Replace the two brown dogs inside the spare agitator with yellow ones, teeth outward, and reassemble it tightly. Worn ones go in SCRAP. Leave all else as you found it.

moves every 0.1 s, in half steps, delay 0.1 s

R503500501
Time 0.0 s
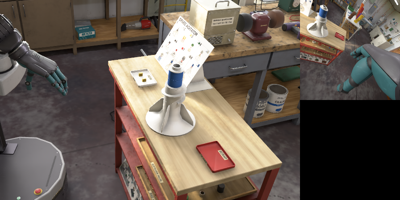C537 R427663475500600501600500500093t515490622i521603619m504605623r487605619l472601598e389624491

B501498500
B503492500
R504500500 B507484500
B511476500
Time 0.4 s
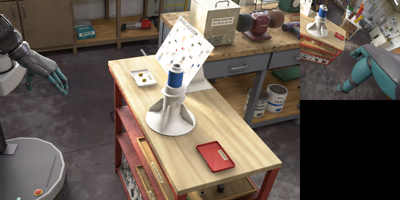C537 R428662473500600500600500500093t515490622i521603619m504605623r487605619l472601598e390624489

B514469500
B516462499
B519455499
B522449500
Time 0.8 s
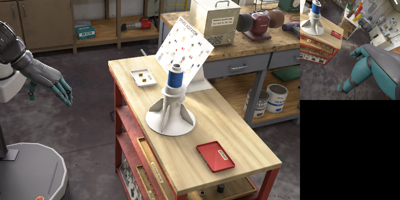C537 R434662458500600500600500500093t515490622i521603619m504605623r487605619l472601598e396624477

B524444500
B526440499
B527438499
B528436500
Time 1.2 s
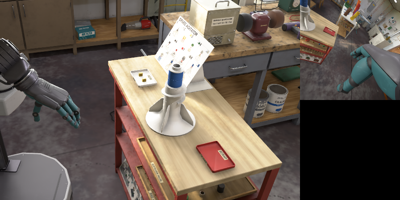C537 R445663433500600501600500500093t515490622i521603619m504605623r487605619l472601598e406624453

B528435500
B528435500
B528436499
B527438499
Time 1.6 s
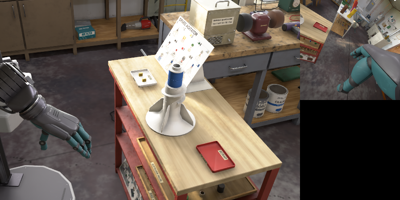C537 R456663405500600501600500500093t515490622i521603619m504605623r487605619l472602598e418624425

B526441500
B524446500
B521451500
B519457500
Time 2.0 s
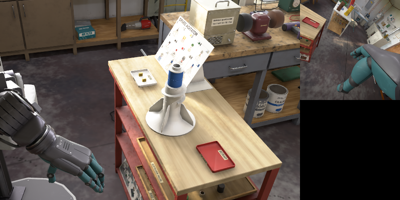C537 R467663380500600501600500500093t515490622i521603619m504605623r487605619l472602598e428624400

B516463499
B513471499
B509479500
B506486500
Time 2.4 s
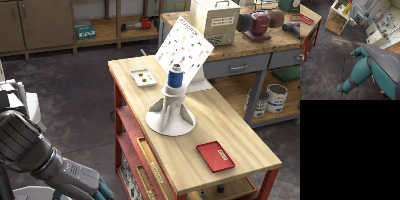C537 R473663365500600501600500500093t515490622i521603619m504605623r487605619l472602598e435624384

hold
hold
hold
hold
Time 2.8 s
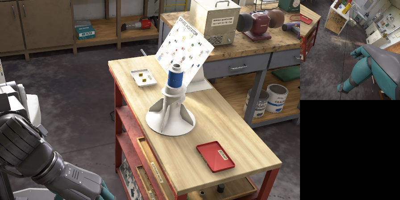C537 R474662364500600501600500500093t515490622i521603619m504605623r487605619l472602598e437624380

hold
hold
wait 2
R503502501
Re500500500
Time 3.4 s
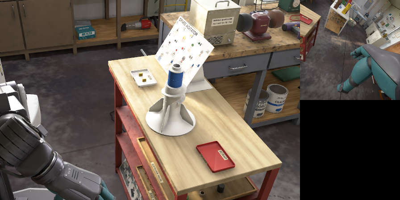C537 R474663363500600501600500500093t515490622i521603619m504605623r487605619l472602598e437624380

Re501498502
Re500498500
Re501498502
Re500498500
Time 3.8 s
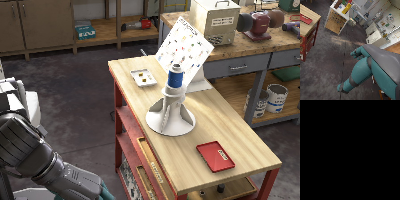C537 R474663363500600501600500500093t515490622i521603619m504605623r487605619l472602598e437623380

Re501498502
R503498503e501496502
Re500498500
hold
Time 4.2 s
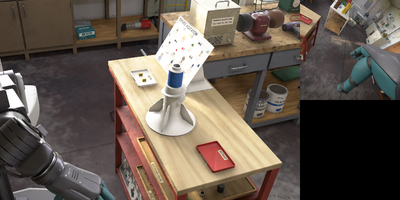C537 R474663363500600501600500500093t515490622i521603619m504605623r487605619l472602598e436623381

R503498501e501496502
hold
Re499498498
hold
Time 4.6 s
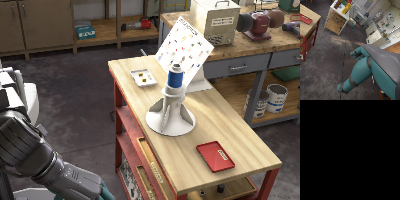C537 R474663363500600501600500500093t515490622i521603619m504605623r487605619l472602598e436622381

hold
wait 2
Rr500499500
Ri501500500m501500500r500485503l500495503
Ri502500500r500456498l502473507
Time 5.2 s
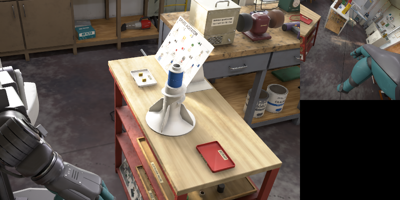C537 R474663363500600501600500500093t515490622i521603619m504605623r487605619l472602598e436622381

Ri502500500m502500500r503435474l506447497
Rr504445459l509441476
Rr503471466l507460470
Rr502491480l504484477
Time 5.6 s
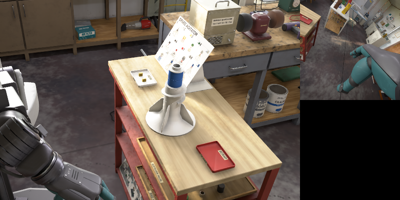C537 R474663363500600501600500500093t515490622i523603619m506605623r490540600l477550598e436622381

Rr500498493l502496491
R504500505t500502500i500499500m500499500r500499495l502498493
R508502523t500505500i500496501m500495500
R516506545500498500500t500505500
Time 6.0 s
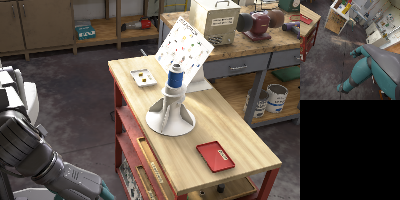C537 R474663363500600501600500500093t515490622i523603619m506605623r491532580l480533575e436622381

R524508572500496500500t500505500m500495500
R532510593500494500500t500504500i500497501m500496500
R532510604i500497501l501500500
R534510608500496500500
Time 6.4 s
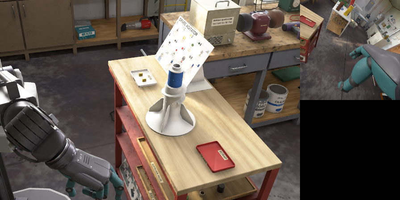C537 R479664377500600500600500502087t515497622i523599620m506599623r491532579l481532571e440624393

R534512608500494500500
R536512607501494502500
R536510607503494501500
R535508605502494499500
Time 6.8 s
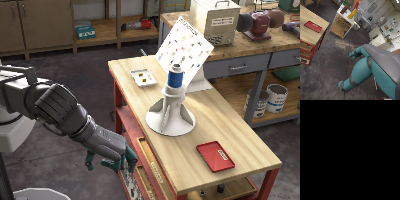C537 R486667400500600500600500505084t515498622i523597621m506597623r491532579l481532571e445627414

R535508605502494499500
R535510605500494500500
R535510605500494500500
R535510605502494499500
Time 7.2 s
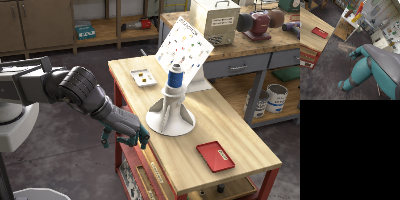C537 R493669423500600500600500510084t515498622i523597621m506597623r491532579l481532571e450629433

R535508605502494499500
R535508605
R535510605502494499500
R535510605502494499500
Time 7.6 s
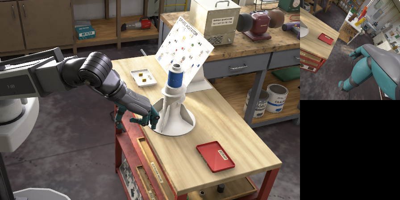C537 R500671446500600500599500513084t515498622i523597621m506597623r491532579l481532571e455632452

R535510605500494500500
R535510605500494500500
R534510603502494499500
R535510605502494499500
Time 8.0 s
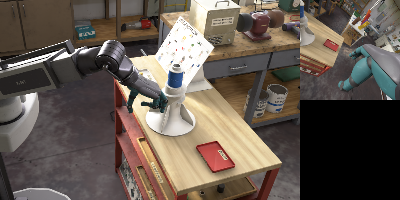C537 R507673468500600499598501518084t515498622i523597621m506597623r491532579l481532571e461634470

R535510605
R534512603502496499500
R534512603502494499500
R534512603502494499500
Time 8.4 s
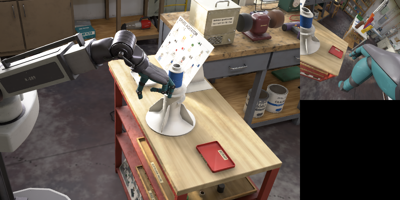C537 R515675491500600499598501521084t515498622i523597621m506597623r491532579l481532571e467636488

R534512603502494499500
R534512603502494499500
R534512603502494499500
R534512603502494499500
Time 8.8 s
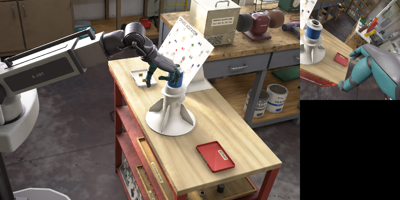C537 R522677514500600499597501525084t515498622i523597621m506597623r491532579l481532571e473637505

R534512603
R532512604502496499500
R532512604502494499500
R533512601500494500500
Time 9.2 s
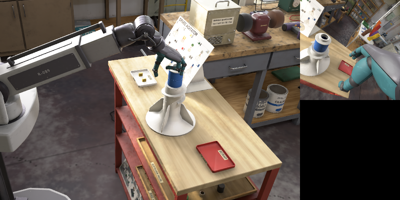C537 R529680537500600499596501528084t515498622i523597621m506597623r491532579l481532571e480639523

R533510601502494499500
R531510602502496499500
R529508592502496499500
R525506579502496499500
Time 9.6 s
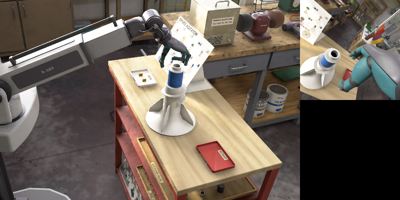C537 R536683560500600499595501532084t515498622i523597621m506597623r491532579l481532571e488641542

R518506558
R513504538502498499500
R507502516
R503500503
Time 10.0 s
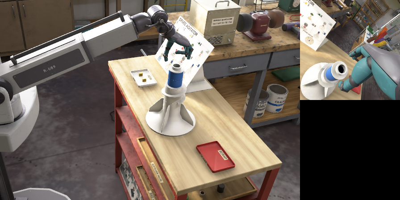C537 R540684574500600499594501534084t515498622i523597621m506597623r491532579l481532571e492641553

hold
hold
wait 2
R504498494
hold
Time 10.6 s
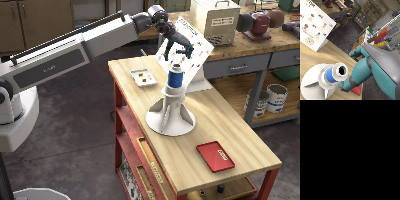C537 R540684574500600500594500534084t515498622i523597621m506597623r491532579l481532571e492641553

R502500495
hold
hold
R500520496
R498544496
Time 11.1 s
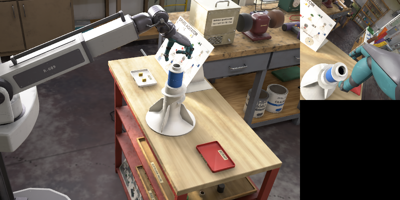C537 R540684574500600500594500534084t515498622i523597621m506597623r491532579l481532571e493641553

R501560497
R501566497
R501556497
R501536497
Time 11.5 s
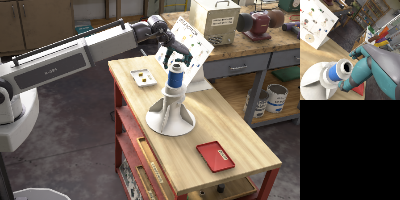C537 R540696574500600500594500534084t515498622i523597621m506597623r491532579l481532571e492651553

R501516497
R501504497
hold
hold
Rt500503500i500486502m500497500
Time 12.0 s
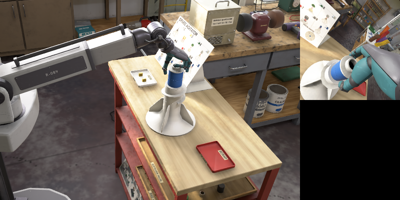C537 R540701574500600500594500534084t515498622i523597621m506597623r491532579l481532571e492656553

Rt500505500i500485502m500495500
Ri500487501m500495500
Rt500504500i500497500m500495500
Rt500504500m500495500
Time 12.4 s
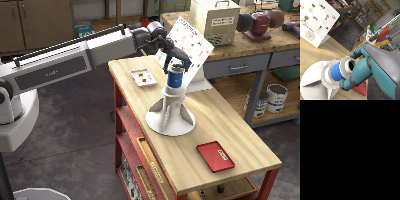C537 R540701574500600500594500534071t515502622i523584623m506593623r491532579l481532571e492656553

Rt500504500m500495500
Rt500504500m500495500
Rt500504500m500495500
Rt500502500m500495500
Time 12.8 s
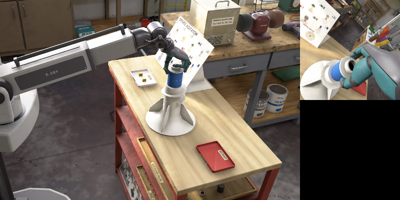C537 R540701574500600500594500534064t515507622i523585623m506587623r491532579l481532571e492656553

Rt500499500m500495500
Rt500502500i500497500m500499500
Rt500508499i500494500m500497499r500499498l501500499
Rt500515499i500491500m500495499r501499496l502499496
Rt500517498i499490500m500492499
R501490497r500499496l502499496
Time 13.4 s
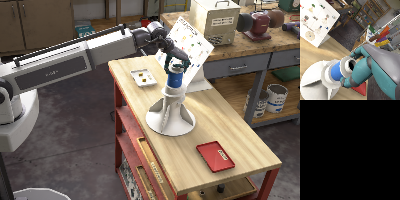C537 R540701574500600500594500534060t515509622i524584623m506584623r492531576l482532568e492656553

R501470497t501517498i499489500m500491499r500499496l502499496
R502448495r500499496
R502430495t501516498r500499496l501499496
R502432486r500499496l501499496
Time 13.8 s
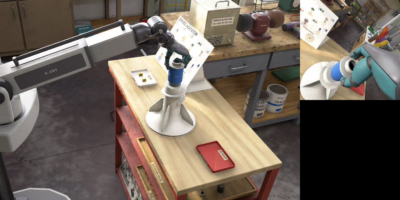C537 R540693573500600500594500534059t515509622i524583623m506584623r492530572l484530564e492651553

R504452470
R507482448r500499496l500500498
R511510429501498502500
R513532417t502517498r500499496l500501499
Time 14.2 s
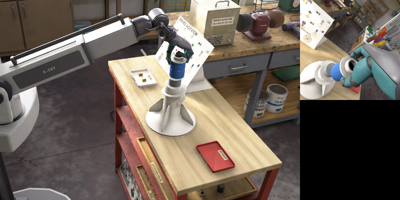C537 R541685566500600500594500535059t515509622i524583623m506583623r492528568l483530559e493642548

R513548413
R511560414r500500497l501501499
R509566419
R508574426
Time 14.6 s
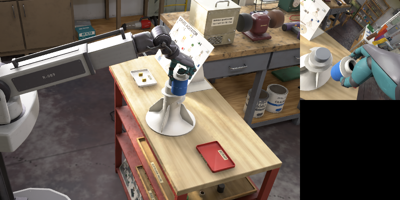C537 R543696548499600500594500535059t516509622i524583623m506583623r492528566l483531558e494650532

R507580433
R506586442r499501498
R506590451
R504594461
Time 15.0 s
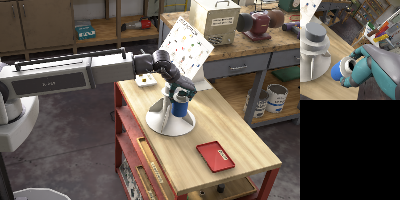C537 R544714534499600501594500535059t516509622i524583623m506583623r492528565l483531557e495665520

R503598468
R503600477
R502600481
R501592488498500501500
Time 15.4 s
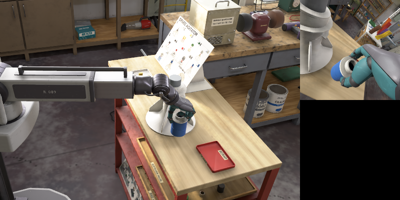C537 R544736528499600500594501535059t516509622i524583623m506583623r492529565l483531557e495683515

R502580495
R501562497
R499542498
R499524498
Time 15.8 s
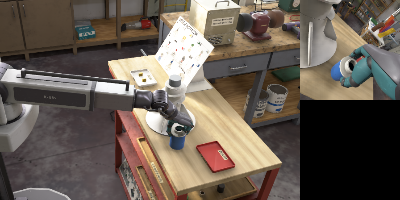C537 R544752527499600500594501535059t516509622i524583623m506583623r492529565l483531557e495697514

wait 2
R502502499t500513498i499492500m500494499r500500498l501500500
Rt500504500i500497500m500498500r500500499l500501500
Rt500499500i500501500m500501500r500500501l500500501
Rr500500501l500500501
Rt500499500i500501500m500501500
Rt500499500i500501500m500501500r500500499
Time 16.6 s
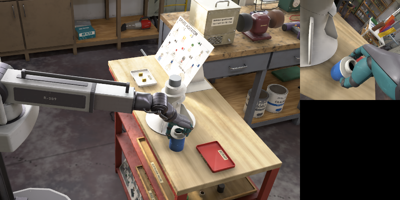C537 R544754527499600500594501535063t516507623i524585623m506585623r492529566l483531557e495700514

Rt500497500i500503500m500503500
Rt500494499i500507499m500506500r500500503l500500504
Rt500492499i500509499m500509500r500500505l500500505
Ri500508499m500508500r499502509
Rt499498500l500501508
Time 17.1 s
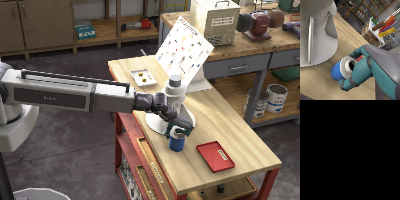C537 R544754527499600500594501535078t516500622i524593622m506592623r492529570l483531561e495700514

Rr499502506l500501508
R502496499m500501500r500501504
R502478499
R500454500l500501502
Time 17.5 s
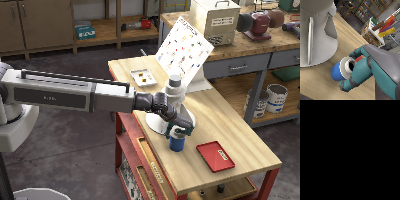C537 R544753527499600500594501535081t515499622i524596621m506596623r491531578l483532569e495700514

R500426500
R501406506
R504402527
R505406548l500500501
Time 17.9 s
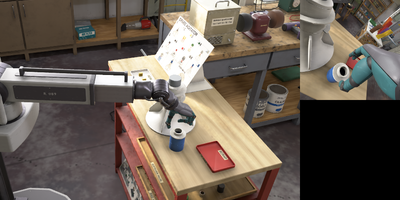C537 R544736529499600500594501535081t515499622i524596621m506596623r491531578l482532570e495688514

R507420569
R508432584
R507440592
R505440592
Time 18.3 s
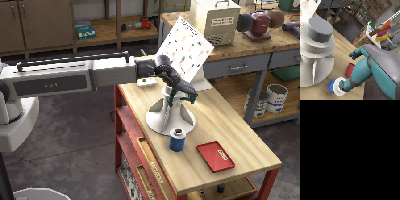C537 R546719545499600499594501535081t515499622i524596621m506596623r491531578l482532570e496673526

R499438589
R491436586
R480450577502500499500
R473466565
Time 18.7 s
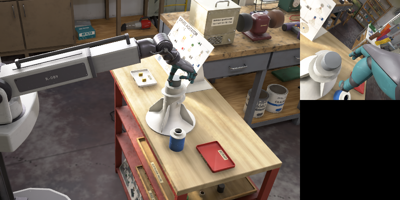C537 R545706564499600499594501535081t515499622i524596621m506596623r491531578l482532570e497661543

R475484547
R483494530
R491500513
hold
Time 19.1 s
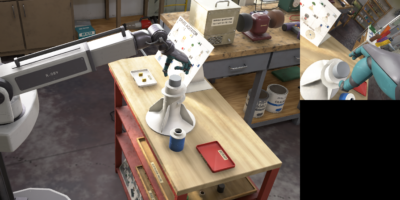C537 R540703574499600499594501535081t515499622i524596621m506596623r491531578l482532570e492658552

hold
hold
R501512497t500502500i500498500m500499500
R501526497t500505500i500495501m500495500
R503534497502502499500i500497501
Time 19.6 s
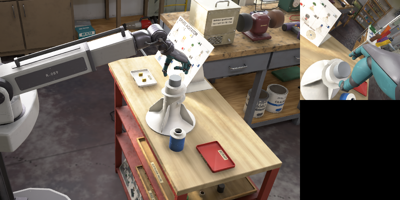C537 R540704574499600500594501535081t515499622i524595622m506596623r491531578l482532570e492658553

R503534497t500504500i500497501m500496500
R501528497i499496501m500499500r500500499
R501520497t500507500i499494501m500497500r500499497l501500498
R501510497t500501500i500499500m500499500r500500499l500500501
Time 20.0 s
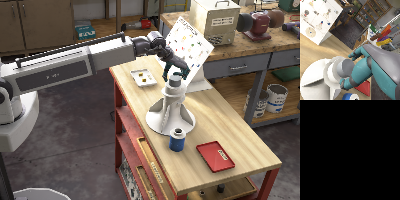C537 R540711574500600500594500534071t515504622i524590623m506591623r491531578l482532570e491664552

Rt500504500i500499500m500497500r500500499l500500501
Rt500497500i500503500m500501500r500500501
Rl500501501
Rt500499500i500498500m500498500
Rt500504500i500495500m500495500
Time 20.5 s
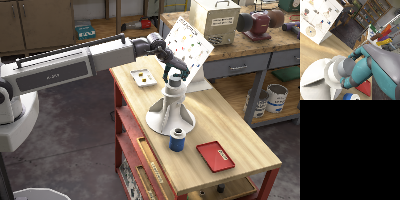C537 R540712574500600500594500534068t515506622i523590623m506590623r492531579l482532570e491666552

Ri500495500r500500499
Rt500504500i500495500m500495500
Rt500503500i500494500m500495500
Ri500494500m500495500
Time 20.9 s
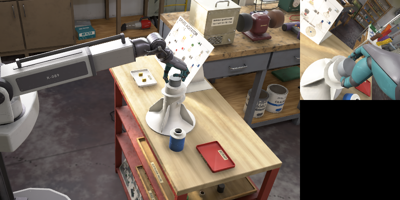C537 R540712574500600500594500534059t515510622i523584623m506585623r492531578l482532570e491666552

Rt500502500i500495500m500495500
Rt500503500i501500500m500495500
Rt500504500i500501500m501500500
Rt500502500
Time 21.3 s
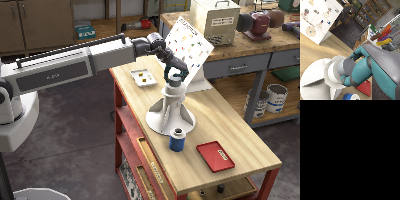C537 R540712574500600500594500534052t515513622i524581623m506580623r492531578l482532570e491666552

Rt501512498i499492500m500492498r500500498l501500499
Rt502525494i499484499m499483496r500499496l501499496
Rt503535489i498479497m499478494
R501496497r500499496l502499496
R501494497499500503500t502535489i498480497m500479494r500499496l502500496
R501492497497500503500r500499496l501500496
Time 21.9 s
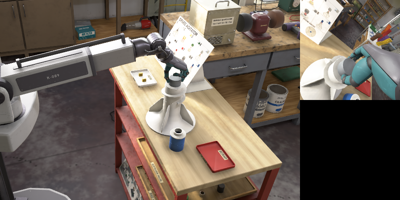C537 R540712574500600500594500534048t516515622i523579623m506579623r492530575l483531566e491665552

R501490497498500505500r500499496l501499496
R501490497498500505500t502535488r500499496l500499496
R501494497498500505500r500499496l500500496
R502500499498500505500t503536488r500499496l500500497
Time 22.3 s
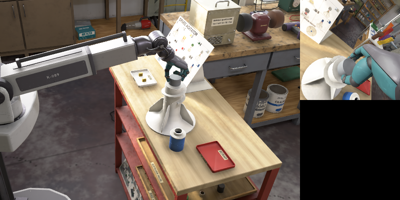C537 R540711574496600499594504534048t515515622i524578623m506578623r492529570l484531561e493663553

R502500499498500505500m499480494r500499496
hold
Rr500500497l500500499
hold
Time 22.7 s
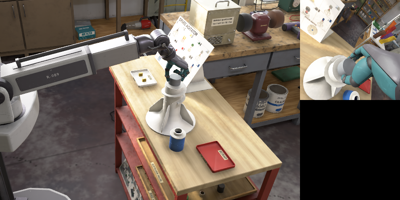C537 R540711574493600497594507534048t515515622i524578623m506578623r492528566l483531557e495663554

hold
R501480497t502531491i499484498m500483496r500501498
R501460497t502527492i499486498m500485496
R506452493502496499500t501524494i499488499m500486497r500501498
R512454488502494499500t501522495i499489499m500487497
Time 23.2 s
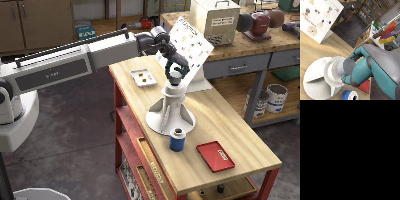C537 R540707574493600497594507534048t515515622i524578623m506579623r492528564l483531556e495659554

R529474476502490499500t501520495i499490499m500488497
R545498464502488499500t501519496
R562524454501488497500i499490499m500489497
R570544450501488497500t501518496i499491499
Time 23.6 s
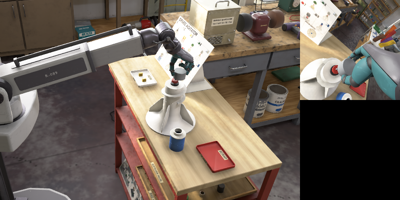C537 R545701569494600498591506541049t515515622i524579623m506579623r492529564l483531556e501655549

R570560450501486497500m500490498
R565570455501488497500
R561576461501490497500
R557580465501490497500t501517497
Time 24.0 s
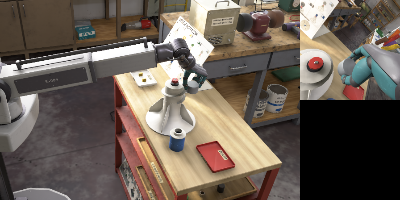C537 R560713560496600498587505549049t515515622i524579623m506579623r492529564l483531556e515665539

R550586470501490497500
R545590473501490497500
R540592477501490497500
R535596480501490497500
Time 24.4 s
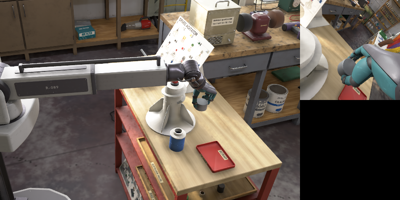C537 R571732553497600498583503556049t515514622i524578623m506579623r492529564l483531556e526681532

R527598483501490497500
R521596488501490497500
R514584492501492497500
R506570495501494497500
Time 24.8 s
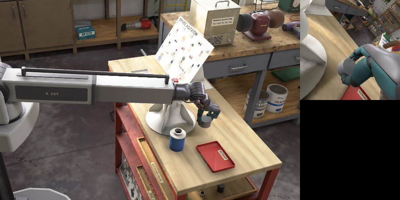C537 R577753550498600499578502562049t515514622i524578623m506579623r492529564l483531556e533700528

R501550497
R501534497
R501516497
hold
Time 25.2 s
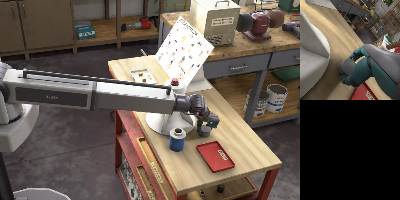C537 R578765549500600499577501564049t515514622i524578623m506579623r492529564l483531556e534710527

hold
R499500498
hold
R498500501500498500500
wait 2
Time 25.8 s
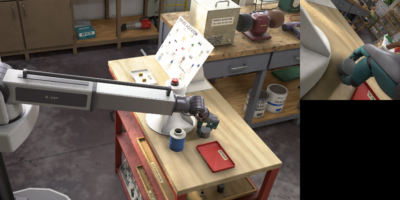C537 R578766549500600499576501565049t515514622i524578623m506579623r492529564l483531556e534711527

hold
Rt500509499i500496500m500495499
Rt500501500i500501500m500501500r500500499
Rt500499500r500500499
Rr499500500
Rt500499500i500501500m500501500r499500500
Rt500499500r500500499
Rt500495500i500505500m500505500r500500501l500500501
Rt500492499i500508500m500508500r500500505l500501505
Rt500494500r499501509l500500505
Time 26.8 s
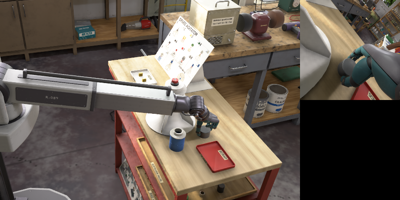C537 R578766549500600499576501565058t515510622i524583623m506583623r492529565l483531557e534711527

Rt500498500l500501509
Rr499502508
Rl500502507
R501488497r500501503l500501502
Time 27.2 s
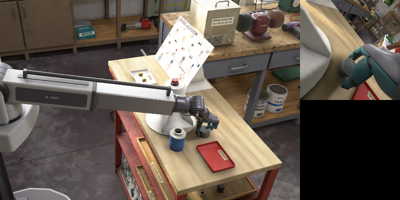C537 R578766549500600499576501565068t515506622i524589623m506589623r491530575l482531566e534711527

R501468497r500501502l500501502
R499440498500512500500l500500502
R496416500500534500500l500500503
R495400502499550498500l500500502
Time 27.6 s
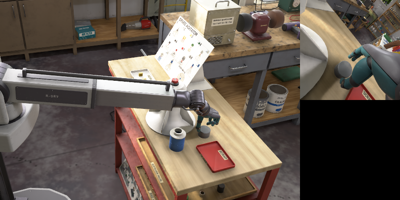C537 R578757549500600499580501560068t515506622i524589623m506589623r491531578l482532569e533705527

R491396504499558498500l500500502
R484398507500562500500
R478402510498564501500
R473408512497562499500
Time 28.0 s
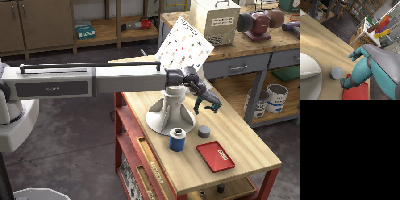C537 R575735551499600499598501520068t515506622i524589623m506589623r491532579l482532570e525686536

R468414517497562499500
R459422521498562501500
R454430525498562501500
R450440530500564500500
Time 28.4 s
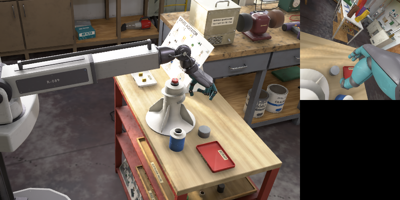C537 R567717555499600499597500475068t515506622i524589623m506589623r491532579l482532570e516670550

R445450534500564500500
R442458536499562503500
R441466538499562503500
R441474540501562502500
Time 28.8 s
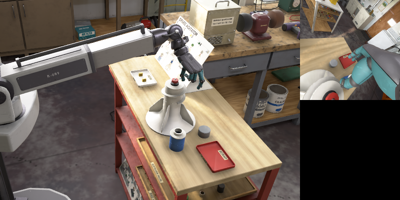C537 R555707562499600499575500434068t515506622i524589623m506589623r491532579l482532570e510661567

R444482541501562502500
R449490537499562503500
R456498533499560503500
R468506526501552502500
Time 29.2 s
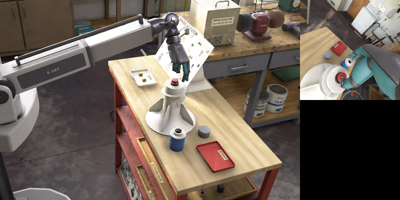C537 R543703571500600500538500407068t515506622i524589623m506589623r491532579l482532570e507657582

R482512515501540502500
R491512504501526502500
R498506501501512502500
hold
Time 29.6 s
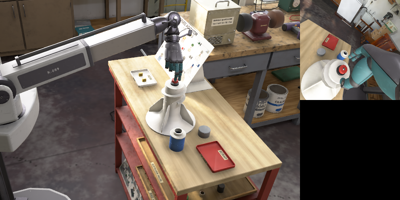C537 R540705574500600501513501401068t515506622i524589623m506589623r491532579l482532570e510658589

hold
R501500497
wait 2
R503500497
hold
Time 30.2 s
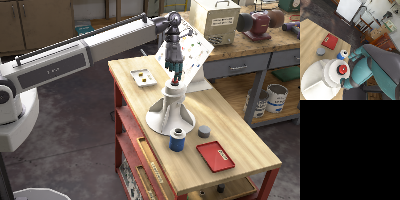C537 R540705574500600501513501401068t515506622i524589623m506589623r491532579l482532570e511658589

hold
hold
R501518497t500504500i500495500m500497500
R501534497497500499500t500508500i500491500m500493500
R501538497t500510500i500489500m500490500
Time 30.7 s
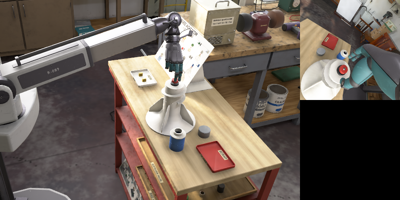C537 R540706574500600501513501401066t515507622i524588623m506588623r491532579l482532570e511659589

R501530497t500510500i500494500m500489500
R501516497i500495500m500495500
R501506497t500499500i500499500m500499500
Rt500499499i500496500m500497499r500499498l500500499
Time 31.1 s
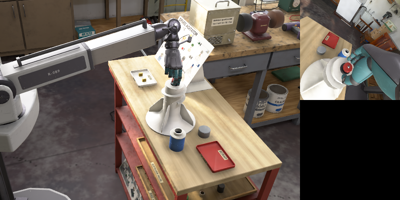C537 R540713574500600499513499401044t515518622i524578623m506577623r491532579l482532570e511665589

Rt500496500i500499500m501498500r500500499l500501500
Rt500501500i500499500
Rt500500501l500500501
Rt501507499i500497500m500497499r500499498l501500500
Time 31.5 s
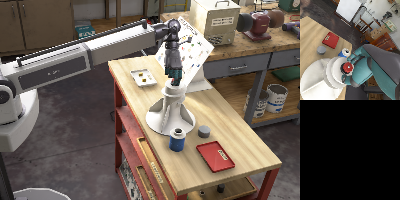C537 R540713574500600499513499401044t515516622i524575623m507575623r491532578l482533570e511665589

Rt500503500i500498500m500496500r500500499l500500501
Rt500505500i500496500m500495500
Rt499504500i500496500m500496500l500500501
Rt500505500i500496500m500495500
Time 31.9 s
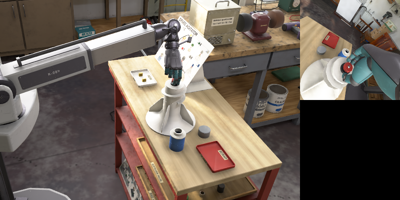C537 R540713574500600499513499401035t515521622i524572623m507571623r491532578l482532570e511665589

Rt500505500i500496500m500495500
Rt500505500i500496500m500495500
Rt500505500i500496500m500501500
Rt500505500i500496500m500501500
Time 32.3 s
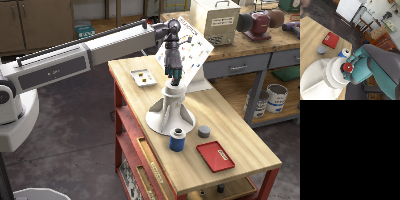C537 R540713574500600499513499401026t515526622i524567623m507567623r491532578l482532570e511665589

Rt500505499i500498500m499496499
Rt501513495i499494498m499490497r500499496l501500498
Rt502518493i498491497m499488496l502499496
R501500497500496500500r500499496
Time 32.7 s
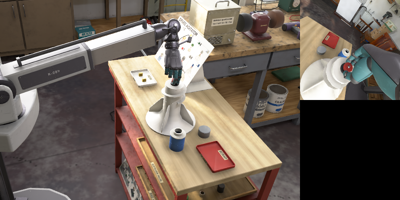C537 R540713574500600499513499401023t515528622i524566623m506567623r491531577l482532569e511665589

R501498497500478500500t501518494i499491498r500499496l502500496
R499498498500456500500t501519493i499490498m500489496r500499496l502500496
R499498498500432500500r500499496l501499496
R501498497500412500500t500520493m500489496r500499496l501499496
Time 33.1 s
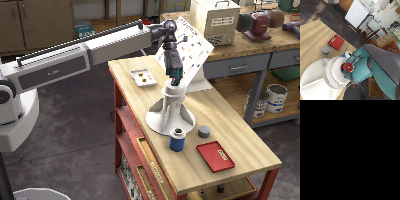C537 R540713574500600499535499406022t516529622i524565623m506566623r491530573l483531563e506665587

R501498497502402499500t501522491i498488497m500487495r500499496l500499496
R498498496502402499500t501525490i498487497m500486495r500499496
R499498498502404499500r500499496l500500498
R501498497501402497500r500500496l501501498
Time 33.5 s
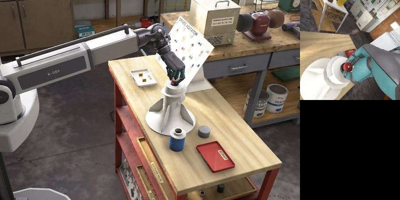C537 R540713574499600499587500451021t516529622i524565623m507566623r492529568l483530559e493666575

R501500497501402497500r500500496
R500500496502402499500
R500500496503402501500r500500497
R500500496502402499500
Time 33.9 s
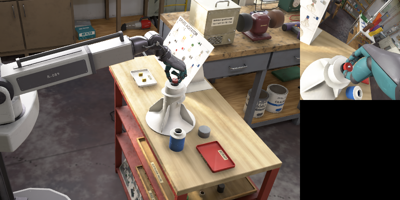C537 R540713574500600499598500521021t516529622i524565623m507566623r492529566l484531557e489666558

R500500496500404500500
R501500497501402502500
R501500497501402502500
R501498497503404501500
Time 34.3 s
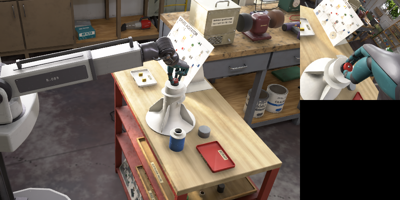C537 R540713574501600499560500580021t516529622i524565623m507566623r492529565l484531556e500666545

R501498497503420503500
R503500497502442504500
R501500497501470502500
hold
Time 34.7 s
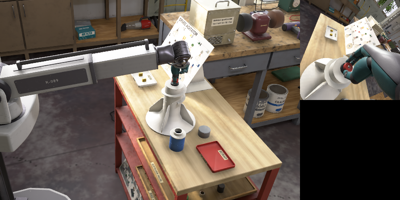C537 R540713574501600500512500599021t516529622i524565623m507566623r492529565l484531556e514666541

hold
R501498497498498501500t500519494i498491498m499489496
Rt500506498i499497499m500496498r500500499
R501500497t500499500i500501500m500501500r500500501l500500501
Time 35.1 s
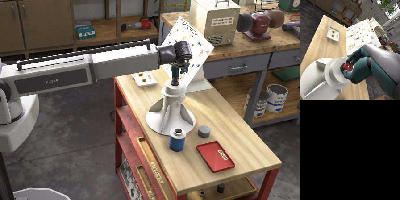C537 R540713574500600500510500599022t516529622i524565623m506566623r492529565l484531556e516665541

R501500497500504500500r499500500l499500500
R501500497501524502500m500501500r500500499l500500499
R501500497501548502500t500499500i500501500m500501500r500500499l501500500
R499500498500572500500t500497500i500503500m500503500l501500500
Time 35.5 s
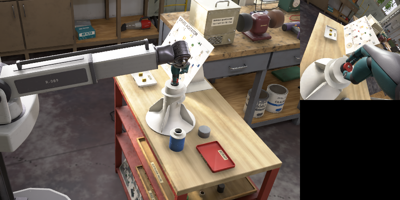C537 R540713574499600500522500598026t516527622i524567623m507568624r492529565l483531556e514665541

R499498498499590498500t500494500i500507500m500506500r500500503l500500502
R499498498501598497500t500495500i499507500m500505499r500501507l499500509
R499498498501602497500t500498500i500503500m500503499r500501505l499500507
R500500500499600498500l499501509
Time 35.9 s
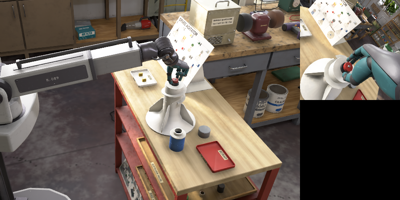C537 R540713573499600500578500563037t515522622i524574623m507574623r492529570l483531561e499666545

R501500502499600498500i500499500m500499500r500501503
R501500502499600498500l500502504
R500500500499602498500r499501503l500501502
R502500499500602500500r499501503l500501502
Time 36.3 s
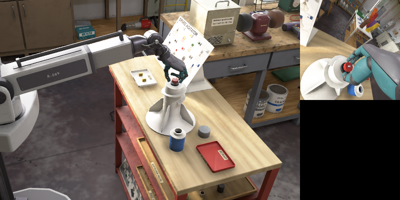C537 R539713574500600501600500494036t515522622i524573623m507573623r492530574l482532567e489666559

R504500498498602501500r499501503
R504500498498602501500
R503500501498602501500l501500501
R502500499498602501500r500500501
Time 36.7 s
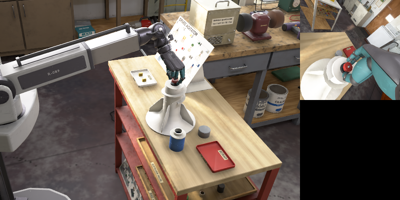C537 R540713574501600501568500427036t515522622i524573623m507573623r491531577l481533569e494665577

R502500499499598503500l501500501
R504500498499580503500l500500501
R504500498497558503500l500500501
R502500499499532503500l500500501
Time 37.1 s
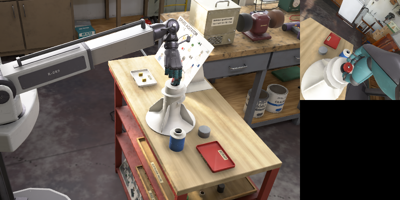C537 R540713574501600500511500401036t515522622i524573623m507573623r491531578l482532569e509665588

hold
hold
hold
Rt500502500i500497500m500498500
Rt500505500i500494500m500495500
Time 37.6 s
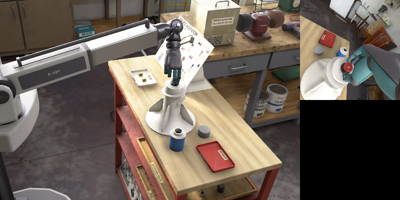C537 R540713574500600500502500400036t515522622i524573623m507573623r491531578l482532570e513665590

Ri500494500
Rt499504500i500494500m500495500
Rt499504500i500494500m500495500
R501500497500496500500t500501500i500499500m500499500
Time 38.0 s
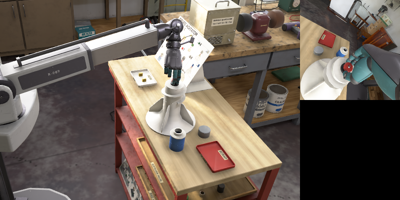C537 R540713574500600500502500400026t515527622i524567623m507568623r491531578l482532570e513665590

R499500498500478500500t501506498i499496499m500497499r500500498
R499500498500454500500t501513495i499493498m499494497r500499496l501499497
R499500498500428500500t501518493i499489497m499491496l502499496
R499498498500408500500t500517495r500499496
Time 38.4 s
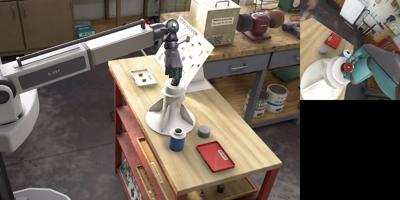C537 R540713574500600500525500403023t516528621i524566623m506567623r491531576l482532568e509665588

R499498498500400500500i498489498r500499496l502500496
R498498496500398500500t500516495r500499496l501500496
R498498496501398497500r500499496l501499496
R498498496501398497500r500499496l501499496
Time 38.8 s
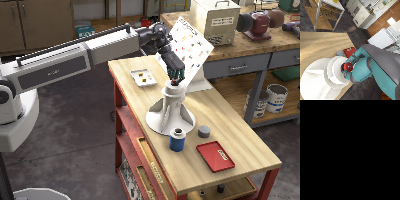C537 R540713574499600499584500445022t516529622i524566623m506567622r491530572l483531563e494666577

R500498496502400499500r500499496l501500496
R500498496502400499500r500499496
R500498496502398499500r500499496
R500498496502398499500r500500496l500500498
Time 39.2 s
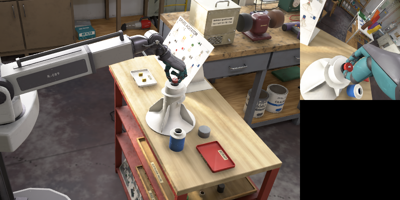C537 R540713574500600499599501517022t516529621i523566623m506567622r492529568l484531558e489666559

R502498495502398499500
R502498495502398499500
R503498497503398501500r500500497
R503498497501402502500
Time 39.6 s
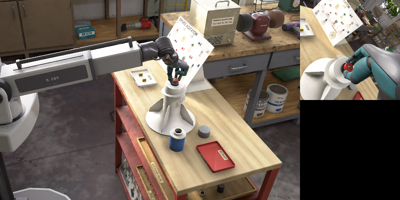C537 R539713574501600499561500580022t515529622i523565623m506567622r492529566l483531556e499666545

R503498497501420502500
R503498497503440501500
R504498498503468501500
R504498498501488502500
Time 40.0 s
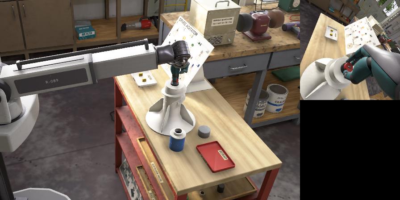C537 R540713574501600500512500599022t516528622i523565623m506566622r492528565l483531556e514665541

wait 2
Rt499513496i499492498m500494498
Rt500504499i500497500m500498500r500500499
Rt500499500i500501500m500501500r500500501
R503498497500504500500r499500500
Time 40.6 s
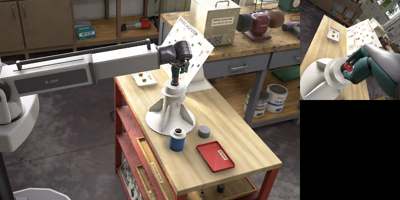C537 R540713574500600500510500600024t516527622i524566623m506566623r492528565l483531556e516665541

R501500497500524500500i500501500m500501500r500500499
R501500497500546500500t500499500i500501500m500501500r500500499
R499500498500572500500t500497500i499503500m500503500
R499498498502592499500t500495500i499509499m500506500r500500503l500499503
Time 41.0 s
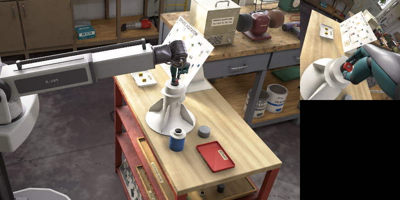C537 R540713574500600500533500594027t516526622i524568624m506568623r492528565l483531556e512665541

R499498498502600499500t499497500i500510499r500501506l499500508
R499500498499600498500t499498500i500504499l499500507
R500500500499600498500i501499499m501500500l499502510
R500498500499602498500i500497499r500501503
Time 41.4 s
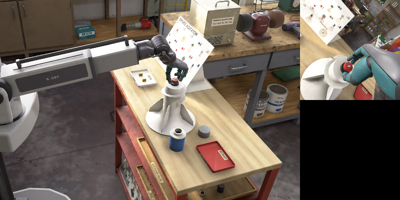C537 R540713574499600500588501548037t515522622i523575624m506574623r492529571l482530563e495666548

R500500500499600498500r500501503
R500500500499600498500r500501503
R502500499498602501500r499501503l501501502
R504500498498602501500r499501503l501501502
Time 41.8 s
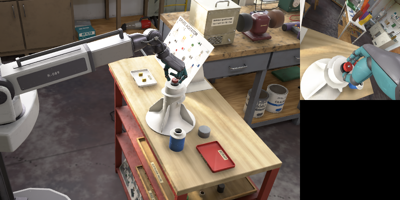C537 R539712574500600501597500476036t515522622i523573623m507573623r492530575l482532568e489666564

R504500498498602501500
R502500499498602501500
R502500499498602501500l500500501
R503500501498598501500
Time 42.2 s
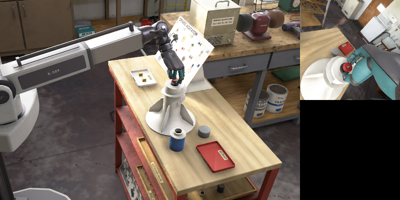C537 R540713574501600501554500416036t515522622i523573623m507573623r491531578l482532570e497665581

R504500498499582503500
R503500497499560503500
R501500497499532503500
hold
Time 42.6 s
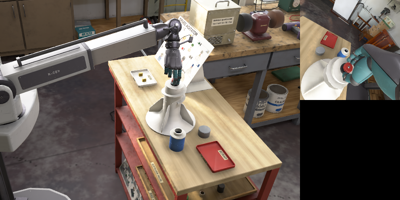C537 R540713574501600500504500400036t515522622i523573623m507573623r491531578l481532570e512665589

hold
hold
Rt500503500i500497500m500497500
Rt500505500i500496500m500496500
Ri500495500m500496500
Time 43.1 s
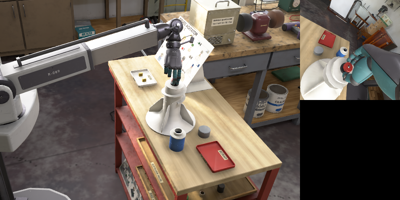C537 R540713574500600500502500400033t515523622i523572623m507571623r491531578l481532570e513665590

Rt500504500i500495500m500496500
Rt500504500i500495500m500496500
R501500497500496500500t500499500i500495500m500496500
R501500497500478500500t500503499i500498500m500499500
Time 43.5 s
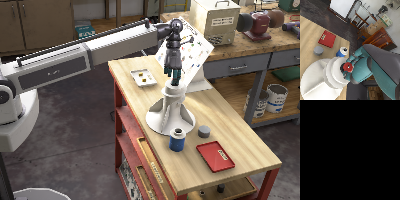C537 R540713574500600500503500400025t515527622i524567623m507567623r491531578l481532570e513665590

R501500497500454500500t501511497i499495499m499496499r500499497l501500498
R500500500500428500500t502518494i499492498m499494497r500499496l502499496
R499500498500408500500t501518494i499491498m500492497
R501498497500400500500t501518494i499489497m500491497r500499496l502500496
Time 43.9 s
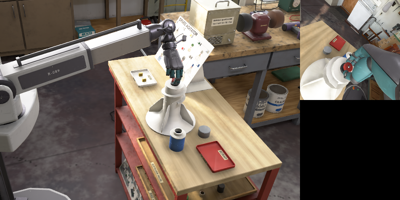C537 R540713574500600500542500409023t516529621i523567623m506566623r491531576l482531567e505665587

R501498497500398500500i499488497r500499496l502500496
R501498497501400497500r500499496
R499498498501400497500r500499496l501499496
R499498498502398499500i498489498r500499496l500499496
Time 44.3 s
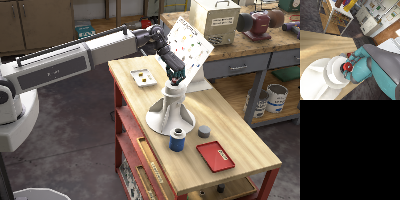C537 R540713574500600499593500462022t515529621i524566623m506566623r491529572l484531563e491666573

R501498497502400499500
R501500497502400499500r500499496l500500497
R501500497503398501500r500500496
R501500497503400501500r500500496
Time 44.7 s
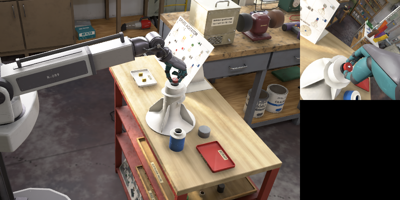C537 R540713574500600498594500535022t515529621i523566623m506566623r491528568l483530558e490666555

R501500497503400501500
R501500497503398501500r500500497
R504498498501402502500
R502498499501418502500
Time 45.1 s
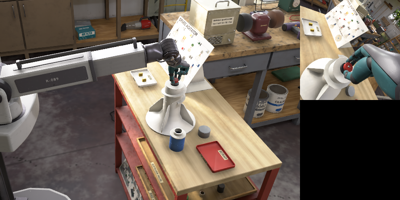C537 R540713574501600499545500589022t515529622i523566623m506566623r492528566l483530557e503665543

R502500499502442504500
R501498497502468504500
hold
hold
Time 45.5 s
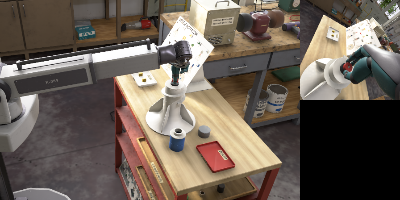C537 R540712574500600500510500600022t515528622i523566623m506565623r492528565l483530557e516665541

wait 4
R500498500
hold
hold
Rt501514496i499492498m500494498
Rt500505499i500497500m500498500r500500499
Rt500499500i500501500m500501500r500501500l500501500
R501498497500504500500r499500500l500500499
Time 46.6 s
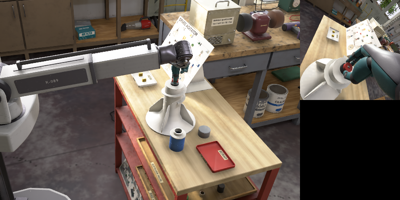C537 R540712574500600500510500599024t515527622i524566623m506566623r492528566l483531557e516665541

R501498497500522500500i500501500m500501500r500500499l500499500
R499500498500546500500t500500499i500501500m500501500r500499500l500499500
R499500498500572500500t500498500i500503500m500503500l500500501
R499500498500592500500t501495500i500506500m500506500r500500503l500500505
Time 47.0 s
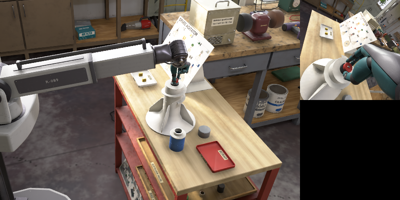C537 R540712574499600500533500594027t515525622i524568624m506567623r492528566l483530556e512665541

R497498499501600497500i500505499r500502505
R499498498501600497500t500498500i500503499r500501506l500501509
R499500498499602498500r500501503l500501506
R500500500499602498500r500501503
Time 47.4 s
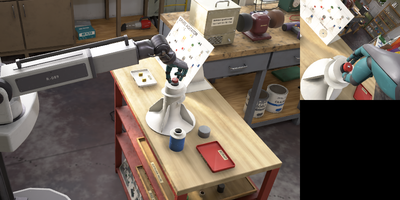C537 R540712574499600500588501548036t515521622i524573623m506573623r492529572l483530563e495665548

R500500500499602498500r500501503l500501502
R502500499499600498500r500501503l500501502
R502500499497600499500r500501503l500501502
R502500499498602501500r500501503l500501505
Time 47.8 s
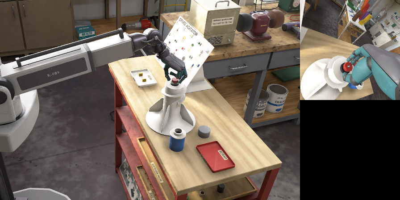C537 R539712574500600501597500475036t515522622i524573623m506573623r492530576l482532566e489665564

R504500498498602501500
R504500498498602501500
R504500498498602501500
R502500499498598501500
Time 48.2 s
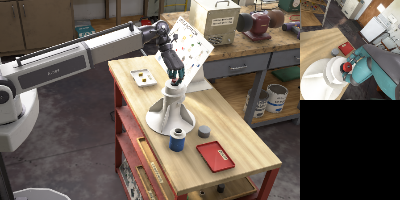C537 R540712574500600501554500416036t515522622i524573623m506573623r492531579l482532570e497665581

R502500499498582501500
R504500498499558503500
R503500497499532503500
hold
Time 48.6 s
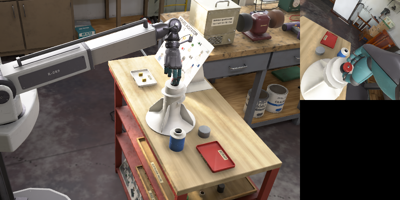C537 R540712574501600500504500400036t515522622i524573623m506573623r492531579l482532570e511665589

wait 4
R502500499
hold
hold
R501500497
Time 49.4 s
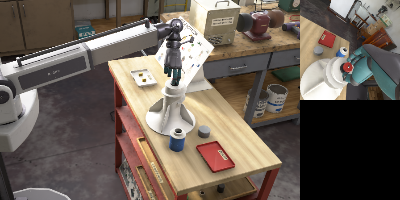C537 R540712574500600499502499400036t515522622i524573623m506573623r492531579l482532570e513665590

hold
Rt500502500m500498500
Rt500505500i500496500m500495500
Rm500495500
Rt500505500m500495500
Rt500504500i500496500m500495500
Rt500504500m500499500
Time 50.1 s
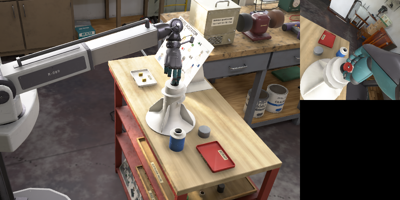C537 R540712574500600499502499400027t515527622i524570623m506568623r492531579l482532570e513665590

R501500497500496500500t500499500i500496500
R501500497500478500500t500504499i500499500m500496499r500500499
R499500498500454500500t501512496i499496499m500492497r500499496l501500497
R500500500500428500500t501514496i499495499m500491497l501499496
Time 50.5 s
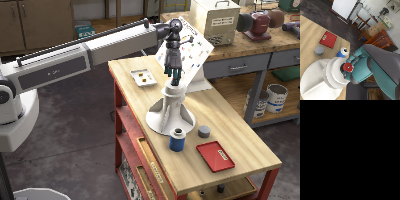C537 R540712574500600499509499400025t515527622i524568623m506567623r492531579l482532570e512665589

R501500497500410500500t500513496i499494499r500499496
R501500497500400500500t500514496i499493499m500490497r500499496l501499496
R501500497502398499500t500516494i499492498m500490496r500499496l501499496
R501500497502400499500t500517494m500490496r500499496
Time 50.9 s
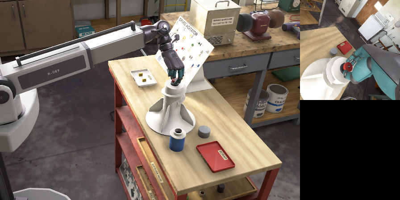C537 R540712574499600499565500424023t516529622i524567623m506566623r492530574l483531566e497665581

R499500498501400497500r500499496l501500496
R499498498501398497500r500499496l501500496
R501498497502398499500
R501500497502400499500m500489496r500499496l500500497
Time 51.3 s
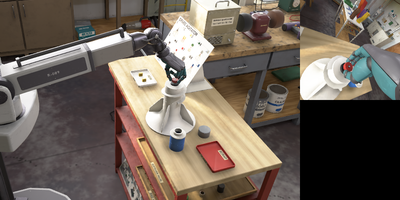C537 R540712574500600499599500489022t516530621i524567623m505567623r492529570l484531560e489666564

R501500497502400499500
R503498497503398501500r500500496
R504498498501398502500
R504500498501400502500
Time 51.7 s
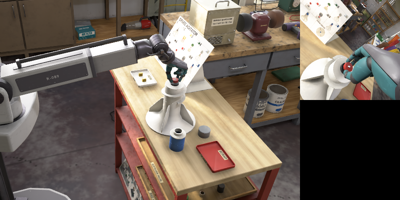C537 R540712574500600499580500560022t515530622i524567623m505567623r492528566l483531557e495665548

R502498499503402501500
R502498499503420501500r499501498
R502498499501442502500
R502498499502468504500
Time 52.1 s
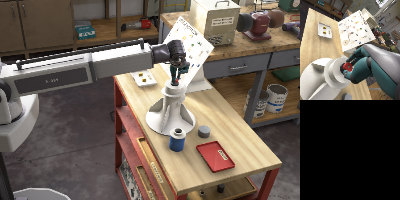C537 R540712574501600500525500597022t516529622i524567622m505566623r492528565l483531557e511665541

hold
R502498499501498502500
hold
Rt499513496i499495499m501493498
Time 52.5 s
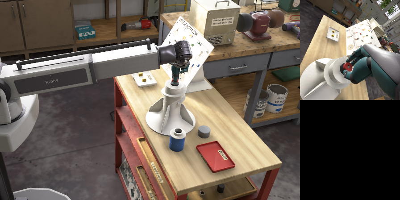C537 R540712574501600500510499599022t516529622i524567622m505566623r492529565l483531557e516665541

Rt500504499i500498500m500498499r500500499
Rt500499500i500501500m500501500r500499500
Rr499500500
R501500497500504500500i500501500m500501500r500500499
R501500497500524500500t500500499i500501500m500501500r500501499
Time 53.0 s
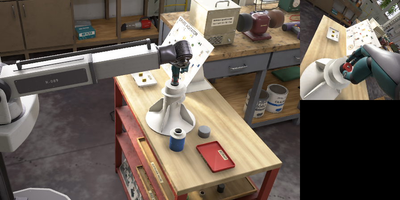C537 R540712574500600500510499599026t517526622i524568623m505567623r492528565l483531557e516665541

R499500498500548500500t500498500i500503500m500503500
R499500498500572500500t500496500i500504500m500504500
R499500498500590500500t500496500i500503500
R499498498500598500500i500501500m500503500r500500502l500500502
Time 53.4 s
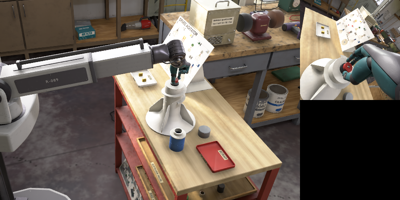C537 R540712574500600500542500591030t516525622i524570623m505570623r492529565l483531557e507665542

R499498498500602500500t499499500r500500505l500499505
R499500498501602497500i500501500m501502500r500499506l499501507
R500500500501602497500r500500506l500501505
R500500500499602498500r500501503l500502508
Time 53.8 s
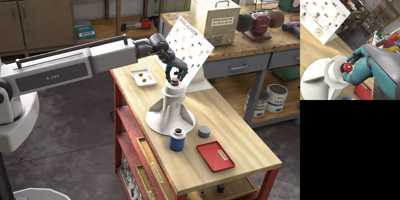C537 R540712574499600500592501540035t516522622i524572623m506573623r492529570l483530561e492665551

R500500500497602499500r499503506
R502500499497602499500l500501506
R504500498500602500500r499501503l500501502
R504500498500602500500l500501502
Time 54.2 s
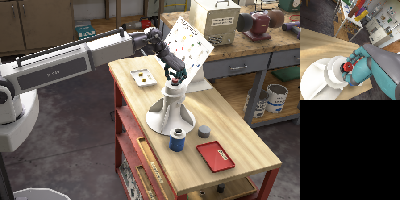C537 R540712574500600500594500466036t515522622i524573623m506573623r491531577l482532569e490665568

R502500499498602501500
R502500499496602502500
R502500499499600503500
R504498498499582503500
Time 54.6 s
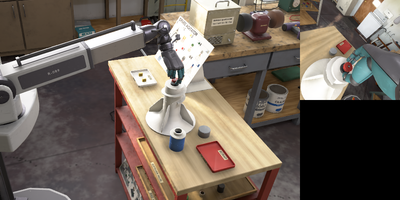C537 R540712574501600501546500411036t515522622i524573623m506573623r491531578l482532570e501665584

R503498497499560503500
R501500497498532501500
R501500497498512501500
hold
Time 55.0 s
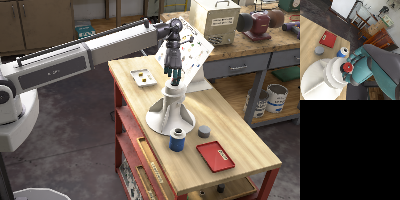C537 R540712574501600500503500400036t515522622i524573623m506573623r491531578l482532570e513665589

hold
Rt500502500m500498500
Rt500505500i500497500m500494500
hold
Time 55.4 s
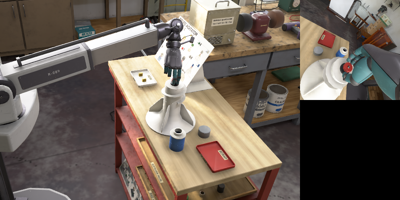C537 R540712574500600499502499400034t516523622i524573623m506572623r491531578l482532570e513665590

Rt499504500m500494500
Rt499504500i500497500m500494500
R502500499500496500500m500499499
R502500499500476500500t500499500i500497500m500500499
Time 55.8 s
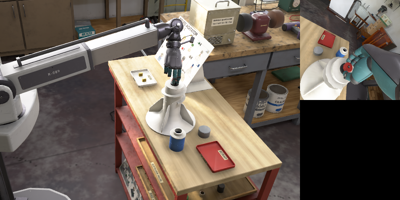C537 R540712574500600499502499400026t515527622i524569623m506567624r491531578l482532570e513665590

R501500497500454500500i500497500
R499500498500428500500
R499500498500410500500i500496500
R499498498500400500500t500507498i499498499m500497499r500500499l501500500
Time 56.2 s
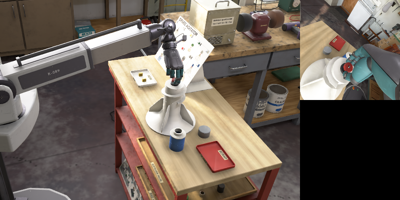C537 R540712574500600499542500409027t515526622i524567623m506568623r491531578l482532570e505665587

R501498497502398499500t501514496i499495499m500494498r500499496l501499497
R501498497502398499500t502519494i498491498m500491497l502499496
R499498498501398497500r500499496
R501498497501398497500m500491497r500499496l502500496
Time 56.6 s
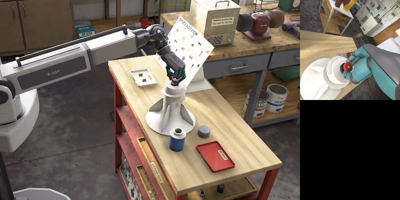C537 R540712574499600499592501462023t515529621i523567623m506566622r491530575l483531567e492665573

R501498497502398499500t501516495i499490498r500499496l501499496
R501498497502400499500r500499496l501499496
R501498497502400499500r500499496l501499496
R502498499503400501500r500499496l501500497
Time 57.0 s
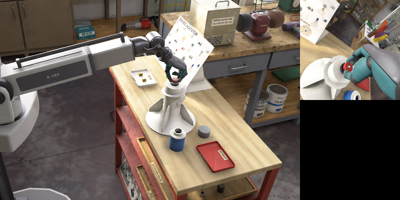C537 R540712574500600499594500535023t515529622i524567623m506566623r491529572l484530562e490665555

R502498499503398501500r500499496l500500497
R504498498503398501500t502517494i499491498r500499496
R504498498503402501500r500500496l500501498
R502498499503418501500
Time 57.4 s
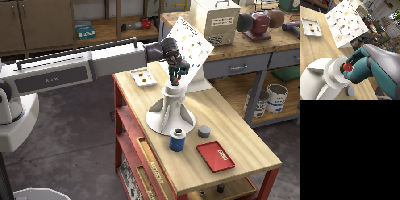C537 R540712574501600499545500589022t515528622i524566623m507566622r492528567l483530558e504665543

R502498499501440502500
R502498499501468502500i499492498r500500497
hold
R501498497501498502500
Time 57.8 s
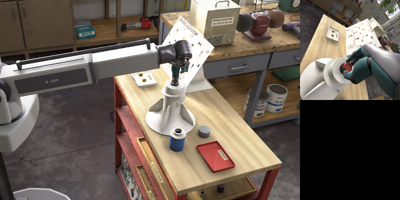C537 R540712574501600500510500599022t516528622i524566623m507565622r492528565l483531556e516665541

hold
Rt501515495i499493499m499494498r500501498
Rt500512496i499495499m499495498
hold
Rt500506498i499497499m500498499r500500499
Rt500501500i500499500m501500500r500499500l500500501
Rt500499500i500501500m501501500l500500501
Rl501500500
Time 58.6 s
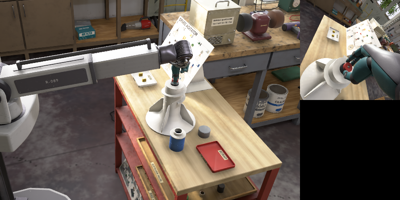C537 R540712574500600500510500600025t516527622i524567623m506566623r492528565l483531556e516665541

R500500500500512500500i500501500m500501500l501500500
R499500498500534500500t500499500i500501500m500501500
R499500498500560500500t500496500i500505500m500505500r500501500l500500501
R499500498500584500500t500495500m500505500r500500503l499500505
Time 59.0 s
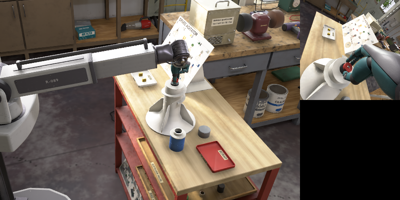C537 R540712574500600500527500596028t515525622i524569623m507568623r492528565l483531556e513665541

R499498498502596499500t500497500m500504500r499502507l499500506
R499498498502600499500m500502500l499500509
R499500498499602498500r500501505l500500505
R502500499499602498500r500501503l500501507
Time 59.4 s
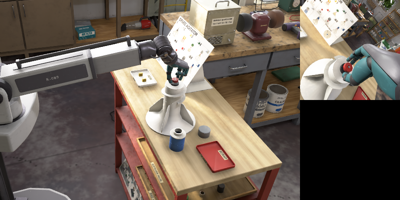C537 R540712574499600500583501556036t515522622i524573623m507573623r491530572l482531564e497665546

R502500499499602498500r500501503l500501506
R500500500499602498500r500501503
R502500499499602498500r500501503
R502500499497600499500
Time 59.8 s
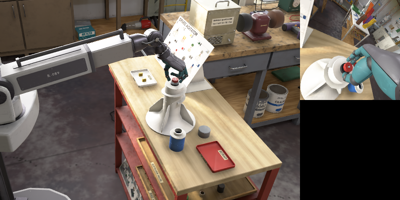C537 R540712574500600501599501485036t515522622i524573623m507573623r492531577l482532569e489665562

R502500499498602501500
R502500499498602501500
R504500498498602501500
R504500498498602501500
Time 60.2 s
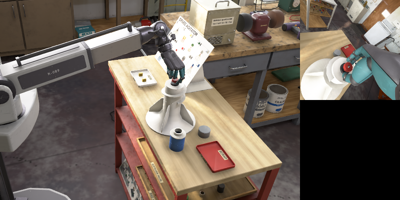C537 R540712574500600501562501421036t515522622i524573623m507573623r492531578l482532570e496665579

R502500499498590501500
R501498497498570501500
R501498497499546503500
R501500497499520503500
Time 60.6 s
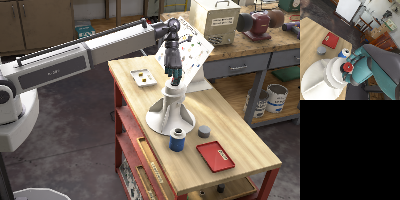C537 R540712574501600500508500400036t515522622i524573623m507573623r492531578l482532570e510664589

hold
hold
hold
Rt500504500i499497500m500497500
Rt500505500i499495500m500496500
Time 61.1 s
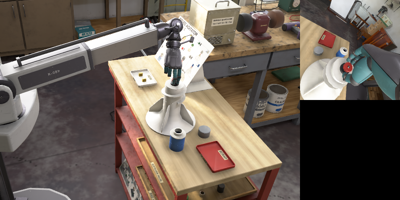C537 R540712574500600499503499400036t515522622i524573623m507573623r492531578l482532570e513664590

Rt500505500m500496500
Rt499504500i500495500m500496500
Rt499504500i500495500m500496500
R502500499500498500500t500504500i501500500m499500500
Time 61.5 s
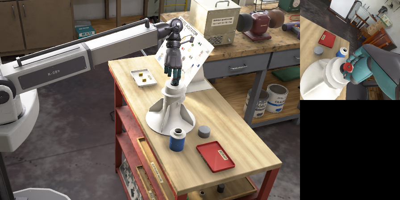C537 R540712574500600499503499400026t515527622i524568623m507568623r492531578l482532570e513665590

R502500499500478500500t500504498i500497499m500498499
R501500497500454500500t501511497i499494499m500495498r500499496l501500498
R500500496500428500500t502516494i498490498m500490497l502499496
R498498496500408500500t501516494r500499496
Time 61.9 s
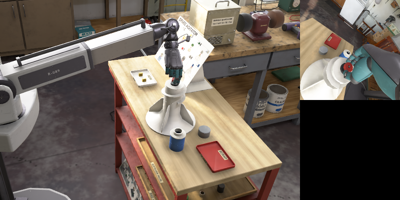C537 R540712574500600499526500403023t516529622i524566623m506568623r492531576l482532569e509665589

R499498498500400500500t501517494i499491498m500491497r500499496l502500496
R501498497502400499500r500499496l501500496
R500498496502400499500t499516495r500499496l501499496
R500498496501398497500r500499496l501499496
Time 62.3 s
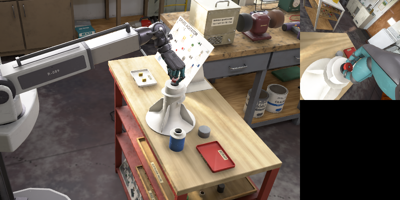C537 R540712574499600500584501445022t517530621i524566623m507567623r492530572l483531563e494665577

R501498497501398497500r500499496l501500496
R501498497502400499500t500517494m499491497r500499496
R503500497502400499500r500499496l500500498
R503500497502398499500r500500496l500500498
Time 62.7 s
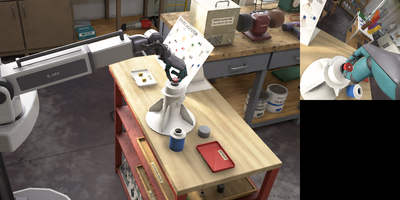C537 R540712574499600499599501517022t516529622i524565623m506567623r492529568l484531559e489665559

R503498497502398499500
R503498497503398501500
R505500496503400501500r500500497
R505498498503402501500
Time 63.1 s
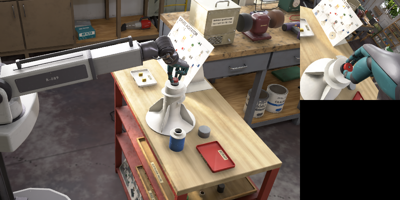C537 R540712574500600499561501579021t516529622i524565623m506566622r492529565l483531557e499665545

R504498498503418501500
R504498498501440502500
R504498498501468502500
hold
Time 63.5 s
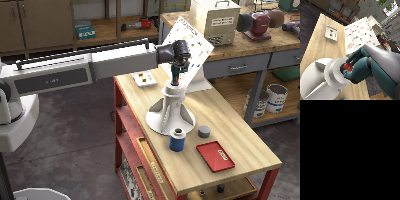C537 R540712574501600500512500599021t517529622i524565623m506566622r492528564l483531556e514665541

Rt498517494
hold
Rt498513496i499494499m500494498
Rt499504499i500498500m500498500r500500499
Rt500499500i500501500m500501500r500500501
Rr499500500
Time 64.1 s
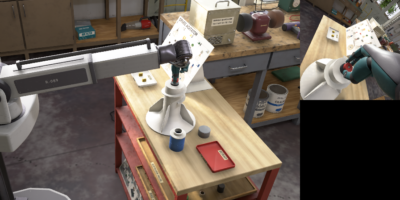C537 R540712574500600500511500599023t517528622i524565623m506567623r493528564l483531556e516665541

R502500499500504500500i500501500m500501500r500500499
R502500499500522500500t499500500i500501500m500501500r500500499
R501500497500546500500t500498500i500503500m500503500
R499500498500572500500t499495500i500505500m500505500r500500503l500500502
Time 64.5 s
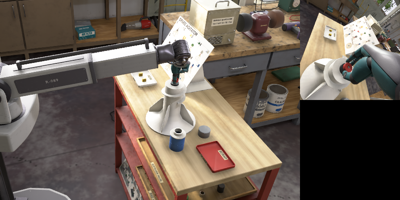C537 R540712574500600500522500598026t517526622i524567623m506568623r493528565l483531557e514665541

R499500498500590500500t499495500i500505500l500500508
R499498498502598499500t499497500r499502508l500500507
R499498498501602497500t499500500r499501506l499501509
R500500500499602498500
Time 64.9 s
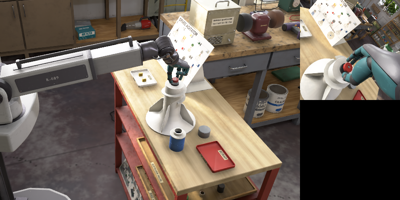C537 R540712574499600500577500563036t516521622i524572623m506572623r492529571l483530563e499665545

R500500500499602498500m500501500r500501503l500501505
R500500500499602498500r500501503
R502500499499600498500r500501503
R502500499498602501500r499501502l500501502
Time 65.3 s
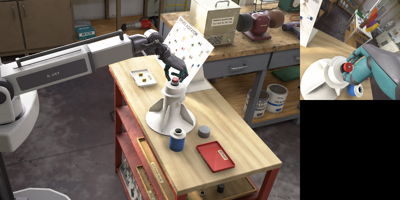C537 R540712574500600501600500493035t516522622i524573623m506573623r492530576l482531568e489665560

R502500499498602501500l500501502
R502500499498602501500
R504500498498602501500
R504500498498602501500
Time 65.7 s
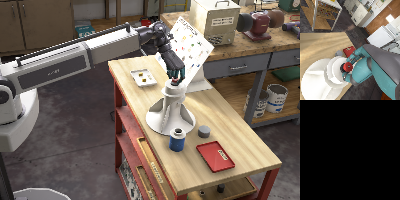C537 R540712574500600501569501427035t516522622i524573623m506573623r491531578l482532570e494665577

R502500499498598501500
R501498497499582503500
R503498497499558503500
R503500497499532503500
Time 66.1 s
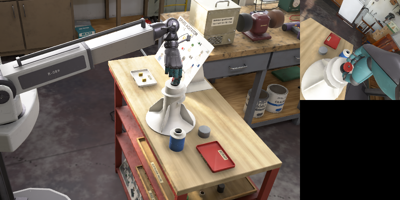C537 R540712574501600500511500401035t516522622i524573623m506573623r491531578l482532570e509664588

hold
hold
hold
Rt499504500i500496500m500497500
Rt499505500i500494500m500495500
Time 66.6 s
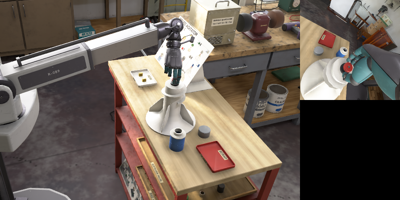C537 R540712574500600500502500400035t516522622i524573623m506573623r491531578l482532570e514664590

Rt500505500
Rt500505500i500494500m501495500
Rt500502500i500494500m501495500
Rt500500499i500499500m500495500
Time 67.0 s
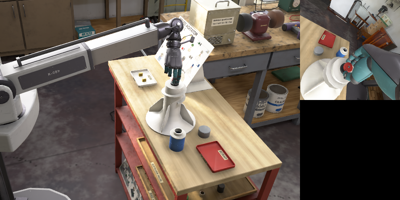C537 R540712574500600500502500400026t515527622i524567623m506568623r491531578l482532570e514664590

Rt501507498i499495499m500498499l501500500
R500500500500496500500t501515495i498493498m499495497r501499496l501500497
R500500500500478500500t502518495i498491498m500494497l502499496
R501500497500454500500m500493497r500499496
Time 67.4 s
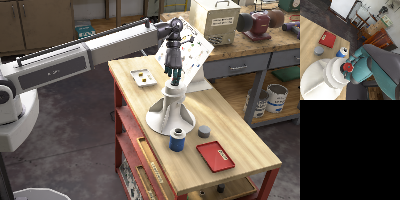C537 R540712574500600500505500400023t515528622i524566623m506567623r492531576l482532568e513664590

R501498497500428500500i499489498m500492497r500499496l502500496
R499498498500410500500t501517494m500491497r500499496l502500496
R499500498500400500500r500499496
R501500497501398497500i498489497r500499496l501499496
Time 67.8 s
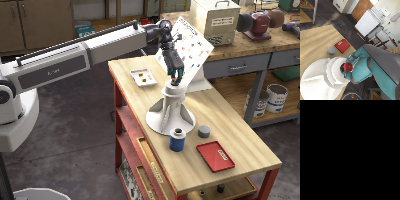C537 R540712574499600500558500418022t515529622i524566623m507567623r492530572l484531563e501665584

R501498497501398497500m499491497r500499496l500499496
R499500498502400499500
R501500497502400499500t502518494r500499496l500500498
R500498496502400499500
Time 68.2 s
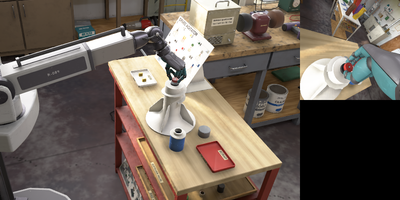C537 R540712574499600499598500480022t515529622i524565623m506567623r492529568l483530559e490665568

R500498496502400499500r500500496l500501499
R503500497502400499500
R503500497502398499500
R503498497503398501500
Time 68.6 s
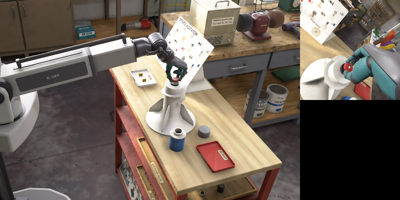C537 R540712574500600499586500552022t514529622i524565623m506566623r492528565l483531557e493665551

R503498497501400502500
R503500497501402502500
R504500498503418503500
R505500498503440503500
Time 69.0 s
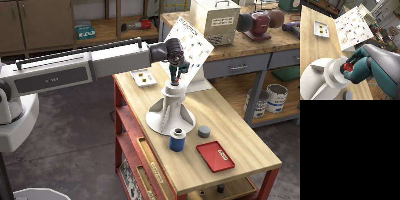C537 R540712574501600499530501595022t515528622i524565623m506566623r492528565l483531557e508664542

R504500498501468502500
hold
hold
hold
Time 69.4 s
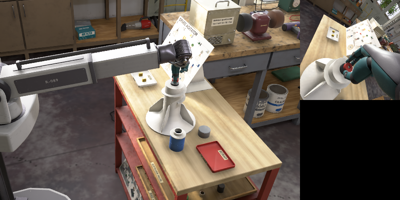C537 R540712574501600500510500599022t515528622i524565623m506566622r492528565l483531557e516665541

R502496499501504502500
R502494499501510502500
R504494498501512502500
R504494498501510502500t501516495i499492499m500494498r500501498l501500500
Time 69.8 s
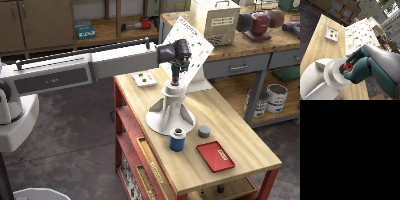C537 R540711574500600500514500599022t515528622i524565623m506566622r492528565l483531557e515664541

R502496499500506500500t500514496i499493499m500495498
R502498499t500516495i499492498m500494498
Rt501518494i498491498m500492497
Ri498491498
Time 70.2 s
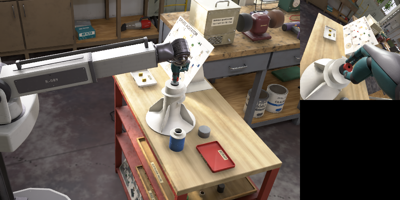C537 R540711574501600500518500598022t515528622i524565623m506566623r492529564l483531556e514664541

R502496499
R502480499501502502500t501517494m500493497
R504466500501508502500t501516495i499492498
R511470515500520500500t501515495
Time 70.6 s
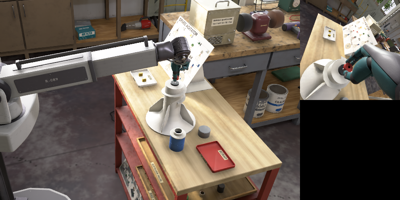C537 R540708574500600500519500598022t515528622i524565623m506566622r492529564l483531556e514662541

R519484533500534500500m499493498
R533510558500546500500i498493499
R543532575502554499500t503514496
R544548581502554499500
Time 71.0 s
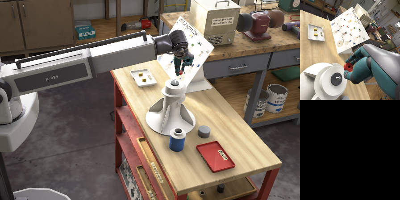C537 R545707583500600500545501589022t514529622i524565623m506567623r492529564l483531556e512660548

R540558578502552499500
R535570572501550497500
R532578565501548497500m500494498
R528586557499548498500
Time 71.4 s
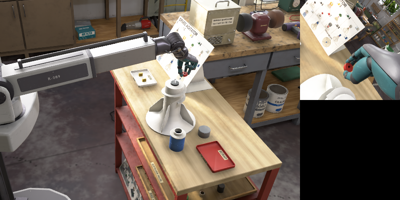C537 R554721600500600500575500566022t515528622i524565623m506566623r492529564l483531556e512670567

R525592550499548498500
R521596541501546497500t502514496
R515602533502546499500
R512604525500546500500
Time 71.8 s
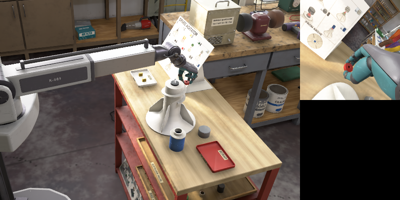C537 R559740610500600500593500537022t515528622i524565623m506566623r492529564l483531556e512687583

R510604517499546498500
R505594511499540498500
R502578504500532500500
R502556499500520500500
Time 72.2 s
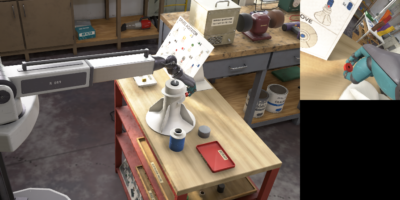C537 R560761614500600500600500507022t515528622i524565623m506566623r492529564l483531556e511705594

R501538497t501512497i500494499m500495498
R501518497t501510497i500495499m500496498
hold
R501500497500502500500
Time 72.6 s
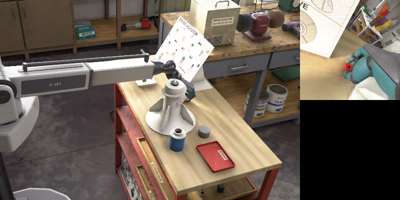C537 R561768614500600500600500501023t514528622i524564623m506567622r492529564l483531556e511713597

Rt502510497m500496499
hold
Rt502508498i499497499m500497499
Rt500503500i500499500m500499500r500500499
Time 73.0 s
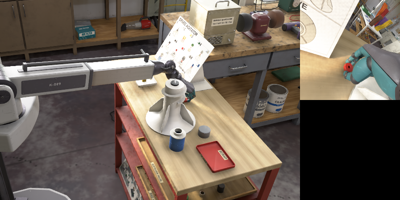C537 R561768614500600500600500500023t514528622i524565623m506567623r492529564l483531556e511713597

Rt500499500i500499500m500500499r500499500
Ri500501500m500501500r499500500
Rt500499500r500501500
Rt500499500i500501500m500501500r500501500
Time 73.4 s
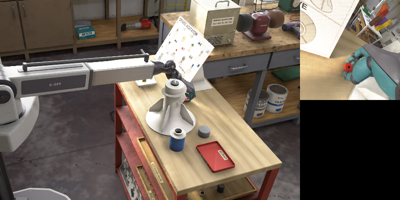C537 R561768614500600499600500500026t514526622i524566623m506568622r492529565l483531556e511713597

Rt500497500i500503500m500503500
Rt500494500i500508500m500507500r500500503l500499503
Rt501492499i499511499m500510500r499501505l499500505
Rt501490499i499512499m500512500r499501506l499501510
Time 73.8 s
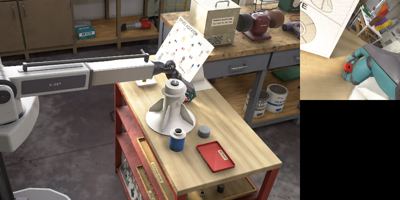C537 R561768614500600499600500500035t514522622i524571624m506573623r493529567l483530558e511713597

R500496500t501489500i500511499m500512500r499501506l499501507
R500480500t500489500i500511500m500512500r499502504l500501504
R501458497500502500500t500489500i500511499m500511500r500501503l500501502
R499432494500508500500t500489500i500510499m500511500r500501503l500501502
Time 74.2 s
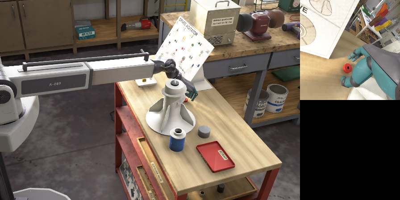C537 R560765614500600499600500500063t515509622i524586623m506588623r491531574l482531565e511712597

R499410489500516500500t500488500i500510498m500511500r500500502l500501502
R496402482500522500500t500488500i500510497m500511500r500500503l500501504
R494402472498524501500t500490500i500509497m500509500l500500504
R490406458498526501500
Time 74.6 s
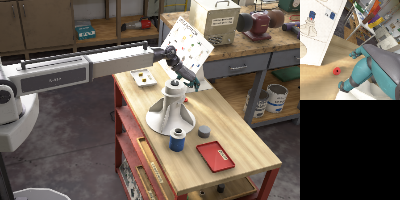C537 R560746611500600500599499487090t515495622i524599621m506602623r492531577l482532569e510697598

R486412449500526500500
R478418438500528500500
R473428431498530501500i500501500
R466434425499530503500
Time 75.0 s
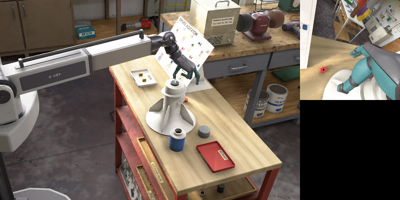C537 R556728600500600499595499468093t515491622i524603619m506605623r492532578l482532571e507680593

R461436425501530502500
R456436428500530500500
R455440430498528501500
R463446438498522501500
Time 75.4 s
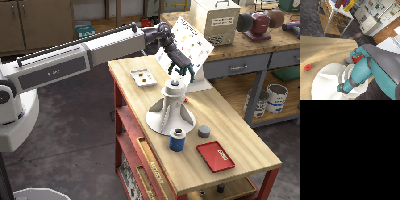C537 R547714585501600500585499448093t515491622i524604619m506605623r492532578l482532571e500668585

R472456449498518501500
R481470463499512503500
R486480474501508502500
R493490485
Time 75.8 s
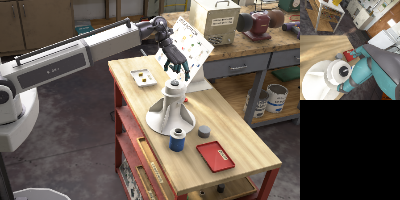C537 R541705575500600500579500438093t515491622i524604619m506605623r492532578l482532571e495660578

hold
hold
hold
R501520497
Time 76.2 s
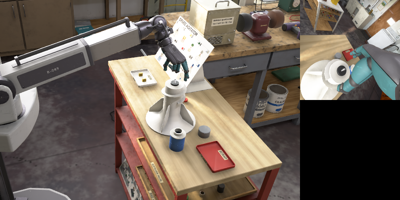C537 R540705574500600500578500437093t515491622i524604619m506605623r492532578l482532571e494659577

R500542496
R502556495
R503560497
R501550497
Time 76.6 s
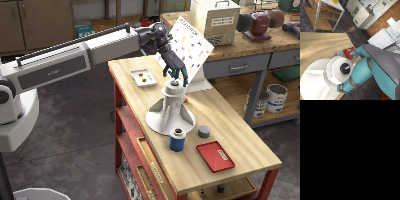C537 R540714574500600499578500437093t515491622i524604619m506605623r492532578l482532571e494665577

R499534498
R501516497
hold
R501500497500502500500
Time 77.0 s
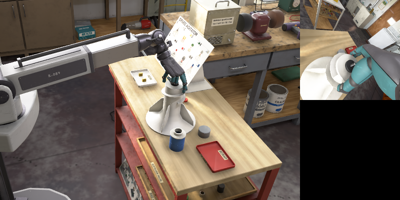C537 R540720574500600500578500437093t515491622i524604619m506605623r492532578l482532571e494672577

hold
hold
Rt500502500i500498501m500498500
Rt500505500i500495502m500495500
Rt500505500m500495500
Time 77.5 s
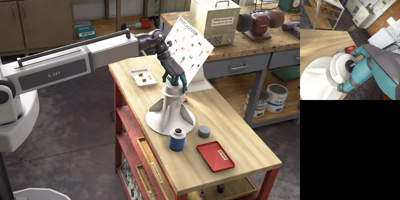C537 R540720574500600499577500437093t515492622i524603619m506604623r492532578l482532571e494672577

Rt500505500i500496501m500495500
Rt500505500i500496501m500495500
Rt500505500m500495500
Rt500505500i500499500m500495500
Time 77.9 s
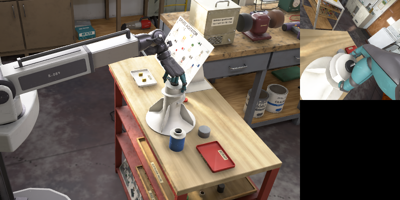C537 R540720574500600499577500437084t515498622i524598621m506598623r492532578l482532571e494672577

Rt500499500i500504499m500495500
Rt500503500i500502499m500498500
Rt500511501i500498501m500495501r500499497l501500498
Rt501520500i499492502m500491500r500499496l502499496
Rt501522500i499492502m500489500r500499496
R501496497i499492502m500487500r500499496l502499496
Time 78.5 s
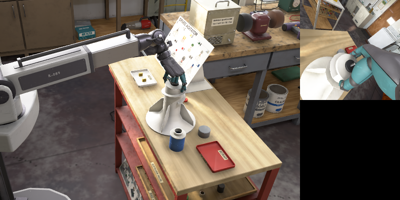C537 R540720574500600499578500437081t515501622i524598621m506596623r492531577l482532569e494672577

R501478497r500499496l501499496
R502454499r500499496l501499496
R502428499r500499496l501499496
R501408497t500521499r500499496l501500497
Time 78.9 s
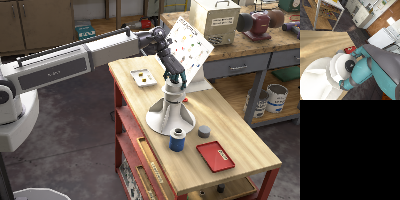C537 R540715574500600500577500437080t515501622i523597621m506595623r492530572l483530563e494668577

R501396497r500499496l501500497
R501396497r500499496
R500406504r500499496l500501498
R498420514
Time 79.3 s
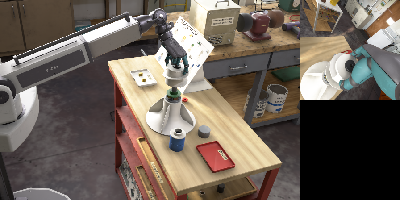C537 R540695574500600500577500437080t515501622i523597621m506595623r492528568l484530559e494650577

R497446532r500500497l500501499
R497474550
R495506571
R493528585i500494501r500501498
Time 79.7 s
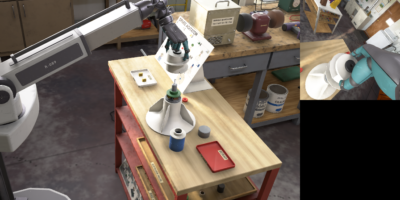C537 R539683581500600499577500437080t515501622i523597621m506595623r492528566l483531557e494639584

R494546588
R494556584
R495566579501498502500
R497570574
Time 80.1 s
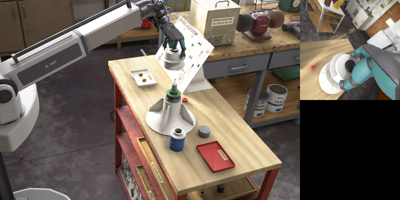C537 R538692600500600499577499437080t515501622i524597621m506595623r493529565l483531557e494647600

R498576567
R497582561
R497586552
R497590547502500499500
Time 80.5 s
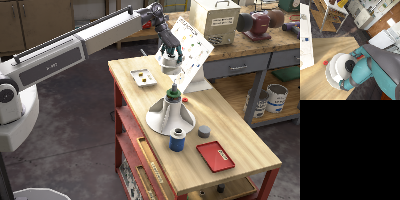C537 R537709615499600499578500437080t515501622i524597621m506595623r493529565l483531557e494661614

R500594539
R500596533
R500598524
R501598517502500499500
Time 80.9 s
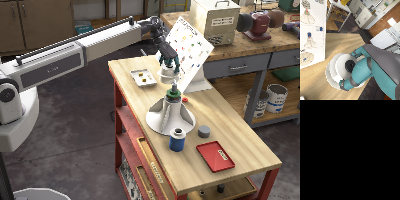C537 R536729624499600499578500437080t515501622i524597621m506595623r493529565l483531557e494679622

R502588508
R499572503
R500550500
R502532499
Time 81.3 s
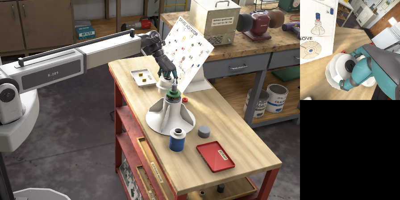C537 R536749627500600500578500437080t515501622i524597621m506595623r493529565l483531557e494696625

R501516497
hold
hold
hold
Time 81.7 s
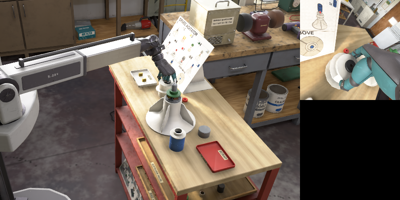C537 R536753627500600500578500437080t514501622i524597621m506595623r493529565l483531557e494700625

R502498499
hold
R501500497
hold
Rt501513500i500496501m500493500
Rt500502500i500499500m500499500r500500499
Rt500499500i500501500m500501500r500501500
Rr499500500
Rt500499500i500501500m500501500r500500499
Ri500501500m500501500r500500499
Rt500497500i500504499m500504500
Rt500492500i500506498m500508500r500500504l500500502
Ri500504499r499501507l499500509
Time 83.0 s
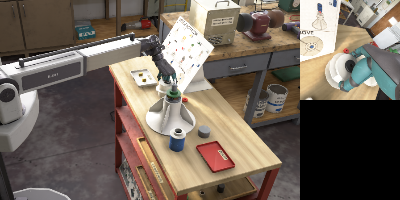C537 R536753627500600500578500437086t515498622i524600620m506598623r493529565l483531557e494700625

Rr499501505l499500506
Rr499500503l499501509
Rr499501503
R502494499l500501506
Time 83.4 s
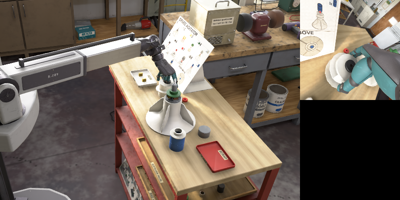C537 R536753627500600500578500437093t514490622i524604619m506605623r492530571l482531564e494700625

R501480497r500501503
R501466497r500501503l501501502
R501458497l501501502
R501464497
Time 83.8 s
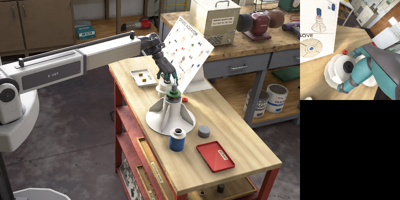C537 R536749627500600500578500437093t514490622i524604619m506605623r491531576l481532569e494696625

R501478497r500500501
hold
hold
R502488481500490500500t501501500i500499500m500499500
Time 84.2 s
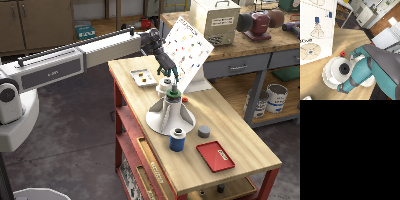C537 R536744627500600500578500437093t514490622i524604619m506605623r491532578l482532571e494692625

R503472459500478500500t501504500i500496501m500496500
R505454434500466500500t500508500i500493502m500492500
R507440420500456500500t500510500i500491503m500490500
R509434410500450500500t500511500m500489500
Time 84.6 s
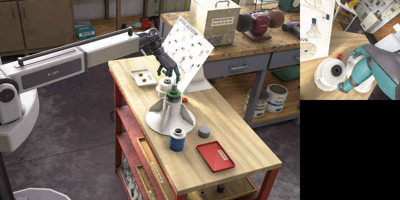C537 R537739619500600499586500450091t515495622i524600620m506601623r491532578l482532571e492687614

R508432408502448499500t500511500i500493502m500489500
R508432408502450499500t500511500i500492501m500489500
R508432408500450500500t500509500i500490501m500494500
R508434406500450500500t500506500i500494501m500495500
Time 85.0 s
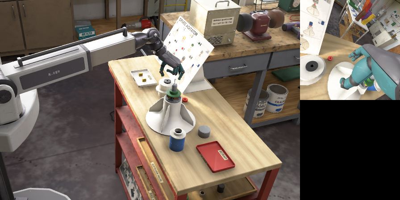C537 R538724600500600500599500485066t515508622i524590623m506587623r491532578l482532571e489675587

R508434406500450500500t500502500i500495500m500496500
R506442416500456500500t500498500
R507452429500462500500t500499500i500499500
R506466447498472501500i500502500
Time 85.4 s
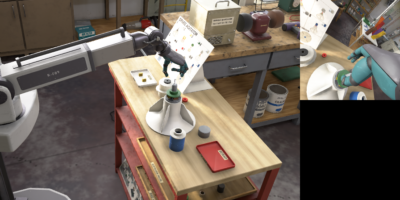C537 R539710582500600500598500521054t515513622i524582623m506581623r491532578l482532571e490664562

R504478465498484501500t500505499i499499500m500497499r500499498l501500499
R502490481500492500500t500501500i500501500m501500500r500500499l501500500
R501496493t500501500i500498500m500501500
Rt500505500i500499500m500498500
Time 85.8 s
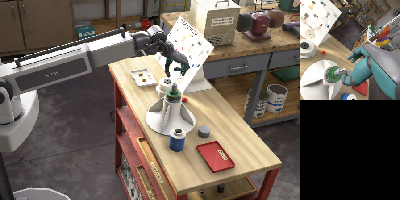C537 R540705574500600500594500535051t515515622i524582623m506579623r492531578l482532570e492659553

Rt499500500i500502500m500501500
R501504497t500499500i500499500
R501516497
R502534499
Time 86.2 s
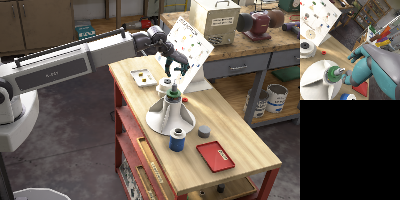C537 R540705574500600500594500535051t515515622i524583623m506580623r492532578l482532570e492659553

R502556499500502500500
R501572497
R501568497
R501558497
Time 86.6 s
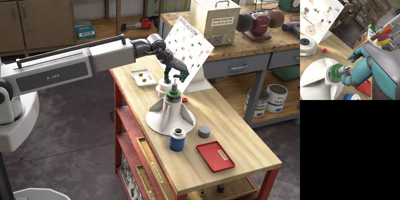C537 R540716574500600500594500534052t515514622i524581623m506581623r492532578l482532570e491669553

R501542497
R501528497
R501512497
R501504497501500502500
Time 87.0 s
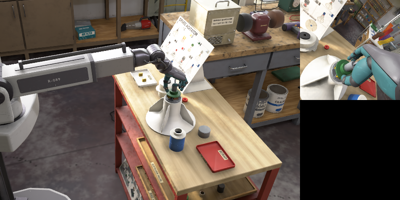C537 R540726574500600500594500534052t515514622i524581623m506581623r492532578l482532570e491677553

hold
hold
Rt500501500i500501500m500498500
Rt500505500i500498500m500495500
Rm500495500
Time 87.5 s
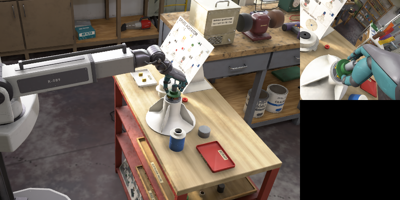C537 R540727574499600500594501534052t515514622i524581623m506581623r492532578l482532570e492677553

Rm500495500
Rm500495500
Ri500498500m500495500
Rt500501500m500495500
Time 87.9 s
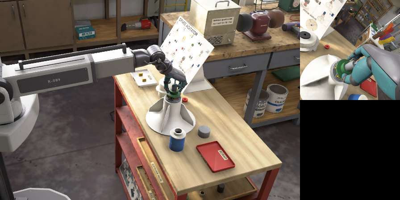C537 R540726574499600500594501534043t515519622i524579623m506574623r492532578l482532570e492677553

Rt500503500m500495500
Rt500504500i500497500m500495500
Rt500505500i500494500m500500499
Rt499500500i500492500
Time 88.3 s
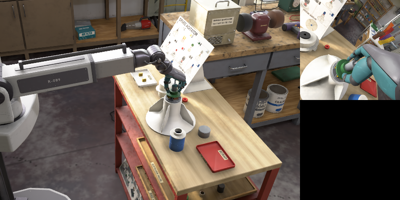C537 R540726574499600500594501534038t515520622i524577623m506570623r492532578l482532570e492677553

Ri500492500
Ri500492500
Rt500503499i500497499m500501500
Rt501509498i499496499m500498500r500499499l500500499
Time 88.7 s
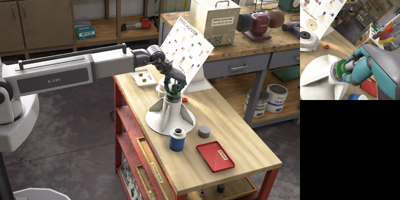C537 R540726574499600500594501534035t515520622i524569624m506571622r492532578l482532570e492677553

Rt502514497i499494498m500496499r500499496l501499497
Rt502514497i499492498m500495499l502499496
Rt502514497i499491498m500494498r500499496l502500496
Rr500499496l502500496
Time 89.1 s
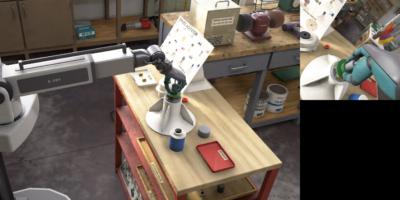C537 R540726574499600500594501534032t515522622i524569623m506570622r492531575l482531568e492677553

Rr500499496l501499496
Rr500499496l501499496
R501496497m500495499r500499496l501499496
R501476497r500499496
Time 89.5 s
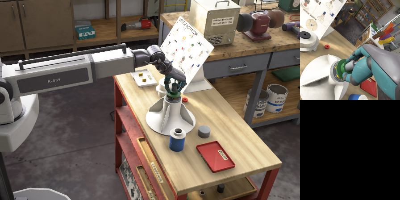C537 R540726574499600500594501534032t515522622i524569623m506570622r492529571l483530562e492677553

R501450497r500499496l501500498
R501422497r500499496l500501498
R499406498
R498406501
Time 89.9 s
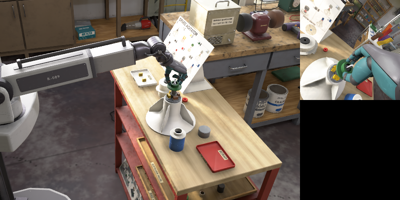C537 R540714574499600500594501534031t515523622i524568623m507570623r492528567l483530558e492669553

R495420504t501514497i499491499m499493498r500500497l500501499
R484452514
R475486527500500500500r500501498
R462520542r500501498
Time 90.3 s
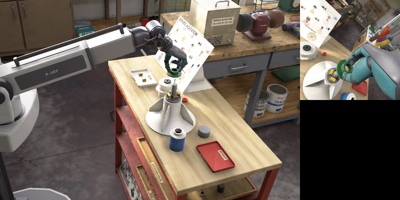C537 R537700576499600500594501534031t515523622i524568623m506570622r492528564l483531556e490655554

R451546551
R446566555
R446576555
R450580554
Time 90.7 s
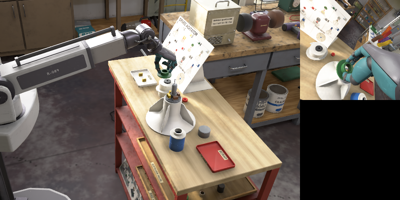C537 R527711588500600500594500534031t515523622i524568623m506570622r492529564l483531556e481663563

R453582550
R456586549
R457588546
R460590542
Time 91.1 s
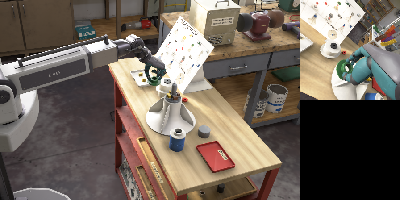C537 R517729599500600500594500534031t515523622i524568623m506570622r492529564l483531556e471678572

R466592540
R471598533
R477598526
R484590518
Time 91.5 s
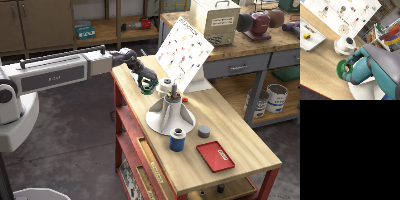C537 R509750608500600499594500534031t515523622i524568623m506570622r492529564l483531556e465695579

R493576508
R496556502
R500536500
R502518499
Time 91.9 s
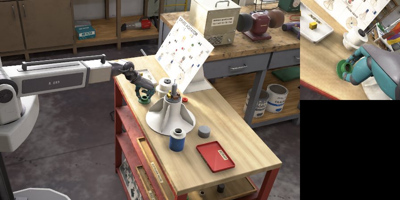C537 R507765610500600500594500534031t515523622i524568623m506570622r492529564l483531556e463709582

hold
hold
R502500499
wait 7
Rt502510498i498494499m501496499
R501502497500498500500t500503500i500498500m500499500r500500499
Rt500499500i500501500m500501500r500500501
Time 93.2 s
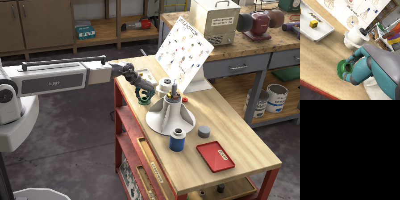C537 R507766610500600500594500534031t515523622i524568623m506569622r492529564l483531556e463710582

R501502497500500500500r499500500
Rt500499500i500501500m500501500r500500499
Rt500499500m500501500r500500499
Rt500497500i500504500m500504500r500500501
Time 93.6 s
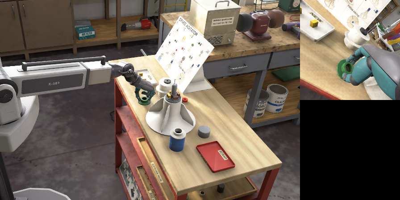C537 R507767610500600500594500535034t515521622i524569624m506571623r492529564l483531556e463711582

Rt500494499i500508499m500507500r500500503l500500502
Rt500492499i499512499m500510500r500499506l500500505
R504496498t500490499i499512499m500511500r499501509l500500507
R502476499t500490500i500511500m500512500r499502508l500501510
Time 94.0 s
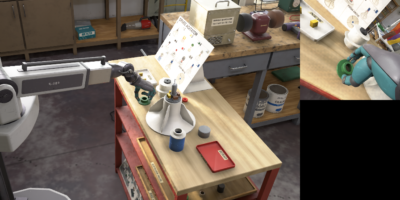C537 R507766610500600500594500535050t515514622i524579623m506580623r492528569l483531560e463711582

R501452497t500489500i500510499m500512500r499503507l499501509
R502426495503500501500t500489500i500510499m500511500
R504404494505500502500t500489500i500510498m500511500r500501502l500501504
R505392491506500504500t500489500i500510498m500511500
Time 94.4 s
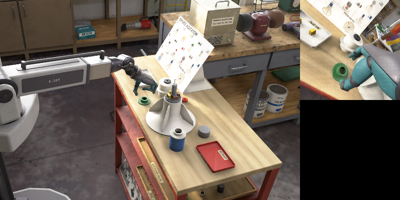C537 R507754609500600501594500535077t515501622i524593622m506594623r491531577l482532569e463703581

R508390488506500504500t500491500i500510497m500509500
R513392481508500503500l500500501
R517392475508500503500i500503499
R525396462509500505500
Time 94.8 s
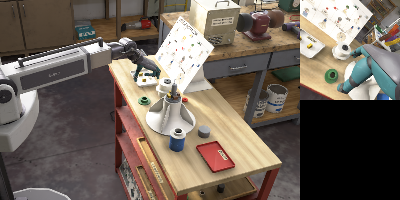C537 R509731607498600506594500535093t515491622i524603619m506605623r492531578l482532570e464684577

R532406450511500504500
R544426433511500506500
R556448421513500505500
R566478413513500505500
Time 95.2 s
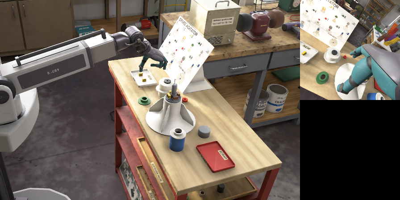C537 R516712596494599514594501535093t515491622i524603619m506605623r492531578l482532570e471668566

R568502409516500506500
R572520412517500508500
R574532418519502507500
R569544435519502507500
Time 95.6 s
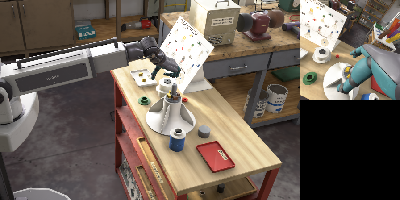C537 R531713578490596526594501535093t515491622i524603619m506605623r492531578l482532570e485668547

R557548456518500505500
R538542478512500503500
R522532490508502503500
R507518497
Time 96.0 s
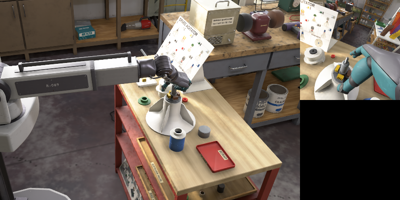C537 R541722570486592537594500535093t515491622i524603619m506605623r492531578l482532570e498677535

hold
hold
hold
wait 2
R498512505
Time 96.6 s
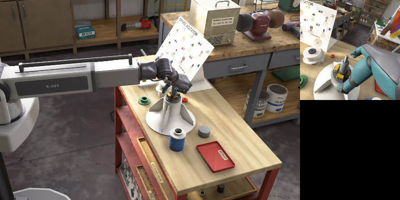C537 R541724570486592537594500534093t515491622i524603619m506605623r492531578l482532570e499680534

R497526512
R496536515503498501500
R496542511
R498546505
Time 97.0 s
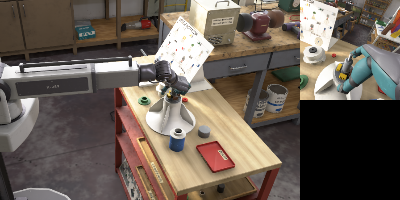C537 R540728573486591538594500535093t515491622i524603619m506605623r492531578l482532570e498684536

R500544500
R501536497
R503524497
R501512497
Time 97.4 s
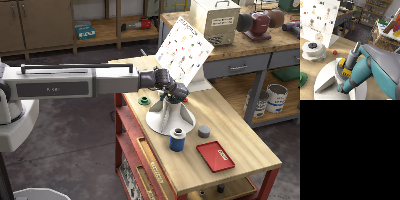C537 R540737573485591538594500535093t515491622i524603619m506605623r492531578l482532570e498692537

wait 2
R501500497
Rt500503500i500499500m500498500
Rt500506500i500496501m500495500
Rt500506500m500495500
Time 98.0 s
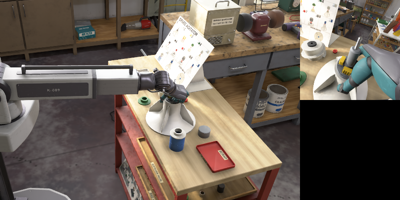C537 R540739573485591538594500535093t515491622i524603619m506605623r492531578l482532570e498693536

Rt500506500m500495500
Rt500505500m500495500
Rt500505500i500497501m500495500
Rt500500501i500494502m500495500
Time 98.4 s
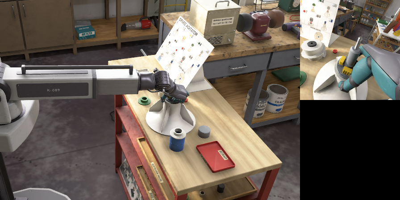C537 R540739573485591538594500535085t515498622i524600620m506598623r492531578l482532570e498693536

Rt500499500i500491502m500499500
Ri500495501
Rt500508500i500502499m500496500
Rt501522500i499496501m500489500r500499496l501499497
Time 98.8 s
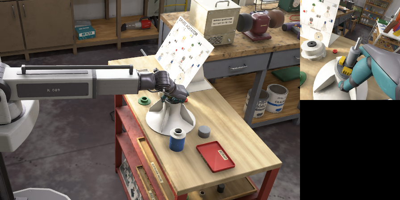C537 R540739573485591538594500535083t515497622i524595622m506596623r492531578l482532570e498693536

Rt501534498i499489502m500483499l502499496
R502500499500502500500t502535497i499485502m500481499r500499496
R502500499500508500500t501536496i499484502m500479498r500499496l502500496
R501498497500514500500r500499496l501499496
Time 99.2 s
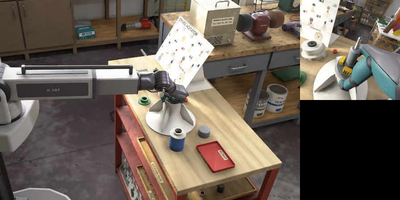C537 R540739573486591538594500534079t515501622i524595622m506595623r492531575l483531567e498693537

R501500497500522500500t503536496r500499496l501499496
R501500497502530499500t505536496r500499496l501499496
R499500498501534497500t508536496r500499496l501500497
R499500498501536497500t511536496i497486502r500499496l501500497
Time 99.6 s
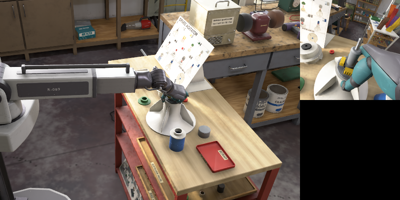C537 R540739573490591540598501521078t509501622i525594622m507595623r492529571l483530562e494693539

R497500499501536497500r500499496
R497500499499536498500
R497500499499534498500t509536496r500500496l500501499
R499500498499534498500
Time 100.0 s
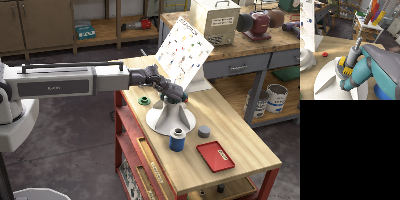C537 R540739573501591541600501496078t513501622i525594622m507595623r492528567l484530558e487693544

R499500498500528500500
R499500498500520500500
R500500500499512498500
hold
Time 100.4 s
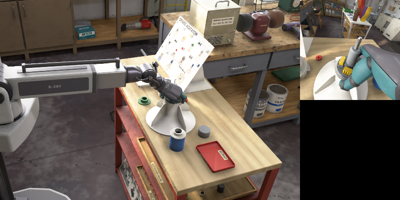C537 R540739573509591540597501477078t514501622i525594622m507595623r492528565l483531557e484693548

hold
Rt506528498i498490501m499484499l501500500
Rt502509500i499497500m500495500r500500499l501500500
Rt500499500i501500500m500501500r500500501l500500501
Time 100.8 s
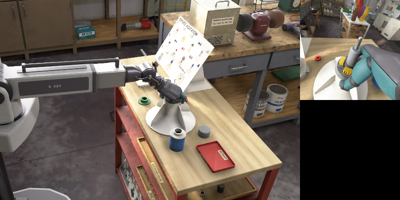C537 R540739573510591540597500476079t514501622i525595622m506595623r492528565l483531557e483693549

Ri500501500r500500501l500500501
Rt500499500r499500500
Rm500501500r500500499
Rt501498500i500502499m500503500
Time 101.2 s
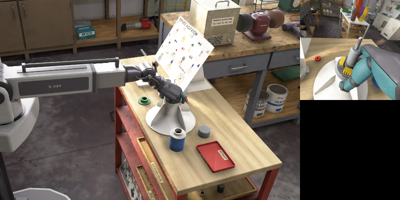C537 R540739574510591540597500475083t514498622i525596621m506597623r492528566l483531557e483693549

Rt501493500i500505499m500507500r500500503l500500502
Rt501491500i499507498m500508500l500500505
Rt501494500r499502506l500499507
Rm500502500r499502506l499501509
Rr499502506l499501506
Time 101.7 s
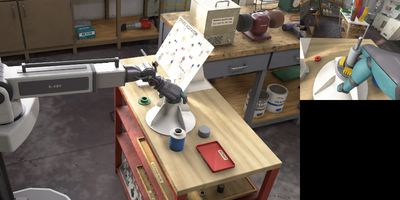C537 R540739574511591539597500475093t515490622i524602620m506605623r492529570l483530561e483693549

R501496497r500501503l500501504
R501478497r500501503l500501502
R501454497l500501502
R500428496501500502500l500501502
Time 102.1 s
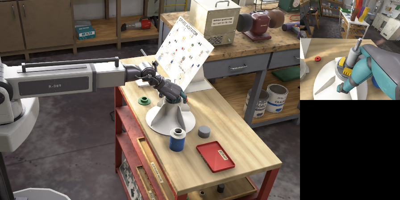C537 R540737573511591539597500475093t515490622i524603619m506605623r491531576l482531567e483691549

R498408492r500500501l500501503
R499396489
R499398487
R499412489
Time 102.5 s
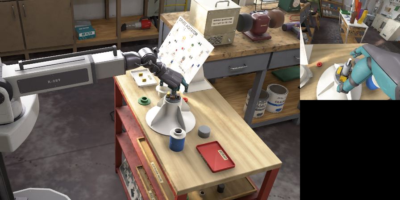C537 R539719572510591539597500475093t515490622i524603619m506605623r491531578l482532570e483676548

R500436491
R500466496
R501488497
hold
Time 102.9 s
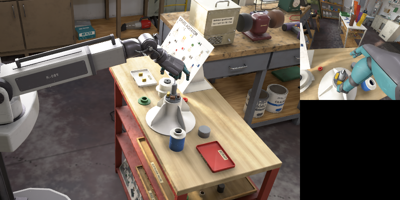C537 R539704571510591540597500475093t515490622i524603619m506605623r491531578l482532570e483664547

hold
hold
Ri499500500m499495501
Ri496500500m498476499
Ri494500500m498449486
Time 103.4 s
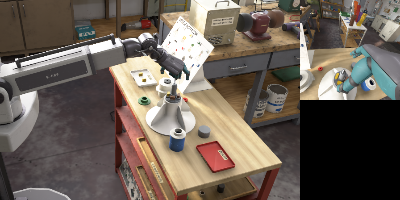C537 R539704571510591540597500475093t515490622i523603619m506602623r491531578l482532570e483664547

Ri493500499m500442470
Rm502460471
Rm502481477
Rm501493489
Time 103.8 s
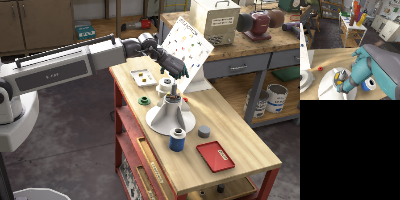C537 R539704571510591540597500475067t515490622i516603619m506541596r491531578l482532570e483664547

Rm500497494
R501502497t500502500i500499501
R500514491494500501500t500506500i500496502
R501530484484498503500t500509500i500492502
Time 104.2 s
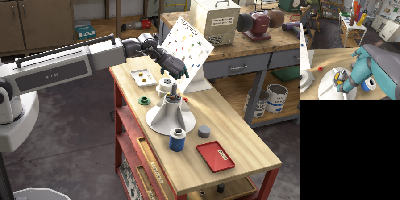C537 R539705571510591539597500475064t515491622i515603619m506537588r491531578l482532570e483664547

R500548480475498507500t500510500i500491503
R498560477467496509500t500510500i500490502
R498558477466496507500t500511500
R500548480468496506500t500511500i500492501
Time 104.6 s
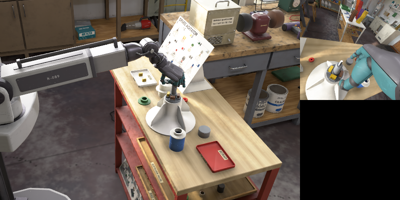C537 R538716566505598520597500477046t515503622i515591622m506537587r491531578l482532570e484669550

R498536486474498505500t500509500i500492501
R499524489482498504500t500506500i499491501
Rt500505500i499490501
R501504497496500502500t500504500
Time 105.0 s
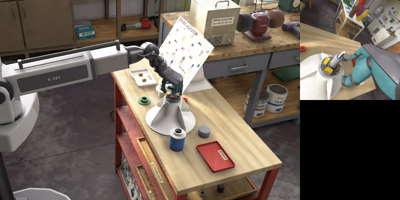C537 R538723563501600504598500479031t515513622i515582623m506537587r491531578l482532571e485674554

Rt500505500i500497500
R501500497t500506500i500497500
Rt500498499i500492499m500500499r500500499
R502502499t501509497i502481497m500499497r500499497l501500498
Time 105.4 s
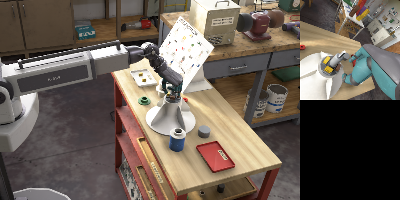C537 R538723563501600503598500479021t515520622i515575623m506537587r491531578l482532570e486675555

R504512509t500498500i500499500m500500499r500500499l501500500
R506524517t500500501m500500501
R507532521t499500501r500500501
R507534519m500500501l500500501
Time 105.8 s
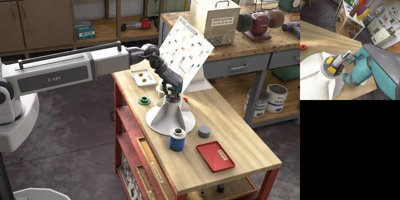C537 R538727566501600503598500479019t515520622i515571623m506536587r491531578l482532570e486677556

R503530512t500503500
R502520504
R502510499
R501504497
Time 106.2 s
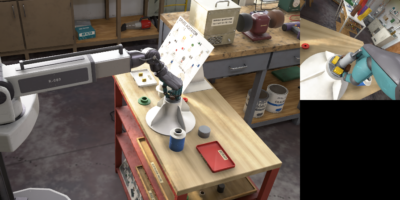C537 R539732568501600503598500479017t515523622i515572623m506536587r491531579l482532570e487682559

hold
hold
Rt500502500i500494500
Rt500505500i501491499
Rt500505500
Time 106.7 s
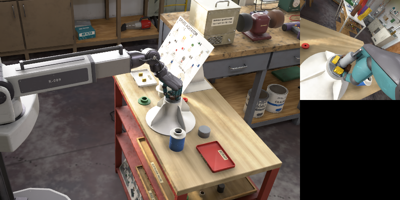C537 R539732568501600503598500479014t515524622i515569623m506536587r491531579l482532570e487683559

Rt500505500
Rt500505500i500501500
Rt500505500i499505501
Rt500502500
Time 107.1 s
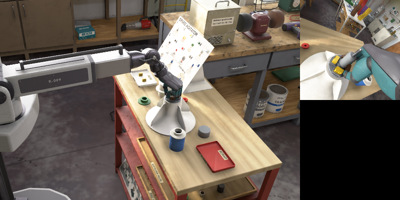C537 R539732568501600503598500479006t515529622i516565622m506536587r491531579l482532570e487683559

Rt500504499i500498500m500500499r500500499
Rt501508497i501491499m500498496r500499496l501500497
Rt501512496i502487498l502499496
Rm501498496r500499496
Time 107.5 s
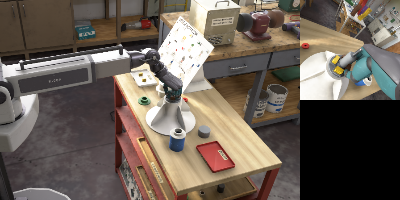C537 R539732568501600503598500479003t515532622i515565623m506535585r492531577l482532569e487683559

Rt501513496i501488498m501498496r500499496l502499496
R501496497m500498496r500499496l501499496
R500486496m500499496r500499496l501499496
R500472491502498499500m500499496r500499496l501500496
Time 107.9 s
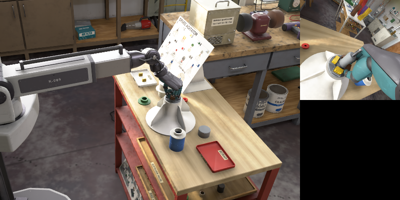C537 R539732568501600503598500479001t515532622i515564622m507533580r492529573l483530563e487682559

R501462482502496499500i501490498m500499496r500499496l501500497
R506460469500494500500m500499496r500499496l501500497
R520476453501488502500m500499496r500499496l500500498
R539492436500484500500
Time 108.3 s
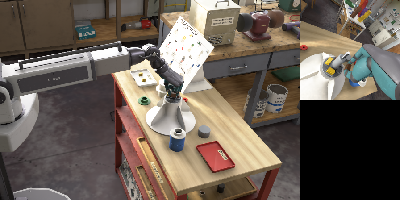C537 R539724564501600504598500483001t515532622i515564622m507532575r492528568l484530559e487677555

R555512424500482500500m500500497r500500497l500501499
R564526418500480500500
R568536418500482500500
R568540418500482500500m500501498r500500497
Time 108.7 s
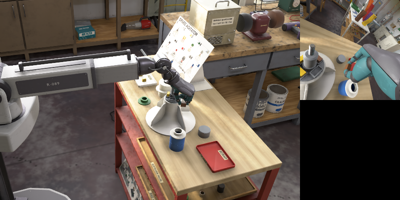C537 R551728547500600504600500497001t515532622i515564622m507532572r492528566l483531557e497678540

R567544421500482500500
R567548421499484498500
R568550423499484498500
R565550426502482499500
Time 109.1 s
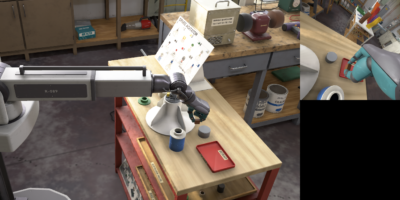C537 R565738531499600503600501510001t515532622i515564622m507533570r492528565l483531557e512686523

R566554428502482499500
R564558429499482498500
R563564431499482498500
R556566439500482500500
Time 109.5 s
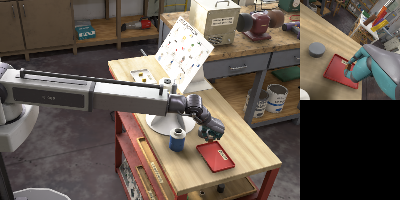C537 R579750515499600504597501524001t515532622i515564622m507533570r492528565l483531557e527696507

R541564455500484500500
R523558474500486500500
R510544489
R503532497
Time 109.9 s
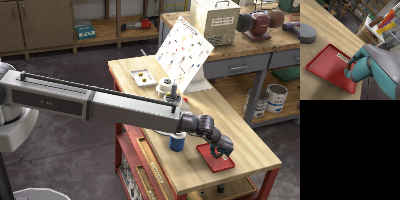C537 R587763507498600504594501535001t515532622i515564622m507533570r492528565l483531557e538708495

R499516498
hold
R500500500
hold
hold
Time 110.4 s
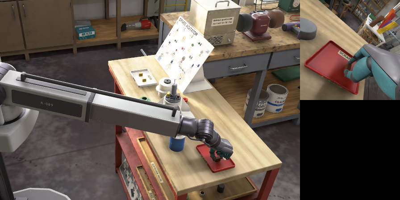C537 R587766507498600504594501534001t515532622i515564622m507533570r492528565l483531557e538712495

hold
R498500501
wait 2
Rt502513496i501491498
Rt501506498i501496499r500500499
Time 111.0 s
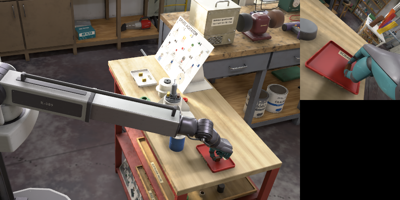C537 R586766507498600504594501534001t515532622i515564622m507533570r492528565l483531557e538712495

Rt500499500i500499500r500500499
Ri500499500r499500500
Rt500499500i500499500r499500500
Rt500499500i500501500r500500499
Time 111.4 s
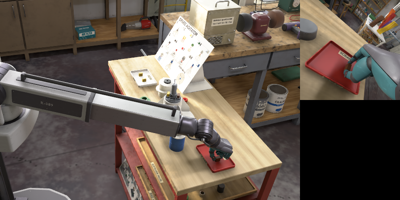C537 R586766507498600504594501534004t515530622i515566623m507533570r492528565l483531557e538712495

Rt500498500r500500499
Rt500494500i499505500m500500502r500500501l500500501
Rt500492500i499507500m500500506r500500504l500500506
Rt500494500i500506500m500500509r499502508l500500505
Ri500503500m500502507l500501509
Rm500502506r500501504l500501505
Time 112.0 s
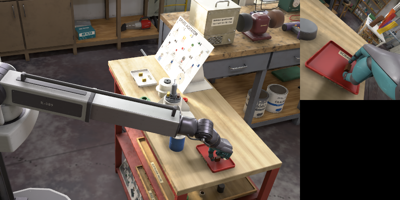C537 R586766507498600504594501534014t515523622i515572623m507533576r492528570l483531561e538712495

Rm499503505r500501503
R500486500m499501503r500501503l500500502
R500468500m500501503l500501502
R496452506500490500500m500501503r500501503l500501502
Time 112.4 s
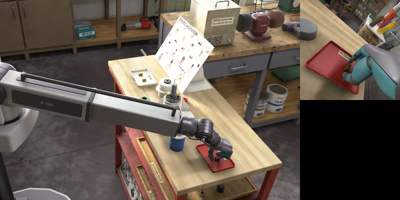C537 R586765507498600504594501534017t515522622i515573623m506536583r492530575l483532566e538711495

R490442518500478500500l500501502
R479438536500468500500m500501502l500500503
R469438556500464500500m500500502l500500503
R460446571500462500500
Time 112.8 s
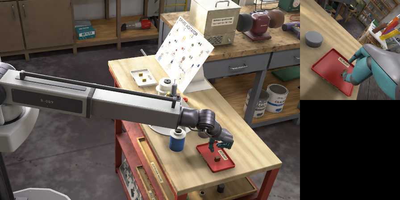C537 R584754512498600503588501547017t515522622i515573623m506536585r492531578l482532569e538701496

R456452577501464502500
R455456580501466502500
R454458583503466501500
R453462585503466501500
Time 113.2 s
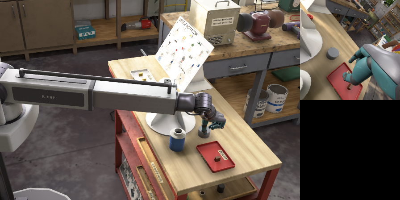C537 R575743528497600502573501569017t515522622i515573623m506536587r492531579l482532570e534691506

R452464583501466502500
R452464583501466502500
R452464583501466502500
R452464583501466502500
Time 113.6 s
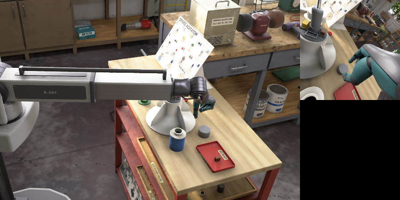C537 R565735546497600501553500585017t515522622i515573623m506536587r492531579l482532570e530684519

R452464583501466502500
R458466576501470502500
R466470564501474502500
R475478547501480502500
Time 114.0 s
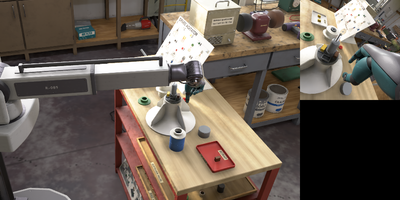C537 R555727564497600500531501595017t515522622i515573623m506536587r492531579l482532570e527677533

R483484530501486502500
R490490516503492501500
hold
hold
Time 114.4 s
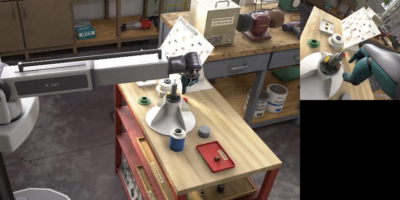C537 R551723572496600500520501598017t515522622i515573623m506536587r492531579l482532570e526674539

R501500497500500500500
hold
R496508500
R487520500
R480528500
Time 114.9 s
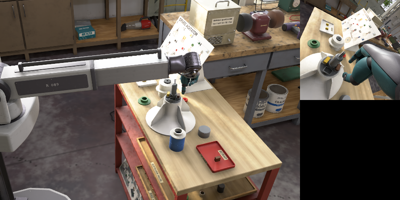C537 R551724572496600501520500598017t515522622i515573623m506536587r492531579l482532570e526675539

R478534501499502498500
R483532501
R491526500500500500500
R497516499
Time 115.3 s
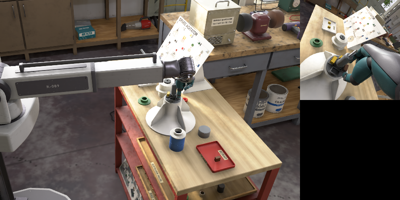C537 R546730573497600500521501598017t515522622i515573623m506536587r492531579l482532570e521680540

R499508498
hold
hold
hold
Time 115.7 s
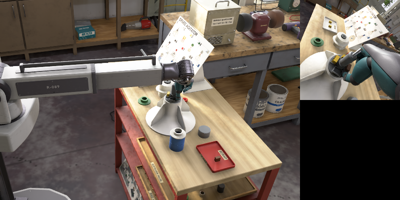C537 R546733573497600500521501598017t515522622i515573623m506536587r492531579l482532570e521683540

hold
hold
R502498495
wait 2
Rt500501500i500501500
Rt500504500i500498500
Rt500506500i500496500
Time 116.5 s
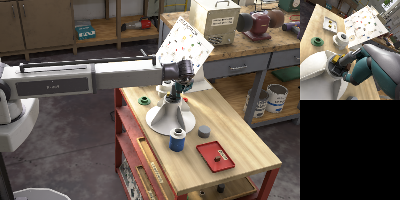C537 R546733572497600500521501598017t515522622i515573623m506536587r492531579l482532570e521682540

hold
Rt500505500i500496500
Rt500504500i500496500
Rt500504500i500496500
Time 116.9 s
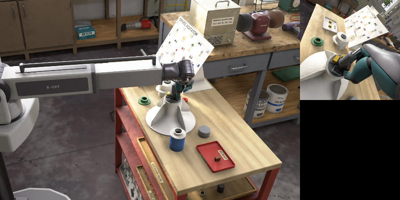C537 R546733572497600500521501598009t515528622i515569623m506536587r492531579l482532570e521682540

Rt500504500i501495500
Rt500505500i501495499
Rt500504498m500500499r500500499
Rt501508497i501492499m500499496r500499496l500500498
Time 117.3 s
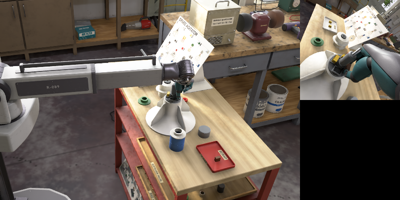C537 R546733572497600500521501598004t515531623i516565623m506536587r492531579l482532570e521682540

Rt502512495i502488498m500498496l501499496
Rm500498496r500499496
R502492499t501512496i501487497m500498496r500499496l502499496
R504478498m500498496r500499496l501500496
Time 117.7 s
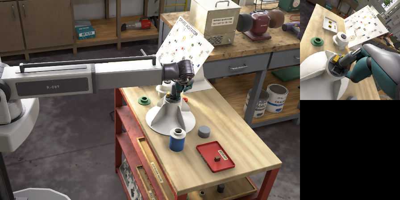C537 R546733572497600500521501598002t515532622i516564623m506535583r492530575l483531567e521682540

R510468493500506500500m500499496r500499496l501500496
R518464487500514500500m500499496r500499496l501499496
R531476471500530500500m500499496r500499496l501500496
R542498448500548500500m500499496r500499496
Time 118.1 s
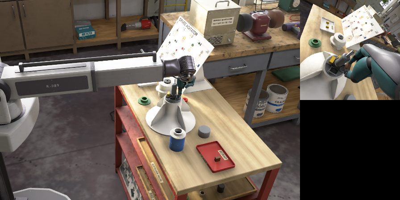C537 R548727571497600500525501597001t515532622i515564622m506533578r492529571l484531562e521677539

R553520428502556499500t502513496m500499496r500499496l500500498
R557534414502556499500m500499496r500499496l500500498
R558542410500552500500
R556548411500546500500m500500497r500500497
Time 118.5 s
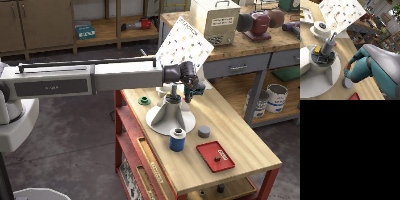C537 R558730558497600502559500581001t515532622i515564622m507532573r492528567l484531558e522680529

R555554413499540498500
R553556414499536498500
R553558414499534498500
R551560415499532498500
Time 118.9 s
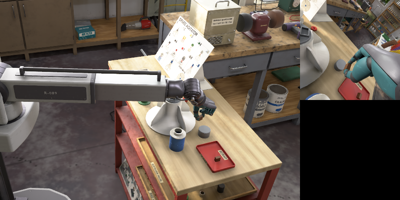C537 R570741539497600503581501559001t515532622i515564622m507532571r492528565l484531557e526689517

R549566420499528498500
R546570424497524499500
R536566439497520499500
R525558458499514498500
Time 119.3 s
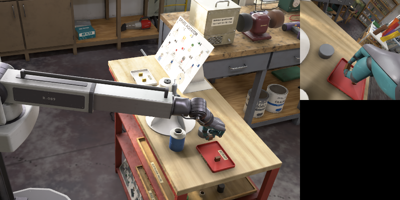C537 R580754523498600504591500541001t515532622i515564622m507532571r492528565l484531557e532701507

R512548479499508498500
R505538491
R501526497
R499510498500500500500
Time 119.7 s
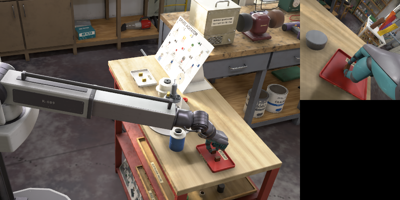C537 R583765517499600503594500535001t515532622i515564622m507532571r492528565l484531557e534710503

hold
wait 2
R502500499
R502502499
R500504500
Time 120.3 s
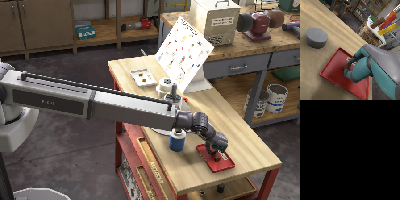C537 R583766517499600503594500535001t515532622i515564622m507532571r492528565l484531557e534712503

R500504500
R500504500
R499504498
R499504498
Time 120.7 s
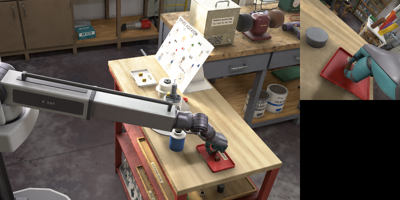C537 R583767517499600503594500535001t515532622i515564622m507532571r492528565l484531557e535712504

R502500499
hold
hold
R499500498
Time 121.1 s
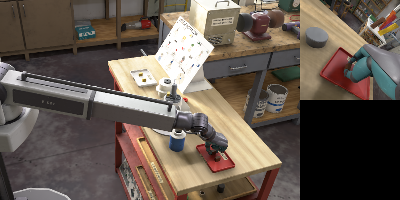C537 R583767517499600503594500535001t515532622i515564622m507532571r492528565l484531557e535712503

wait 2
Rt500507498i501493499
Rt500501500i500499500r500500499
Rt500499500i500501500r500500499
Rr499500500
Rt500499500i500501500r499500500
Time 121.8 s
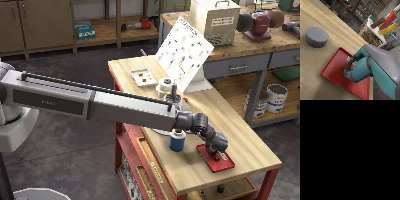C537 R583767517499600503594500535003t515530622i515566623m507532571r492528566l484531557e534712503

Ri500501500r500500499
Rt500496500i500504500r501500500
Rt500492500i500508500m500500505r500500503l499501504
Ri500507500m500502511r499502508l499500505
Rt500496500i500503500m500503508r499502508l499500509
Rm500501505r499502507l499501507
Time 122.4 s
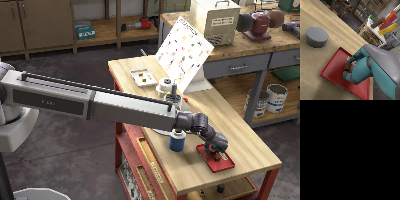C537 R583767517499600503594500535013t515524622i515572623m507532576r492528569l483531560e535712503

Rm500501503r500502505l500502507
R500492500m500501503l500501505
R500472500m500501503r500501502
R499446503m500501503
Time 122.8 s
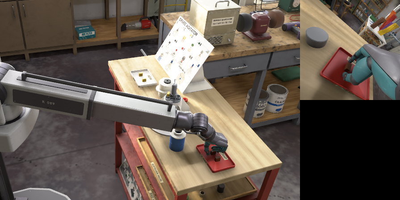C537 R583767517499600503594500535016t515523622i515573623m507534582r491531577l482532568e534712503

R499420512m500501503l500500502
R497410528m499501503
R493412552498500501500
R487426572
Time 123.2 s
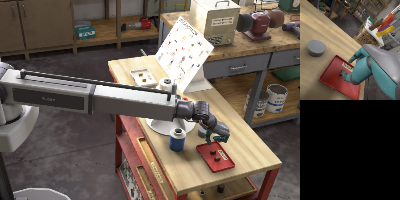C537 R583751520499600503594500534016t515523622i515573623m507535585r491531578l482532570e534699506

R481444588m500501501
R476460597499500498500
R472472601
R467480601
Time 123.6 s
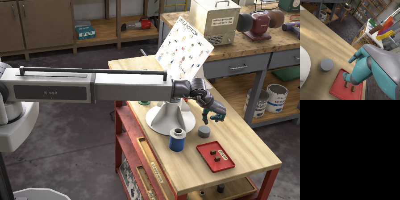C537 R579739538499600502594500534017t515523622i515573623m506536587r491531578l482532570e530687523

R463488601
R461494602
R457496599
R453500599
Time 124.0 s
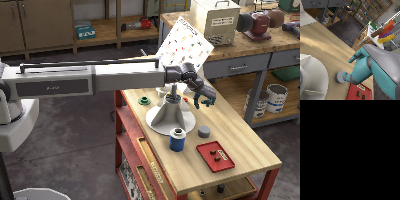C537 R572736560499600501594500534017t515523622i515573623m506536587r491531578l482532570e522685542

R451502595
R449504596
R446506593
R443508592
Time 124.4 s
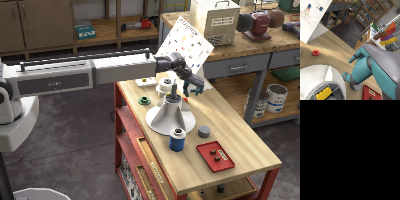C537 R561736582499600501594500534017t515523622i515573623m506536587r491531578l482532571e513685560

R442508590
R442510588
R438510586
R436512586
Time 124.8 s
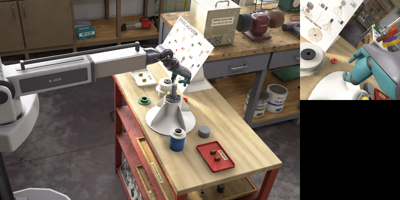C537 R549738602500600501594500534017t515523622i515573623m506536587r491531578l482532571e501687577

R435514585
R435516583
R432516582
R432518582503500501500
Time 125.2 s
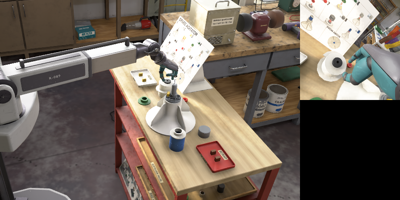C537 R535741621500600501594500534017t515523622i515573623m506536587r491531578l482532571e489690593

R431522580
R430528578
R432532577501500502500
R441536573
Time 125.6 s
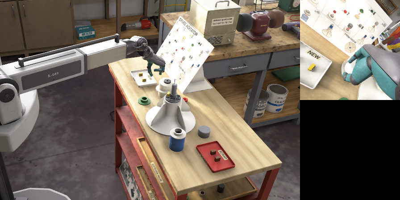C537 R519746639500600502594500534017t515523622i515573623m506536587r491531578l482532571e476694608

R452538564
R465536549
R480530533503500501500
R493522519
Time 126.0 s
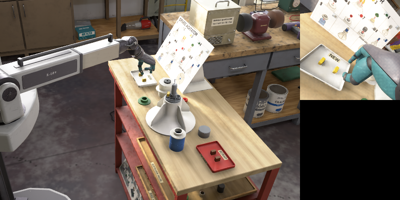C537 R509754653499600502594500534017t515523622i515573623m506536587r491531578l482532571e467701620

R499510507
hold
hold
R499512498
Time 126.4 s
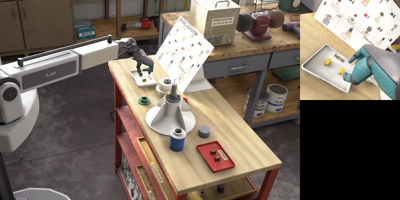C537 R507757656499600503594500534017t515523622i515573623m506536587r491531578l482532571e466703622

R495524498500498500500
R497532497
R499534498
R502528499
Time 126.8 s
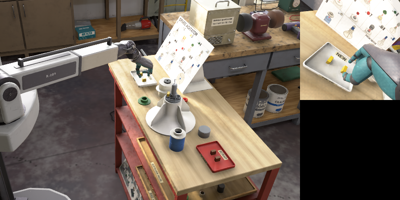C537 R506761656499600503594500535017t515523622i515573623m506536587r491531578l482532571e466707622

R501520497
hold
R501502497
hold
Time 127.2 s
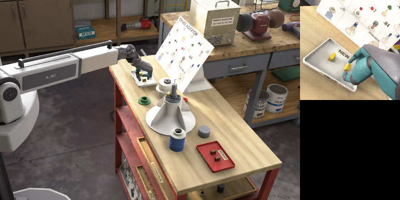C537 R506766656499600503594500535017t515523622i515573623m506536587r491531578l482532571e466711622

hold
Rt500504500i500496500
Rt500506500i500494500
Ri500494500
Rt500505500i500494499
Rt500505500i500494499
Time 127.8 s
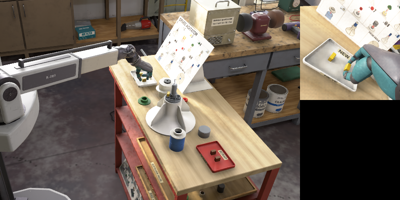C537 R506766656499600503594500535009t515528622i516567623m506536587r491531578l482532571e466711622

Rt500505500i500497500
Rt500502499i500502500
Rt501506497i501497499m500499498r500499498l501500499
Rt501509496i502490498m500498496r500499496l502499496
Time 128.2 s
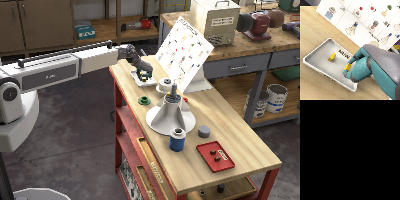C537 R506766656499600503594500535005t515531623i515566623m506537587r491531578l482532571e466711622

Rt501510497i502488498m500498496
Ri501489498m500498496r500499496l502499496
Rm501498496r500499496l502499496
Rt501512496i501488497m501498496r500499496l501499496
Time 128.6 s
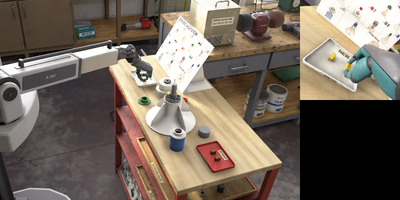C537 R506766656499600503594500535002t515532622i516564623m506534583r491530575l483531566e466711622

Rt501513496m500499496r500499496l501499496
Rm500499496r500499496
R502488499m500499496r500499496l500500498
R502466499501498502500m500499496r500499496
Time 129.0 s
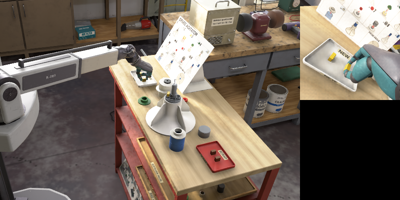C537 R506766656499600503594500535001t515531622i516563622m507533578r492529571l484529561e466711622

R509446491501492502500m500499496r500499496l500501499
R523432478501484502500
R542428461502478504500m500500497r500500496l501501499
R556434444503476505500
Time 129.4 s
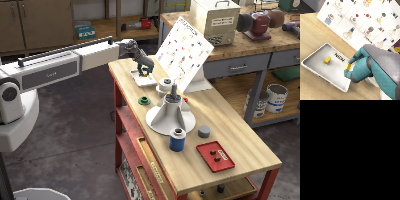C537 R508756654498600503592501540001t515532622i516564622m507532573r492528568l483530559e469702619

R566444432503474505500m500501498l500501499
R570452426502474504500
R569456420502476504500
R567462416502476505500m500500499r500501497
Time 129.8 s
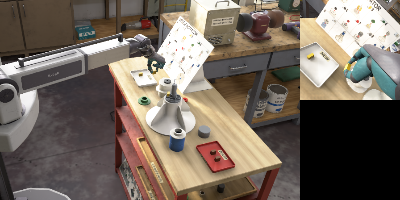C537 R521743641494600504582503557001t515532622i516564622m507532571r492528566l483531557e484691604

R566464415502476505500
R565466411502476505500
R560470406501476506500
R558472405501474506500
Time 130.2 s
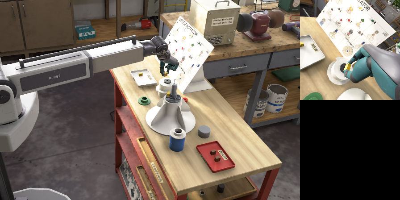C537 R535735623489599504571505571001t515532622i516564622m507532570r492529564l483531557e501684586

R553472403501474506500
R546472400501474506500
R541474398502472508500
R534476396502470508500
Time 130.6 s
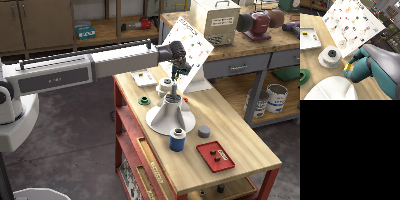C537 R545729602485599502555507583001t515532622i516564622m507532570r492529564l483531557e517679567

R525478396500470509500
R512482396498468510500
R501494416499468512500
R491508447500472509500
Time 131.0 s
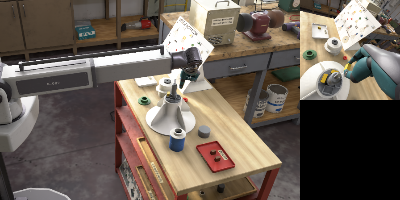C537 R550725580479598499535509593001t515532622i516564622m507532570r492529564l483531557e530675547

R487520475499482507500
R485526491
R490520498499498503500
R496508500
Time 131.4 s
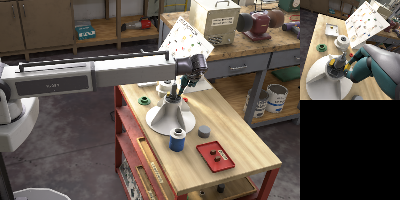C537 R547728572474597496521510597001t515532622i516564622m507532570r492529564l483531557e533678542

hold
hold
hold
R499502498t502517495i503484496
R499506498502498499500t502518494i503483495
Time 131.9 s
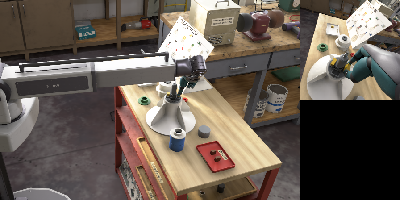C537 R547729573474596495520510597001t515532622i516564622m507532570r492529564l483531557e533679542

R502510499i503482495
R502510499
R502506499
R503504501
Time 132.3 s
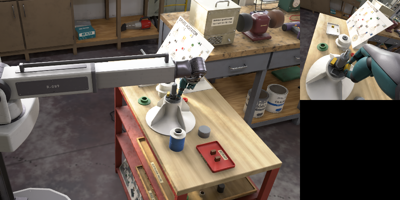C537 R547731573474597496519509598001t515532622i516563622m507532570r492529564l483531557e533681542

R502504499501500493500
R497504499505500482500
R492504497508500474500
R489506496509500472500
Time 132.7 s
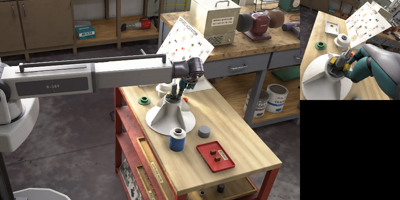C537 R547731573482598498520505598001t515531622i517563622m507532570r492529564l483531557e530681542

R492508497507500477500
R502500499499500503500
hold
hold
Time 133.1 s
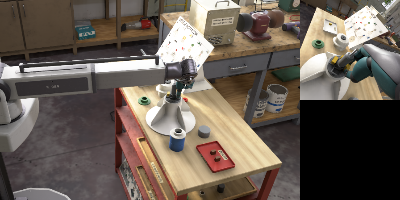C537 R547731573490599500520502598001t515531622i517563622m507532570r492529564l483531557e524682540

hold
hold
hold
R502496499t503519493l501500500
R501494497
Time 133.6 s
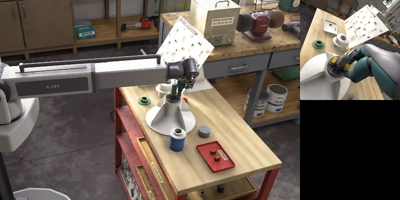C537 R547731573489599500520502598001t515531622i517563622m507532570r492529564l483531557e525681540

R501492497
R501492497
R502494499498500505500
R504496498495502509500
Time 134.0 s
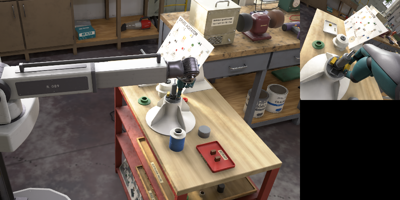C537 R547730573489599500520502598001t516531622i516563622m507532570r492529564l483531556e525680540

R505498498492502510500
R504498498492502510500
R502498499
hold
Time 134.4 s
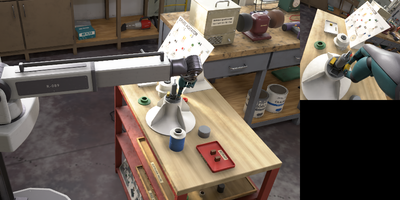C537 R547729573482598495521509597001t516531622i516563622m507532570r492529564l483531556e529679542

R501498497
hold
R501500497501500502500
R501504497501500506500
R503508497500500509500
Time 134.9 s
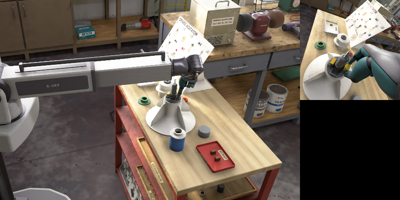C537 R547729573480598495521509597001t516531622i516563622m507532570r492529564l483531556e530679543

R504508498
R502508499
R502506499
R504504500
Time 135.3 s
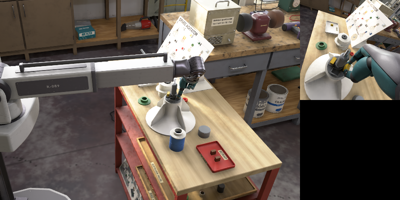C537 R547731573477597495521510597001t516531622i517563622m507532570r492529564l483531556e532680543

R500502500504500489500
R496502495508500479500
R491502495507500473500
R491502495507500473500
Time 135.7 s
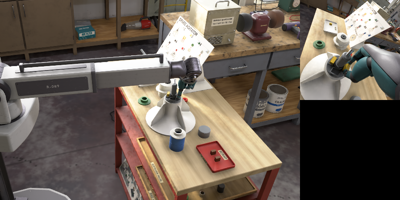C537 R547731573487599498522505598001t517531622i517563622m507532570r492529564l483531556e528681542

R494504496507500481500
R498506496504500489500
R501506497
hold
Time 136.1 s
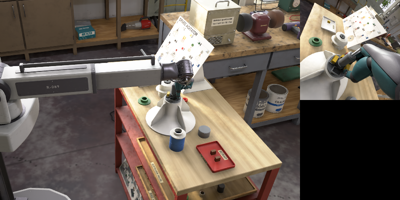C537 R546732573499600501522499598001t517532622i517563622m507532570r492529564l483531556e520682540

hold
R502500499
hold
hold
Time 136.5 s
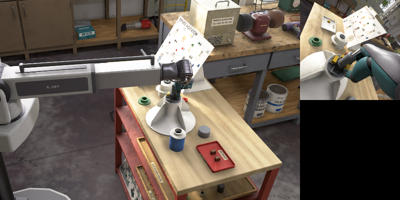C537 R546732573499600501522499598001t517531622i517563622m507532570r492529564l483531556e519682540

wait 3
R501500497
hold
Rt502518494i502484496
Rt501509497i501492498r500500499
Rt500499500i500499500r500500499
Ri500501500r499500500
Rt500499500r499500500
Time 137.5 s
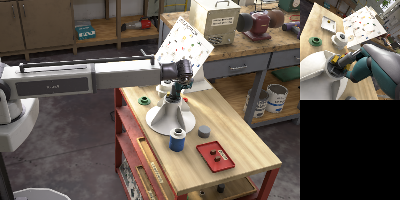C537 R546732573499600501522499598003t517530622i517564623m507532570r493529564l483531556e519682540

Rr500501500
Rt500499500i500501500r500500499
Rt500494500i500506500m500500502r500500501l500500502
Rt499491500i499510500m500501508r500499505l500500506
Rt499493500i499508500m500501507r500499506l499500510
Rt499497500i499503500m500500508r499502509l500500506
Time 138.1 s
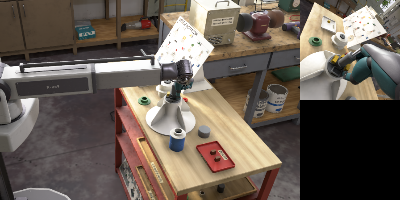C537 R546732573499600501522499598014t516523622i516572623m507533575r492529568l483531560e519682540

Rt499500500i499499500m499502508r499502506l500500506
Rr499502505l501500504
R501492497m500503505l500500504
R503484497r500501502l500501502
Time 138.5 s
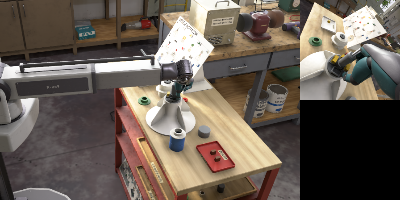C537 R546732573499600501522499598017t515522622i515573623m506535584r491531576l482531567e519682540

R512472497500502500500m500501503l500501502
R519460498500508500500r500500501
R523454512500518500500l500501502
R525458535500530500500
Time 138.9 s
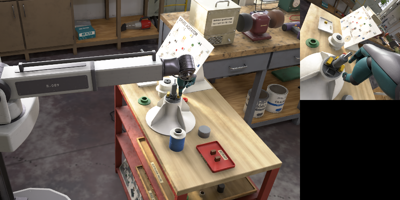C537 R549725573499600501526499597017t515522622i515572623m506536587r491531578l482531569e521677540

R515470561501536502500
R502480585503538501500
R485494597502536499500
R471506599500532500500
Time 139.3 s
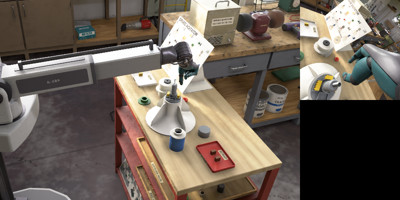C537 R551720588498600502550499586017t515522622i515572623m506536587r491531578l482532570e518671551

R461516597500530500500
R456520591502528499500
R450524589502524499500
R447528586500522500500
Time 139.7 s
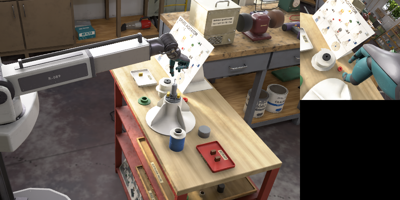C537 R543723608499600502568500573017t515522622i515572623m506536587r491531578l482532570e506674572

R445532582500522500500
R444534580502522499500
R444536580502520499500
R444536579501518502500
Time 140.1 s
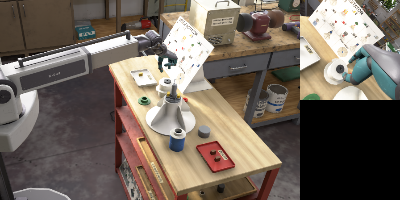C537 R531730627499600502579499561017t515522622i515572623m506536587r491531578l482532570e492680589

R445540576501516502500
R445542576500516500500
R444544574502516499500
R446546573503516501500
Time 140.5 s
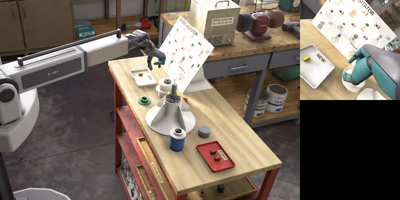C537 R519739644499600502586500551017t515522622i515572623m506536587r491531578l482532570e480687607

R448546574501516502500
R448550574501516502500
R457548568500514500500
R465542558500510500500
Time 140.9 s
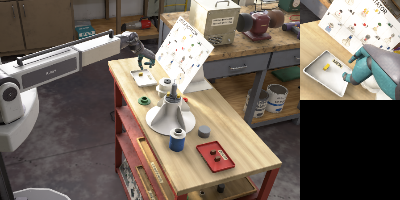C537 R507750661499600503592500540017t515522622i515572623m506536587r491531578l482532570e469696623

R476532544503508501500
R487524528503506501500
R494514516
hold
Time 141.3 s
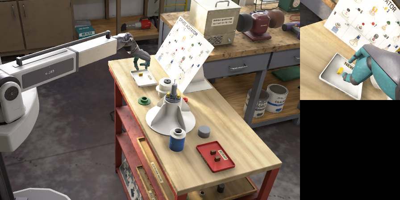C537 R503757669499600504594500535017t515522622i515572623m506536587r491531578l482532570e463703634

R502498499500500500500
hold
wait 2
R497512499
R493524499
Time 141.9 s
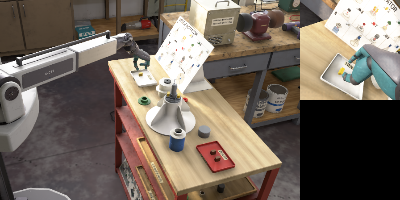C537 R502757670499600503594500535017t515522622i515572623m506536587r491531578l482532570e463703635

R495532498
R499534498500502500500
R502528499
R502520499
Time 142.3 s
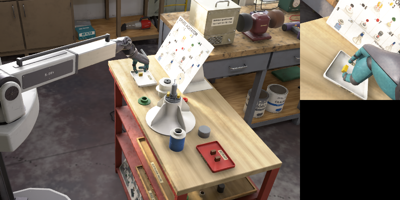C537 R501763670499600503594500534017t515522622i515572623m506536587r491531578l482532570e462709635

R501510497
R501504497
hold
hold
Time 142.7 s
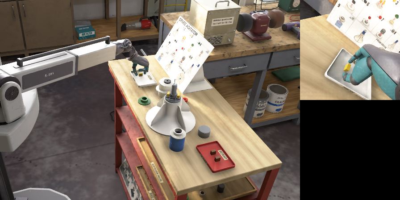C537 R501766670499600503594500534017t515522622i515572623m506536587r491531578l482532570e462711635

Rt500503500i500497500
Rt500506500i500493500
hold
Rt500506499i501493499
Rt500505499i501495499
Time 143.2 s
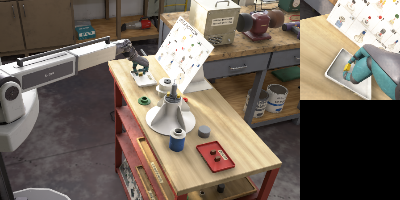C537 R501766670499600503594500534010t515527622i515567623m506536587r491531578l482532570e462711635

Rt500505500
Rt500501499i499502500
Rt501505498i500497500m500500498r500500498l501500499
Rt501509497i501492499m500498496r500499496l501499496
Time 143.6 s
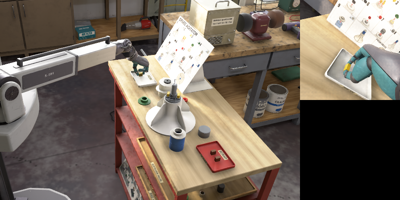C537 R501766670499600503594500534005t515530622i516565622m506536587r491531578l482532570e462711635

Rt501509497i502489498m500498496l502499496
Rt501510497i502488497m500498496r500499496l502499496
Rt501511497i502488497m500498496r500499496l501500496
Rt501512497m500498496r500499496l501499496
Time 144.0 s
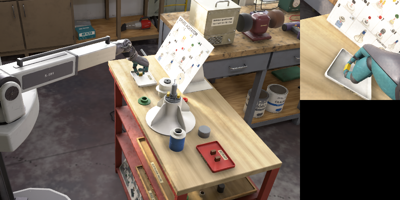C537 R501766670499600503594500534002t515531621i516563622m506534583r492530575l483531566e462711635

Rm500499496r500499496l501499496
Rm501499496r500499496l501500496
R502496499m501499496r500499496
R501476497m500499496r500499496
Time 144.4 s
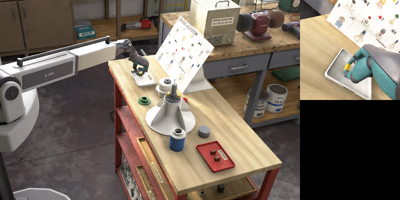C537 R501766670499600503594500534002t515531622i516563622m507532578r492529571l484530560e462711635

R500456496501502502500m500499496r500499496l500500498
R499442478501508502500
R496436458502512504500m500500497r500500497
R494440430504516505500
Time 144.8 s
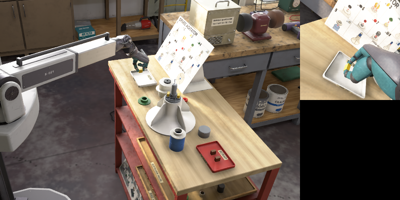C537 R501758668498600504595500532001t515531622i516563622m507531573r492528567l484530557e461704634

R496448405504518505500
R499458393502516504500m500501498r500501497l500501500
R503464391502514504500
R509468390502514504500
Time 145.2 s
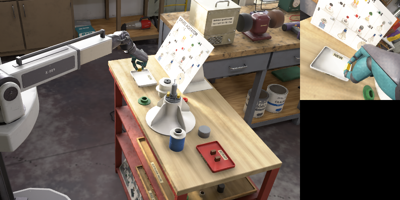C537 R499747650496600507598502520001t515531622i516563622m507532571r492528566l484531556e459694618

R514468390502514504500
R518468391503514503500
R523470391503514503500
R527470391502514504500
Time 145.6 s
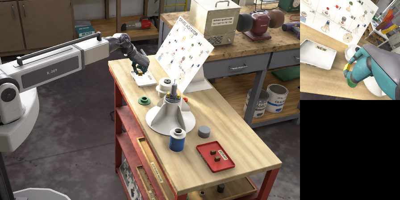C537 R501740627495599510599504510001t515531622i516563622m507532570r492529564l483531556e458688598

R532470393502514504500
R536468396503512503500
R540466396503512503500
R546468398503512503500
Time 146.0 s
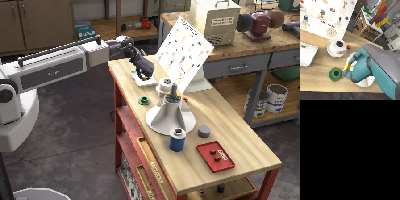C537 R507733605494599514600506500001t515531622i516563622m507532570r492529564l483531556e462682579

R551468400503512501500
R555468404503512501500
R559468409503512503500
R567470412503514503500
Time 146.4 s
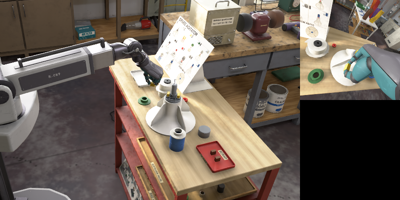C537 R517726584494598517599508492002t515531622i516563622m507532570r492529564l483531556e470677562

R572476417504514500500
R570486433504512500500
R564500453504512500500
R548522480504510500500
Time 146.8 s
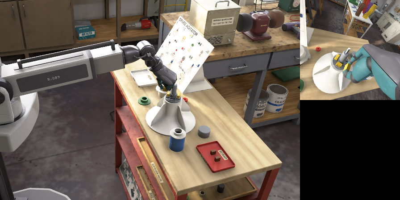C537 R532721567494597522598510483002t515531622i516563622m507532570r492529564l483531556e483672549

R528538503503508501500
R515538513
R506530513
R502516508
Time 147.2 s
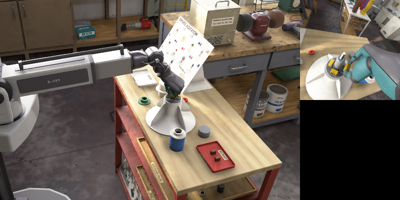C537 R539727566494597524597511477002t515531622i516563622m507532570r492529564l483531556e490677549

R501506502
hold
hold
R501502497t503517494i502484496
R501506497502502499500t503518494i502483496
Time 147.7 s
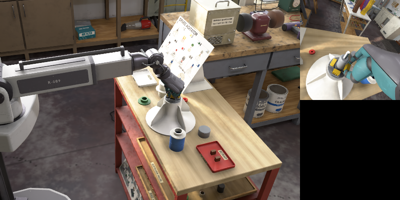C537 R539729567495597524597511477001t515531622i516563622m507532570r492529564l483531556e490679550

R501508497i502482495
R501508497
R503506497
R504504494
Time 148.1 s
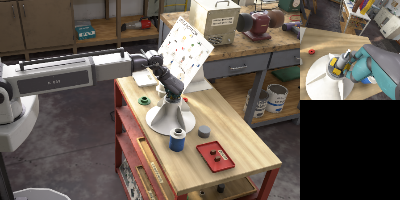C537 R539731567495597525597511477001t516531622i516563622m507532570r492529564l483531556e490681550

R503502497495500498500
R501502502482500495500
R500502504475500494500
R499502507473500493500
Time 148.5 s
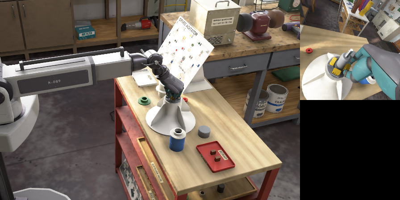C537 R539731567497599517597507476001t516531622i516562622m507532570r492529564l483531556e489681552

R498504505477500493500
R499506503485500496500
R500506500
R502504499497500499500
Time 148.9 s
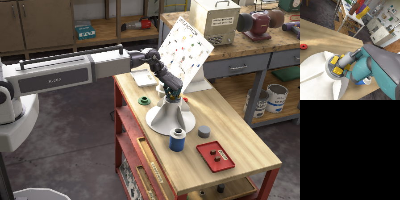C537 R539732568501600503597500476001t516531622i516562622m507532570r492529564l483531556e487682559

R501502497
R501502497
hold
Rt501518493
hold
Rt500509497i501491498r500500499
Rt500499500i500499500r500500499l499500500
Ri500501500r499500500l500500499
Rt500499500r499500500l501500500
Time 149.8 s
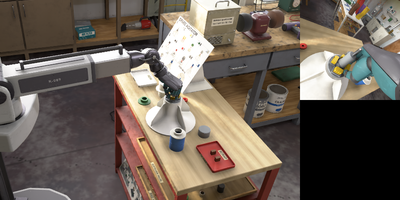C537 R539733568502600502597499476003t516530622i516564622m507532570r492529564l483531556e487683560

Ri500501500r500500501l501500500
Rt500499500r501500500
Rt500495500i499505500m500500501r501500500l500500501
Rt499491500i499509500m500502505r500500504l500500506
Rt499493500m500502507r499501509l499500510
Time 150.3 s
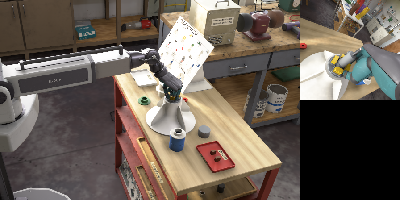C537 R539733568502600502597499476008t516527622i515567623m507533571r493529565l483531556e487683560

Rt499497500i500504500m499502512l499500506
R501490497m499501507r499501506l499501507
R500474496t500501500m499502505r500502505l500501506
R500460491m500501503l500501506
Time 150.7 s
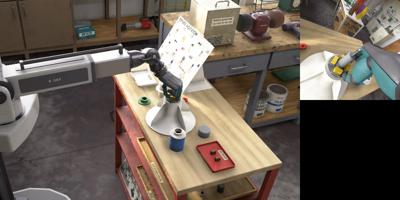C537 R539731568502600502597499476017t515522622i515573623m506535581r491530575l482532565e487682560

R499452487m500501503r500501502l500501502
R499460487l500501502
Rm500501503
R502496495l500500501
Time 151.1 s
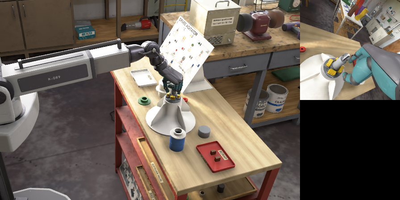C537 R538723566502600502597499476017t515522622i515573623m506536584r492531578l482533569e486675559

Rl500500501
hold
Rt500499500i500501500m500500501
Rt500492501i501509500m499505507
Rt500481502i502519499m498521527
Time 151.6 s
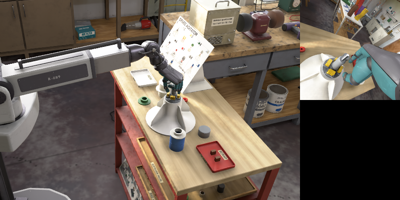C537 R538723566502600502597499476018t515522622i515574623m506536587r491531578l482532570e486675558

Rt500473500i505525497m497552535
Rt500475499i504522497m500561527
Ri506513497m502544510
Rm503524500
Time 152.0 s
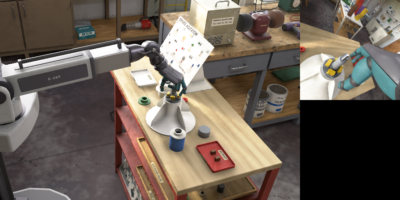C537 R538723566502600502597499476087t515494623i520601620m504591624r491531578l482532570e486675558

hold
hold
R495480494498498501500t500504500i501497501m500495500
R484456490496496502500t500507500i501494502m500490500
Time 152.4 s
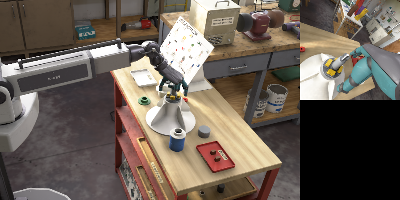C537 R538723566501600502597499476093t515490622i523604619m507605623r491531578l482532570e486675558

R469434494494492501500t500510500i500491503m500488500
R455426507492488502500t500510500i500490503m500489500
R449436532490486502500t500511500i500490502m500489500
R447456557493484503500t500511500i500490501m500489500
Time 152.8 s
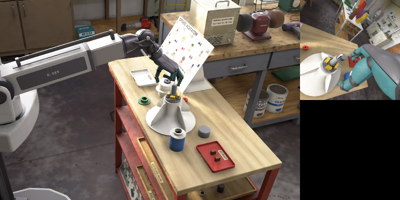C537 R531709566501600497598499483076t515501622i524593622m507591623r491531578l482532570e481664558

R447486577495480502500t500510500m500495500
R450516587496478502500t500508500i500494500m500495500
R458544585498478501500t499500500i500498500m500499500
R465564578501478502500t500501499i500495500m500494499r500500498l501500499
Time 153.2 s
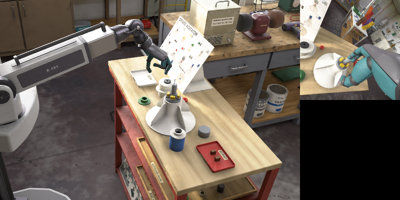C537 R519708583501600492600499497055t515513622i524584623m506583623r491531578l482532570e471661570

R471580566503480503500t500496500i500498500m500499500r499500500l500500501
R476592557505480502500t500501500r499500500
R479598549504480500500t500502500i500498500m500499500r500500501l500500501
R482600541504480500500t501511499i500495500m500495499r501499497l501500498
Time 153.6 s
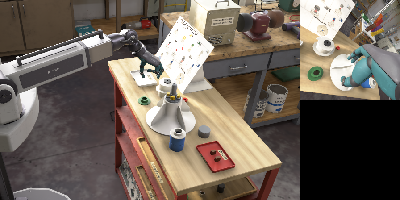C537 R513725598501600494599500513055t515511622i524581623m506581623r491531578l481532570e465675578

R482604537505480502500t500502500i500501500m500501500r501500500l501500500
R484604532508480503500i500502500
R486596526508482503500
R489582520507484501500
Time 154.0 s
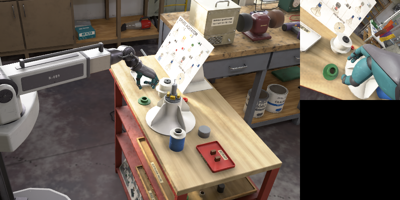C537 R509747606501600497596500527051t515515622i524581623m507581623r492531578l482532570e463693581

R493562514505488502500r499500500
R495540509503492501500
R499520503503496501500
hold
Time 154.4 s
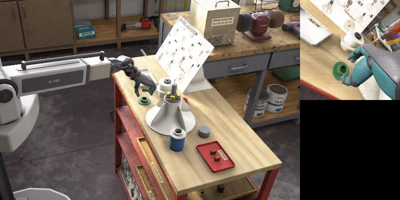C537 R507759609500600499594500535052t515514622i524581623m507581623r491531579l482532570e462704581

hold
hold
R501516497
R501530497
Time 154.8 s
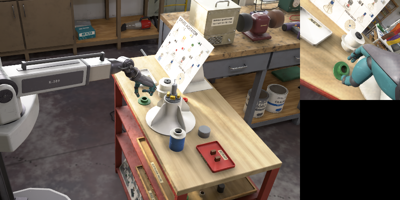C537 R507760609500600500594500535052t515514622i524581623m507581623r491531579l482532570e462705581

R503532497
R503526497
R501516497
hold
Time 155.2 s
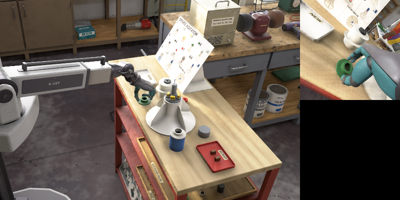C537 R507766609500600500594500535052t515514622i524581623m507581623r491531579l482532570e463710581

hold
R502498499t500502500i500498500m500498500
Rt500505500i500495500m500495500
Ri500495500
Ri500495500m500495500
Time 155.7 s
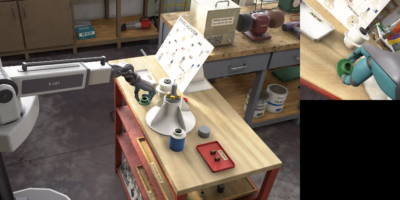C537 R507766609500600500594500535046t515517622i524578623m506578623r491531579l482532570e463710581

Ri500495500m500495500
Ri500495500m500495500
Rt500502500i500495500m500495500
Rt500504500i500495500m500495500
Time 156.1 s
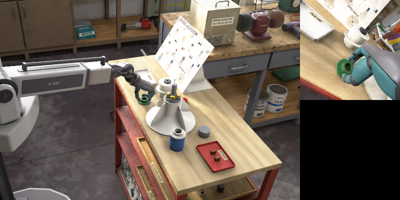C537 R507766609500600500594500535038t515519622i524572623m506572623r491531579l482532570e463710581

Rt500505500i500495500m500495500
Rt500501500i500495500m500495500
Rt500505499i500498500m500498500r500500499
Rt501511497i499497499m500497498r500499496l501500498
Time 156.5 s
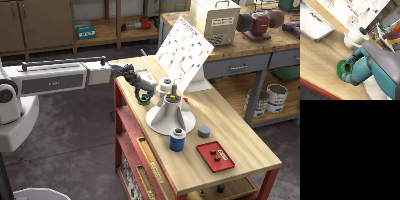C537 R507766609500600500594500535033t515519623i524568623m507568623r491531579l482532570e463710581

Rt501517496i499495499m500495498l502499496
Rm499494497r501499496
Ri499492498m499492497r501499496l502499496
Rr500499496l501499496
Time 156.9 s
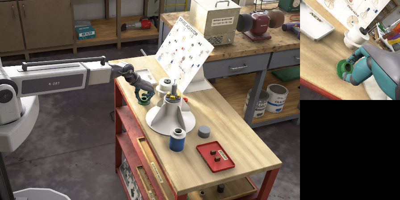C537 R507766609500600500594500535031t515522622i524569623m506569623r492530575l483531566e463710581

Rr500499496l501499496
Rm500492498r500499496l501499496
Rr500499496l501500497
R501496497i499493499r500499496
R501480497500502500500t501515496r500499496l500501498
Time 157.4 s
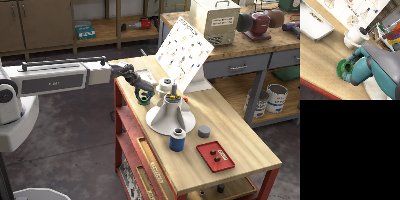C537 R507766609500600500594500535031t515522622i524568623m506568623r492529570l484530560e463710581

R502458499500506500500
R503432497500512500500r500500496l500501498
R504414494500518500500
R505404491500522500500
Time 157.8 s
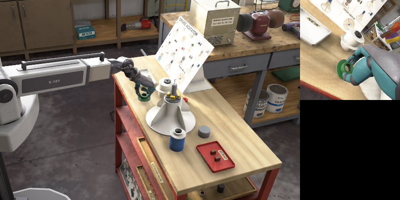C537 R507758609500600500595500530031t515522622i524568623m506569623r492528567l483531558e462703582

R508400488500526500500
R511398482500528500500r500501498
R517400475500528500500
R524404467501530502500
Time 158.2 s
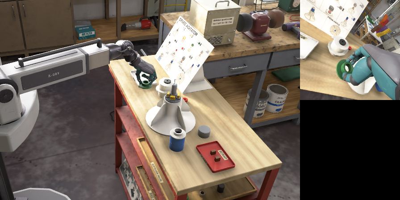C537 R508737607500600501599500512031t515522622i524568623m506569623r492528565l483531557e461686583

R532410459501532502500
R541418450500534500500
R549428444498536501500
R558438438498538501500
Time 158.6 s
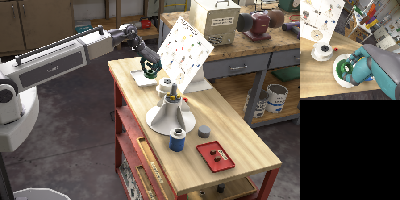C537 R514717599500600501599500489031t515522622i524568623m506569623r492529565l483531557e466670582

R565446435498538501500
R570456433498538501500
R573466434497540499500
R566478441497538499500
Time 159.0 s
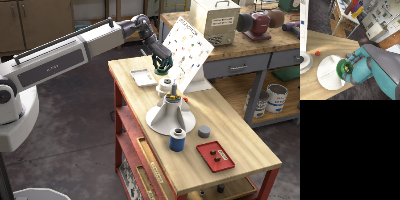C537 R527705585499600501593501462031t515522622i524568623m506569623r492529565l483531557e479659579

R557490452498534501500
R541504466498526501500
R525512478499518498500
R510508489499510498500
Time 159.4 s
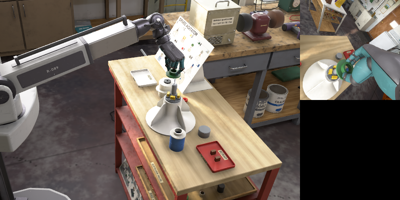C537 R539703575499600500580501440031t515522622i524568623m506569623r492529565l483531557e493657577

hold
hold
R505516496
R506536495
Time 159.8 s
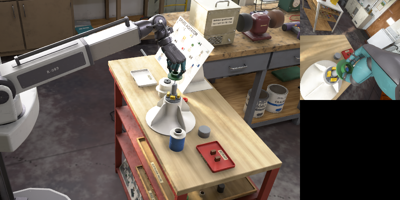C537 R540704574500600500578500437031t515522622i524568623m506569623r492529565l483531557e494658577

R505556496
R503566497
R501564497
R502554499
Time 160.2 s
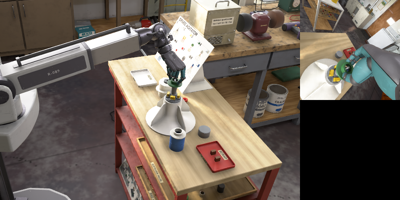C537 R541715573500600499578500437031t515522622i524568623m506569623r492529565l483531557e494667577

R501544497
R501532497
R501524497
R501516497
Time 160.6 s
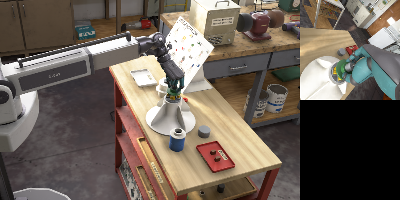C537 R540725573500600499578500437031t515522622i524568623m506568623r492529565l483531557e494676576

R501510497
hold
hold
Rt500511498i499494499m500494498
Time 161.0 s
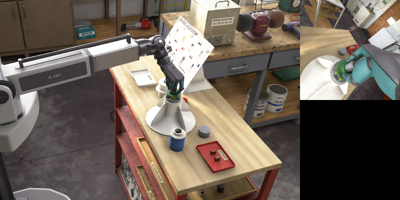C537 R540727573500600499578500437031t515522622i524568623m506568623r492529565l483531557e494678576

Rt500504499i500498499m500498499
Rt500499500i500501500m500501500r500500501
Rr500500501
Ri500501500m500501500r500500499
Rt500499500i500501500m500501500r500500499
Rt500497500i500503500m500503500
Rt500493500i500508500m500508500r500500503l500500503
Rt500492500i500510500m500510500r499501507l499500505
Rt500496500i500508500m500508500r499501505l499501510
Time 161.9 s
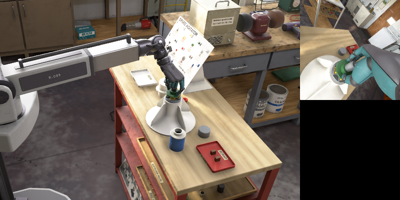C537 R540727573500600500578500437044t515516622i524575623m506575623r493529567l483531558e494678576

Rl499501506
Rt500501500r499502506l500501505
R502498499r500500505
R501488497r500501504
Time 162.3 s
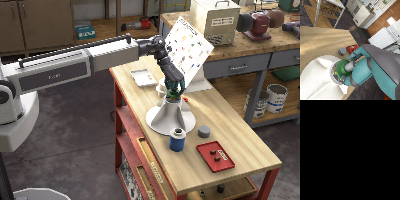C537 R540727573500600500578500437052t515513622i524581623m506581623r491531574l482532566e494678576

R501474497r500501502l500500504
R501460497
R502450499r500500501l500501502
R501454497l500501502
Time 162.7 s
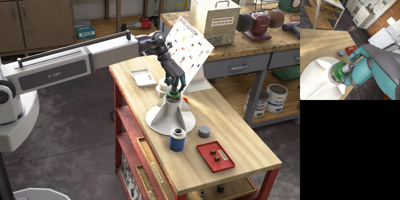C537 R541720573500600500578500437052t515514622i524581623m506581623r491532578l482532569e494673576

R501462497
R501480497
hold
hold
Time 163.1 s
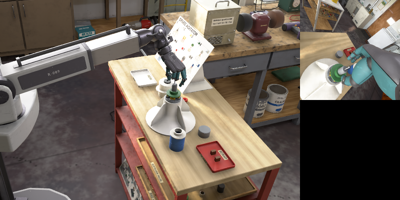C537 R540714573500600500578500437052t515514622i524581623m506581623r491531578l482533570e494667576

R502478499t500499500i500502500m500502500
R502458499t500495500i500506500m500505500
R500454504t500492500i500509500m500508500
R500464515t500489500i500510499m500510500
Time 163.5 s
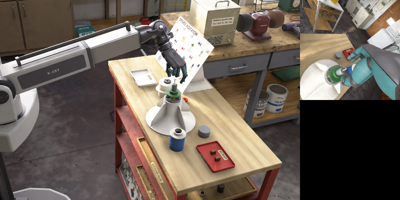C537 R541708574500600500578500437058t515511622i524585623m506584623r491531578l482533570e494663577

R499484536t500489500i500510499m500511500
R495510557t500489500i500510498m500511500
R494536573t500489500i500510497m500511500
R495552581t500491500i500508498m500509500
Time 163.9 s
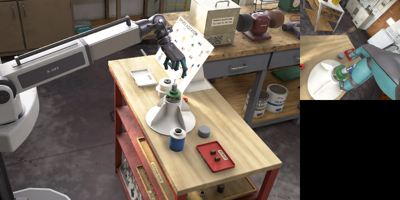C537 R540707583500600499578500437085t515498622i524597621m506598623r491531578l482533570e494660584

R495562581
R493566580
R493568580503498501500
R495568579
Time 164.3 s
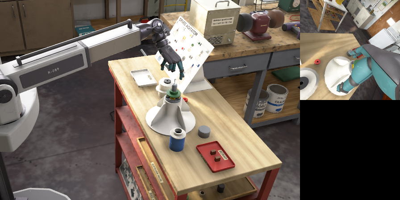C537 R538721601500600499578499437093t515490622i524603619m506605623r491531578l482533570e494671600

R495568579
R494566578
R496558568
R497548556
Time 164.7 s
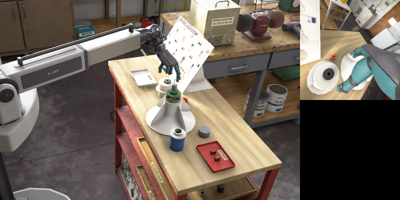C537 R537736619500600500578500437093t515490622i524603619m506605623r491531578l482533570e494683615

R497532541
R499518527
R501508511
R501502502
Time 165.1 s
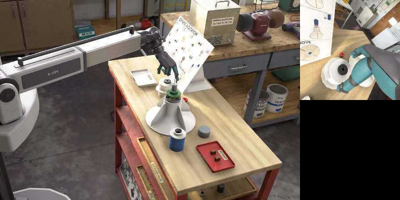C537 R536742627500600500578500437093t515490622i524603619m506605623r491531578l482533570e494690624

hold
hold
R502514499
R502530499
R502540499
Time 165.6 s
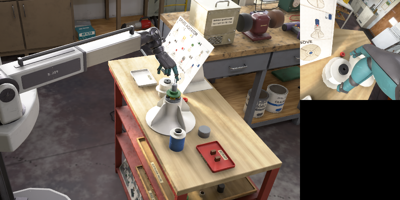C537 R536743627500600500578500438093t515490622i524603619m506605623r491531578l482533570e494691624

R501540497500502500500
R501532497
R501524497
R501512497
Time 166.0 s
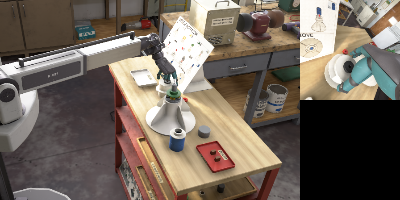C537 R536751627500600500578500437093t515490622i524603619m506605623r491531578l482533570e494698625

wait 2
Rt500502500i500499501m500498500
Rt500505500i500496502m500495500
hold
Rt500504500i500496502m500496500
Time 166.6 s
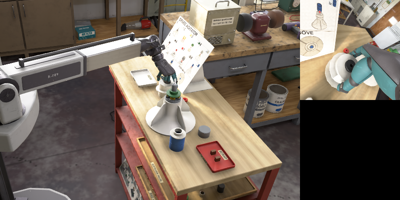C537 R536753627500600500578500437093t515492622i524602620m506603623r491531578l482533570e494700625

Rt500503500i500495502m500496500
Rt500503500m500496500
Rt500504500i500501500m500496500
Rm500496500
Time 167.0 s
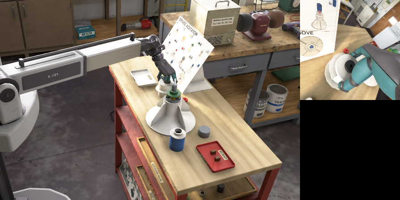C537 R536753627500600500578500437085t515497622i524596621m506598623r491531578l482533570e494700625

Rt500499500m500496500
Rm500501500
Rt500507501i499496501m500497500r500500498l501500499
Rt500516501i499492502m500493500r500499496l501499496
R502496499t501522500i499490502m500490500
R502478499m500490500r500499496l502499496
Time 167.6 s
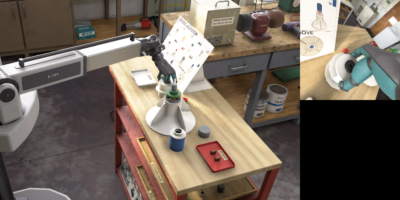C537 R536753627500600500578500437081t515499623i524597621m506595623r492531577l482532569e494700625

R501456497i500491502m500489500r500499496l502500496
R499428494r500499496l501500496
R500406491r500499496l501499496
R502394486t500521499r500499496l500499496
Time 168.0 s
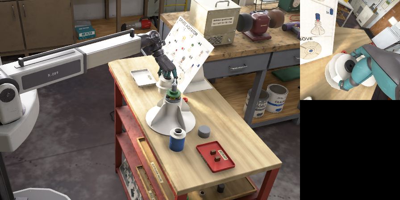C537 R536744627500600500578500437080t515500623i524595622m506594623r492530573l484531563e494692624

R502392479r500499496l500500496
R502394471r500499496l500500497
R502398462r500499496l500500498
R504402452
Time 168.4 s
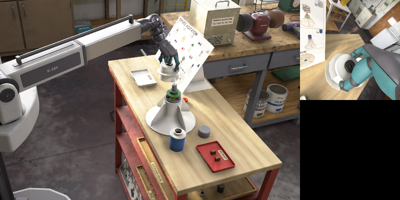C537 R536721623500600500578500437079t515500622i524595622m506593623r492529568l483531558e494672621

R505406445t502521500r500500497
R508414435
R510424425
R511434414
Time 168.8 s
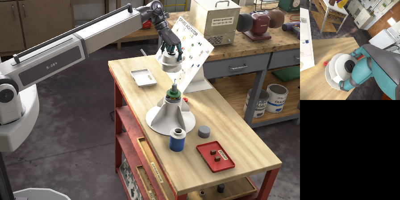C537 R537701612500600500578500437079t515500622i524595622m506593623r492528566l483531557e494655610

R514446406
R516462400
R516476396
R512492406
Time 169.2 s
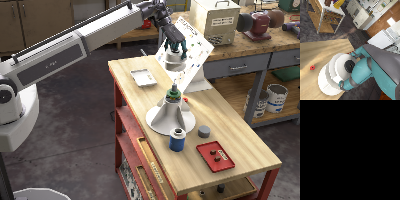C537 R540690592500600500578501437079t515499622i524595622m506593623r492528565l483531557e495645593

R506504422
R500506447
R493506466
R494504483
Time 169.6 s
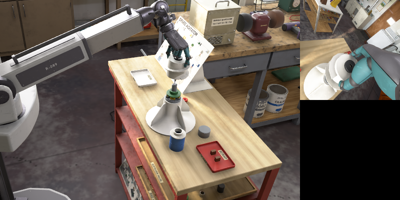C537 R541689576500600500578501437079t515499622i524595622m506593623r492528565l483531557e495645579

hold
R501498497
hold
R501502497
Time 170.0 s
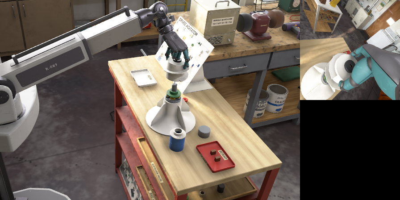C537 R540690574500600500578500437079t515499622i524595622m506593623r492528565l483531557e494646577

R502518495
R502540495501500497500
R502562495
R501576497501500497500i499493501r500501498
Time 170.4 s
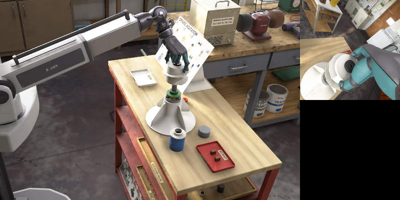C537 R540696573501600500578500437079t515499622i524595622m506593623r492528565l483531557e494650576

R501570497500500496500
R501556497
R501540497502500499500
R501530497
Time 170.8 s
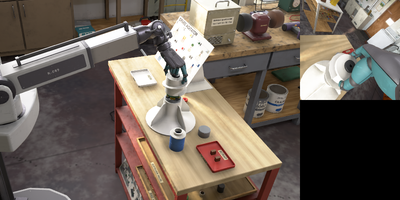C537 R540710573503600500578498437079t515499622i524595622m506593623r492529565l483531557e493663576

R499522498
R502514499
hold
R501500497
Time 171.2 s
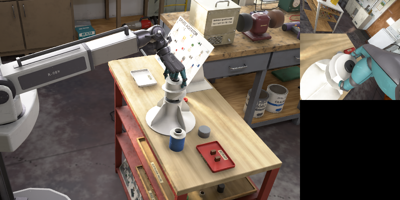C537 R540715573503600501578498437079t515499622i524595622m506593623r492529565l483531557e493668576

hold
hold
R501508497
R501518497
R501520497
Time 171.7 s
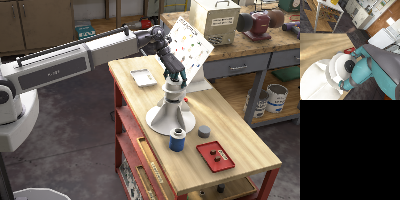C537 R540715573503600501578498437079t515499622i524595622m506593623r492529565l483531557e493668576

R501516497
R502514499
R502510499
R501506497
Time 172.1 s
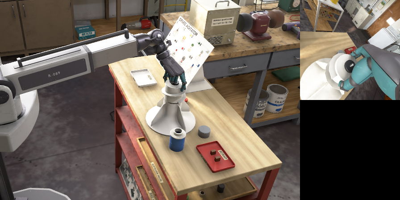C537 R540720573503600501578498437079t515499622i524595622m506593623r492529565l483531557e493672576

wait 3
Rt501511501i500497501m500495500
Rt499500500i500499500m500499500r500500499
Rt500499500i500501500m500501500r500500499
Rr499500500
Rt500500501i500501500m500501500r499500500
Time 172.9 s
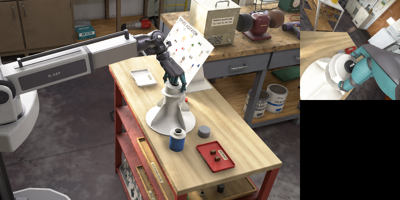C537 R540720573503600501578499437082t515497622i524596621m506594623r492529565l483531557e493672576

Rt500499500i500501500m500501500r500500499
Rt500496500i500505499m500505500r500500501l500500501
Rt500493500i500508498m500510500r500500503l500500502
Rt500494500i500506498r499502509l500501508
Rl500500506
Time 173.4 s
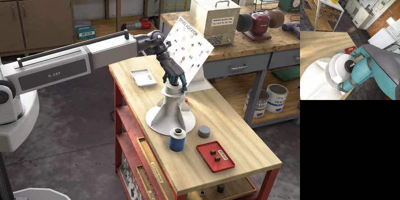C537 R540720573503600501578498437093t515492623i524602619m506602623r492529567l483531558e493672576

R501494497r500501506l500501509
R501480497r500501504
R502464499r500501503l500501506
R502452499r500501502l500501502
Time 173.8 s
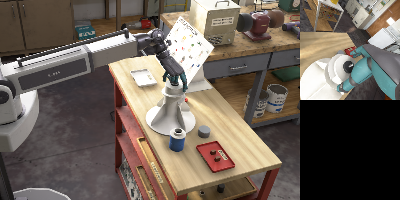C537 R540718573503600501578498437093t515490622i524604619m506605623r492531576l482531568e492671576

R501450497r500500501l500501502
R501456497l500501502
R501470497
R501486497
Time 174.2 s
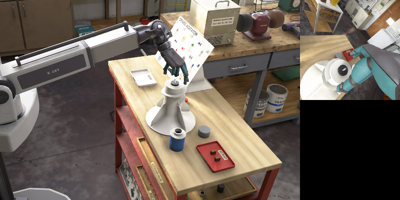C537 R540708573503600501578498437093t515490622i524604619m506605623r492531578l482532570e493662576

hold
hold
R514498516500496500500t500502500i500498501m500499500
R529498535500490500500t500505500i500495502m500495500
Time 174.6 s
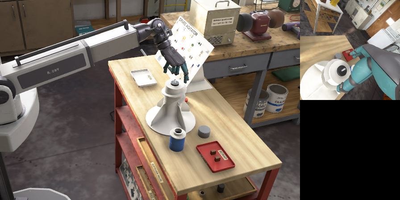C537 R540707574503600501578498437093t515490622i524604619m506605623r492531578l482532570e493661576

R547516551498484501500t500508499i500492502m500492499
R559536561499478503500t500510500i500491503m500489500
R557554566499474503500t500510500i500491503m500489500
R549566568500472500500t500510500i500493502m500489500
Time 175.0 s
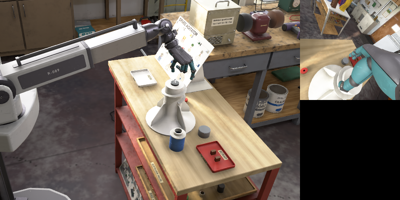C537 R551712585501600500585499448080t515500622i524595622m506595623r492531578l482532570e501663583

R536576569502470499500t500510500i500492501m500489500
R525580568500470500500t500509500i500491501m500489500
R516588563500470500500t500507500i500490500m500489500
R511594557502470499500t500506500i500490500m500495500
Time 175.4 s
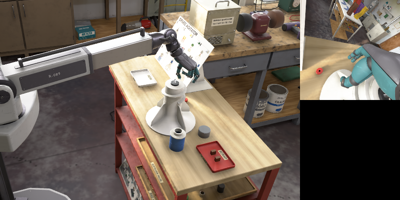C537 R558728600500600499595500468056t515511622i524584623m506581623r492531578l482532570e508676592

R508596547502470499500t500506500i500493500m500496500
R508598541502470499500t499506500i500498500
R507590530502472499500t500497500i500498500
R506578522502476499500t500501499i500496499m500496499r500500498l500500499
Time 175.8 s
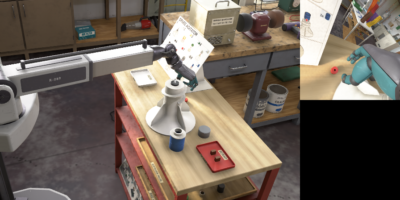C537 R560749611500600499599500489043t515518622i524576623m506576623r492531578l482532570e510694597

R503560512501484502500t500497500i500499500m500499500r500500499l500500501
R502540505501490502500t500503500l500500501
R503518501502494499500t500503500i500499500m500499500
Rt501512498i499495500m500495499r500499497l501500498
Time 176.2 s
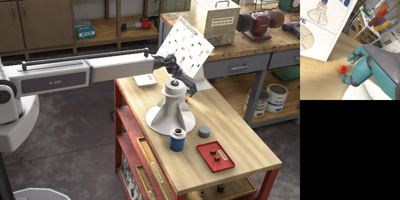C537 R560760614500600499600500500042t515517622i524575623m506574623r492531578l482532570e511706597

Rt500502500i500501500m500501500r499500500l501500500
Ri500502500
R501504497r500500501
R501518497
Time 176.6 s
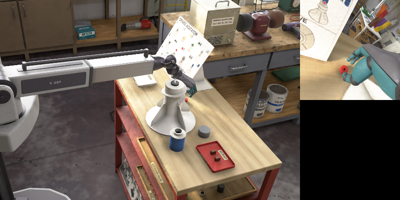C537 R560761614500600500600500501038t515521622i524575623m506574623r491531578l482532570e511706597

R500530496
R500534496
R501528497
R502514499
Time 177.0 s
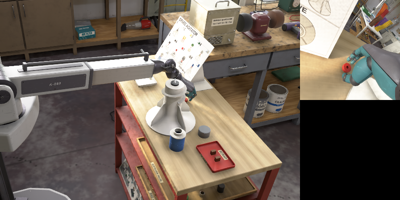C537 R560767613500600500600500501040t515520622i524575623m506575623r491531578l482532570e511711596

R501504497
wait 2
Rt500503500i500498500m500498500
Rt500506500i500495500m500495500
Rt500506500i500495500m500495500
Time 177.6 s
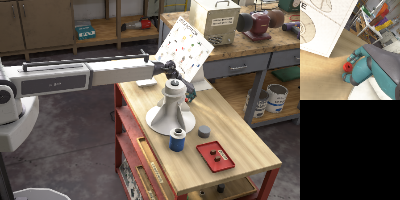C537 R560768613500600500600500501037t515521622i524574623m506574623r491531578l482532570e511713596

Rt500505500i500495500m500495500
Rt500505500i500495500m500495500
Rt500504500i500495500m500495500
Rt499500500i500494500m500495500
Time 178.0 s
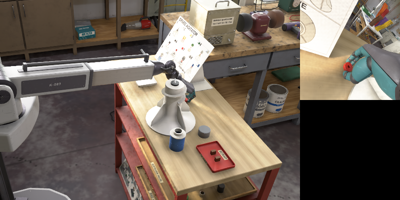C537 R560768613500600500600500501026t515527622i524568623m506568623r491531578l482532570e511713596

Rt500505498i500497499m500498499r500500499
Rt501511496i499496499m500497498r500499496l501500498
Rt502517494i499495498m500495497l502499496
Rt502515495r500499496
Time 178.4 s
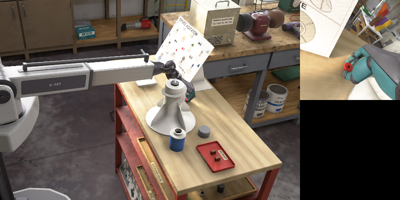C537 R560768613500600500600500501023t515528622i524566623m506567623r492531577l482532569e511713596

Rt501514496i499492498m500492497r500499496l502499496
Rt501513497r500499496l501499496
Rr500499496l501499496
Rm499492498r500499496l501499496
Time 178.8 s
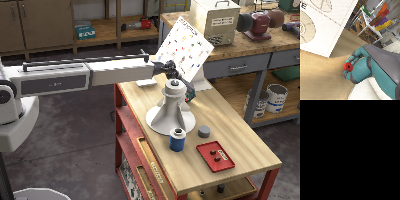C537 R560768613500600500600500501023t515529622i524566623m507567622r492530572l483530563e511713596

R502496499t502514496i499493499r500499496l501500497
R502478499501498502500m500493498r500499496
R499456498500492500500r500499496l500501499
R498430496498482501500
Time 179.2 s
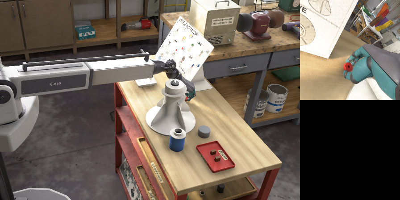C537 R560765613500600500600500502023t516528622i524566623m506567623r492528568l484530559e511711596

R498408495498472501500r500500496l500501499
R494396492500464500500
R488394488500458500500
R483398477500454500500
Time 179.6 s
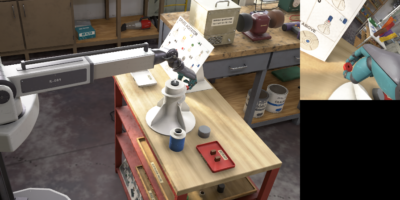C537 R559745612500600499597500524023t516528622i524566623m507567623r492528566l483531558e511695591

R479402468501452502500
R470410454501448502500r500501497l501500499
R468416440500444500500
R468424429500442500500
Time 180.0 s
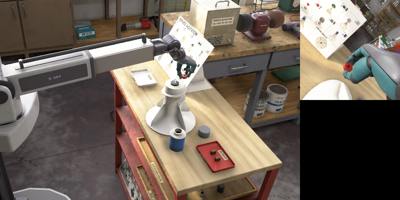C537 R554725605501600499582500558023t516528622i524566623m507567623r492529565l483531557e510677578

R470430421501442502500
R473436418500442504500
R475438417500442504500
R478448424501446502500
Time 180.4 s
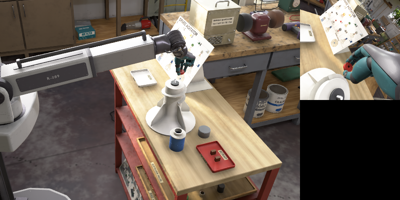C537 R547710589501600499550501587023t516528622i524566623m507567623r493529564l483531556e511664558

R480464432501452502500
R482482451499464503500
R487496466499476503500
R494502483499488503500
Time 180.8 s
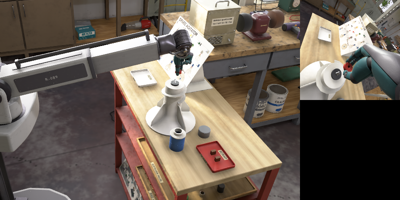C537 R543703577502600500521500598023t516528622i524566623m507567623r493529564l483531556e515657544

hold
hold
R499500498499500503500
hold
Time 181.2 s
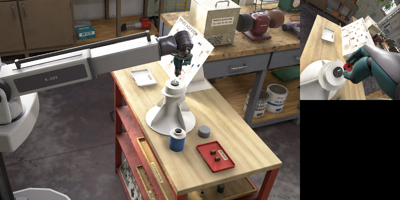C537 R542704576501600499518501598023t516528622i524566623m507567623r493529564l483531556e516657543

R498504495
R491508489
R488512488
R493516490
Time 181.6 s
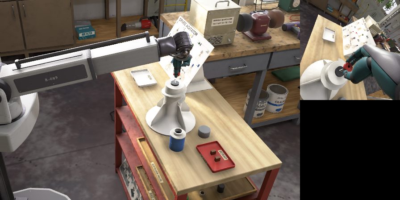C537 R540705574500600499518501598023t516528622i524566623m507567623r493529564l483531556e515658542

R500514496
hold
hold
hold
R501502497
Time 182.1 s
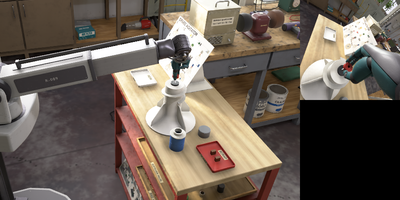C537 R540707574500600499518501598023t516528622i524566623m507567623r493529564l483531556e514660541

R501508497
R501510497
R501510497
R501512497
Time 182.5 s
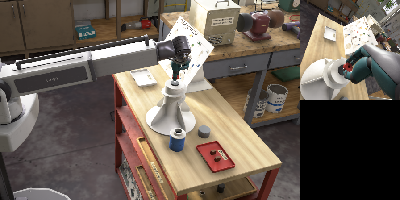C537 R540709574500600499518501598023t516528622i524566623m507566623r493529564l483531556e514661541

R501512497
R499512498
R499510498
R502510499
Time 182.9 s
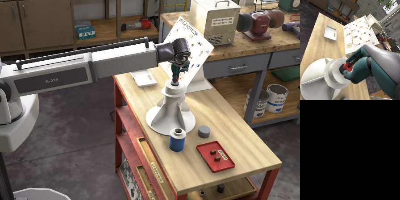C537 R540711574500600499518501598023t516528622i524566623m507566623r493529564l483531556e514664541

R502506499
R501500497
hold
R502500499t503515495m499494498
hold
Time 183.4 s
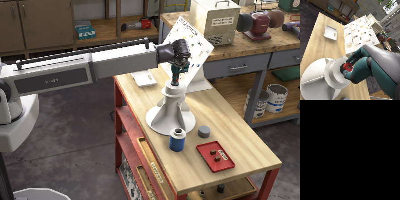C537 R540712574500600499518501598022t516528622i524565623m507566623r493529564l483531556e514664541

hold
hold
R500500500500522500500
R500500500500548500500t502518494i499492498m500492498
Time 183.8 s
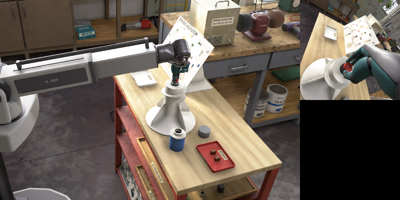C537 R540712574500600499519501598022t516528622i524565623m506566623r493529564l483531556e514664541

R500500500502572499500t502519493m500492497
R500500500502588499500t502520493i498491498m500491497
R499500498499598498500
R500500500499600498500
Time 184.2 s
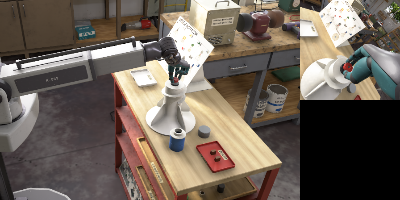C537 R540712574499600499568501573022t515528622i524565623m506566623r493529564l483531556e502665544

R500500500499600498500
R501500497500600500500
R501500497500598500500
R501500497499600498500
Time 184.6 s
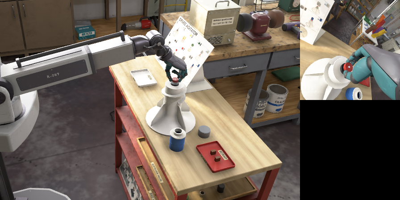C537 R540712574498600500600502509022t515529622i523565623m506566623r493529564l483531556e491665557

R502500499499600498500
R502500499498600501500
R501500497498600501500
R501500497498600501500
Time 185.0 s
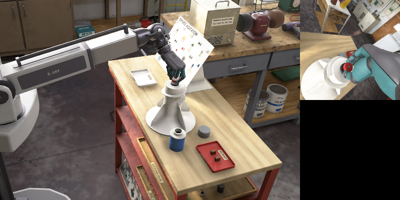C537 R540712574499600501580501440022t515529622i523566623m506566623r493529564l483531556e492665573

R501500497498598501500
R501500497499596503500
R501500497501580502500
R501500497500558500500
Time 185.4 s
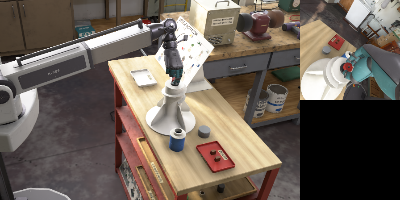C537 R540712574500600501521501402022t516529622i523566623m506566623r493529564l483531556e506664587

R501500497499530503500
R501500497499510503500
hold
hold
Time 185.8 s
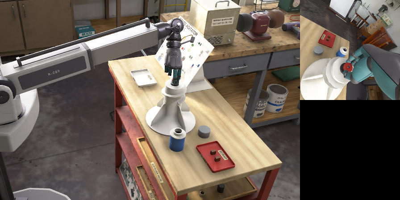C537 R540712574500600500502500400022t516529622i523566623m506566623r493529564l483531556e514664589

Rt501510497i499495499m500495498r500500499
Rt499500500i500499500m500501500r501500500
Rt500499500i500501500r499500500
R499500498502496499500m500501500r499500500
R500500500500476500500t500500499i500501500m500501500
R502500499500454500500t500499500i500501500m500501500
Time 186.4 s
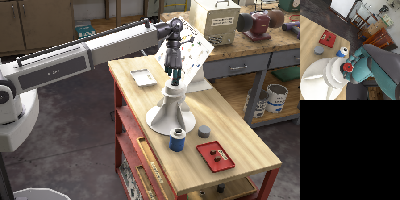C537 R540712574500600501505501400026t516527622i524567623m506568623r492529564l483531556e513664589

R501500497500428500500t500495500i500505500m500505500l500500501
R499500498500410500500t499494500i500506500m500507500r500500503l499500505
R499498498500400500500t499496500m500504500r499501510l500499507
R500498496502398499500t499499500i500502500l500501507
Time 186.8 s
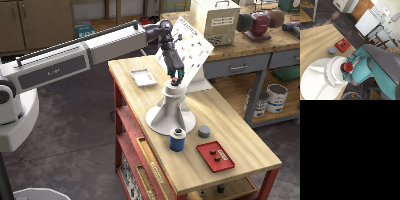C537 R540712574498600500558501418036t516522622i524573623m506574623r492529566l482530559e502665584

R500500496501398497500l500501505
R501500497501398497500i500499500m500499500r500502505l500502507
R499500498502398499500l500501506
R500500496502398499500l500501502
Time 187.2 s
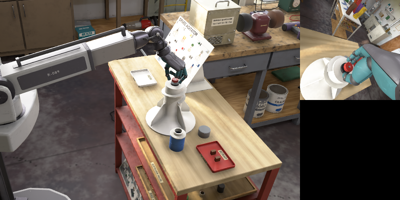C537 R540712574498600499598502480036t515522622i524573623m506573623r491531576l483531567e490665568

R502500495502400499500l500501502
R503498497502400499500l500501502
R503498497504400500500
R503500497503398501500
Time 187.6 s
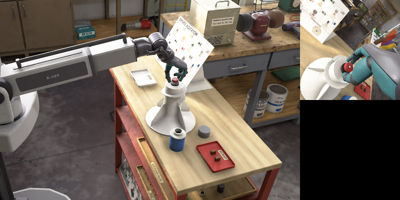C537 R540712574499600498586502552036t515522622i524573623m506573623r492532578l482532569e493665552

R505500496503398501500l500500501
R503500497503402501500
R503498497503418501500
R503498497503440501500
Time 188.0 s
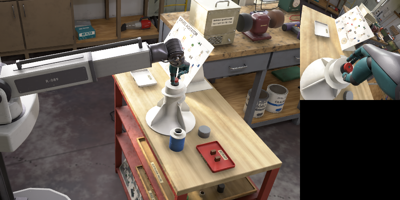C537 R540712574501600498530501595036t515522622i524573623m506573623r492532578l482532570e508665542

R501500497501468502500
R501500497
hold
R501498497501500502500
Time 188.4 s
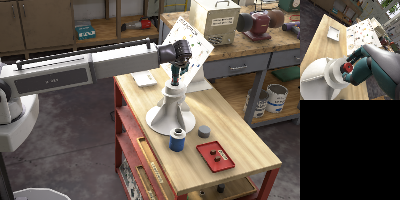C537 R540712574501600499510501599036t515522622i524573623m506573623r492532578l482532570e516665541

hold
Rt500502500i500496500m500498500
Rt500506500i500492500m500494500
Ri500492500
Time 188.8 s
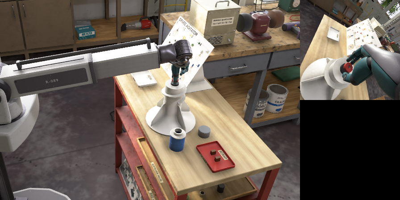C537 R540712574500600499510501600034t515523622i524571623m506572623r492532578l482532570e516665541

Rt500505500i500492499m500494500
Rt500505500i500497500m500494500
Rt500501499i500497499m500499499
Rt501508497i499494499m500497498r500499498l500500499
Rt501515495i498491498m500493497r500499496l501499496
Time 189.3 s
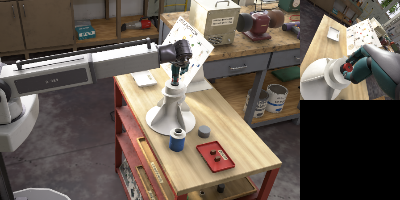C537 R540712574500600499510501599024t515526622i524565623m506567623r492532578l482532570e516665541

R501500497500504500500t501514496m500493498
R501500497500524500500r500499496l502499496
R501498497500546500500r500499496l502500496
R501500497500572500500t502514496r500499496l501500496
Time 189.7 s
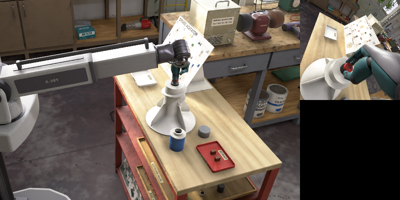C537 R540712574500600499522501598022t515528622i524564623m507566623r492530574l483531565e514665541

R501500497500590500500i499491498m499493497r500499496l501499496
R501500497502600499500t502515495m499492497r500499496l500499496
R501500497501600497500t502517495i499490498m499491497r500499496l500500496
R500500496499600498500t503518494i498490498m500491497r500499496
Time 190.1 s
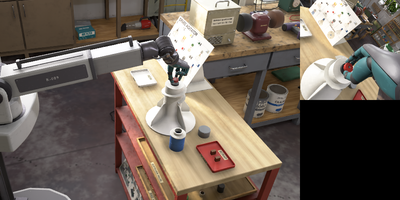C537 R540712574499600500577501563022t515528622i524564623m506566623r492529569l483530560e499665546

R501500497500602500500i498489497r500500496l500501498
R501500497500602500500t502517494m500490496r500500496
R501500497497602499500
R501500497497600499500
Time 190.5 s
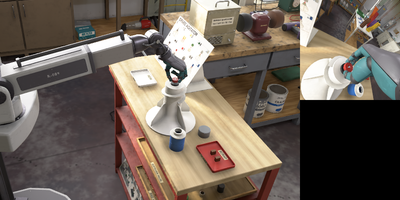C537 R540712574499600501600501494022t515528622i524564623m507566623r492529565l483531557e490665559

R499500498498602501500
R499500498498602501500
R501500497499602503500
R501500497499602503500
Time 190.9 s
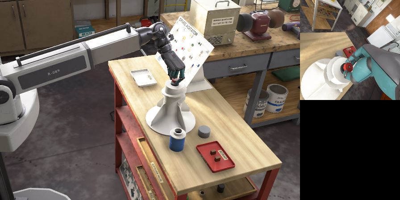C537 R540712574500600501569501428022t515528622i524564623m507566623r492529565l483531557e494665577

R499500498499600503500
R499498498499582503500
R499498498499558503500
R499498498499530503500
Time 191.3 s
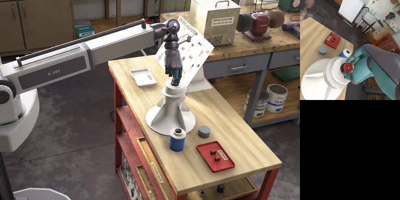C537 R540712574501600501511501401022t515528622i524564623m507566623r492529565l483531557e509665588

R499498498499510503500
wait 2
Rt501509498i499495499m500495499
Rt501500500i500501500m500499500r500500501
Rt500499500m500501500r500500499
R499500498500496500500r500500499
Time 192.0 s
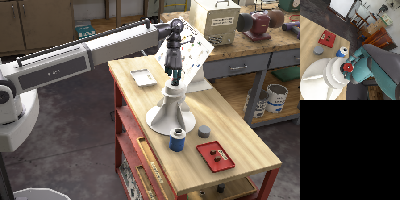C537 R540712574500600500502500400023t515527622i525565623m507567623r492529565l483531557e514665589

R501500497500478500500t500499500i500501500m500501500r500500499
R501500497500454500500
R499500498500428500500t499495500i500505500m500505500r500500501l500500501
R499500498500408500500t499495500i499506500r500500503l499501504
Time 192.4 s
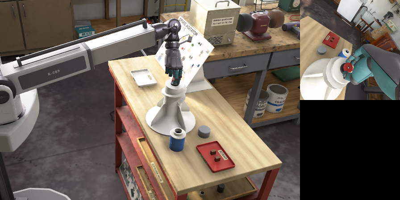C537 R540712574499600500519500402026t516525622i525566623m507568623r492529565l483531557e509665588

R501498497502400499500r499502509l499500506
R501498497502398499500t500499500i499503500l500500510
R501498497501398497500t500501500r499502508l500501507
R501498497501398497500r500501505l500501506
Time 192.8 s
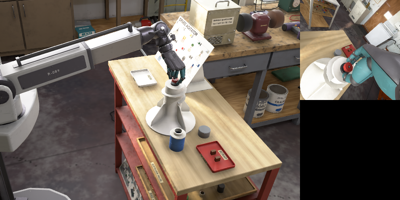C537 R540713574498600500578502438036t515521622i524572623m507573623r492530573l482531563e495665577

R501500497502398499500l500501502
R500500496502398499500l500500502
R502500495502400499500l500500503
R503498497502400499500
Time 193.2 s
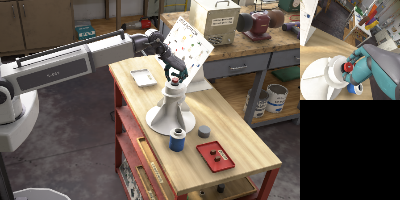C537 R540713574498600499600502508036t515522622i523573623m507573623r492531578l482532568e490665559

R503498497502398499500
R503500497502398499500
R503500497503398501500
R503500497503402501500
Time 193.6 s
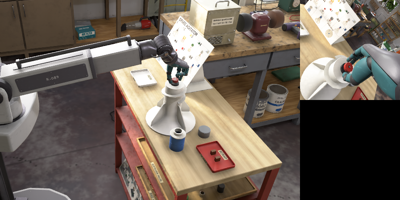C537 R540713574500600497568502573035t515522622i523573623m507573623r492531578l482532570e500665546

R503498497503418501500
R503498497503440503500
R503498497502468504500
hold
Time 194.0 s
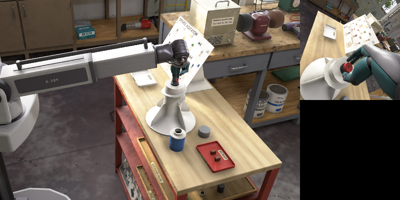C537 R540712574501600499515501599035t515522622i524573623m507573623r492531578l482532570e514665541

R501500497
hold
Rt500502500i500497500m500498500
Rt500505500i500494500m500495500
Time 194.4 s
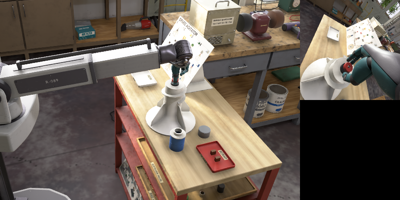C537 R540712574500600499510501599035t515522622i523573623m507573623r492531578l482532570e516665541

Rt500505500m500495500
Rt500505500i500494500m500495500
Rt500504500i500495500m500495500
Rt500503499i500497499m500498499
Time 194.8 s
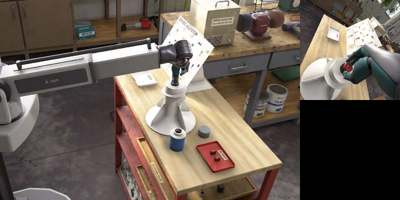C537 R540712574500600499510501599026t515527622i524567623m507568623r492531578l482532570e516665541

Rt501510497i499494499m499495498r500500497l501500498
Rt502517494i499491498m499492497r500499496l501499496
R501500497500502500500t502518494i499490498m499491497r500499496l502499496
R501498497500522500500t502519494i498489498m500490497r500499496l502499496
R501498497500546500500r500499496l502500496
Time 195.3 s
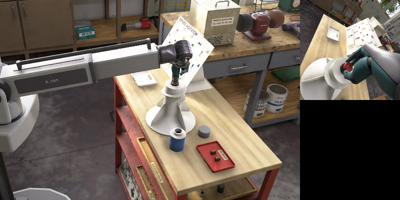C537 R540713574500600499513501599022t515528622i524566623m506566623r492530575l483531566e516665541

R499500498500572500500i498488497r500499496l501499496
R499500498499592498500r500499496l501499496
R499500498501600497500r500499496l500499496
R501500497501600497500r500499496
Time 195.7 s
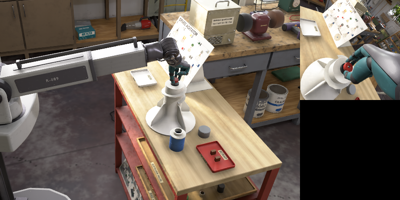C537 R540713574499600499565502576022t514528622i525566623m506566623r492529571l484530561e504665544

R501500497500600500500r500499496
R499500498500602500500t504518494r500500496l500501499
R499500498499602498500
R499500498497600499500
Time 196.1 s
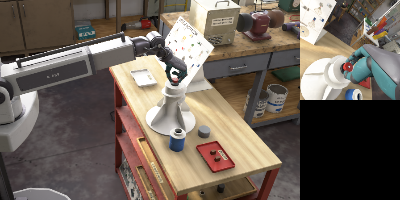C537 R540713574498600501599501512022t514529622i525566623m506566623r492528567l483530558e491665555

R499500498498600501500r500500497l501501499
R501500497500602500500
R502500499498602501500
R502500499498602501500
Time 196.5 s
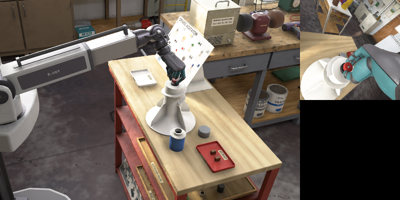C537 R540713574500600502581501442022t515528622i525566623m506565623r492528565l483531556e492665572

R502500499498602501500
R502498499499600503500
R502498499499582503500
R502498499499558503500
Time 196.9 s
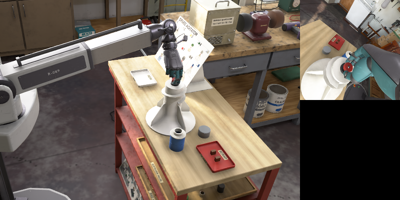C537 R540713574500600501522501402022t514528622i525566623m506566623r492528565l484531556e506665586

R501498497499532503500
hold
Rt505518493l500500501
Rt505516495i497490498m500492497r500501498
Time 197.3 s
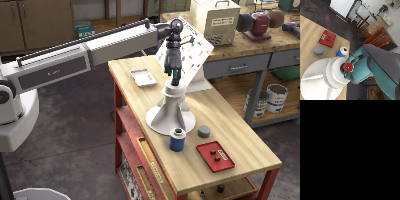C537 R540713574500600501502501400022t514528622i525566623m506566623r492528565l484531556e513665589

Rt503512497i498492499m500494498
Rt501504499i500497499m500498499r500500499l501500500
R502500499t499500500i501500500m500501500r500499501
Rt499500500
R502500499500496500500t499500500i500501500m500501500
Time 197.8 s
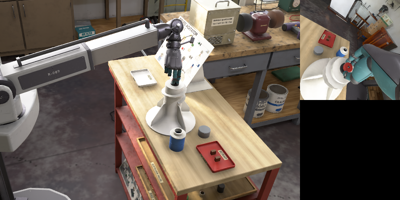C537 R540713574500600500502500400024t515527622i525566623m506566623r493529564l483531556e513665589

R501500497500478500500t500499500i500501500m500501500
R501500497500454500500t500497500i500504500m500503500
R499500498500428500500t500494499i499506499m500507499r500500503l500499503
R499498498500410500500m500505499r499500503l499500508
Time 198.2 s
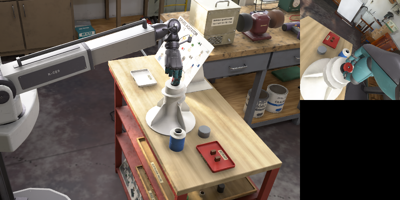C537 R540713574499600500519500402028t514525622i525568624m506568623r493528565l484531556e509665588

R499498498502400499500t501498500m500503500r499502507l499500507
R500498496502398499500r499501506l499501509
R500500496501398497500r500501504
R501500497501400497500r500501503l500501506
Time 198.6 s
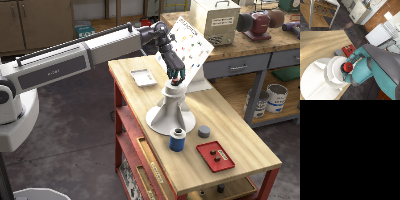C537 R540713574498600500578502438037t515521622i524573623m506574623r492529572l482531564e495665576

R501500497502400499500r500501502
R500498496502398499500r500501502
R500498496502398499500r499501502l500501502
R503500497502398499500
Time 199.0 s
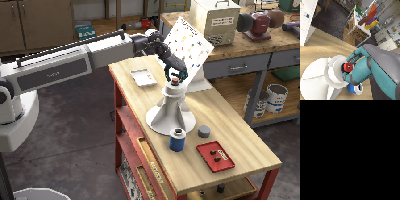C537 R540713574498600499600502508037t515522622i524573623m506574623r492530577l482532569e490665559

R503500497502400499500
R503500497503400501500
R503500497503398501500
R503500497503400501500
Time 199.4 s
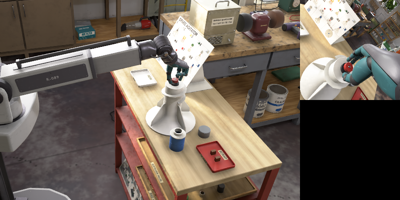C537 R540713574500600498568502573037t515522622i524573623m506574623r491531578l482532570e499665546

R503498497503418501500
R503498497502442504500
R501498497502468504500
hold
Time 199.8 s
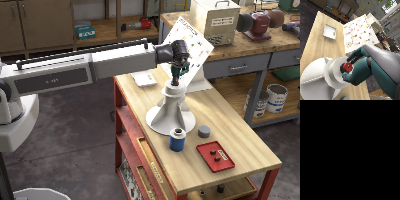C537 R540713574501600499515501599037t515522622i524573623m506574623r491531578l482532570e515665541

hold
hold
R501500497500500500500t500504500i500498501m500496500
Rt500506500i500497501m500494500
Ri500496500
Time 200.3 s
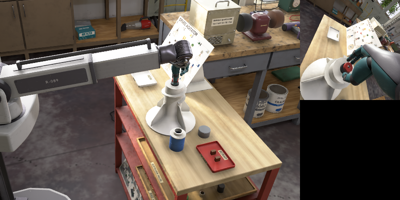C537 R540713574500600499510501599035t515522622i524573623m506573623r491531578l482532570e516665541

Rt500505500i500494500m500494500
Rt500505500i500492500m500494500
Rt500500499i500493500m500497500
Rt500504499i499496500m500497499
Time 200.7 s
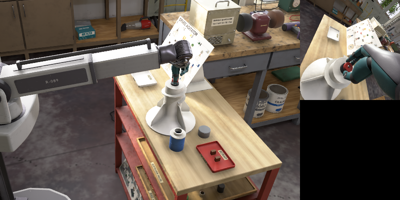C537 R540713574500600499510501599025t515527623i524567623m506567624r491531578l482532570e516665541

R501500497500504500500t501512496i499494498m500494497r500499497l501500498
R500500496500522500500t502519494i498491498m500492496r501499496l502499496
R500500496500546500500t501515495i499492498m500494497r501499496
R499498498500572500500t502514496r500499496l502500496
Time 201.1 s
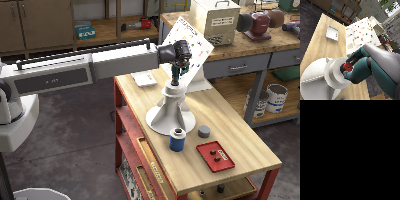C537 R540713574500600499517501599023t515528622i524566623m506565623r491531576l482532568e515665541

R499498498500592500500t503515495i499491498m500492497r500499496l501499496
R499500498502600499500t503517495i498490498m499491497r500499496l501499496
R499498498501602497500t504518494i498489498m499490497r500499496l501499496
R499498498499602498500r500499496l501500496
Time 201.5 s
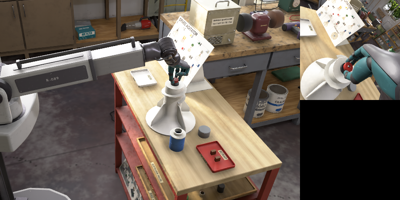C537 R540713574499600499571501570022t514528622i524566623m506566623r492529572l483531563e499665545

R500500500499602498500r500499496
R502500499499602498500r500499496l500500498
R501500497500602500500r500500496l500500498
R501500497500602500500
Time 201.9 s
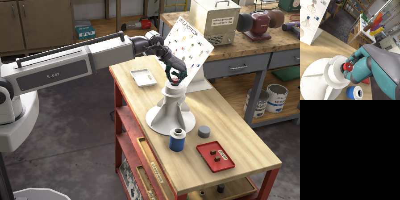C537 R540713574499600500600501503022t515529622i524566623m506565623r492528568l484530559e490666560

R502500499498602501500
R502500499498602501500r500500497l500501500
R502500499498602501500
R502500499498602501500
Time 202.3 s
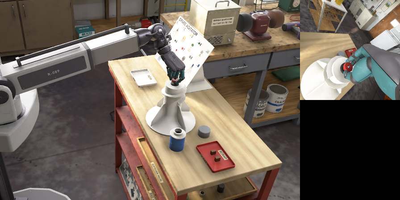C537 R540713574499600501575501434022t515529622i524566623m506565623r492528565l483531557e495665577

R502500499499598503500
R502498499499580503500
R502498499499560503500
R501500497499534503500
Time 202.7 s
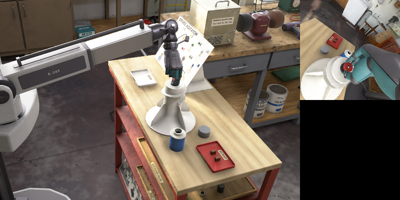C537 R540713574500600501517501401022t515528622i524566623m506565623r492528564l483531557e509665588

hold
hold
Rt503514496i498492498m500494498
Rt501505499i499497500m500498500r500500499
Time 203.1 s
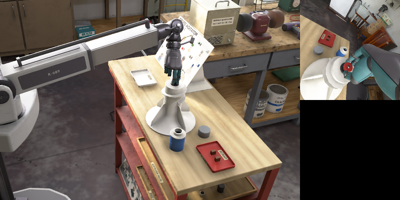C537 R540713574500600500502500400022t515528622i524566623m506565623r492528564l483531557e514665589

Rt500499500i500501500m500501500r500500501
R502498499500496500500r499500500
R502500499500476500500i500501500m500501500r500500499
R501500497500454500500t500499500i500501500m500501500r500500499
R501500497502428499500t500497500i500503500m500503500
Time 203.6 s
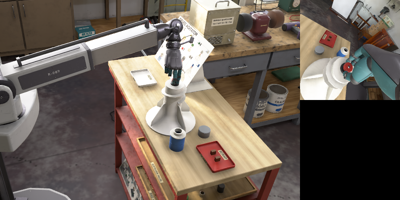C537 R540713574499600500509500400025t515526622i524568624m506567623r492528565l483531557e512665589

R501500497502410499500t500493499i500508499m500507499r500500503l500499504
R499498498499400498500t500495500i500506499m501507499l500500504
R499498498499398498500t500498500i500503499m501504500r499502507l500500509
R501498497502400499500r499501506l500500505
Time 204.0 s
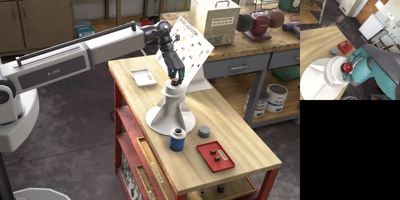C537 R540713574499600500565501424037t515521622i524574623m506573623r492528567l483531559e498665580

R501500497502400499500t500501500i500499500m500499500l500501508
R500500496502400499500r500501503
R500500496502398499500r500501503l500502505
R501498497502400499500r500501502l500501502
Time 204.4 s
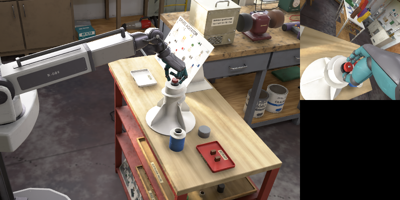C537 R540713574498600499599502489037t515522622i524573623m506573623r491530575l482531567e490666564

R503498497504400498500r500501502l500501502
R503500497503400501500
R502500495503400501500l500500502
R503500497503398501500
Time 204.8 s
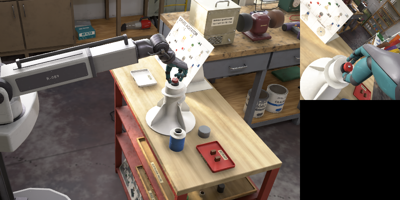C537 R540713574499600498580502560036t515522622i524573623m506573623r492531578l482532569e496665548

R503500497503402501500
R503500497503418503500
R503498497502442504500
R502498499501468502500
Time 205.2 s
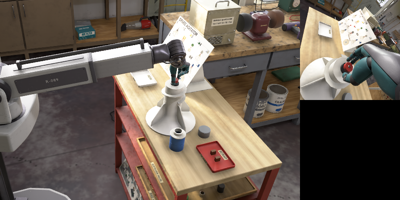C537 R540713574501600499524501597036t515522622i524573623m506573623r492531578l482532570e512665541

hold
hold
R501498497501500502500
Rt500502500m500499500
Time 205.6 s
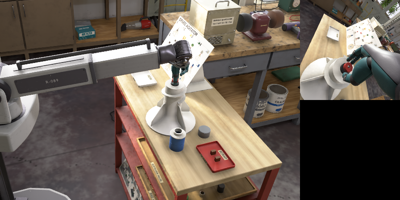C537 R540713574501600499510501599036t515522622i524573623m506573623r492531578l482532570e516665541

R501500497t500505500i500496500m500495500
hold
Rt500504500i500496500m500495500
Rt500504500i500496500m500495500
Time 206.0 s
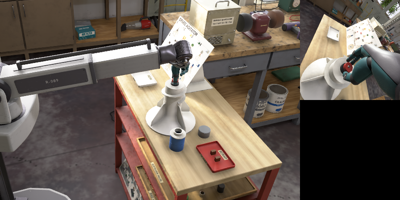C537 R540713574500600499510501599030t515525622i524570623m506569623r492531578l482532570e516665541

Rt500499500i500496500m500495500
Ri500496500m500498500
Ri500496500m500501500
R500500496500504500500t501505499i499499500m500498499
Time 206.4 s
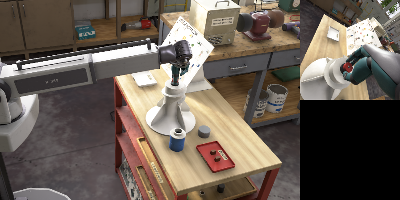C537 R540713574500600499510501599026t515525622i524566623m506566623r492531578l482532570e516665541

R500500496500522500500t501511497i499497499m500494498r500499497l501500498
R501500497500546500500t501512497i499496499r500499496l502499496
R499500498500572500500t501511497i499494499m500492498r500499496
R499498498500592500500t502513496i499493498m499492497r500499496l502499496
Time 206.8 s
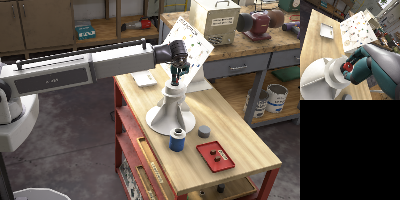C537 R540713574500600499533501594024t515527622i524566623m506566623r492531576l483531568e512665541

R499500498500600500500t502515496i499492498m499491497r500499496l501499496
R501500497501600497500t503516495m499490496r500499496l501499496
R499498498499600498500t503517495i499491498r500499496l501499496
R499500498499602498500r500499496l501500497
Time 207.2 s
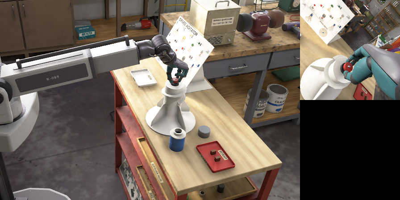C537 R540713574499600500588501548022t515528621i524566623m506565623r492529572l483530563e496666548

R499500498499602498500i498491498r500499496l501500497
R499498498500600500500r500499496
R502500499500602500500t502516495r500499496l500501498
R502500499498602501500
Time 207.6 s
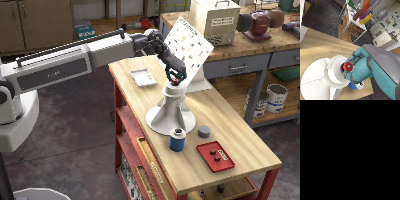C537 R540713574499600501597502475022t515528622i524566623m506565623r492528568l484530559e489666564

R502500499498602501500
R502500499498602501500t501516495r500500497l500501499
R501498497498602501500
R501498497499598503500
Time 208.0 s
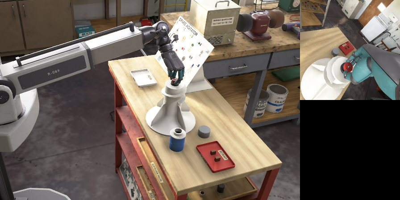C537 R540713574500600502554501416022t515528622i524566623m506565623r492528565l483531557e498665580

R501500497499580503500
R501498497499558503500
R501498497499532503500
R501498497499512503500
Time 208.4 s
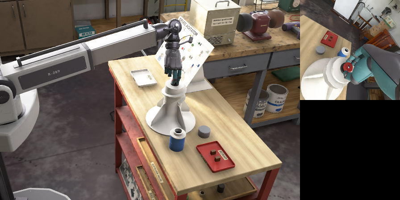C537 R540713574500600501504501400022t514528622i523565623m506565623r492528564l483531556e512665588

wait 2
Rt501509497i500496499m500495498
Rt500499500i501500500m501500500r500499500
Ri500501500m500501500r500500501
R501500497500496500500r500501500
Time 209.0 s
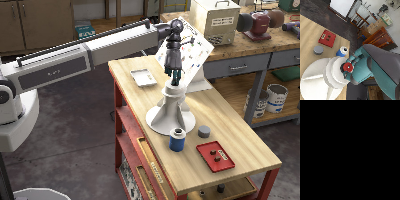C537 R540713574500600501502501400024t514527622i524566623m506565623r492528564l483531556e514665589

R502500499500476500500t500500499i499501500m499501500r500501500
R502500499500454500500i500502500m500502500r500500499
R499500498500428500500t500496500i500505500m500506500r500499500
R499500498500410500500i500505500m501507500r500500503l499501504
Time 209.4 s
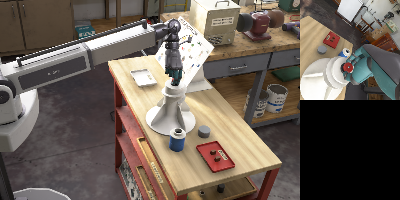C537 R540713574499600501519501402027t514525621i524568623m505567623r492528565l483531556e509665588

R498498496501400497500t501497501m501505500r499502509l499500506
R500498496501400497500l500500510
R501498497502400499500r499502508l500501507
R501500497502398499500r500502505l500501508
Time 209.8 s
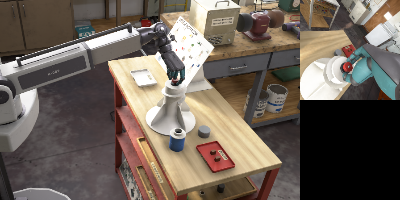C537 R540713574499600500578501438036t515522622i524572623m506573623r492529572l482531563e494666576

R501500497501398497500r500501503l500500504
R501498497501400497500r500501502l500500504
R501498497502400499500
R502500495503400501500
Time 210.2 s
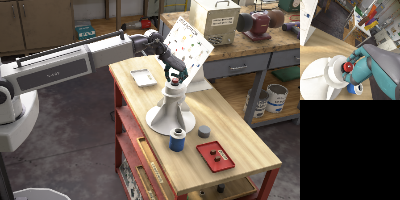C537 R540713574499600498600501508036t515522622i524573623m506574623r492531578l482532569e490666559

R503500497503400501500
R503500497503398501500
R503500497503398501500
R503500497503402501500
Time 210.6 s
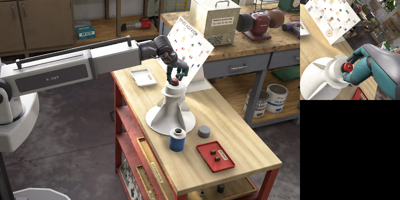C537 R540713574500600498568502574036t515522622i524573623m506574623r492531579l482532570e500666546

R503498497503420501500
R503498497502442504500
R501498497502468504500
hold
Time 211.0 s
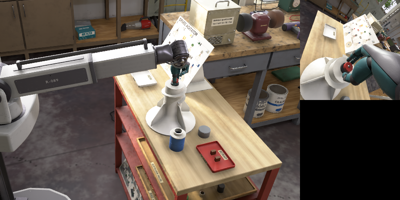C537 R540713574501600499515501599036t515522622i524573623m506574623r492531579l482532570e514665541

R501498497501498502500
hold
Rt500503500i500499500m500498500
Rt500506500i500496500m500495500
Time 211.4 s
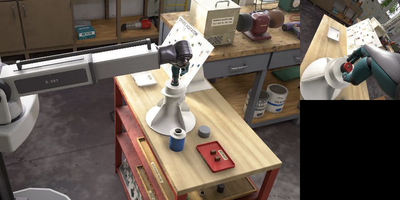C537 R540713574500600499510501599036t515522622i524573623m506574623r492531579l482532570e516665541

Rm500495500
Rt500505500i500496500m500495500
Rt500501500i500496500m500495500
Ri500496500m500495500
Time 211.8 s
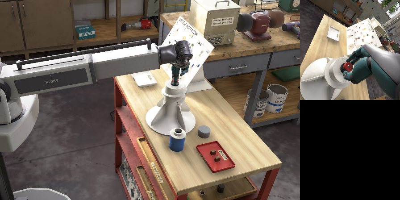C537 R540713574500600499510501599027t515527622i524569623m506568623r492531579l482532570e516665541

Rt500502499i500498500m500499499
Rt501510497i500498499m500497498r500500498l500500499
R501500497500504500500t501517495i499495499m499494497r500499496l501499497
R501500497500524500500t502520493i499492498m499491497l501499496
R499500498500546500500r500499496l502499496
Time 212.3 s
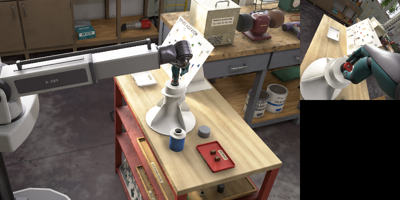C537 R540713574500600499511501599024t515528622i524567623m506567623r492531577l482532569e516665541

R500500500500572500500t501515495i499493498r500499496l502500496
R502500499500592500500t501512497i499495499m500493498r500499496l501500496
R501500497501598497500t502514496i499494499m500492498r500499496l501499496
R501500497501600497500t502516495i499493499m500492497r500499496l500499496
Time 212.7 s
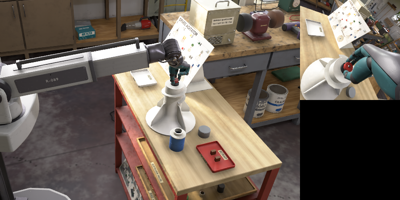C537 R540713574499600499557502582023t515528622i524566622m506567623r492530573l484531563e503666543

R502500499499602498500t502518494m500491497r500499496l500500497
R502500499500602500500i499492498m500490496r500499496l500500498
R502500499500600500500r500499496l500501498
R501500497497600499500r500500496
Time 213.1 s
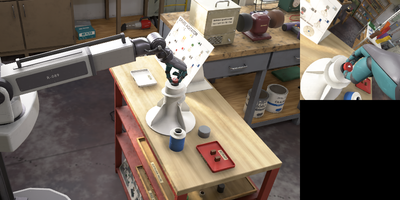C537 R540713574498600500598501521022t515529622i524566623m506567623r492529569l483530559e491666555

R501500497497602499500
R502500499498602501500
R502500499498602501500r500500497l501500500
R501500497498602501500
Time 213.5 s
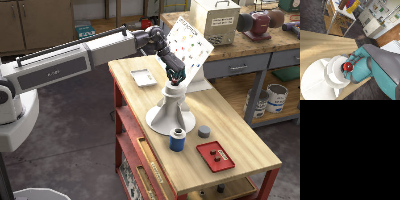C537 R540713574499600501586501450022t515529622i524566623m507566623r492529566l483531557e492666573

R503500497498602501500
R503500497499600503500
R503500497499580503500
R501500497499560503500
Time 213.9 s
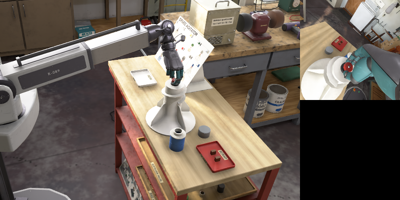C537 R540713574501600501530501404022t515529622i524566622m507566623r492528565l483531556e506665586

R501500497499532503500
Rt504518494m499491497
Rt503513496i499496499m499494498
Rt503513496
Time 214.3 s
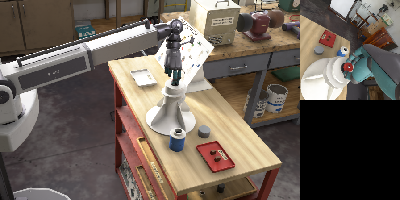C537 R540713574500600501502501400022t514529622i524566622m507566623r492528565l483531556e513665589

Rt502511497m500495498
Rt501504499i500498500m500498500r500500499
Rt499500500i501500500m501500500r500499500l499500500
Rt500499500i500501500m500501500r499500500l499500500
R501500497500498500500r500500499l501500500
R501500497500478500500t500500499i500501500m500501500r500501500l501500500
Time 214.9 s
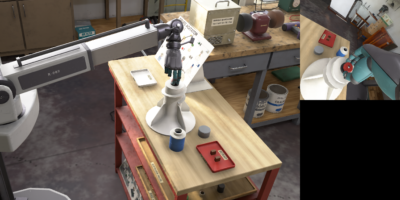C537 R540713574500600501503501400026t515526622i525567623m506567623r492528565l482531556e514665589

R501500497500454500500t500498500i500503500m500503500
R499500498500428500500t500495500i500505500m500505500r500500503l500500502
R499500498500410500500t500495500r500500503l499500508
R499498498502400499500t500497500r499502509l499500507
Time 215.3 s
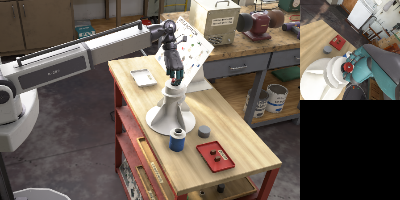C537 R540713574499600500542501409033t515523622i524571623m506571623r492528567l483531557e506665586

R501498497502400499500t500500499l499501509
R501498497501398497500t500501500i499501500r499501505l500501505
R501498497501400497500r500501504l500501506
R498498496501400497500r500501503
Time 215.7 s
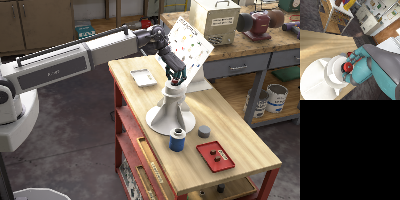C537 R540713574498600500592501461036t515522622i524573623m506573623r491530575l482531566e492666573

R500500496502400499500
R503500497502400499500l500501502
R503498497502398499500
R503498497502400499500
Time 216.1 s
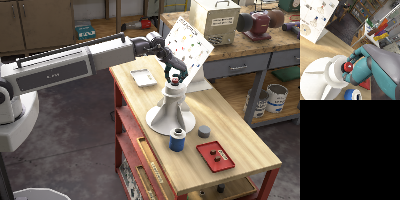C537 R540713574499600498594502533036t515522622i523573623m506573623r491531578l482532570e491666556

R503498497503400501500
R503500497503398501500
R503500497503402501500
R504498498503420501500
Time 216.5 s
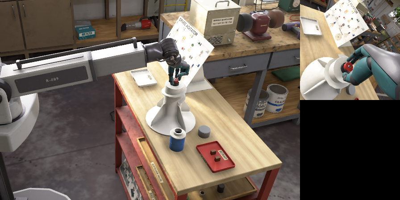C537 R540713574501600498547502588036t515522622i523573623m506573623r491531578l482532570e503666544

R503498497503442503500
R501498497501468502500
R501498497501488502500
hold
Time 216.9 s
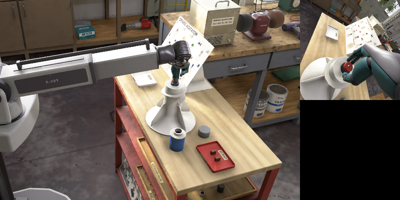C537 R540713574501600499513501599036t515522622i523573623m506573623r491531578l482532570e515666541

hold
Rt500502500m500499500
Rt500505500i500497500m500495500
Rt500505500
Rt500505500m500495500
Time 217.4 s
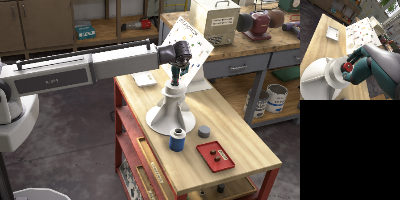C537 R540713574500600499513501599031t515525622i523571623m506570623r491531578l482532570e516665541

Rt500504500i500498500m500495500
Rt500502500i500498500m500499500
Rt500499500
Ri500498500m500501499
Ri500497501
hold
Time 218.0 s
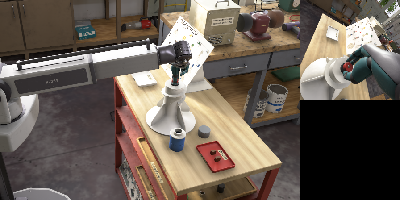C537 R540713574500600499513501599027t515526622i523568623m506569623r491531578l482532570e516665541

Rt500506499i500500499m500498500
Rt501513496i500496498m500494498r500499496l501499498
R501500497500502500500t501515495i499495498m500493498l502499496
R501500497500514500500t501515495i499494499m500493498r500499496
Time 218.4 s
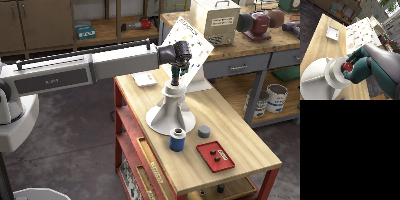C537 R540713574500600499513501599024t515529622i524567622m506568622r491531577l482532569e516665541

R502498499500528500500t501517494i499493499m499491497r500499496l502500496
R500498500500542500500t502519493i499491498m499490496r500499496l501499496
R502500499500552500500r500499496l501499496
R501500497500556500500t502522492i499490498m500489496r500499496l501499496
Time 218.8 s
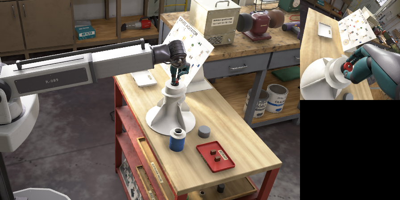C537 R540713574500600499536501593022t515529622i524566622m506567622r492530572l483531563e511666541

R501498497500556500500t503525491i498489498m500488496r500499496l501500496
R501498497501556497500t502522492i498491498m500489496r500499496
R501500497501558497500t502520493i498492498r500499496l500500498
R502500499500556500500m499489496r500500496l500501498
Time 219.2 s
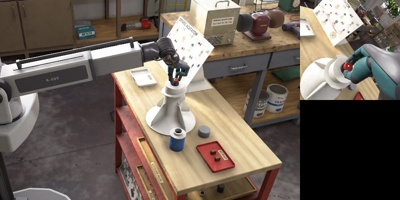C537 R540713574500600500571501570022t515529622i523566623m507567622r492529568l484530559e500666545

R502498499500556500500t502522492i499491498r500500496
R501498497500556500500t503523491i499490498m499488496
R501500497500558500500t504526489i499489497m499486495r500500497
R501500497500558500500t503524490m500487495
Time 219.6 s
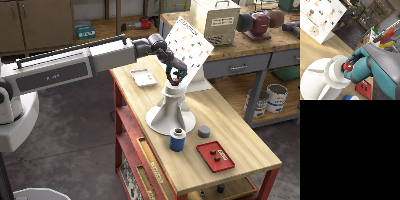C537 R540713574499600500594501535022t515529622i524566623m506567623r492528565l483531556e493666551

R502498499500558500500t503522492i498491498m500489496
R502498499500556500500
R501498497500556500500t504520492i498492498
R501500497498558501500t505523491i498490498m499487495
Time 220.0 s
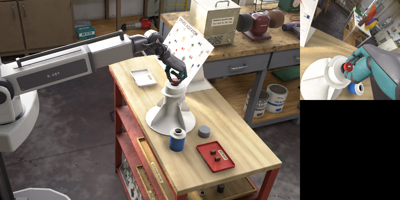C537 R540713574499600501600501493022t513529622i524566623m506567623r492528564l483531556e489666561

R501500497498558501500t505520493i498492498m499488496
R501498497500558500500t506523491i498490498m500487495
R503498497500558500500t507525489i498488496m500486494
R503498497500558500500t508528488i497486496m500485494
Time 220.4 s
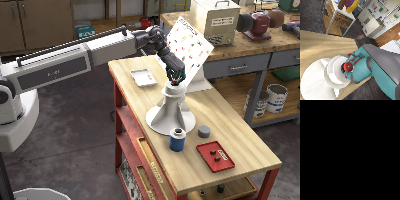C537 R540713574499600500588501452021t512530622i524567623m506566622r492528564l483531556e491666571

R502500499500558500500t509529487m499487494
R504498498501558502500
R504498498501554502500t513528487
R502498499499542503500
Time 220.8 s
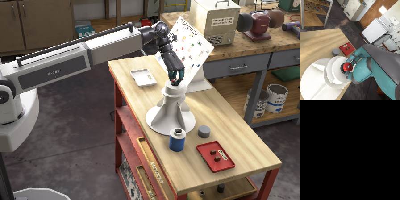C537 R540713574500600501561501420019t509530621i524565622m506565622r492528564l483531556e497666580

R501500497500492500500
Rt515528487
hold
hold
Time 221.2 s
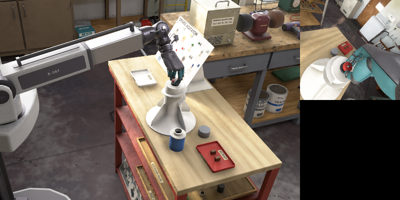C537 R540713574500600501560500420020t512530621i524566622m506564621r492528564l483531556e498666581

hold
Rt510522491i498489497m500491496
Rt503508498i499496499m500497499r500500499
Rt500499500i500501500m500501500r500499500l501500500
Rr499500500l500500499
Rt501500500i500501500m500501500r500500499l499500500
Rt501500500i500501500m500501500r500501500l500500501
Rt501498499i500503500m500503500l500500501
Rt502493499i500507500m500507500r500500503l501499504
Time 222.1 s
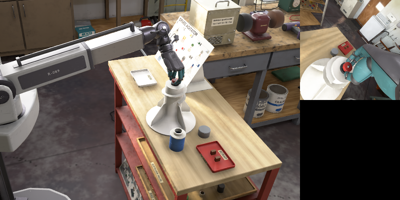C537 R540713574500600501560500420025t511527622i524568623m506566622r492528564l483531556e498666581

Rt504488500i500511501m500511501r500499505l500500505
R501496497t503488500i500513500m500513501r499502509l500500506
R501480497t502489501i500513500m501513501r499502507l500500506
R504462498500496500500t500490500i500512499m501513500r499503507l500501508
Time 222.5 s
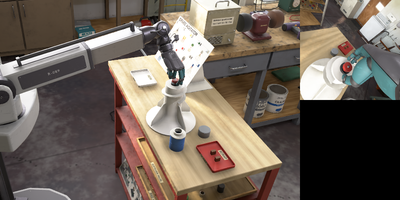C537 R540713574500600501560500420049t515516621i524581623m506579623r492529572l483531562e498666581

R514458496500482500500t500491500i500510499m500511500l499502507
R530466493500464500500t500494500i500505499m500506500r500501503l499502506
R553480487500452500500m500502500l500501502
R574492479500444500500i500499500l500500502
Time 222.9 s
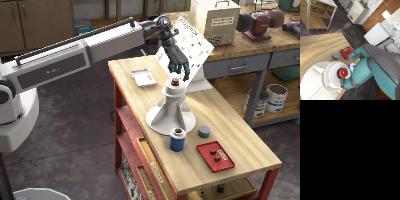C537 R544705573500600501573501432070t515506622i524592622m506591623r491531578l482532570e499659578

R582512473500442500500i500498501
R582530469502442499500
R576548465501440497500
R568562460501440497500
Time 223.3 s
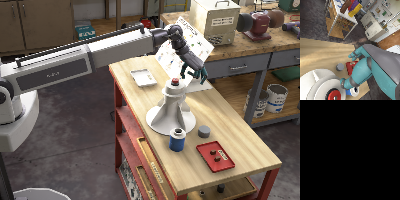C537 R561708568498600500595502469070t515505622i524590623m506591623r491531578l482532570e509660566

R554576460502442499500
R545586459502442499500
R536592459501444497500
R530596460501446497500
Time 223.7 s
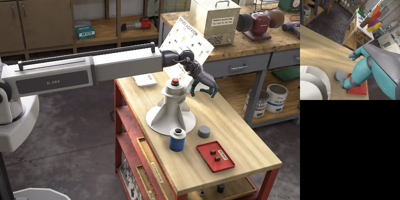C537 R572725560498600500599502512070t515505622i524590623m506591623r491531578l481532571e520673549

R523598463502446499500
R519598465500448500500
R514588469500454500500
R509572476502462499500
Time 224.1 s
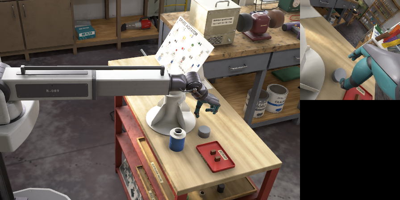C537 R577745553499600499587501549070t515505622i524590623m506591623r491531578l481532571e529691534

R505554482502472499500
R503536488500482500500
R502518490500490500500
R500506496
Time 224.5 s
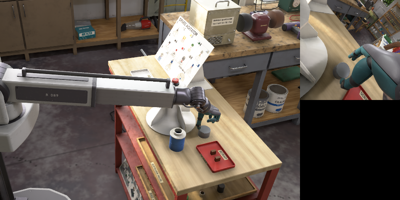C537 R578756549500600499577501564070t515505622i524590623m506591623r491531578l481532571e534702527

hold
hold
hold
R499512498
R499526498
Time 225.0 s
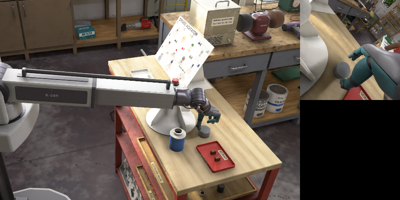C537 R578756549500600499576501565070t515505622i524590623m506591623r491531578l481532571e534702527

R502534499
R502534499502502499500
R499528498
R499522498
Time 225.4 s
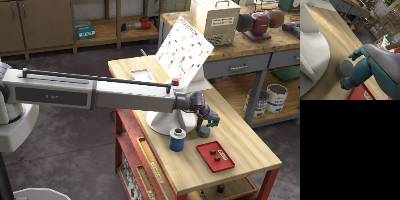C537 R578763549500600500576500564070t515505622i524590623m506591623r491531578l481532571e534708527

hold
hold
hold
Rt500501500m500498500
Rt500504500i500496500m500495500
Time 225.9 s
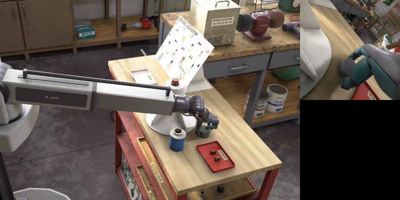C537 R577765549500600500577500564070t515505622i524590623m506591623r491531578l481532571e534711527

Rm500495500
Rt500504500i500495500m500495500
Rt500503500i500494500m500495500
Ri500494500m500495500
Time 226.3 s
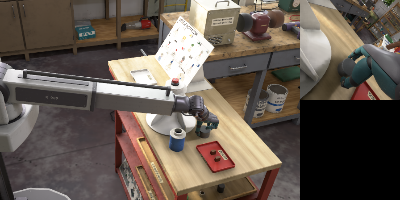C537 R577765549500600500577500564060t515509622i524585623m506585623r491531578l481532571e534711527

Rt500502500i500494500m500495500
Rt500503500i500495500m500495500
Rt500503500i500495500m500495500
Rt500499500i500500501m500498500
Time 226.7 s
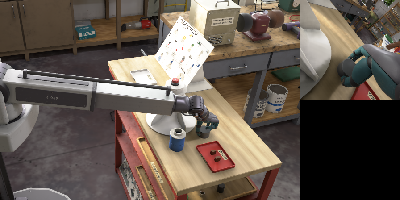C537 R577765549500600500577500564052t515512622i524578623m506579623r491531578l481532571e534711527

Rt500506499i500498500m500498499r500500499l501500499
Rt501513498i499494499m500495498r500499496l501500497
R501498497t501518497i499491498m500492498l502499496
R501478497i499491499m500491498r500499496l502499496
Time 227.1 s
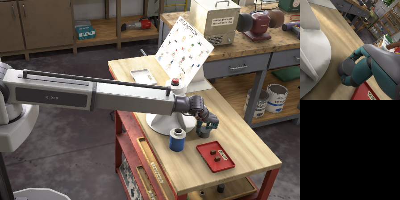C537 R577765549500600500577500564050t515514622i524578623m506579622r491531576l482532568e534711527

R499452498500502500500i499489499m500489498r500499496l502500496
R496422502500506500500r500499496l501500496
R495402502501508502500t500516497i499490499r500499496l501499496
R490390502501510502500m499490498r500499496l501499496
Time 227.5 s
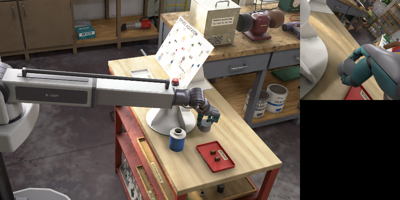C537 R577753550500600500578500562049t515514622i524577623m507578623r492530572l483531563e533702527

R485390505500510500500r500499496l501500496
R478390510500510500500
R472392515500510500500t501517497r500499496l500500498
R462396522501510502500
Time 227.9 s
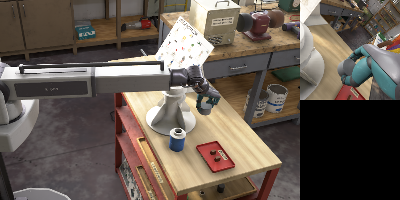C537 R573729551500600500583500556049t515514622i524577623m506578623r492529568l484531558e528682529

R453402526501512502500r500500496l500500499
R442412533500512500500
R432424540500512500500
R422440547500512500500
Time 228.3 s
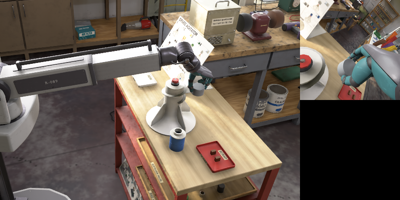C537 R562709558500600500588500548049t515514622i524577623m506578623r492528566l483531557e517664536

R416458552500512500500r500500497
R421480549501512502500
R434494543501512502500
R456504533500510500500
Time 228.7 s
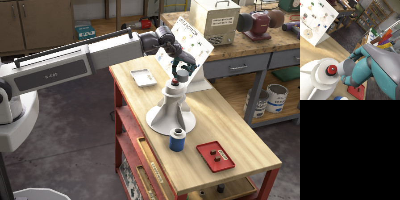C537 R545702569500600500592500540049t515514622i524577623m506578623r492528564l483531556e499656547

R475506522500508500500
R491504509
R498502501499502503500
hold
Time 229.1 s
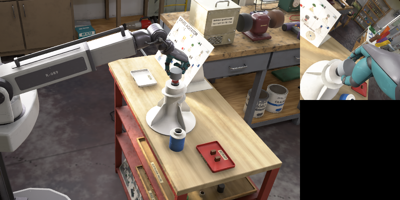C537 R540702574500600500594500535049t515514622i524577623m506578623r492528564l483531556e492657552

R503500497500500500500
hold
R501500497
R502502499t501521495i499489499m500489498r500501499
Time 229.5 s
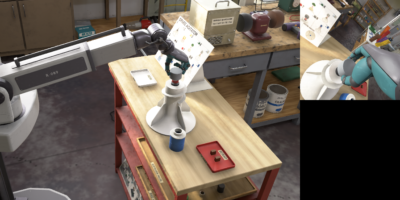C537 R540703574500600500594500535049t515514622i524577623m506578623r492528564l483531556e492657553

R504512498t502529492i499484498m500485496
R506526499t502530491m500484496
R505532498t502531491i498482497m500482495
R504532498
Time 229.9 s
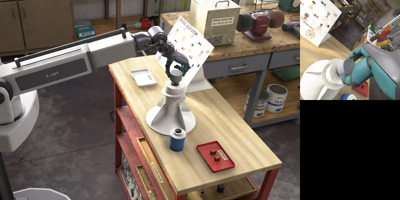C537 R541706574500600500594500535048t515515622i524577623m506578623r492529564l483531556e492660553

R501528497
R501522497
R501516497
R501512497
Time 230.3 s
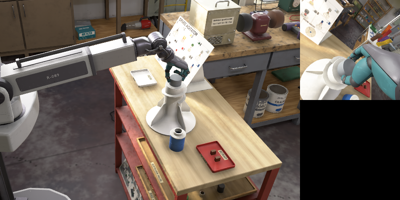C537 R541712574500600500594500535048t515514622i524577623m506578623r492529564l483531556e492665553

R503514497
R503516497
hold
hold
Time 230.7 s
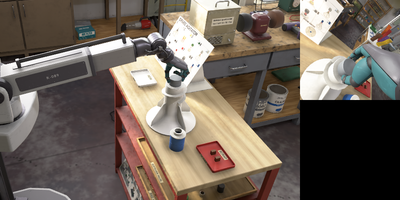C537 R541712574500600500594500535048t515515622i524577623m506578623r492529564l483531556e492666553

R503508497
R503502497
R503498497
R503496497
hold
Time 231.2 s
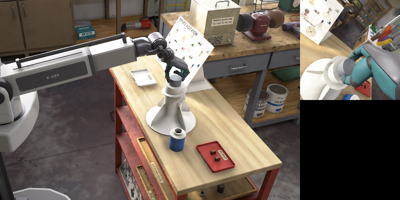C537 R541712574499600500594501535048t515514622i524577623m506578623r492529564l483531556e493665553

hold
Rt501517497i499491499m500491498
Rt499500500i499500500m499500500r500500499l501500500
Rt500499500i500501500m500501500r500500499l500500499
Rr499500500l499500500
Rt500500499i500501500m500501500r499500500l500500501
Ri500501500m500501500r500500501l500500501
Rt499496500i500505500m500505500l501500501
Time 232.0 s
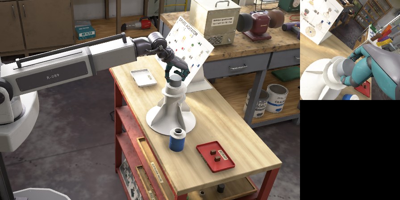C537 R541712574500600500594500535052t515512623i524579623m506580623r492529564l482531556e493665553

Rt499493500i500508500m500508500r500500505l501499505
Rt499491500i500510500m500510500r500499506l500501509
R501496497t500492500i500510499m500511500r499502508l500501507
R501478497t500492500i500510498m500510500r499502506l499502506
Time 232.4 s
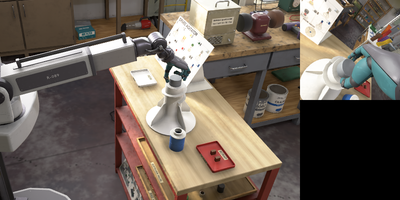C537 R541712574500600500594500535067t515505622i524587623m506587623r492529569l483530561e492665553

R500460496t501495500r499502505l500501506
R503458488l500501506
R504470476r500501503
R509498452
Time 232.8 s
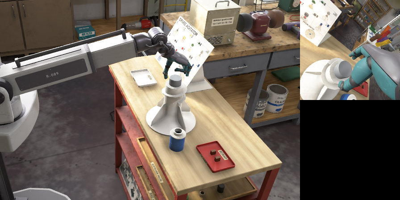C537 R541705573500600500594500535084t515498622i524597621m506597623r491531577l482532568e493660552

R512526431
R517550417
R516562411
R515570412
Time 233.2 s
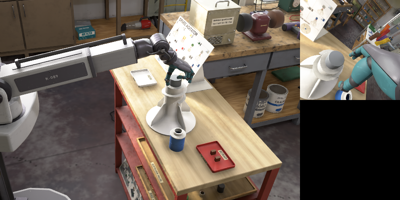C537 R543709560500600500594500535084t515497622i524597621m506597623r491532579l482532570e494663541

R511574414
R507578415
R503578420
R498572428
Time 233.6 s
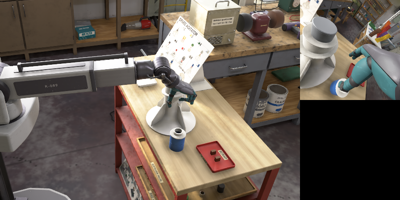C537 R545725542500600500594500535084t515497622i524597621m506597623r491532579l482532570e496677526

R498562439
R498544457
R498528472
R500514485
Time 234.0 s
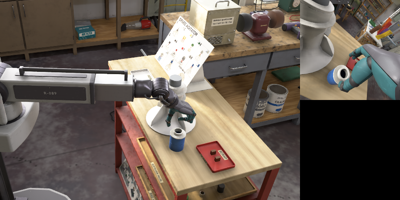C537 R544739529500600500594500535084t515497622i524597621m506597623r491532579l482532570e495688515

hold
hold
hold
hold
R499518498
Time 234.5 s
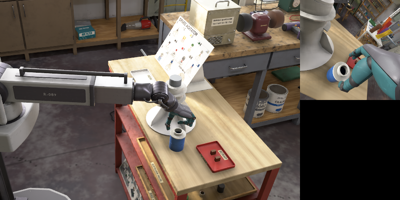C537 R544740527500600500594500535084t515497622i524597621m506597623r491532579l482532570e495689514

R498536496
R498548496
R499550498
R500544500
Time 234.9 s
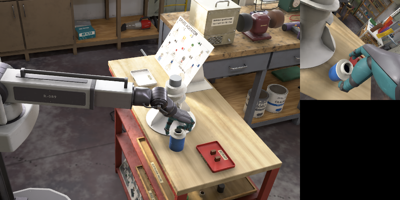C537 R544748527500600500594500535084t515497622i524597621m506597623r491532579l482532570e494694513

R502530499
hold
R501504497
hold
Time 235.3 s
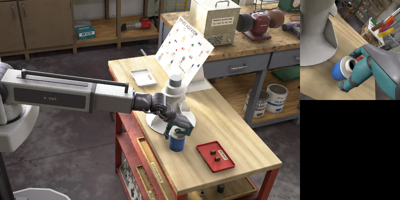C537 R544754527500600500594500535084t515497622i524597621m506597623r491532579l482532570e494700514

hold
Rt500501500i500498501m500499500
Rt500505500i500495501m500495500
hold
Rt500505500i500496501m500495500
Rt500504500i500496501m500495500
Ri500493501m500495500
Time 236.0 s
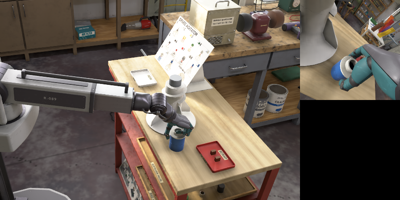C537 R544754527500600500594500535075t515502622i524592622m506592623r491532579l482532570e494700513

Rt500503500m500495500
Rt499503500m500495500
Rt499503500i500497500m500495500
Rt500503500i500497500m500495500
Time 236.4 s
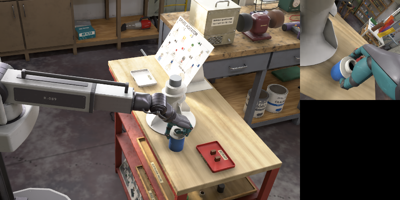C537 R544754527500600500594500535065t515506622i524585623m506586623r491532579l482532570e494700513

Rt500499500m500495500
Rt500504500i500501500m500498500r500500499
Rt500510499i499499500m500496499r500499496l500500498
Rt501517498i499495500m500494498l501499496
R502496499m500492498r500499496l502499496
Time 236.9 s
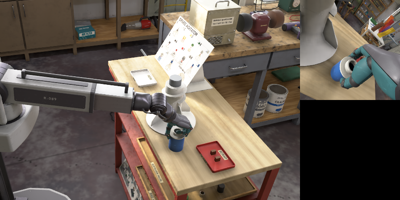C537 R544754527500600500594500535061t515508622i524584623m506584623r491532578l482532570e494700513

R502480499t500515498i499491500m500489498r500499496l502500496
R500458500r500499496l501500496
R498430501r500499496l501499496
R499410503r500499496l501499496
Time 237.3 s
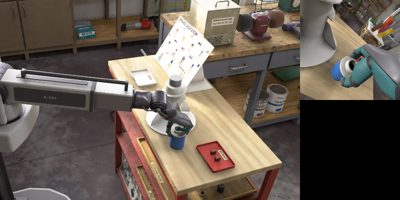C537 R544749527500600500594500535059t515509622i524584623m506584623r492530573l483531564e494696514

R501400506i500492500r500499496l501500496
R501398511
R499396518r500499496l500500498
R499398522
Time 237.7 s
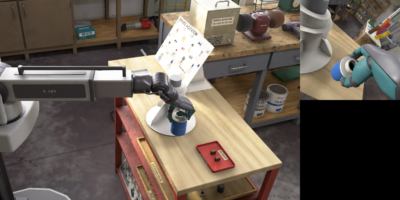C537 R544729529500600500594500535059t515509622i524584623m506584623r492529569l484531559e494679515

R498400529r500500496l500500499
R498404538
R497410550
R496418559t500515498r500500497
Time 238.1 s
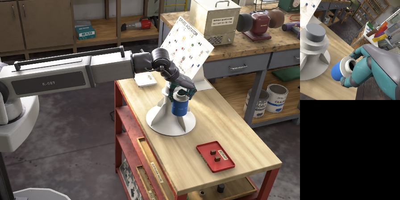C537 R543707536500600500594500535059t515509622i524583623m506584623r492529566l484531557e494661521

R496428572
R494440584
R493456591
R495470595
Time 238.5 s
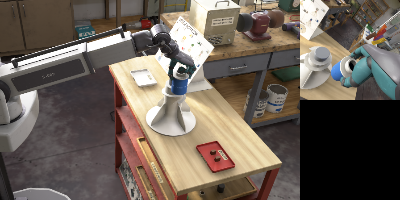C537 R542691551500600500594500535059t515509622i524583623m506584623r492529565l483531557e493648534

R495488586
R495500571
R496508548
R495510528
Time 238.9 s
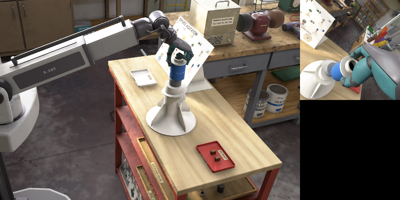C537 R541688570500600499594500535059t515509622i524583623m506584623r492529565l483531557e493644550

R498508510500502500500
R500502500
hold
hold
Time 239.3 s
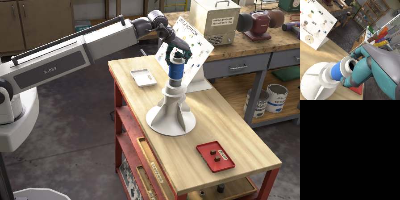C537 R540689574500600499594501534059t515509622i524583623m506584623r492529565l483531557e492646553

R504512500
R505526502
R504536500
R501536497
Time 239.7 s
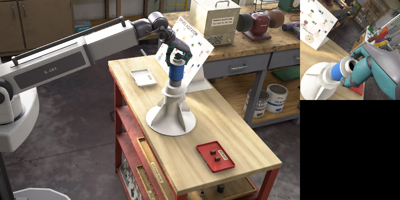C537 R540692574500600499594500534059t515509622i524583623m506584623r492529565l483531557e493648554

R501532497
R501526497
R501520497
R501514497
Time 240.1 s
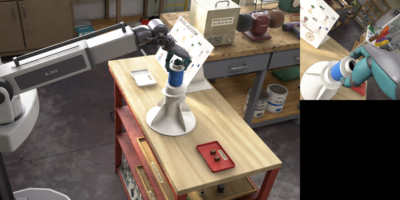C537 R540699574500600499594501534059t515509622i524583623m506584623r492529565l483531557e492654554

hold
R501502497
hold
hold
R501500497
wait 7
Rt501511499i499495500m500493499
Rt500503500i500498500m500498500r500500499l500500501
Rt500499500i500501500m500501500r500500501l500500501
Rr499500500l501500500
Rt500499500i500501500m500501500r500500499l501500500
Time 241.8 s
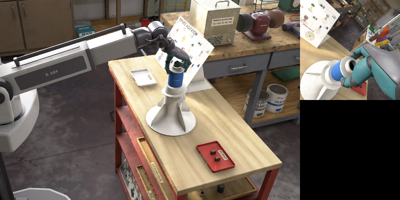C537 R540701574500600499594501534062t515508622i524585623m506585623r492528566l483531557e492656554

Rt500499500i500501500r500500499
Rt500496500i500503500m500503500
Rt500493499i500507499m500507500r500500503l499500504
Rt500492500i500509499m500510500l499500505
Rt500493500i499509498m500509500r499502506l499501510
Rr499502506l500501506
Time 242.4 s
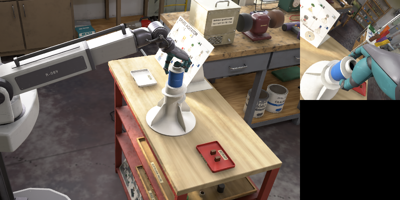C537 R541701574500600499594501534076t515501622i524592622m506592623r492528568l483531559e492656554

Rr500501505
R501494497m500501500r500501504l500500505
R501476497r500501503
R501458497r500501503l500500504
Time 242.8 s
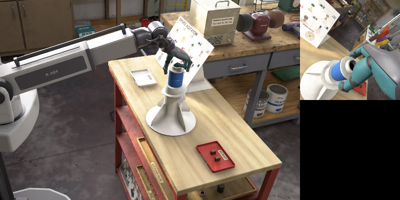C537 R540700574500600499594501534085t514497622i523597621m506598623r492530575l482531566e492655554

R500444496l500501502
R493440494
R474450487l500501501
R456464481l500501501
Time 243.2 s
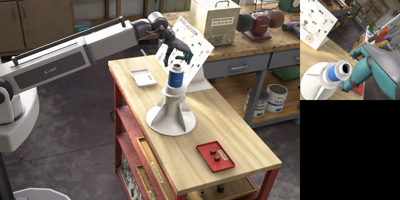C537 R540690574500600499594500534085t514497622i523598621m506598623r492531578l482532570e492646554

R442476474
R439480473
R452486478
R471490485
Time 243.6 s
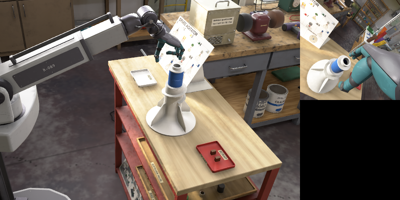C537 R528683570500600499594500534085t514497622i523598621m506598623r492531578l482532570e481642549

R488496492
hold
hold
hold
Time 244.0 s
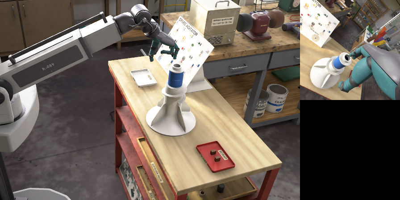C537 R524682568500600499594500534085t514497622i523598621m506598623r492531578l482532570e477641548

hold
hold
hold
hold
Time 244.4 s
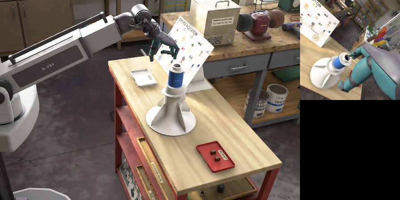C537 R524682568500600499594500534085t514497622i523598621m506598623r492531578l482532570e477641548

hold
hold
hold
hold
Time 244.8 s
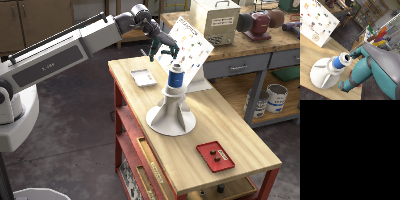C537 R524682568500600499594500534085t514497622i523598621m506598623r492531578l482532570e477641548

done
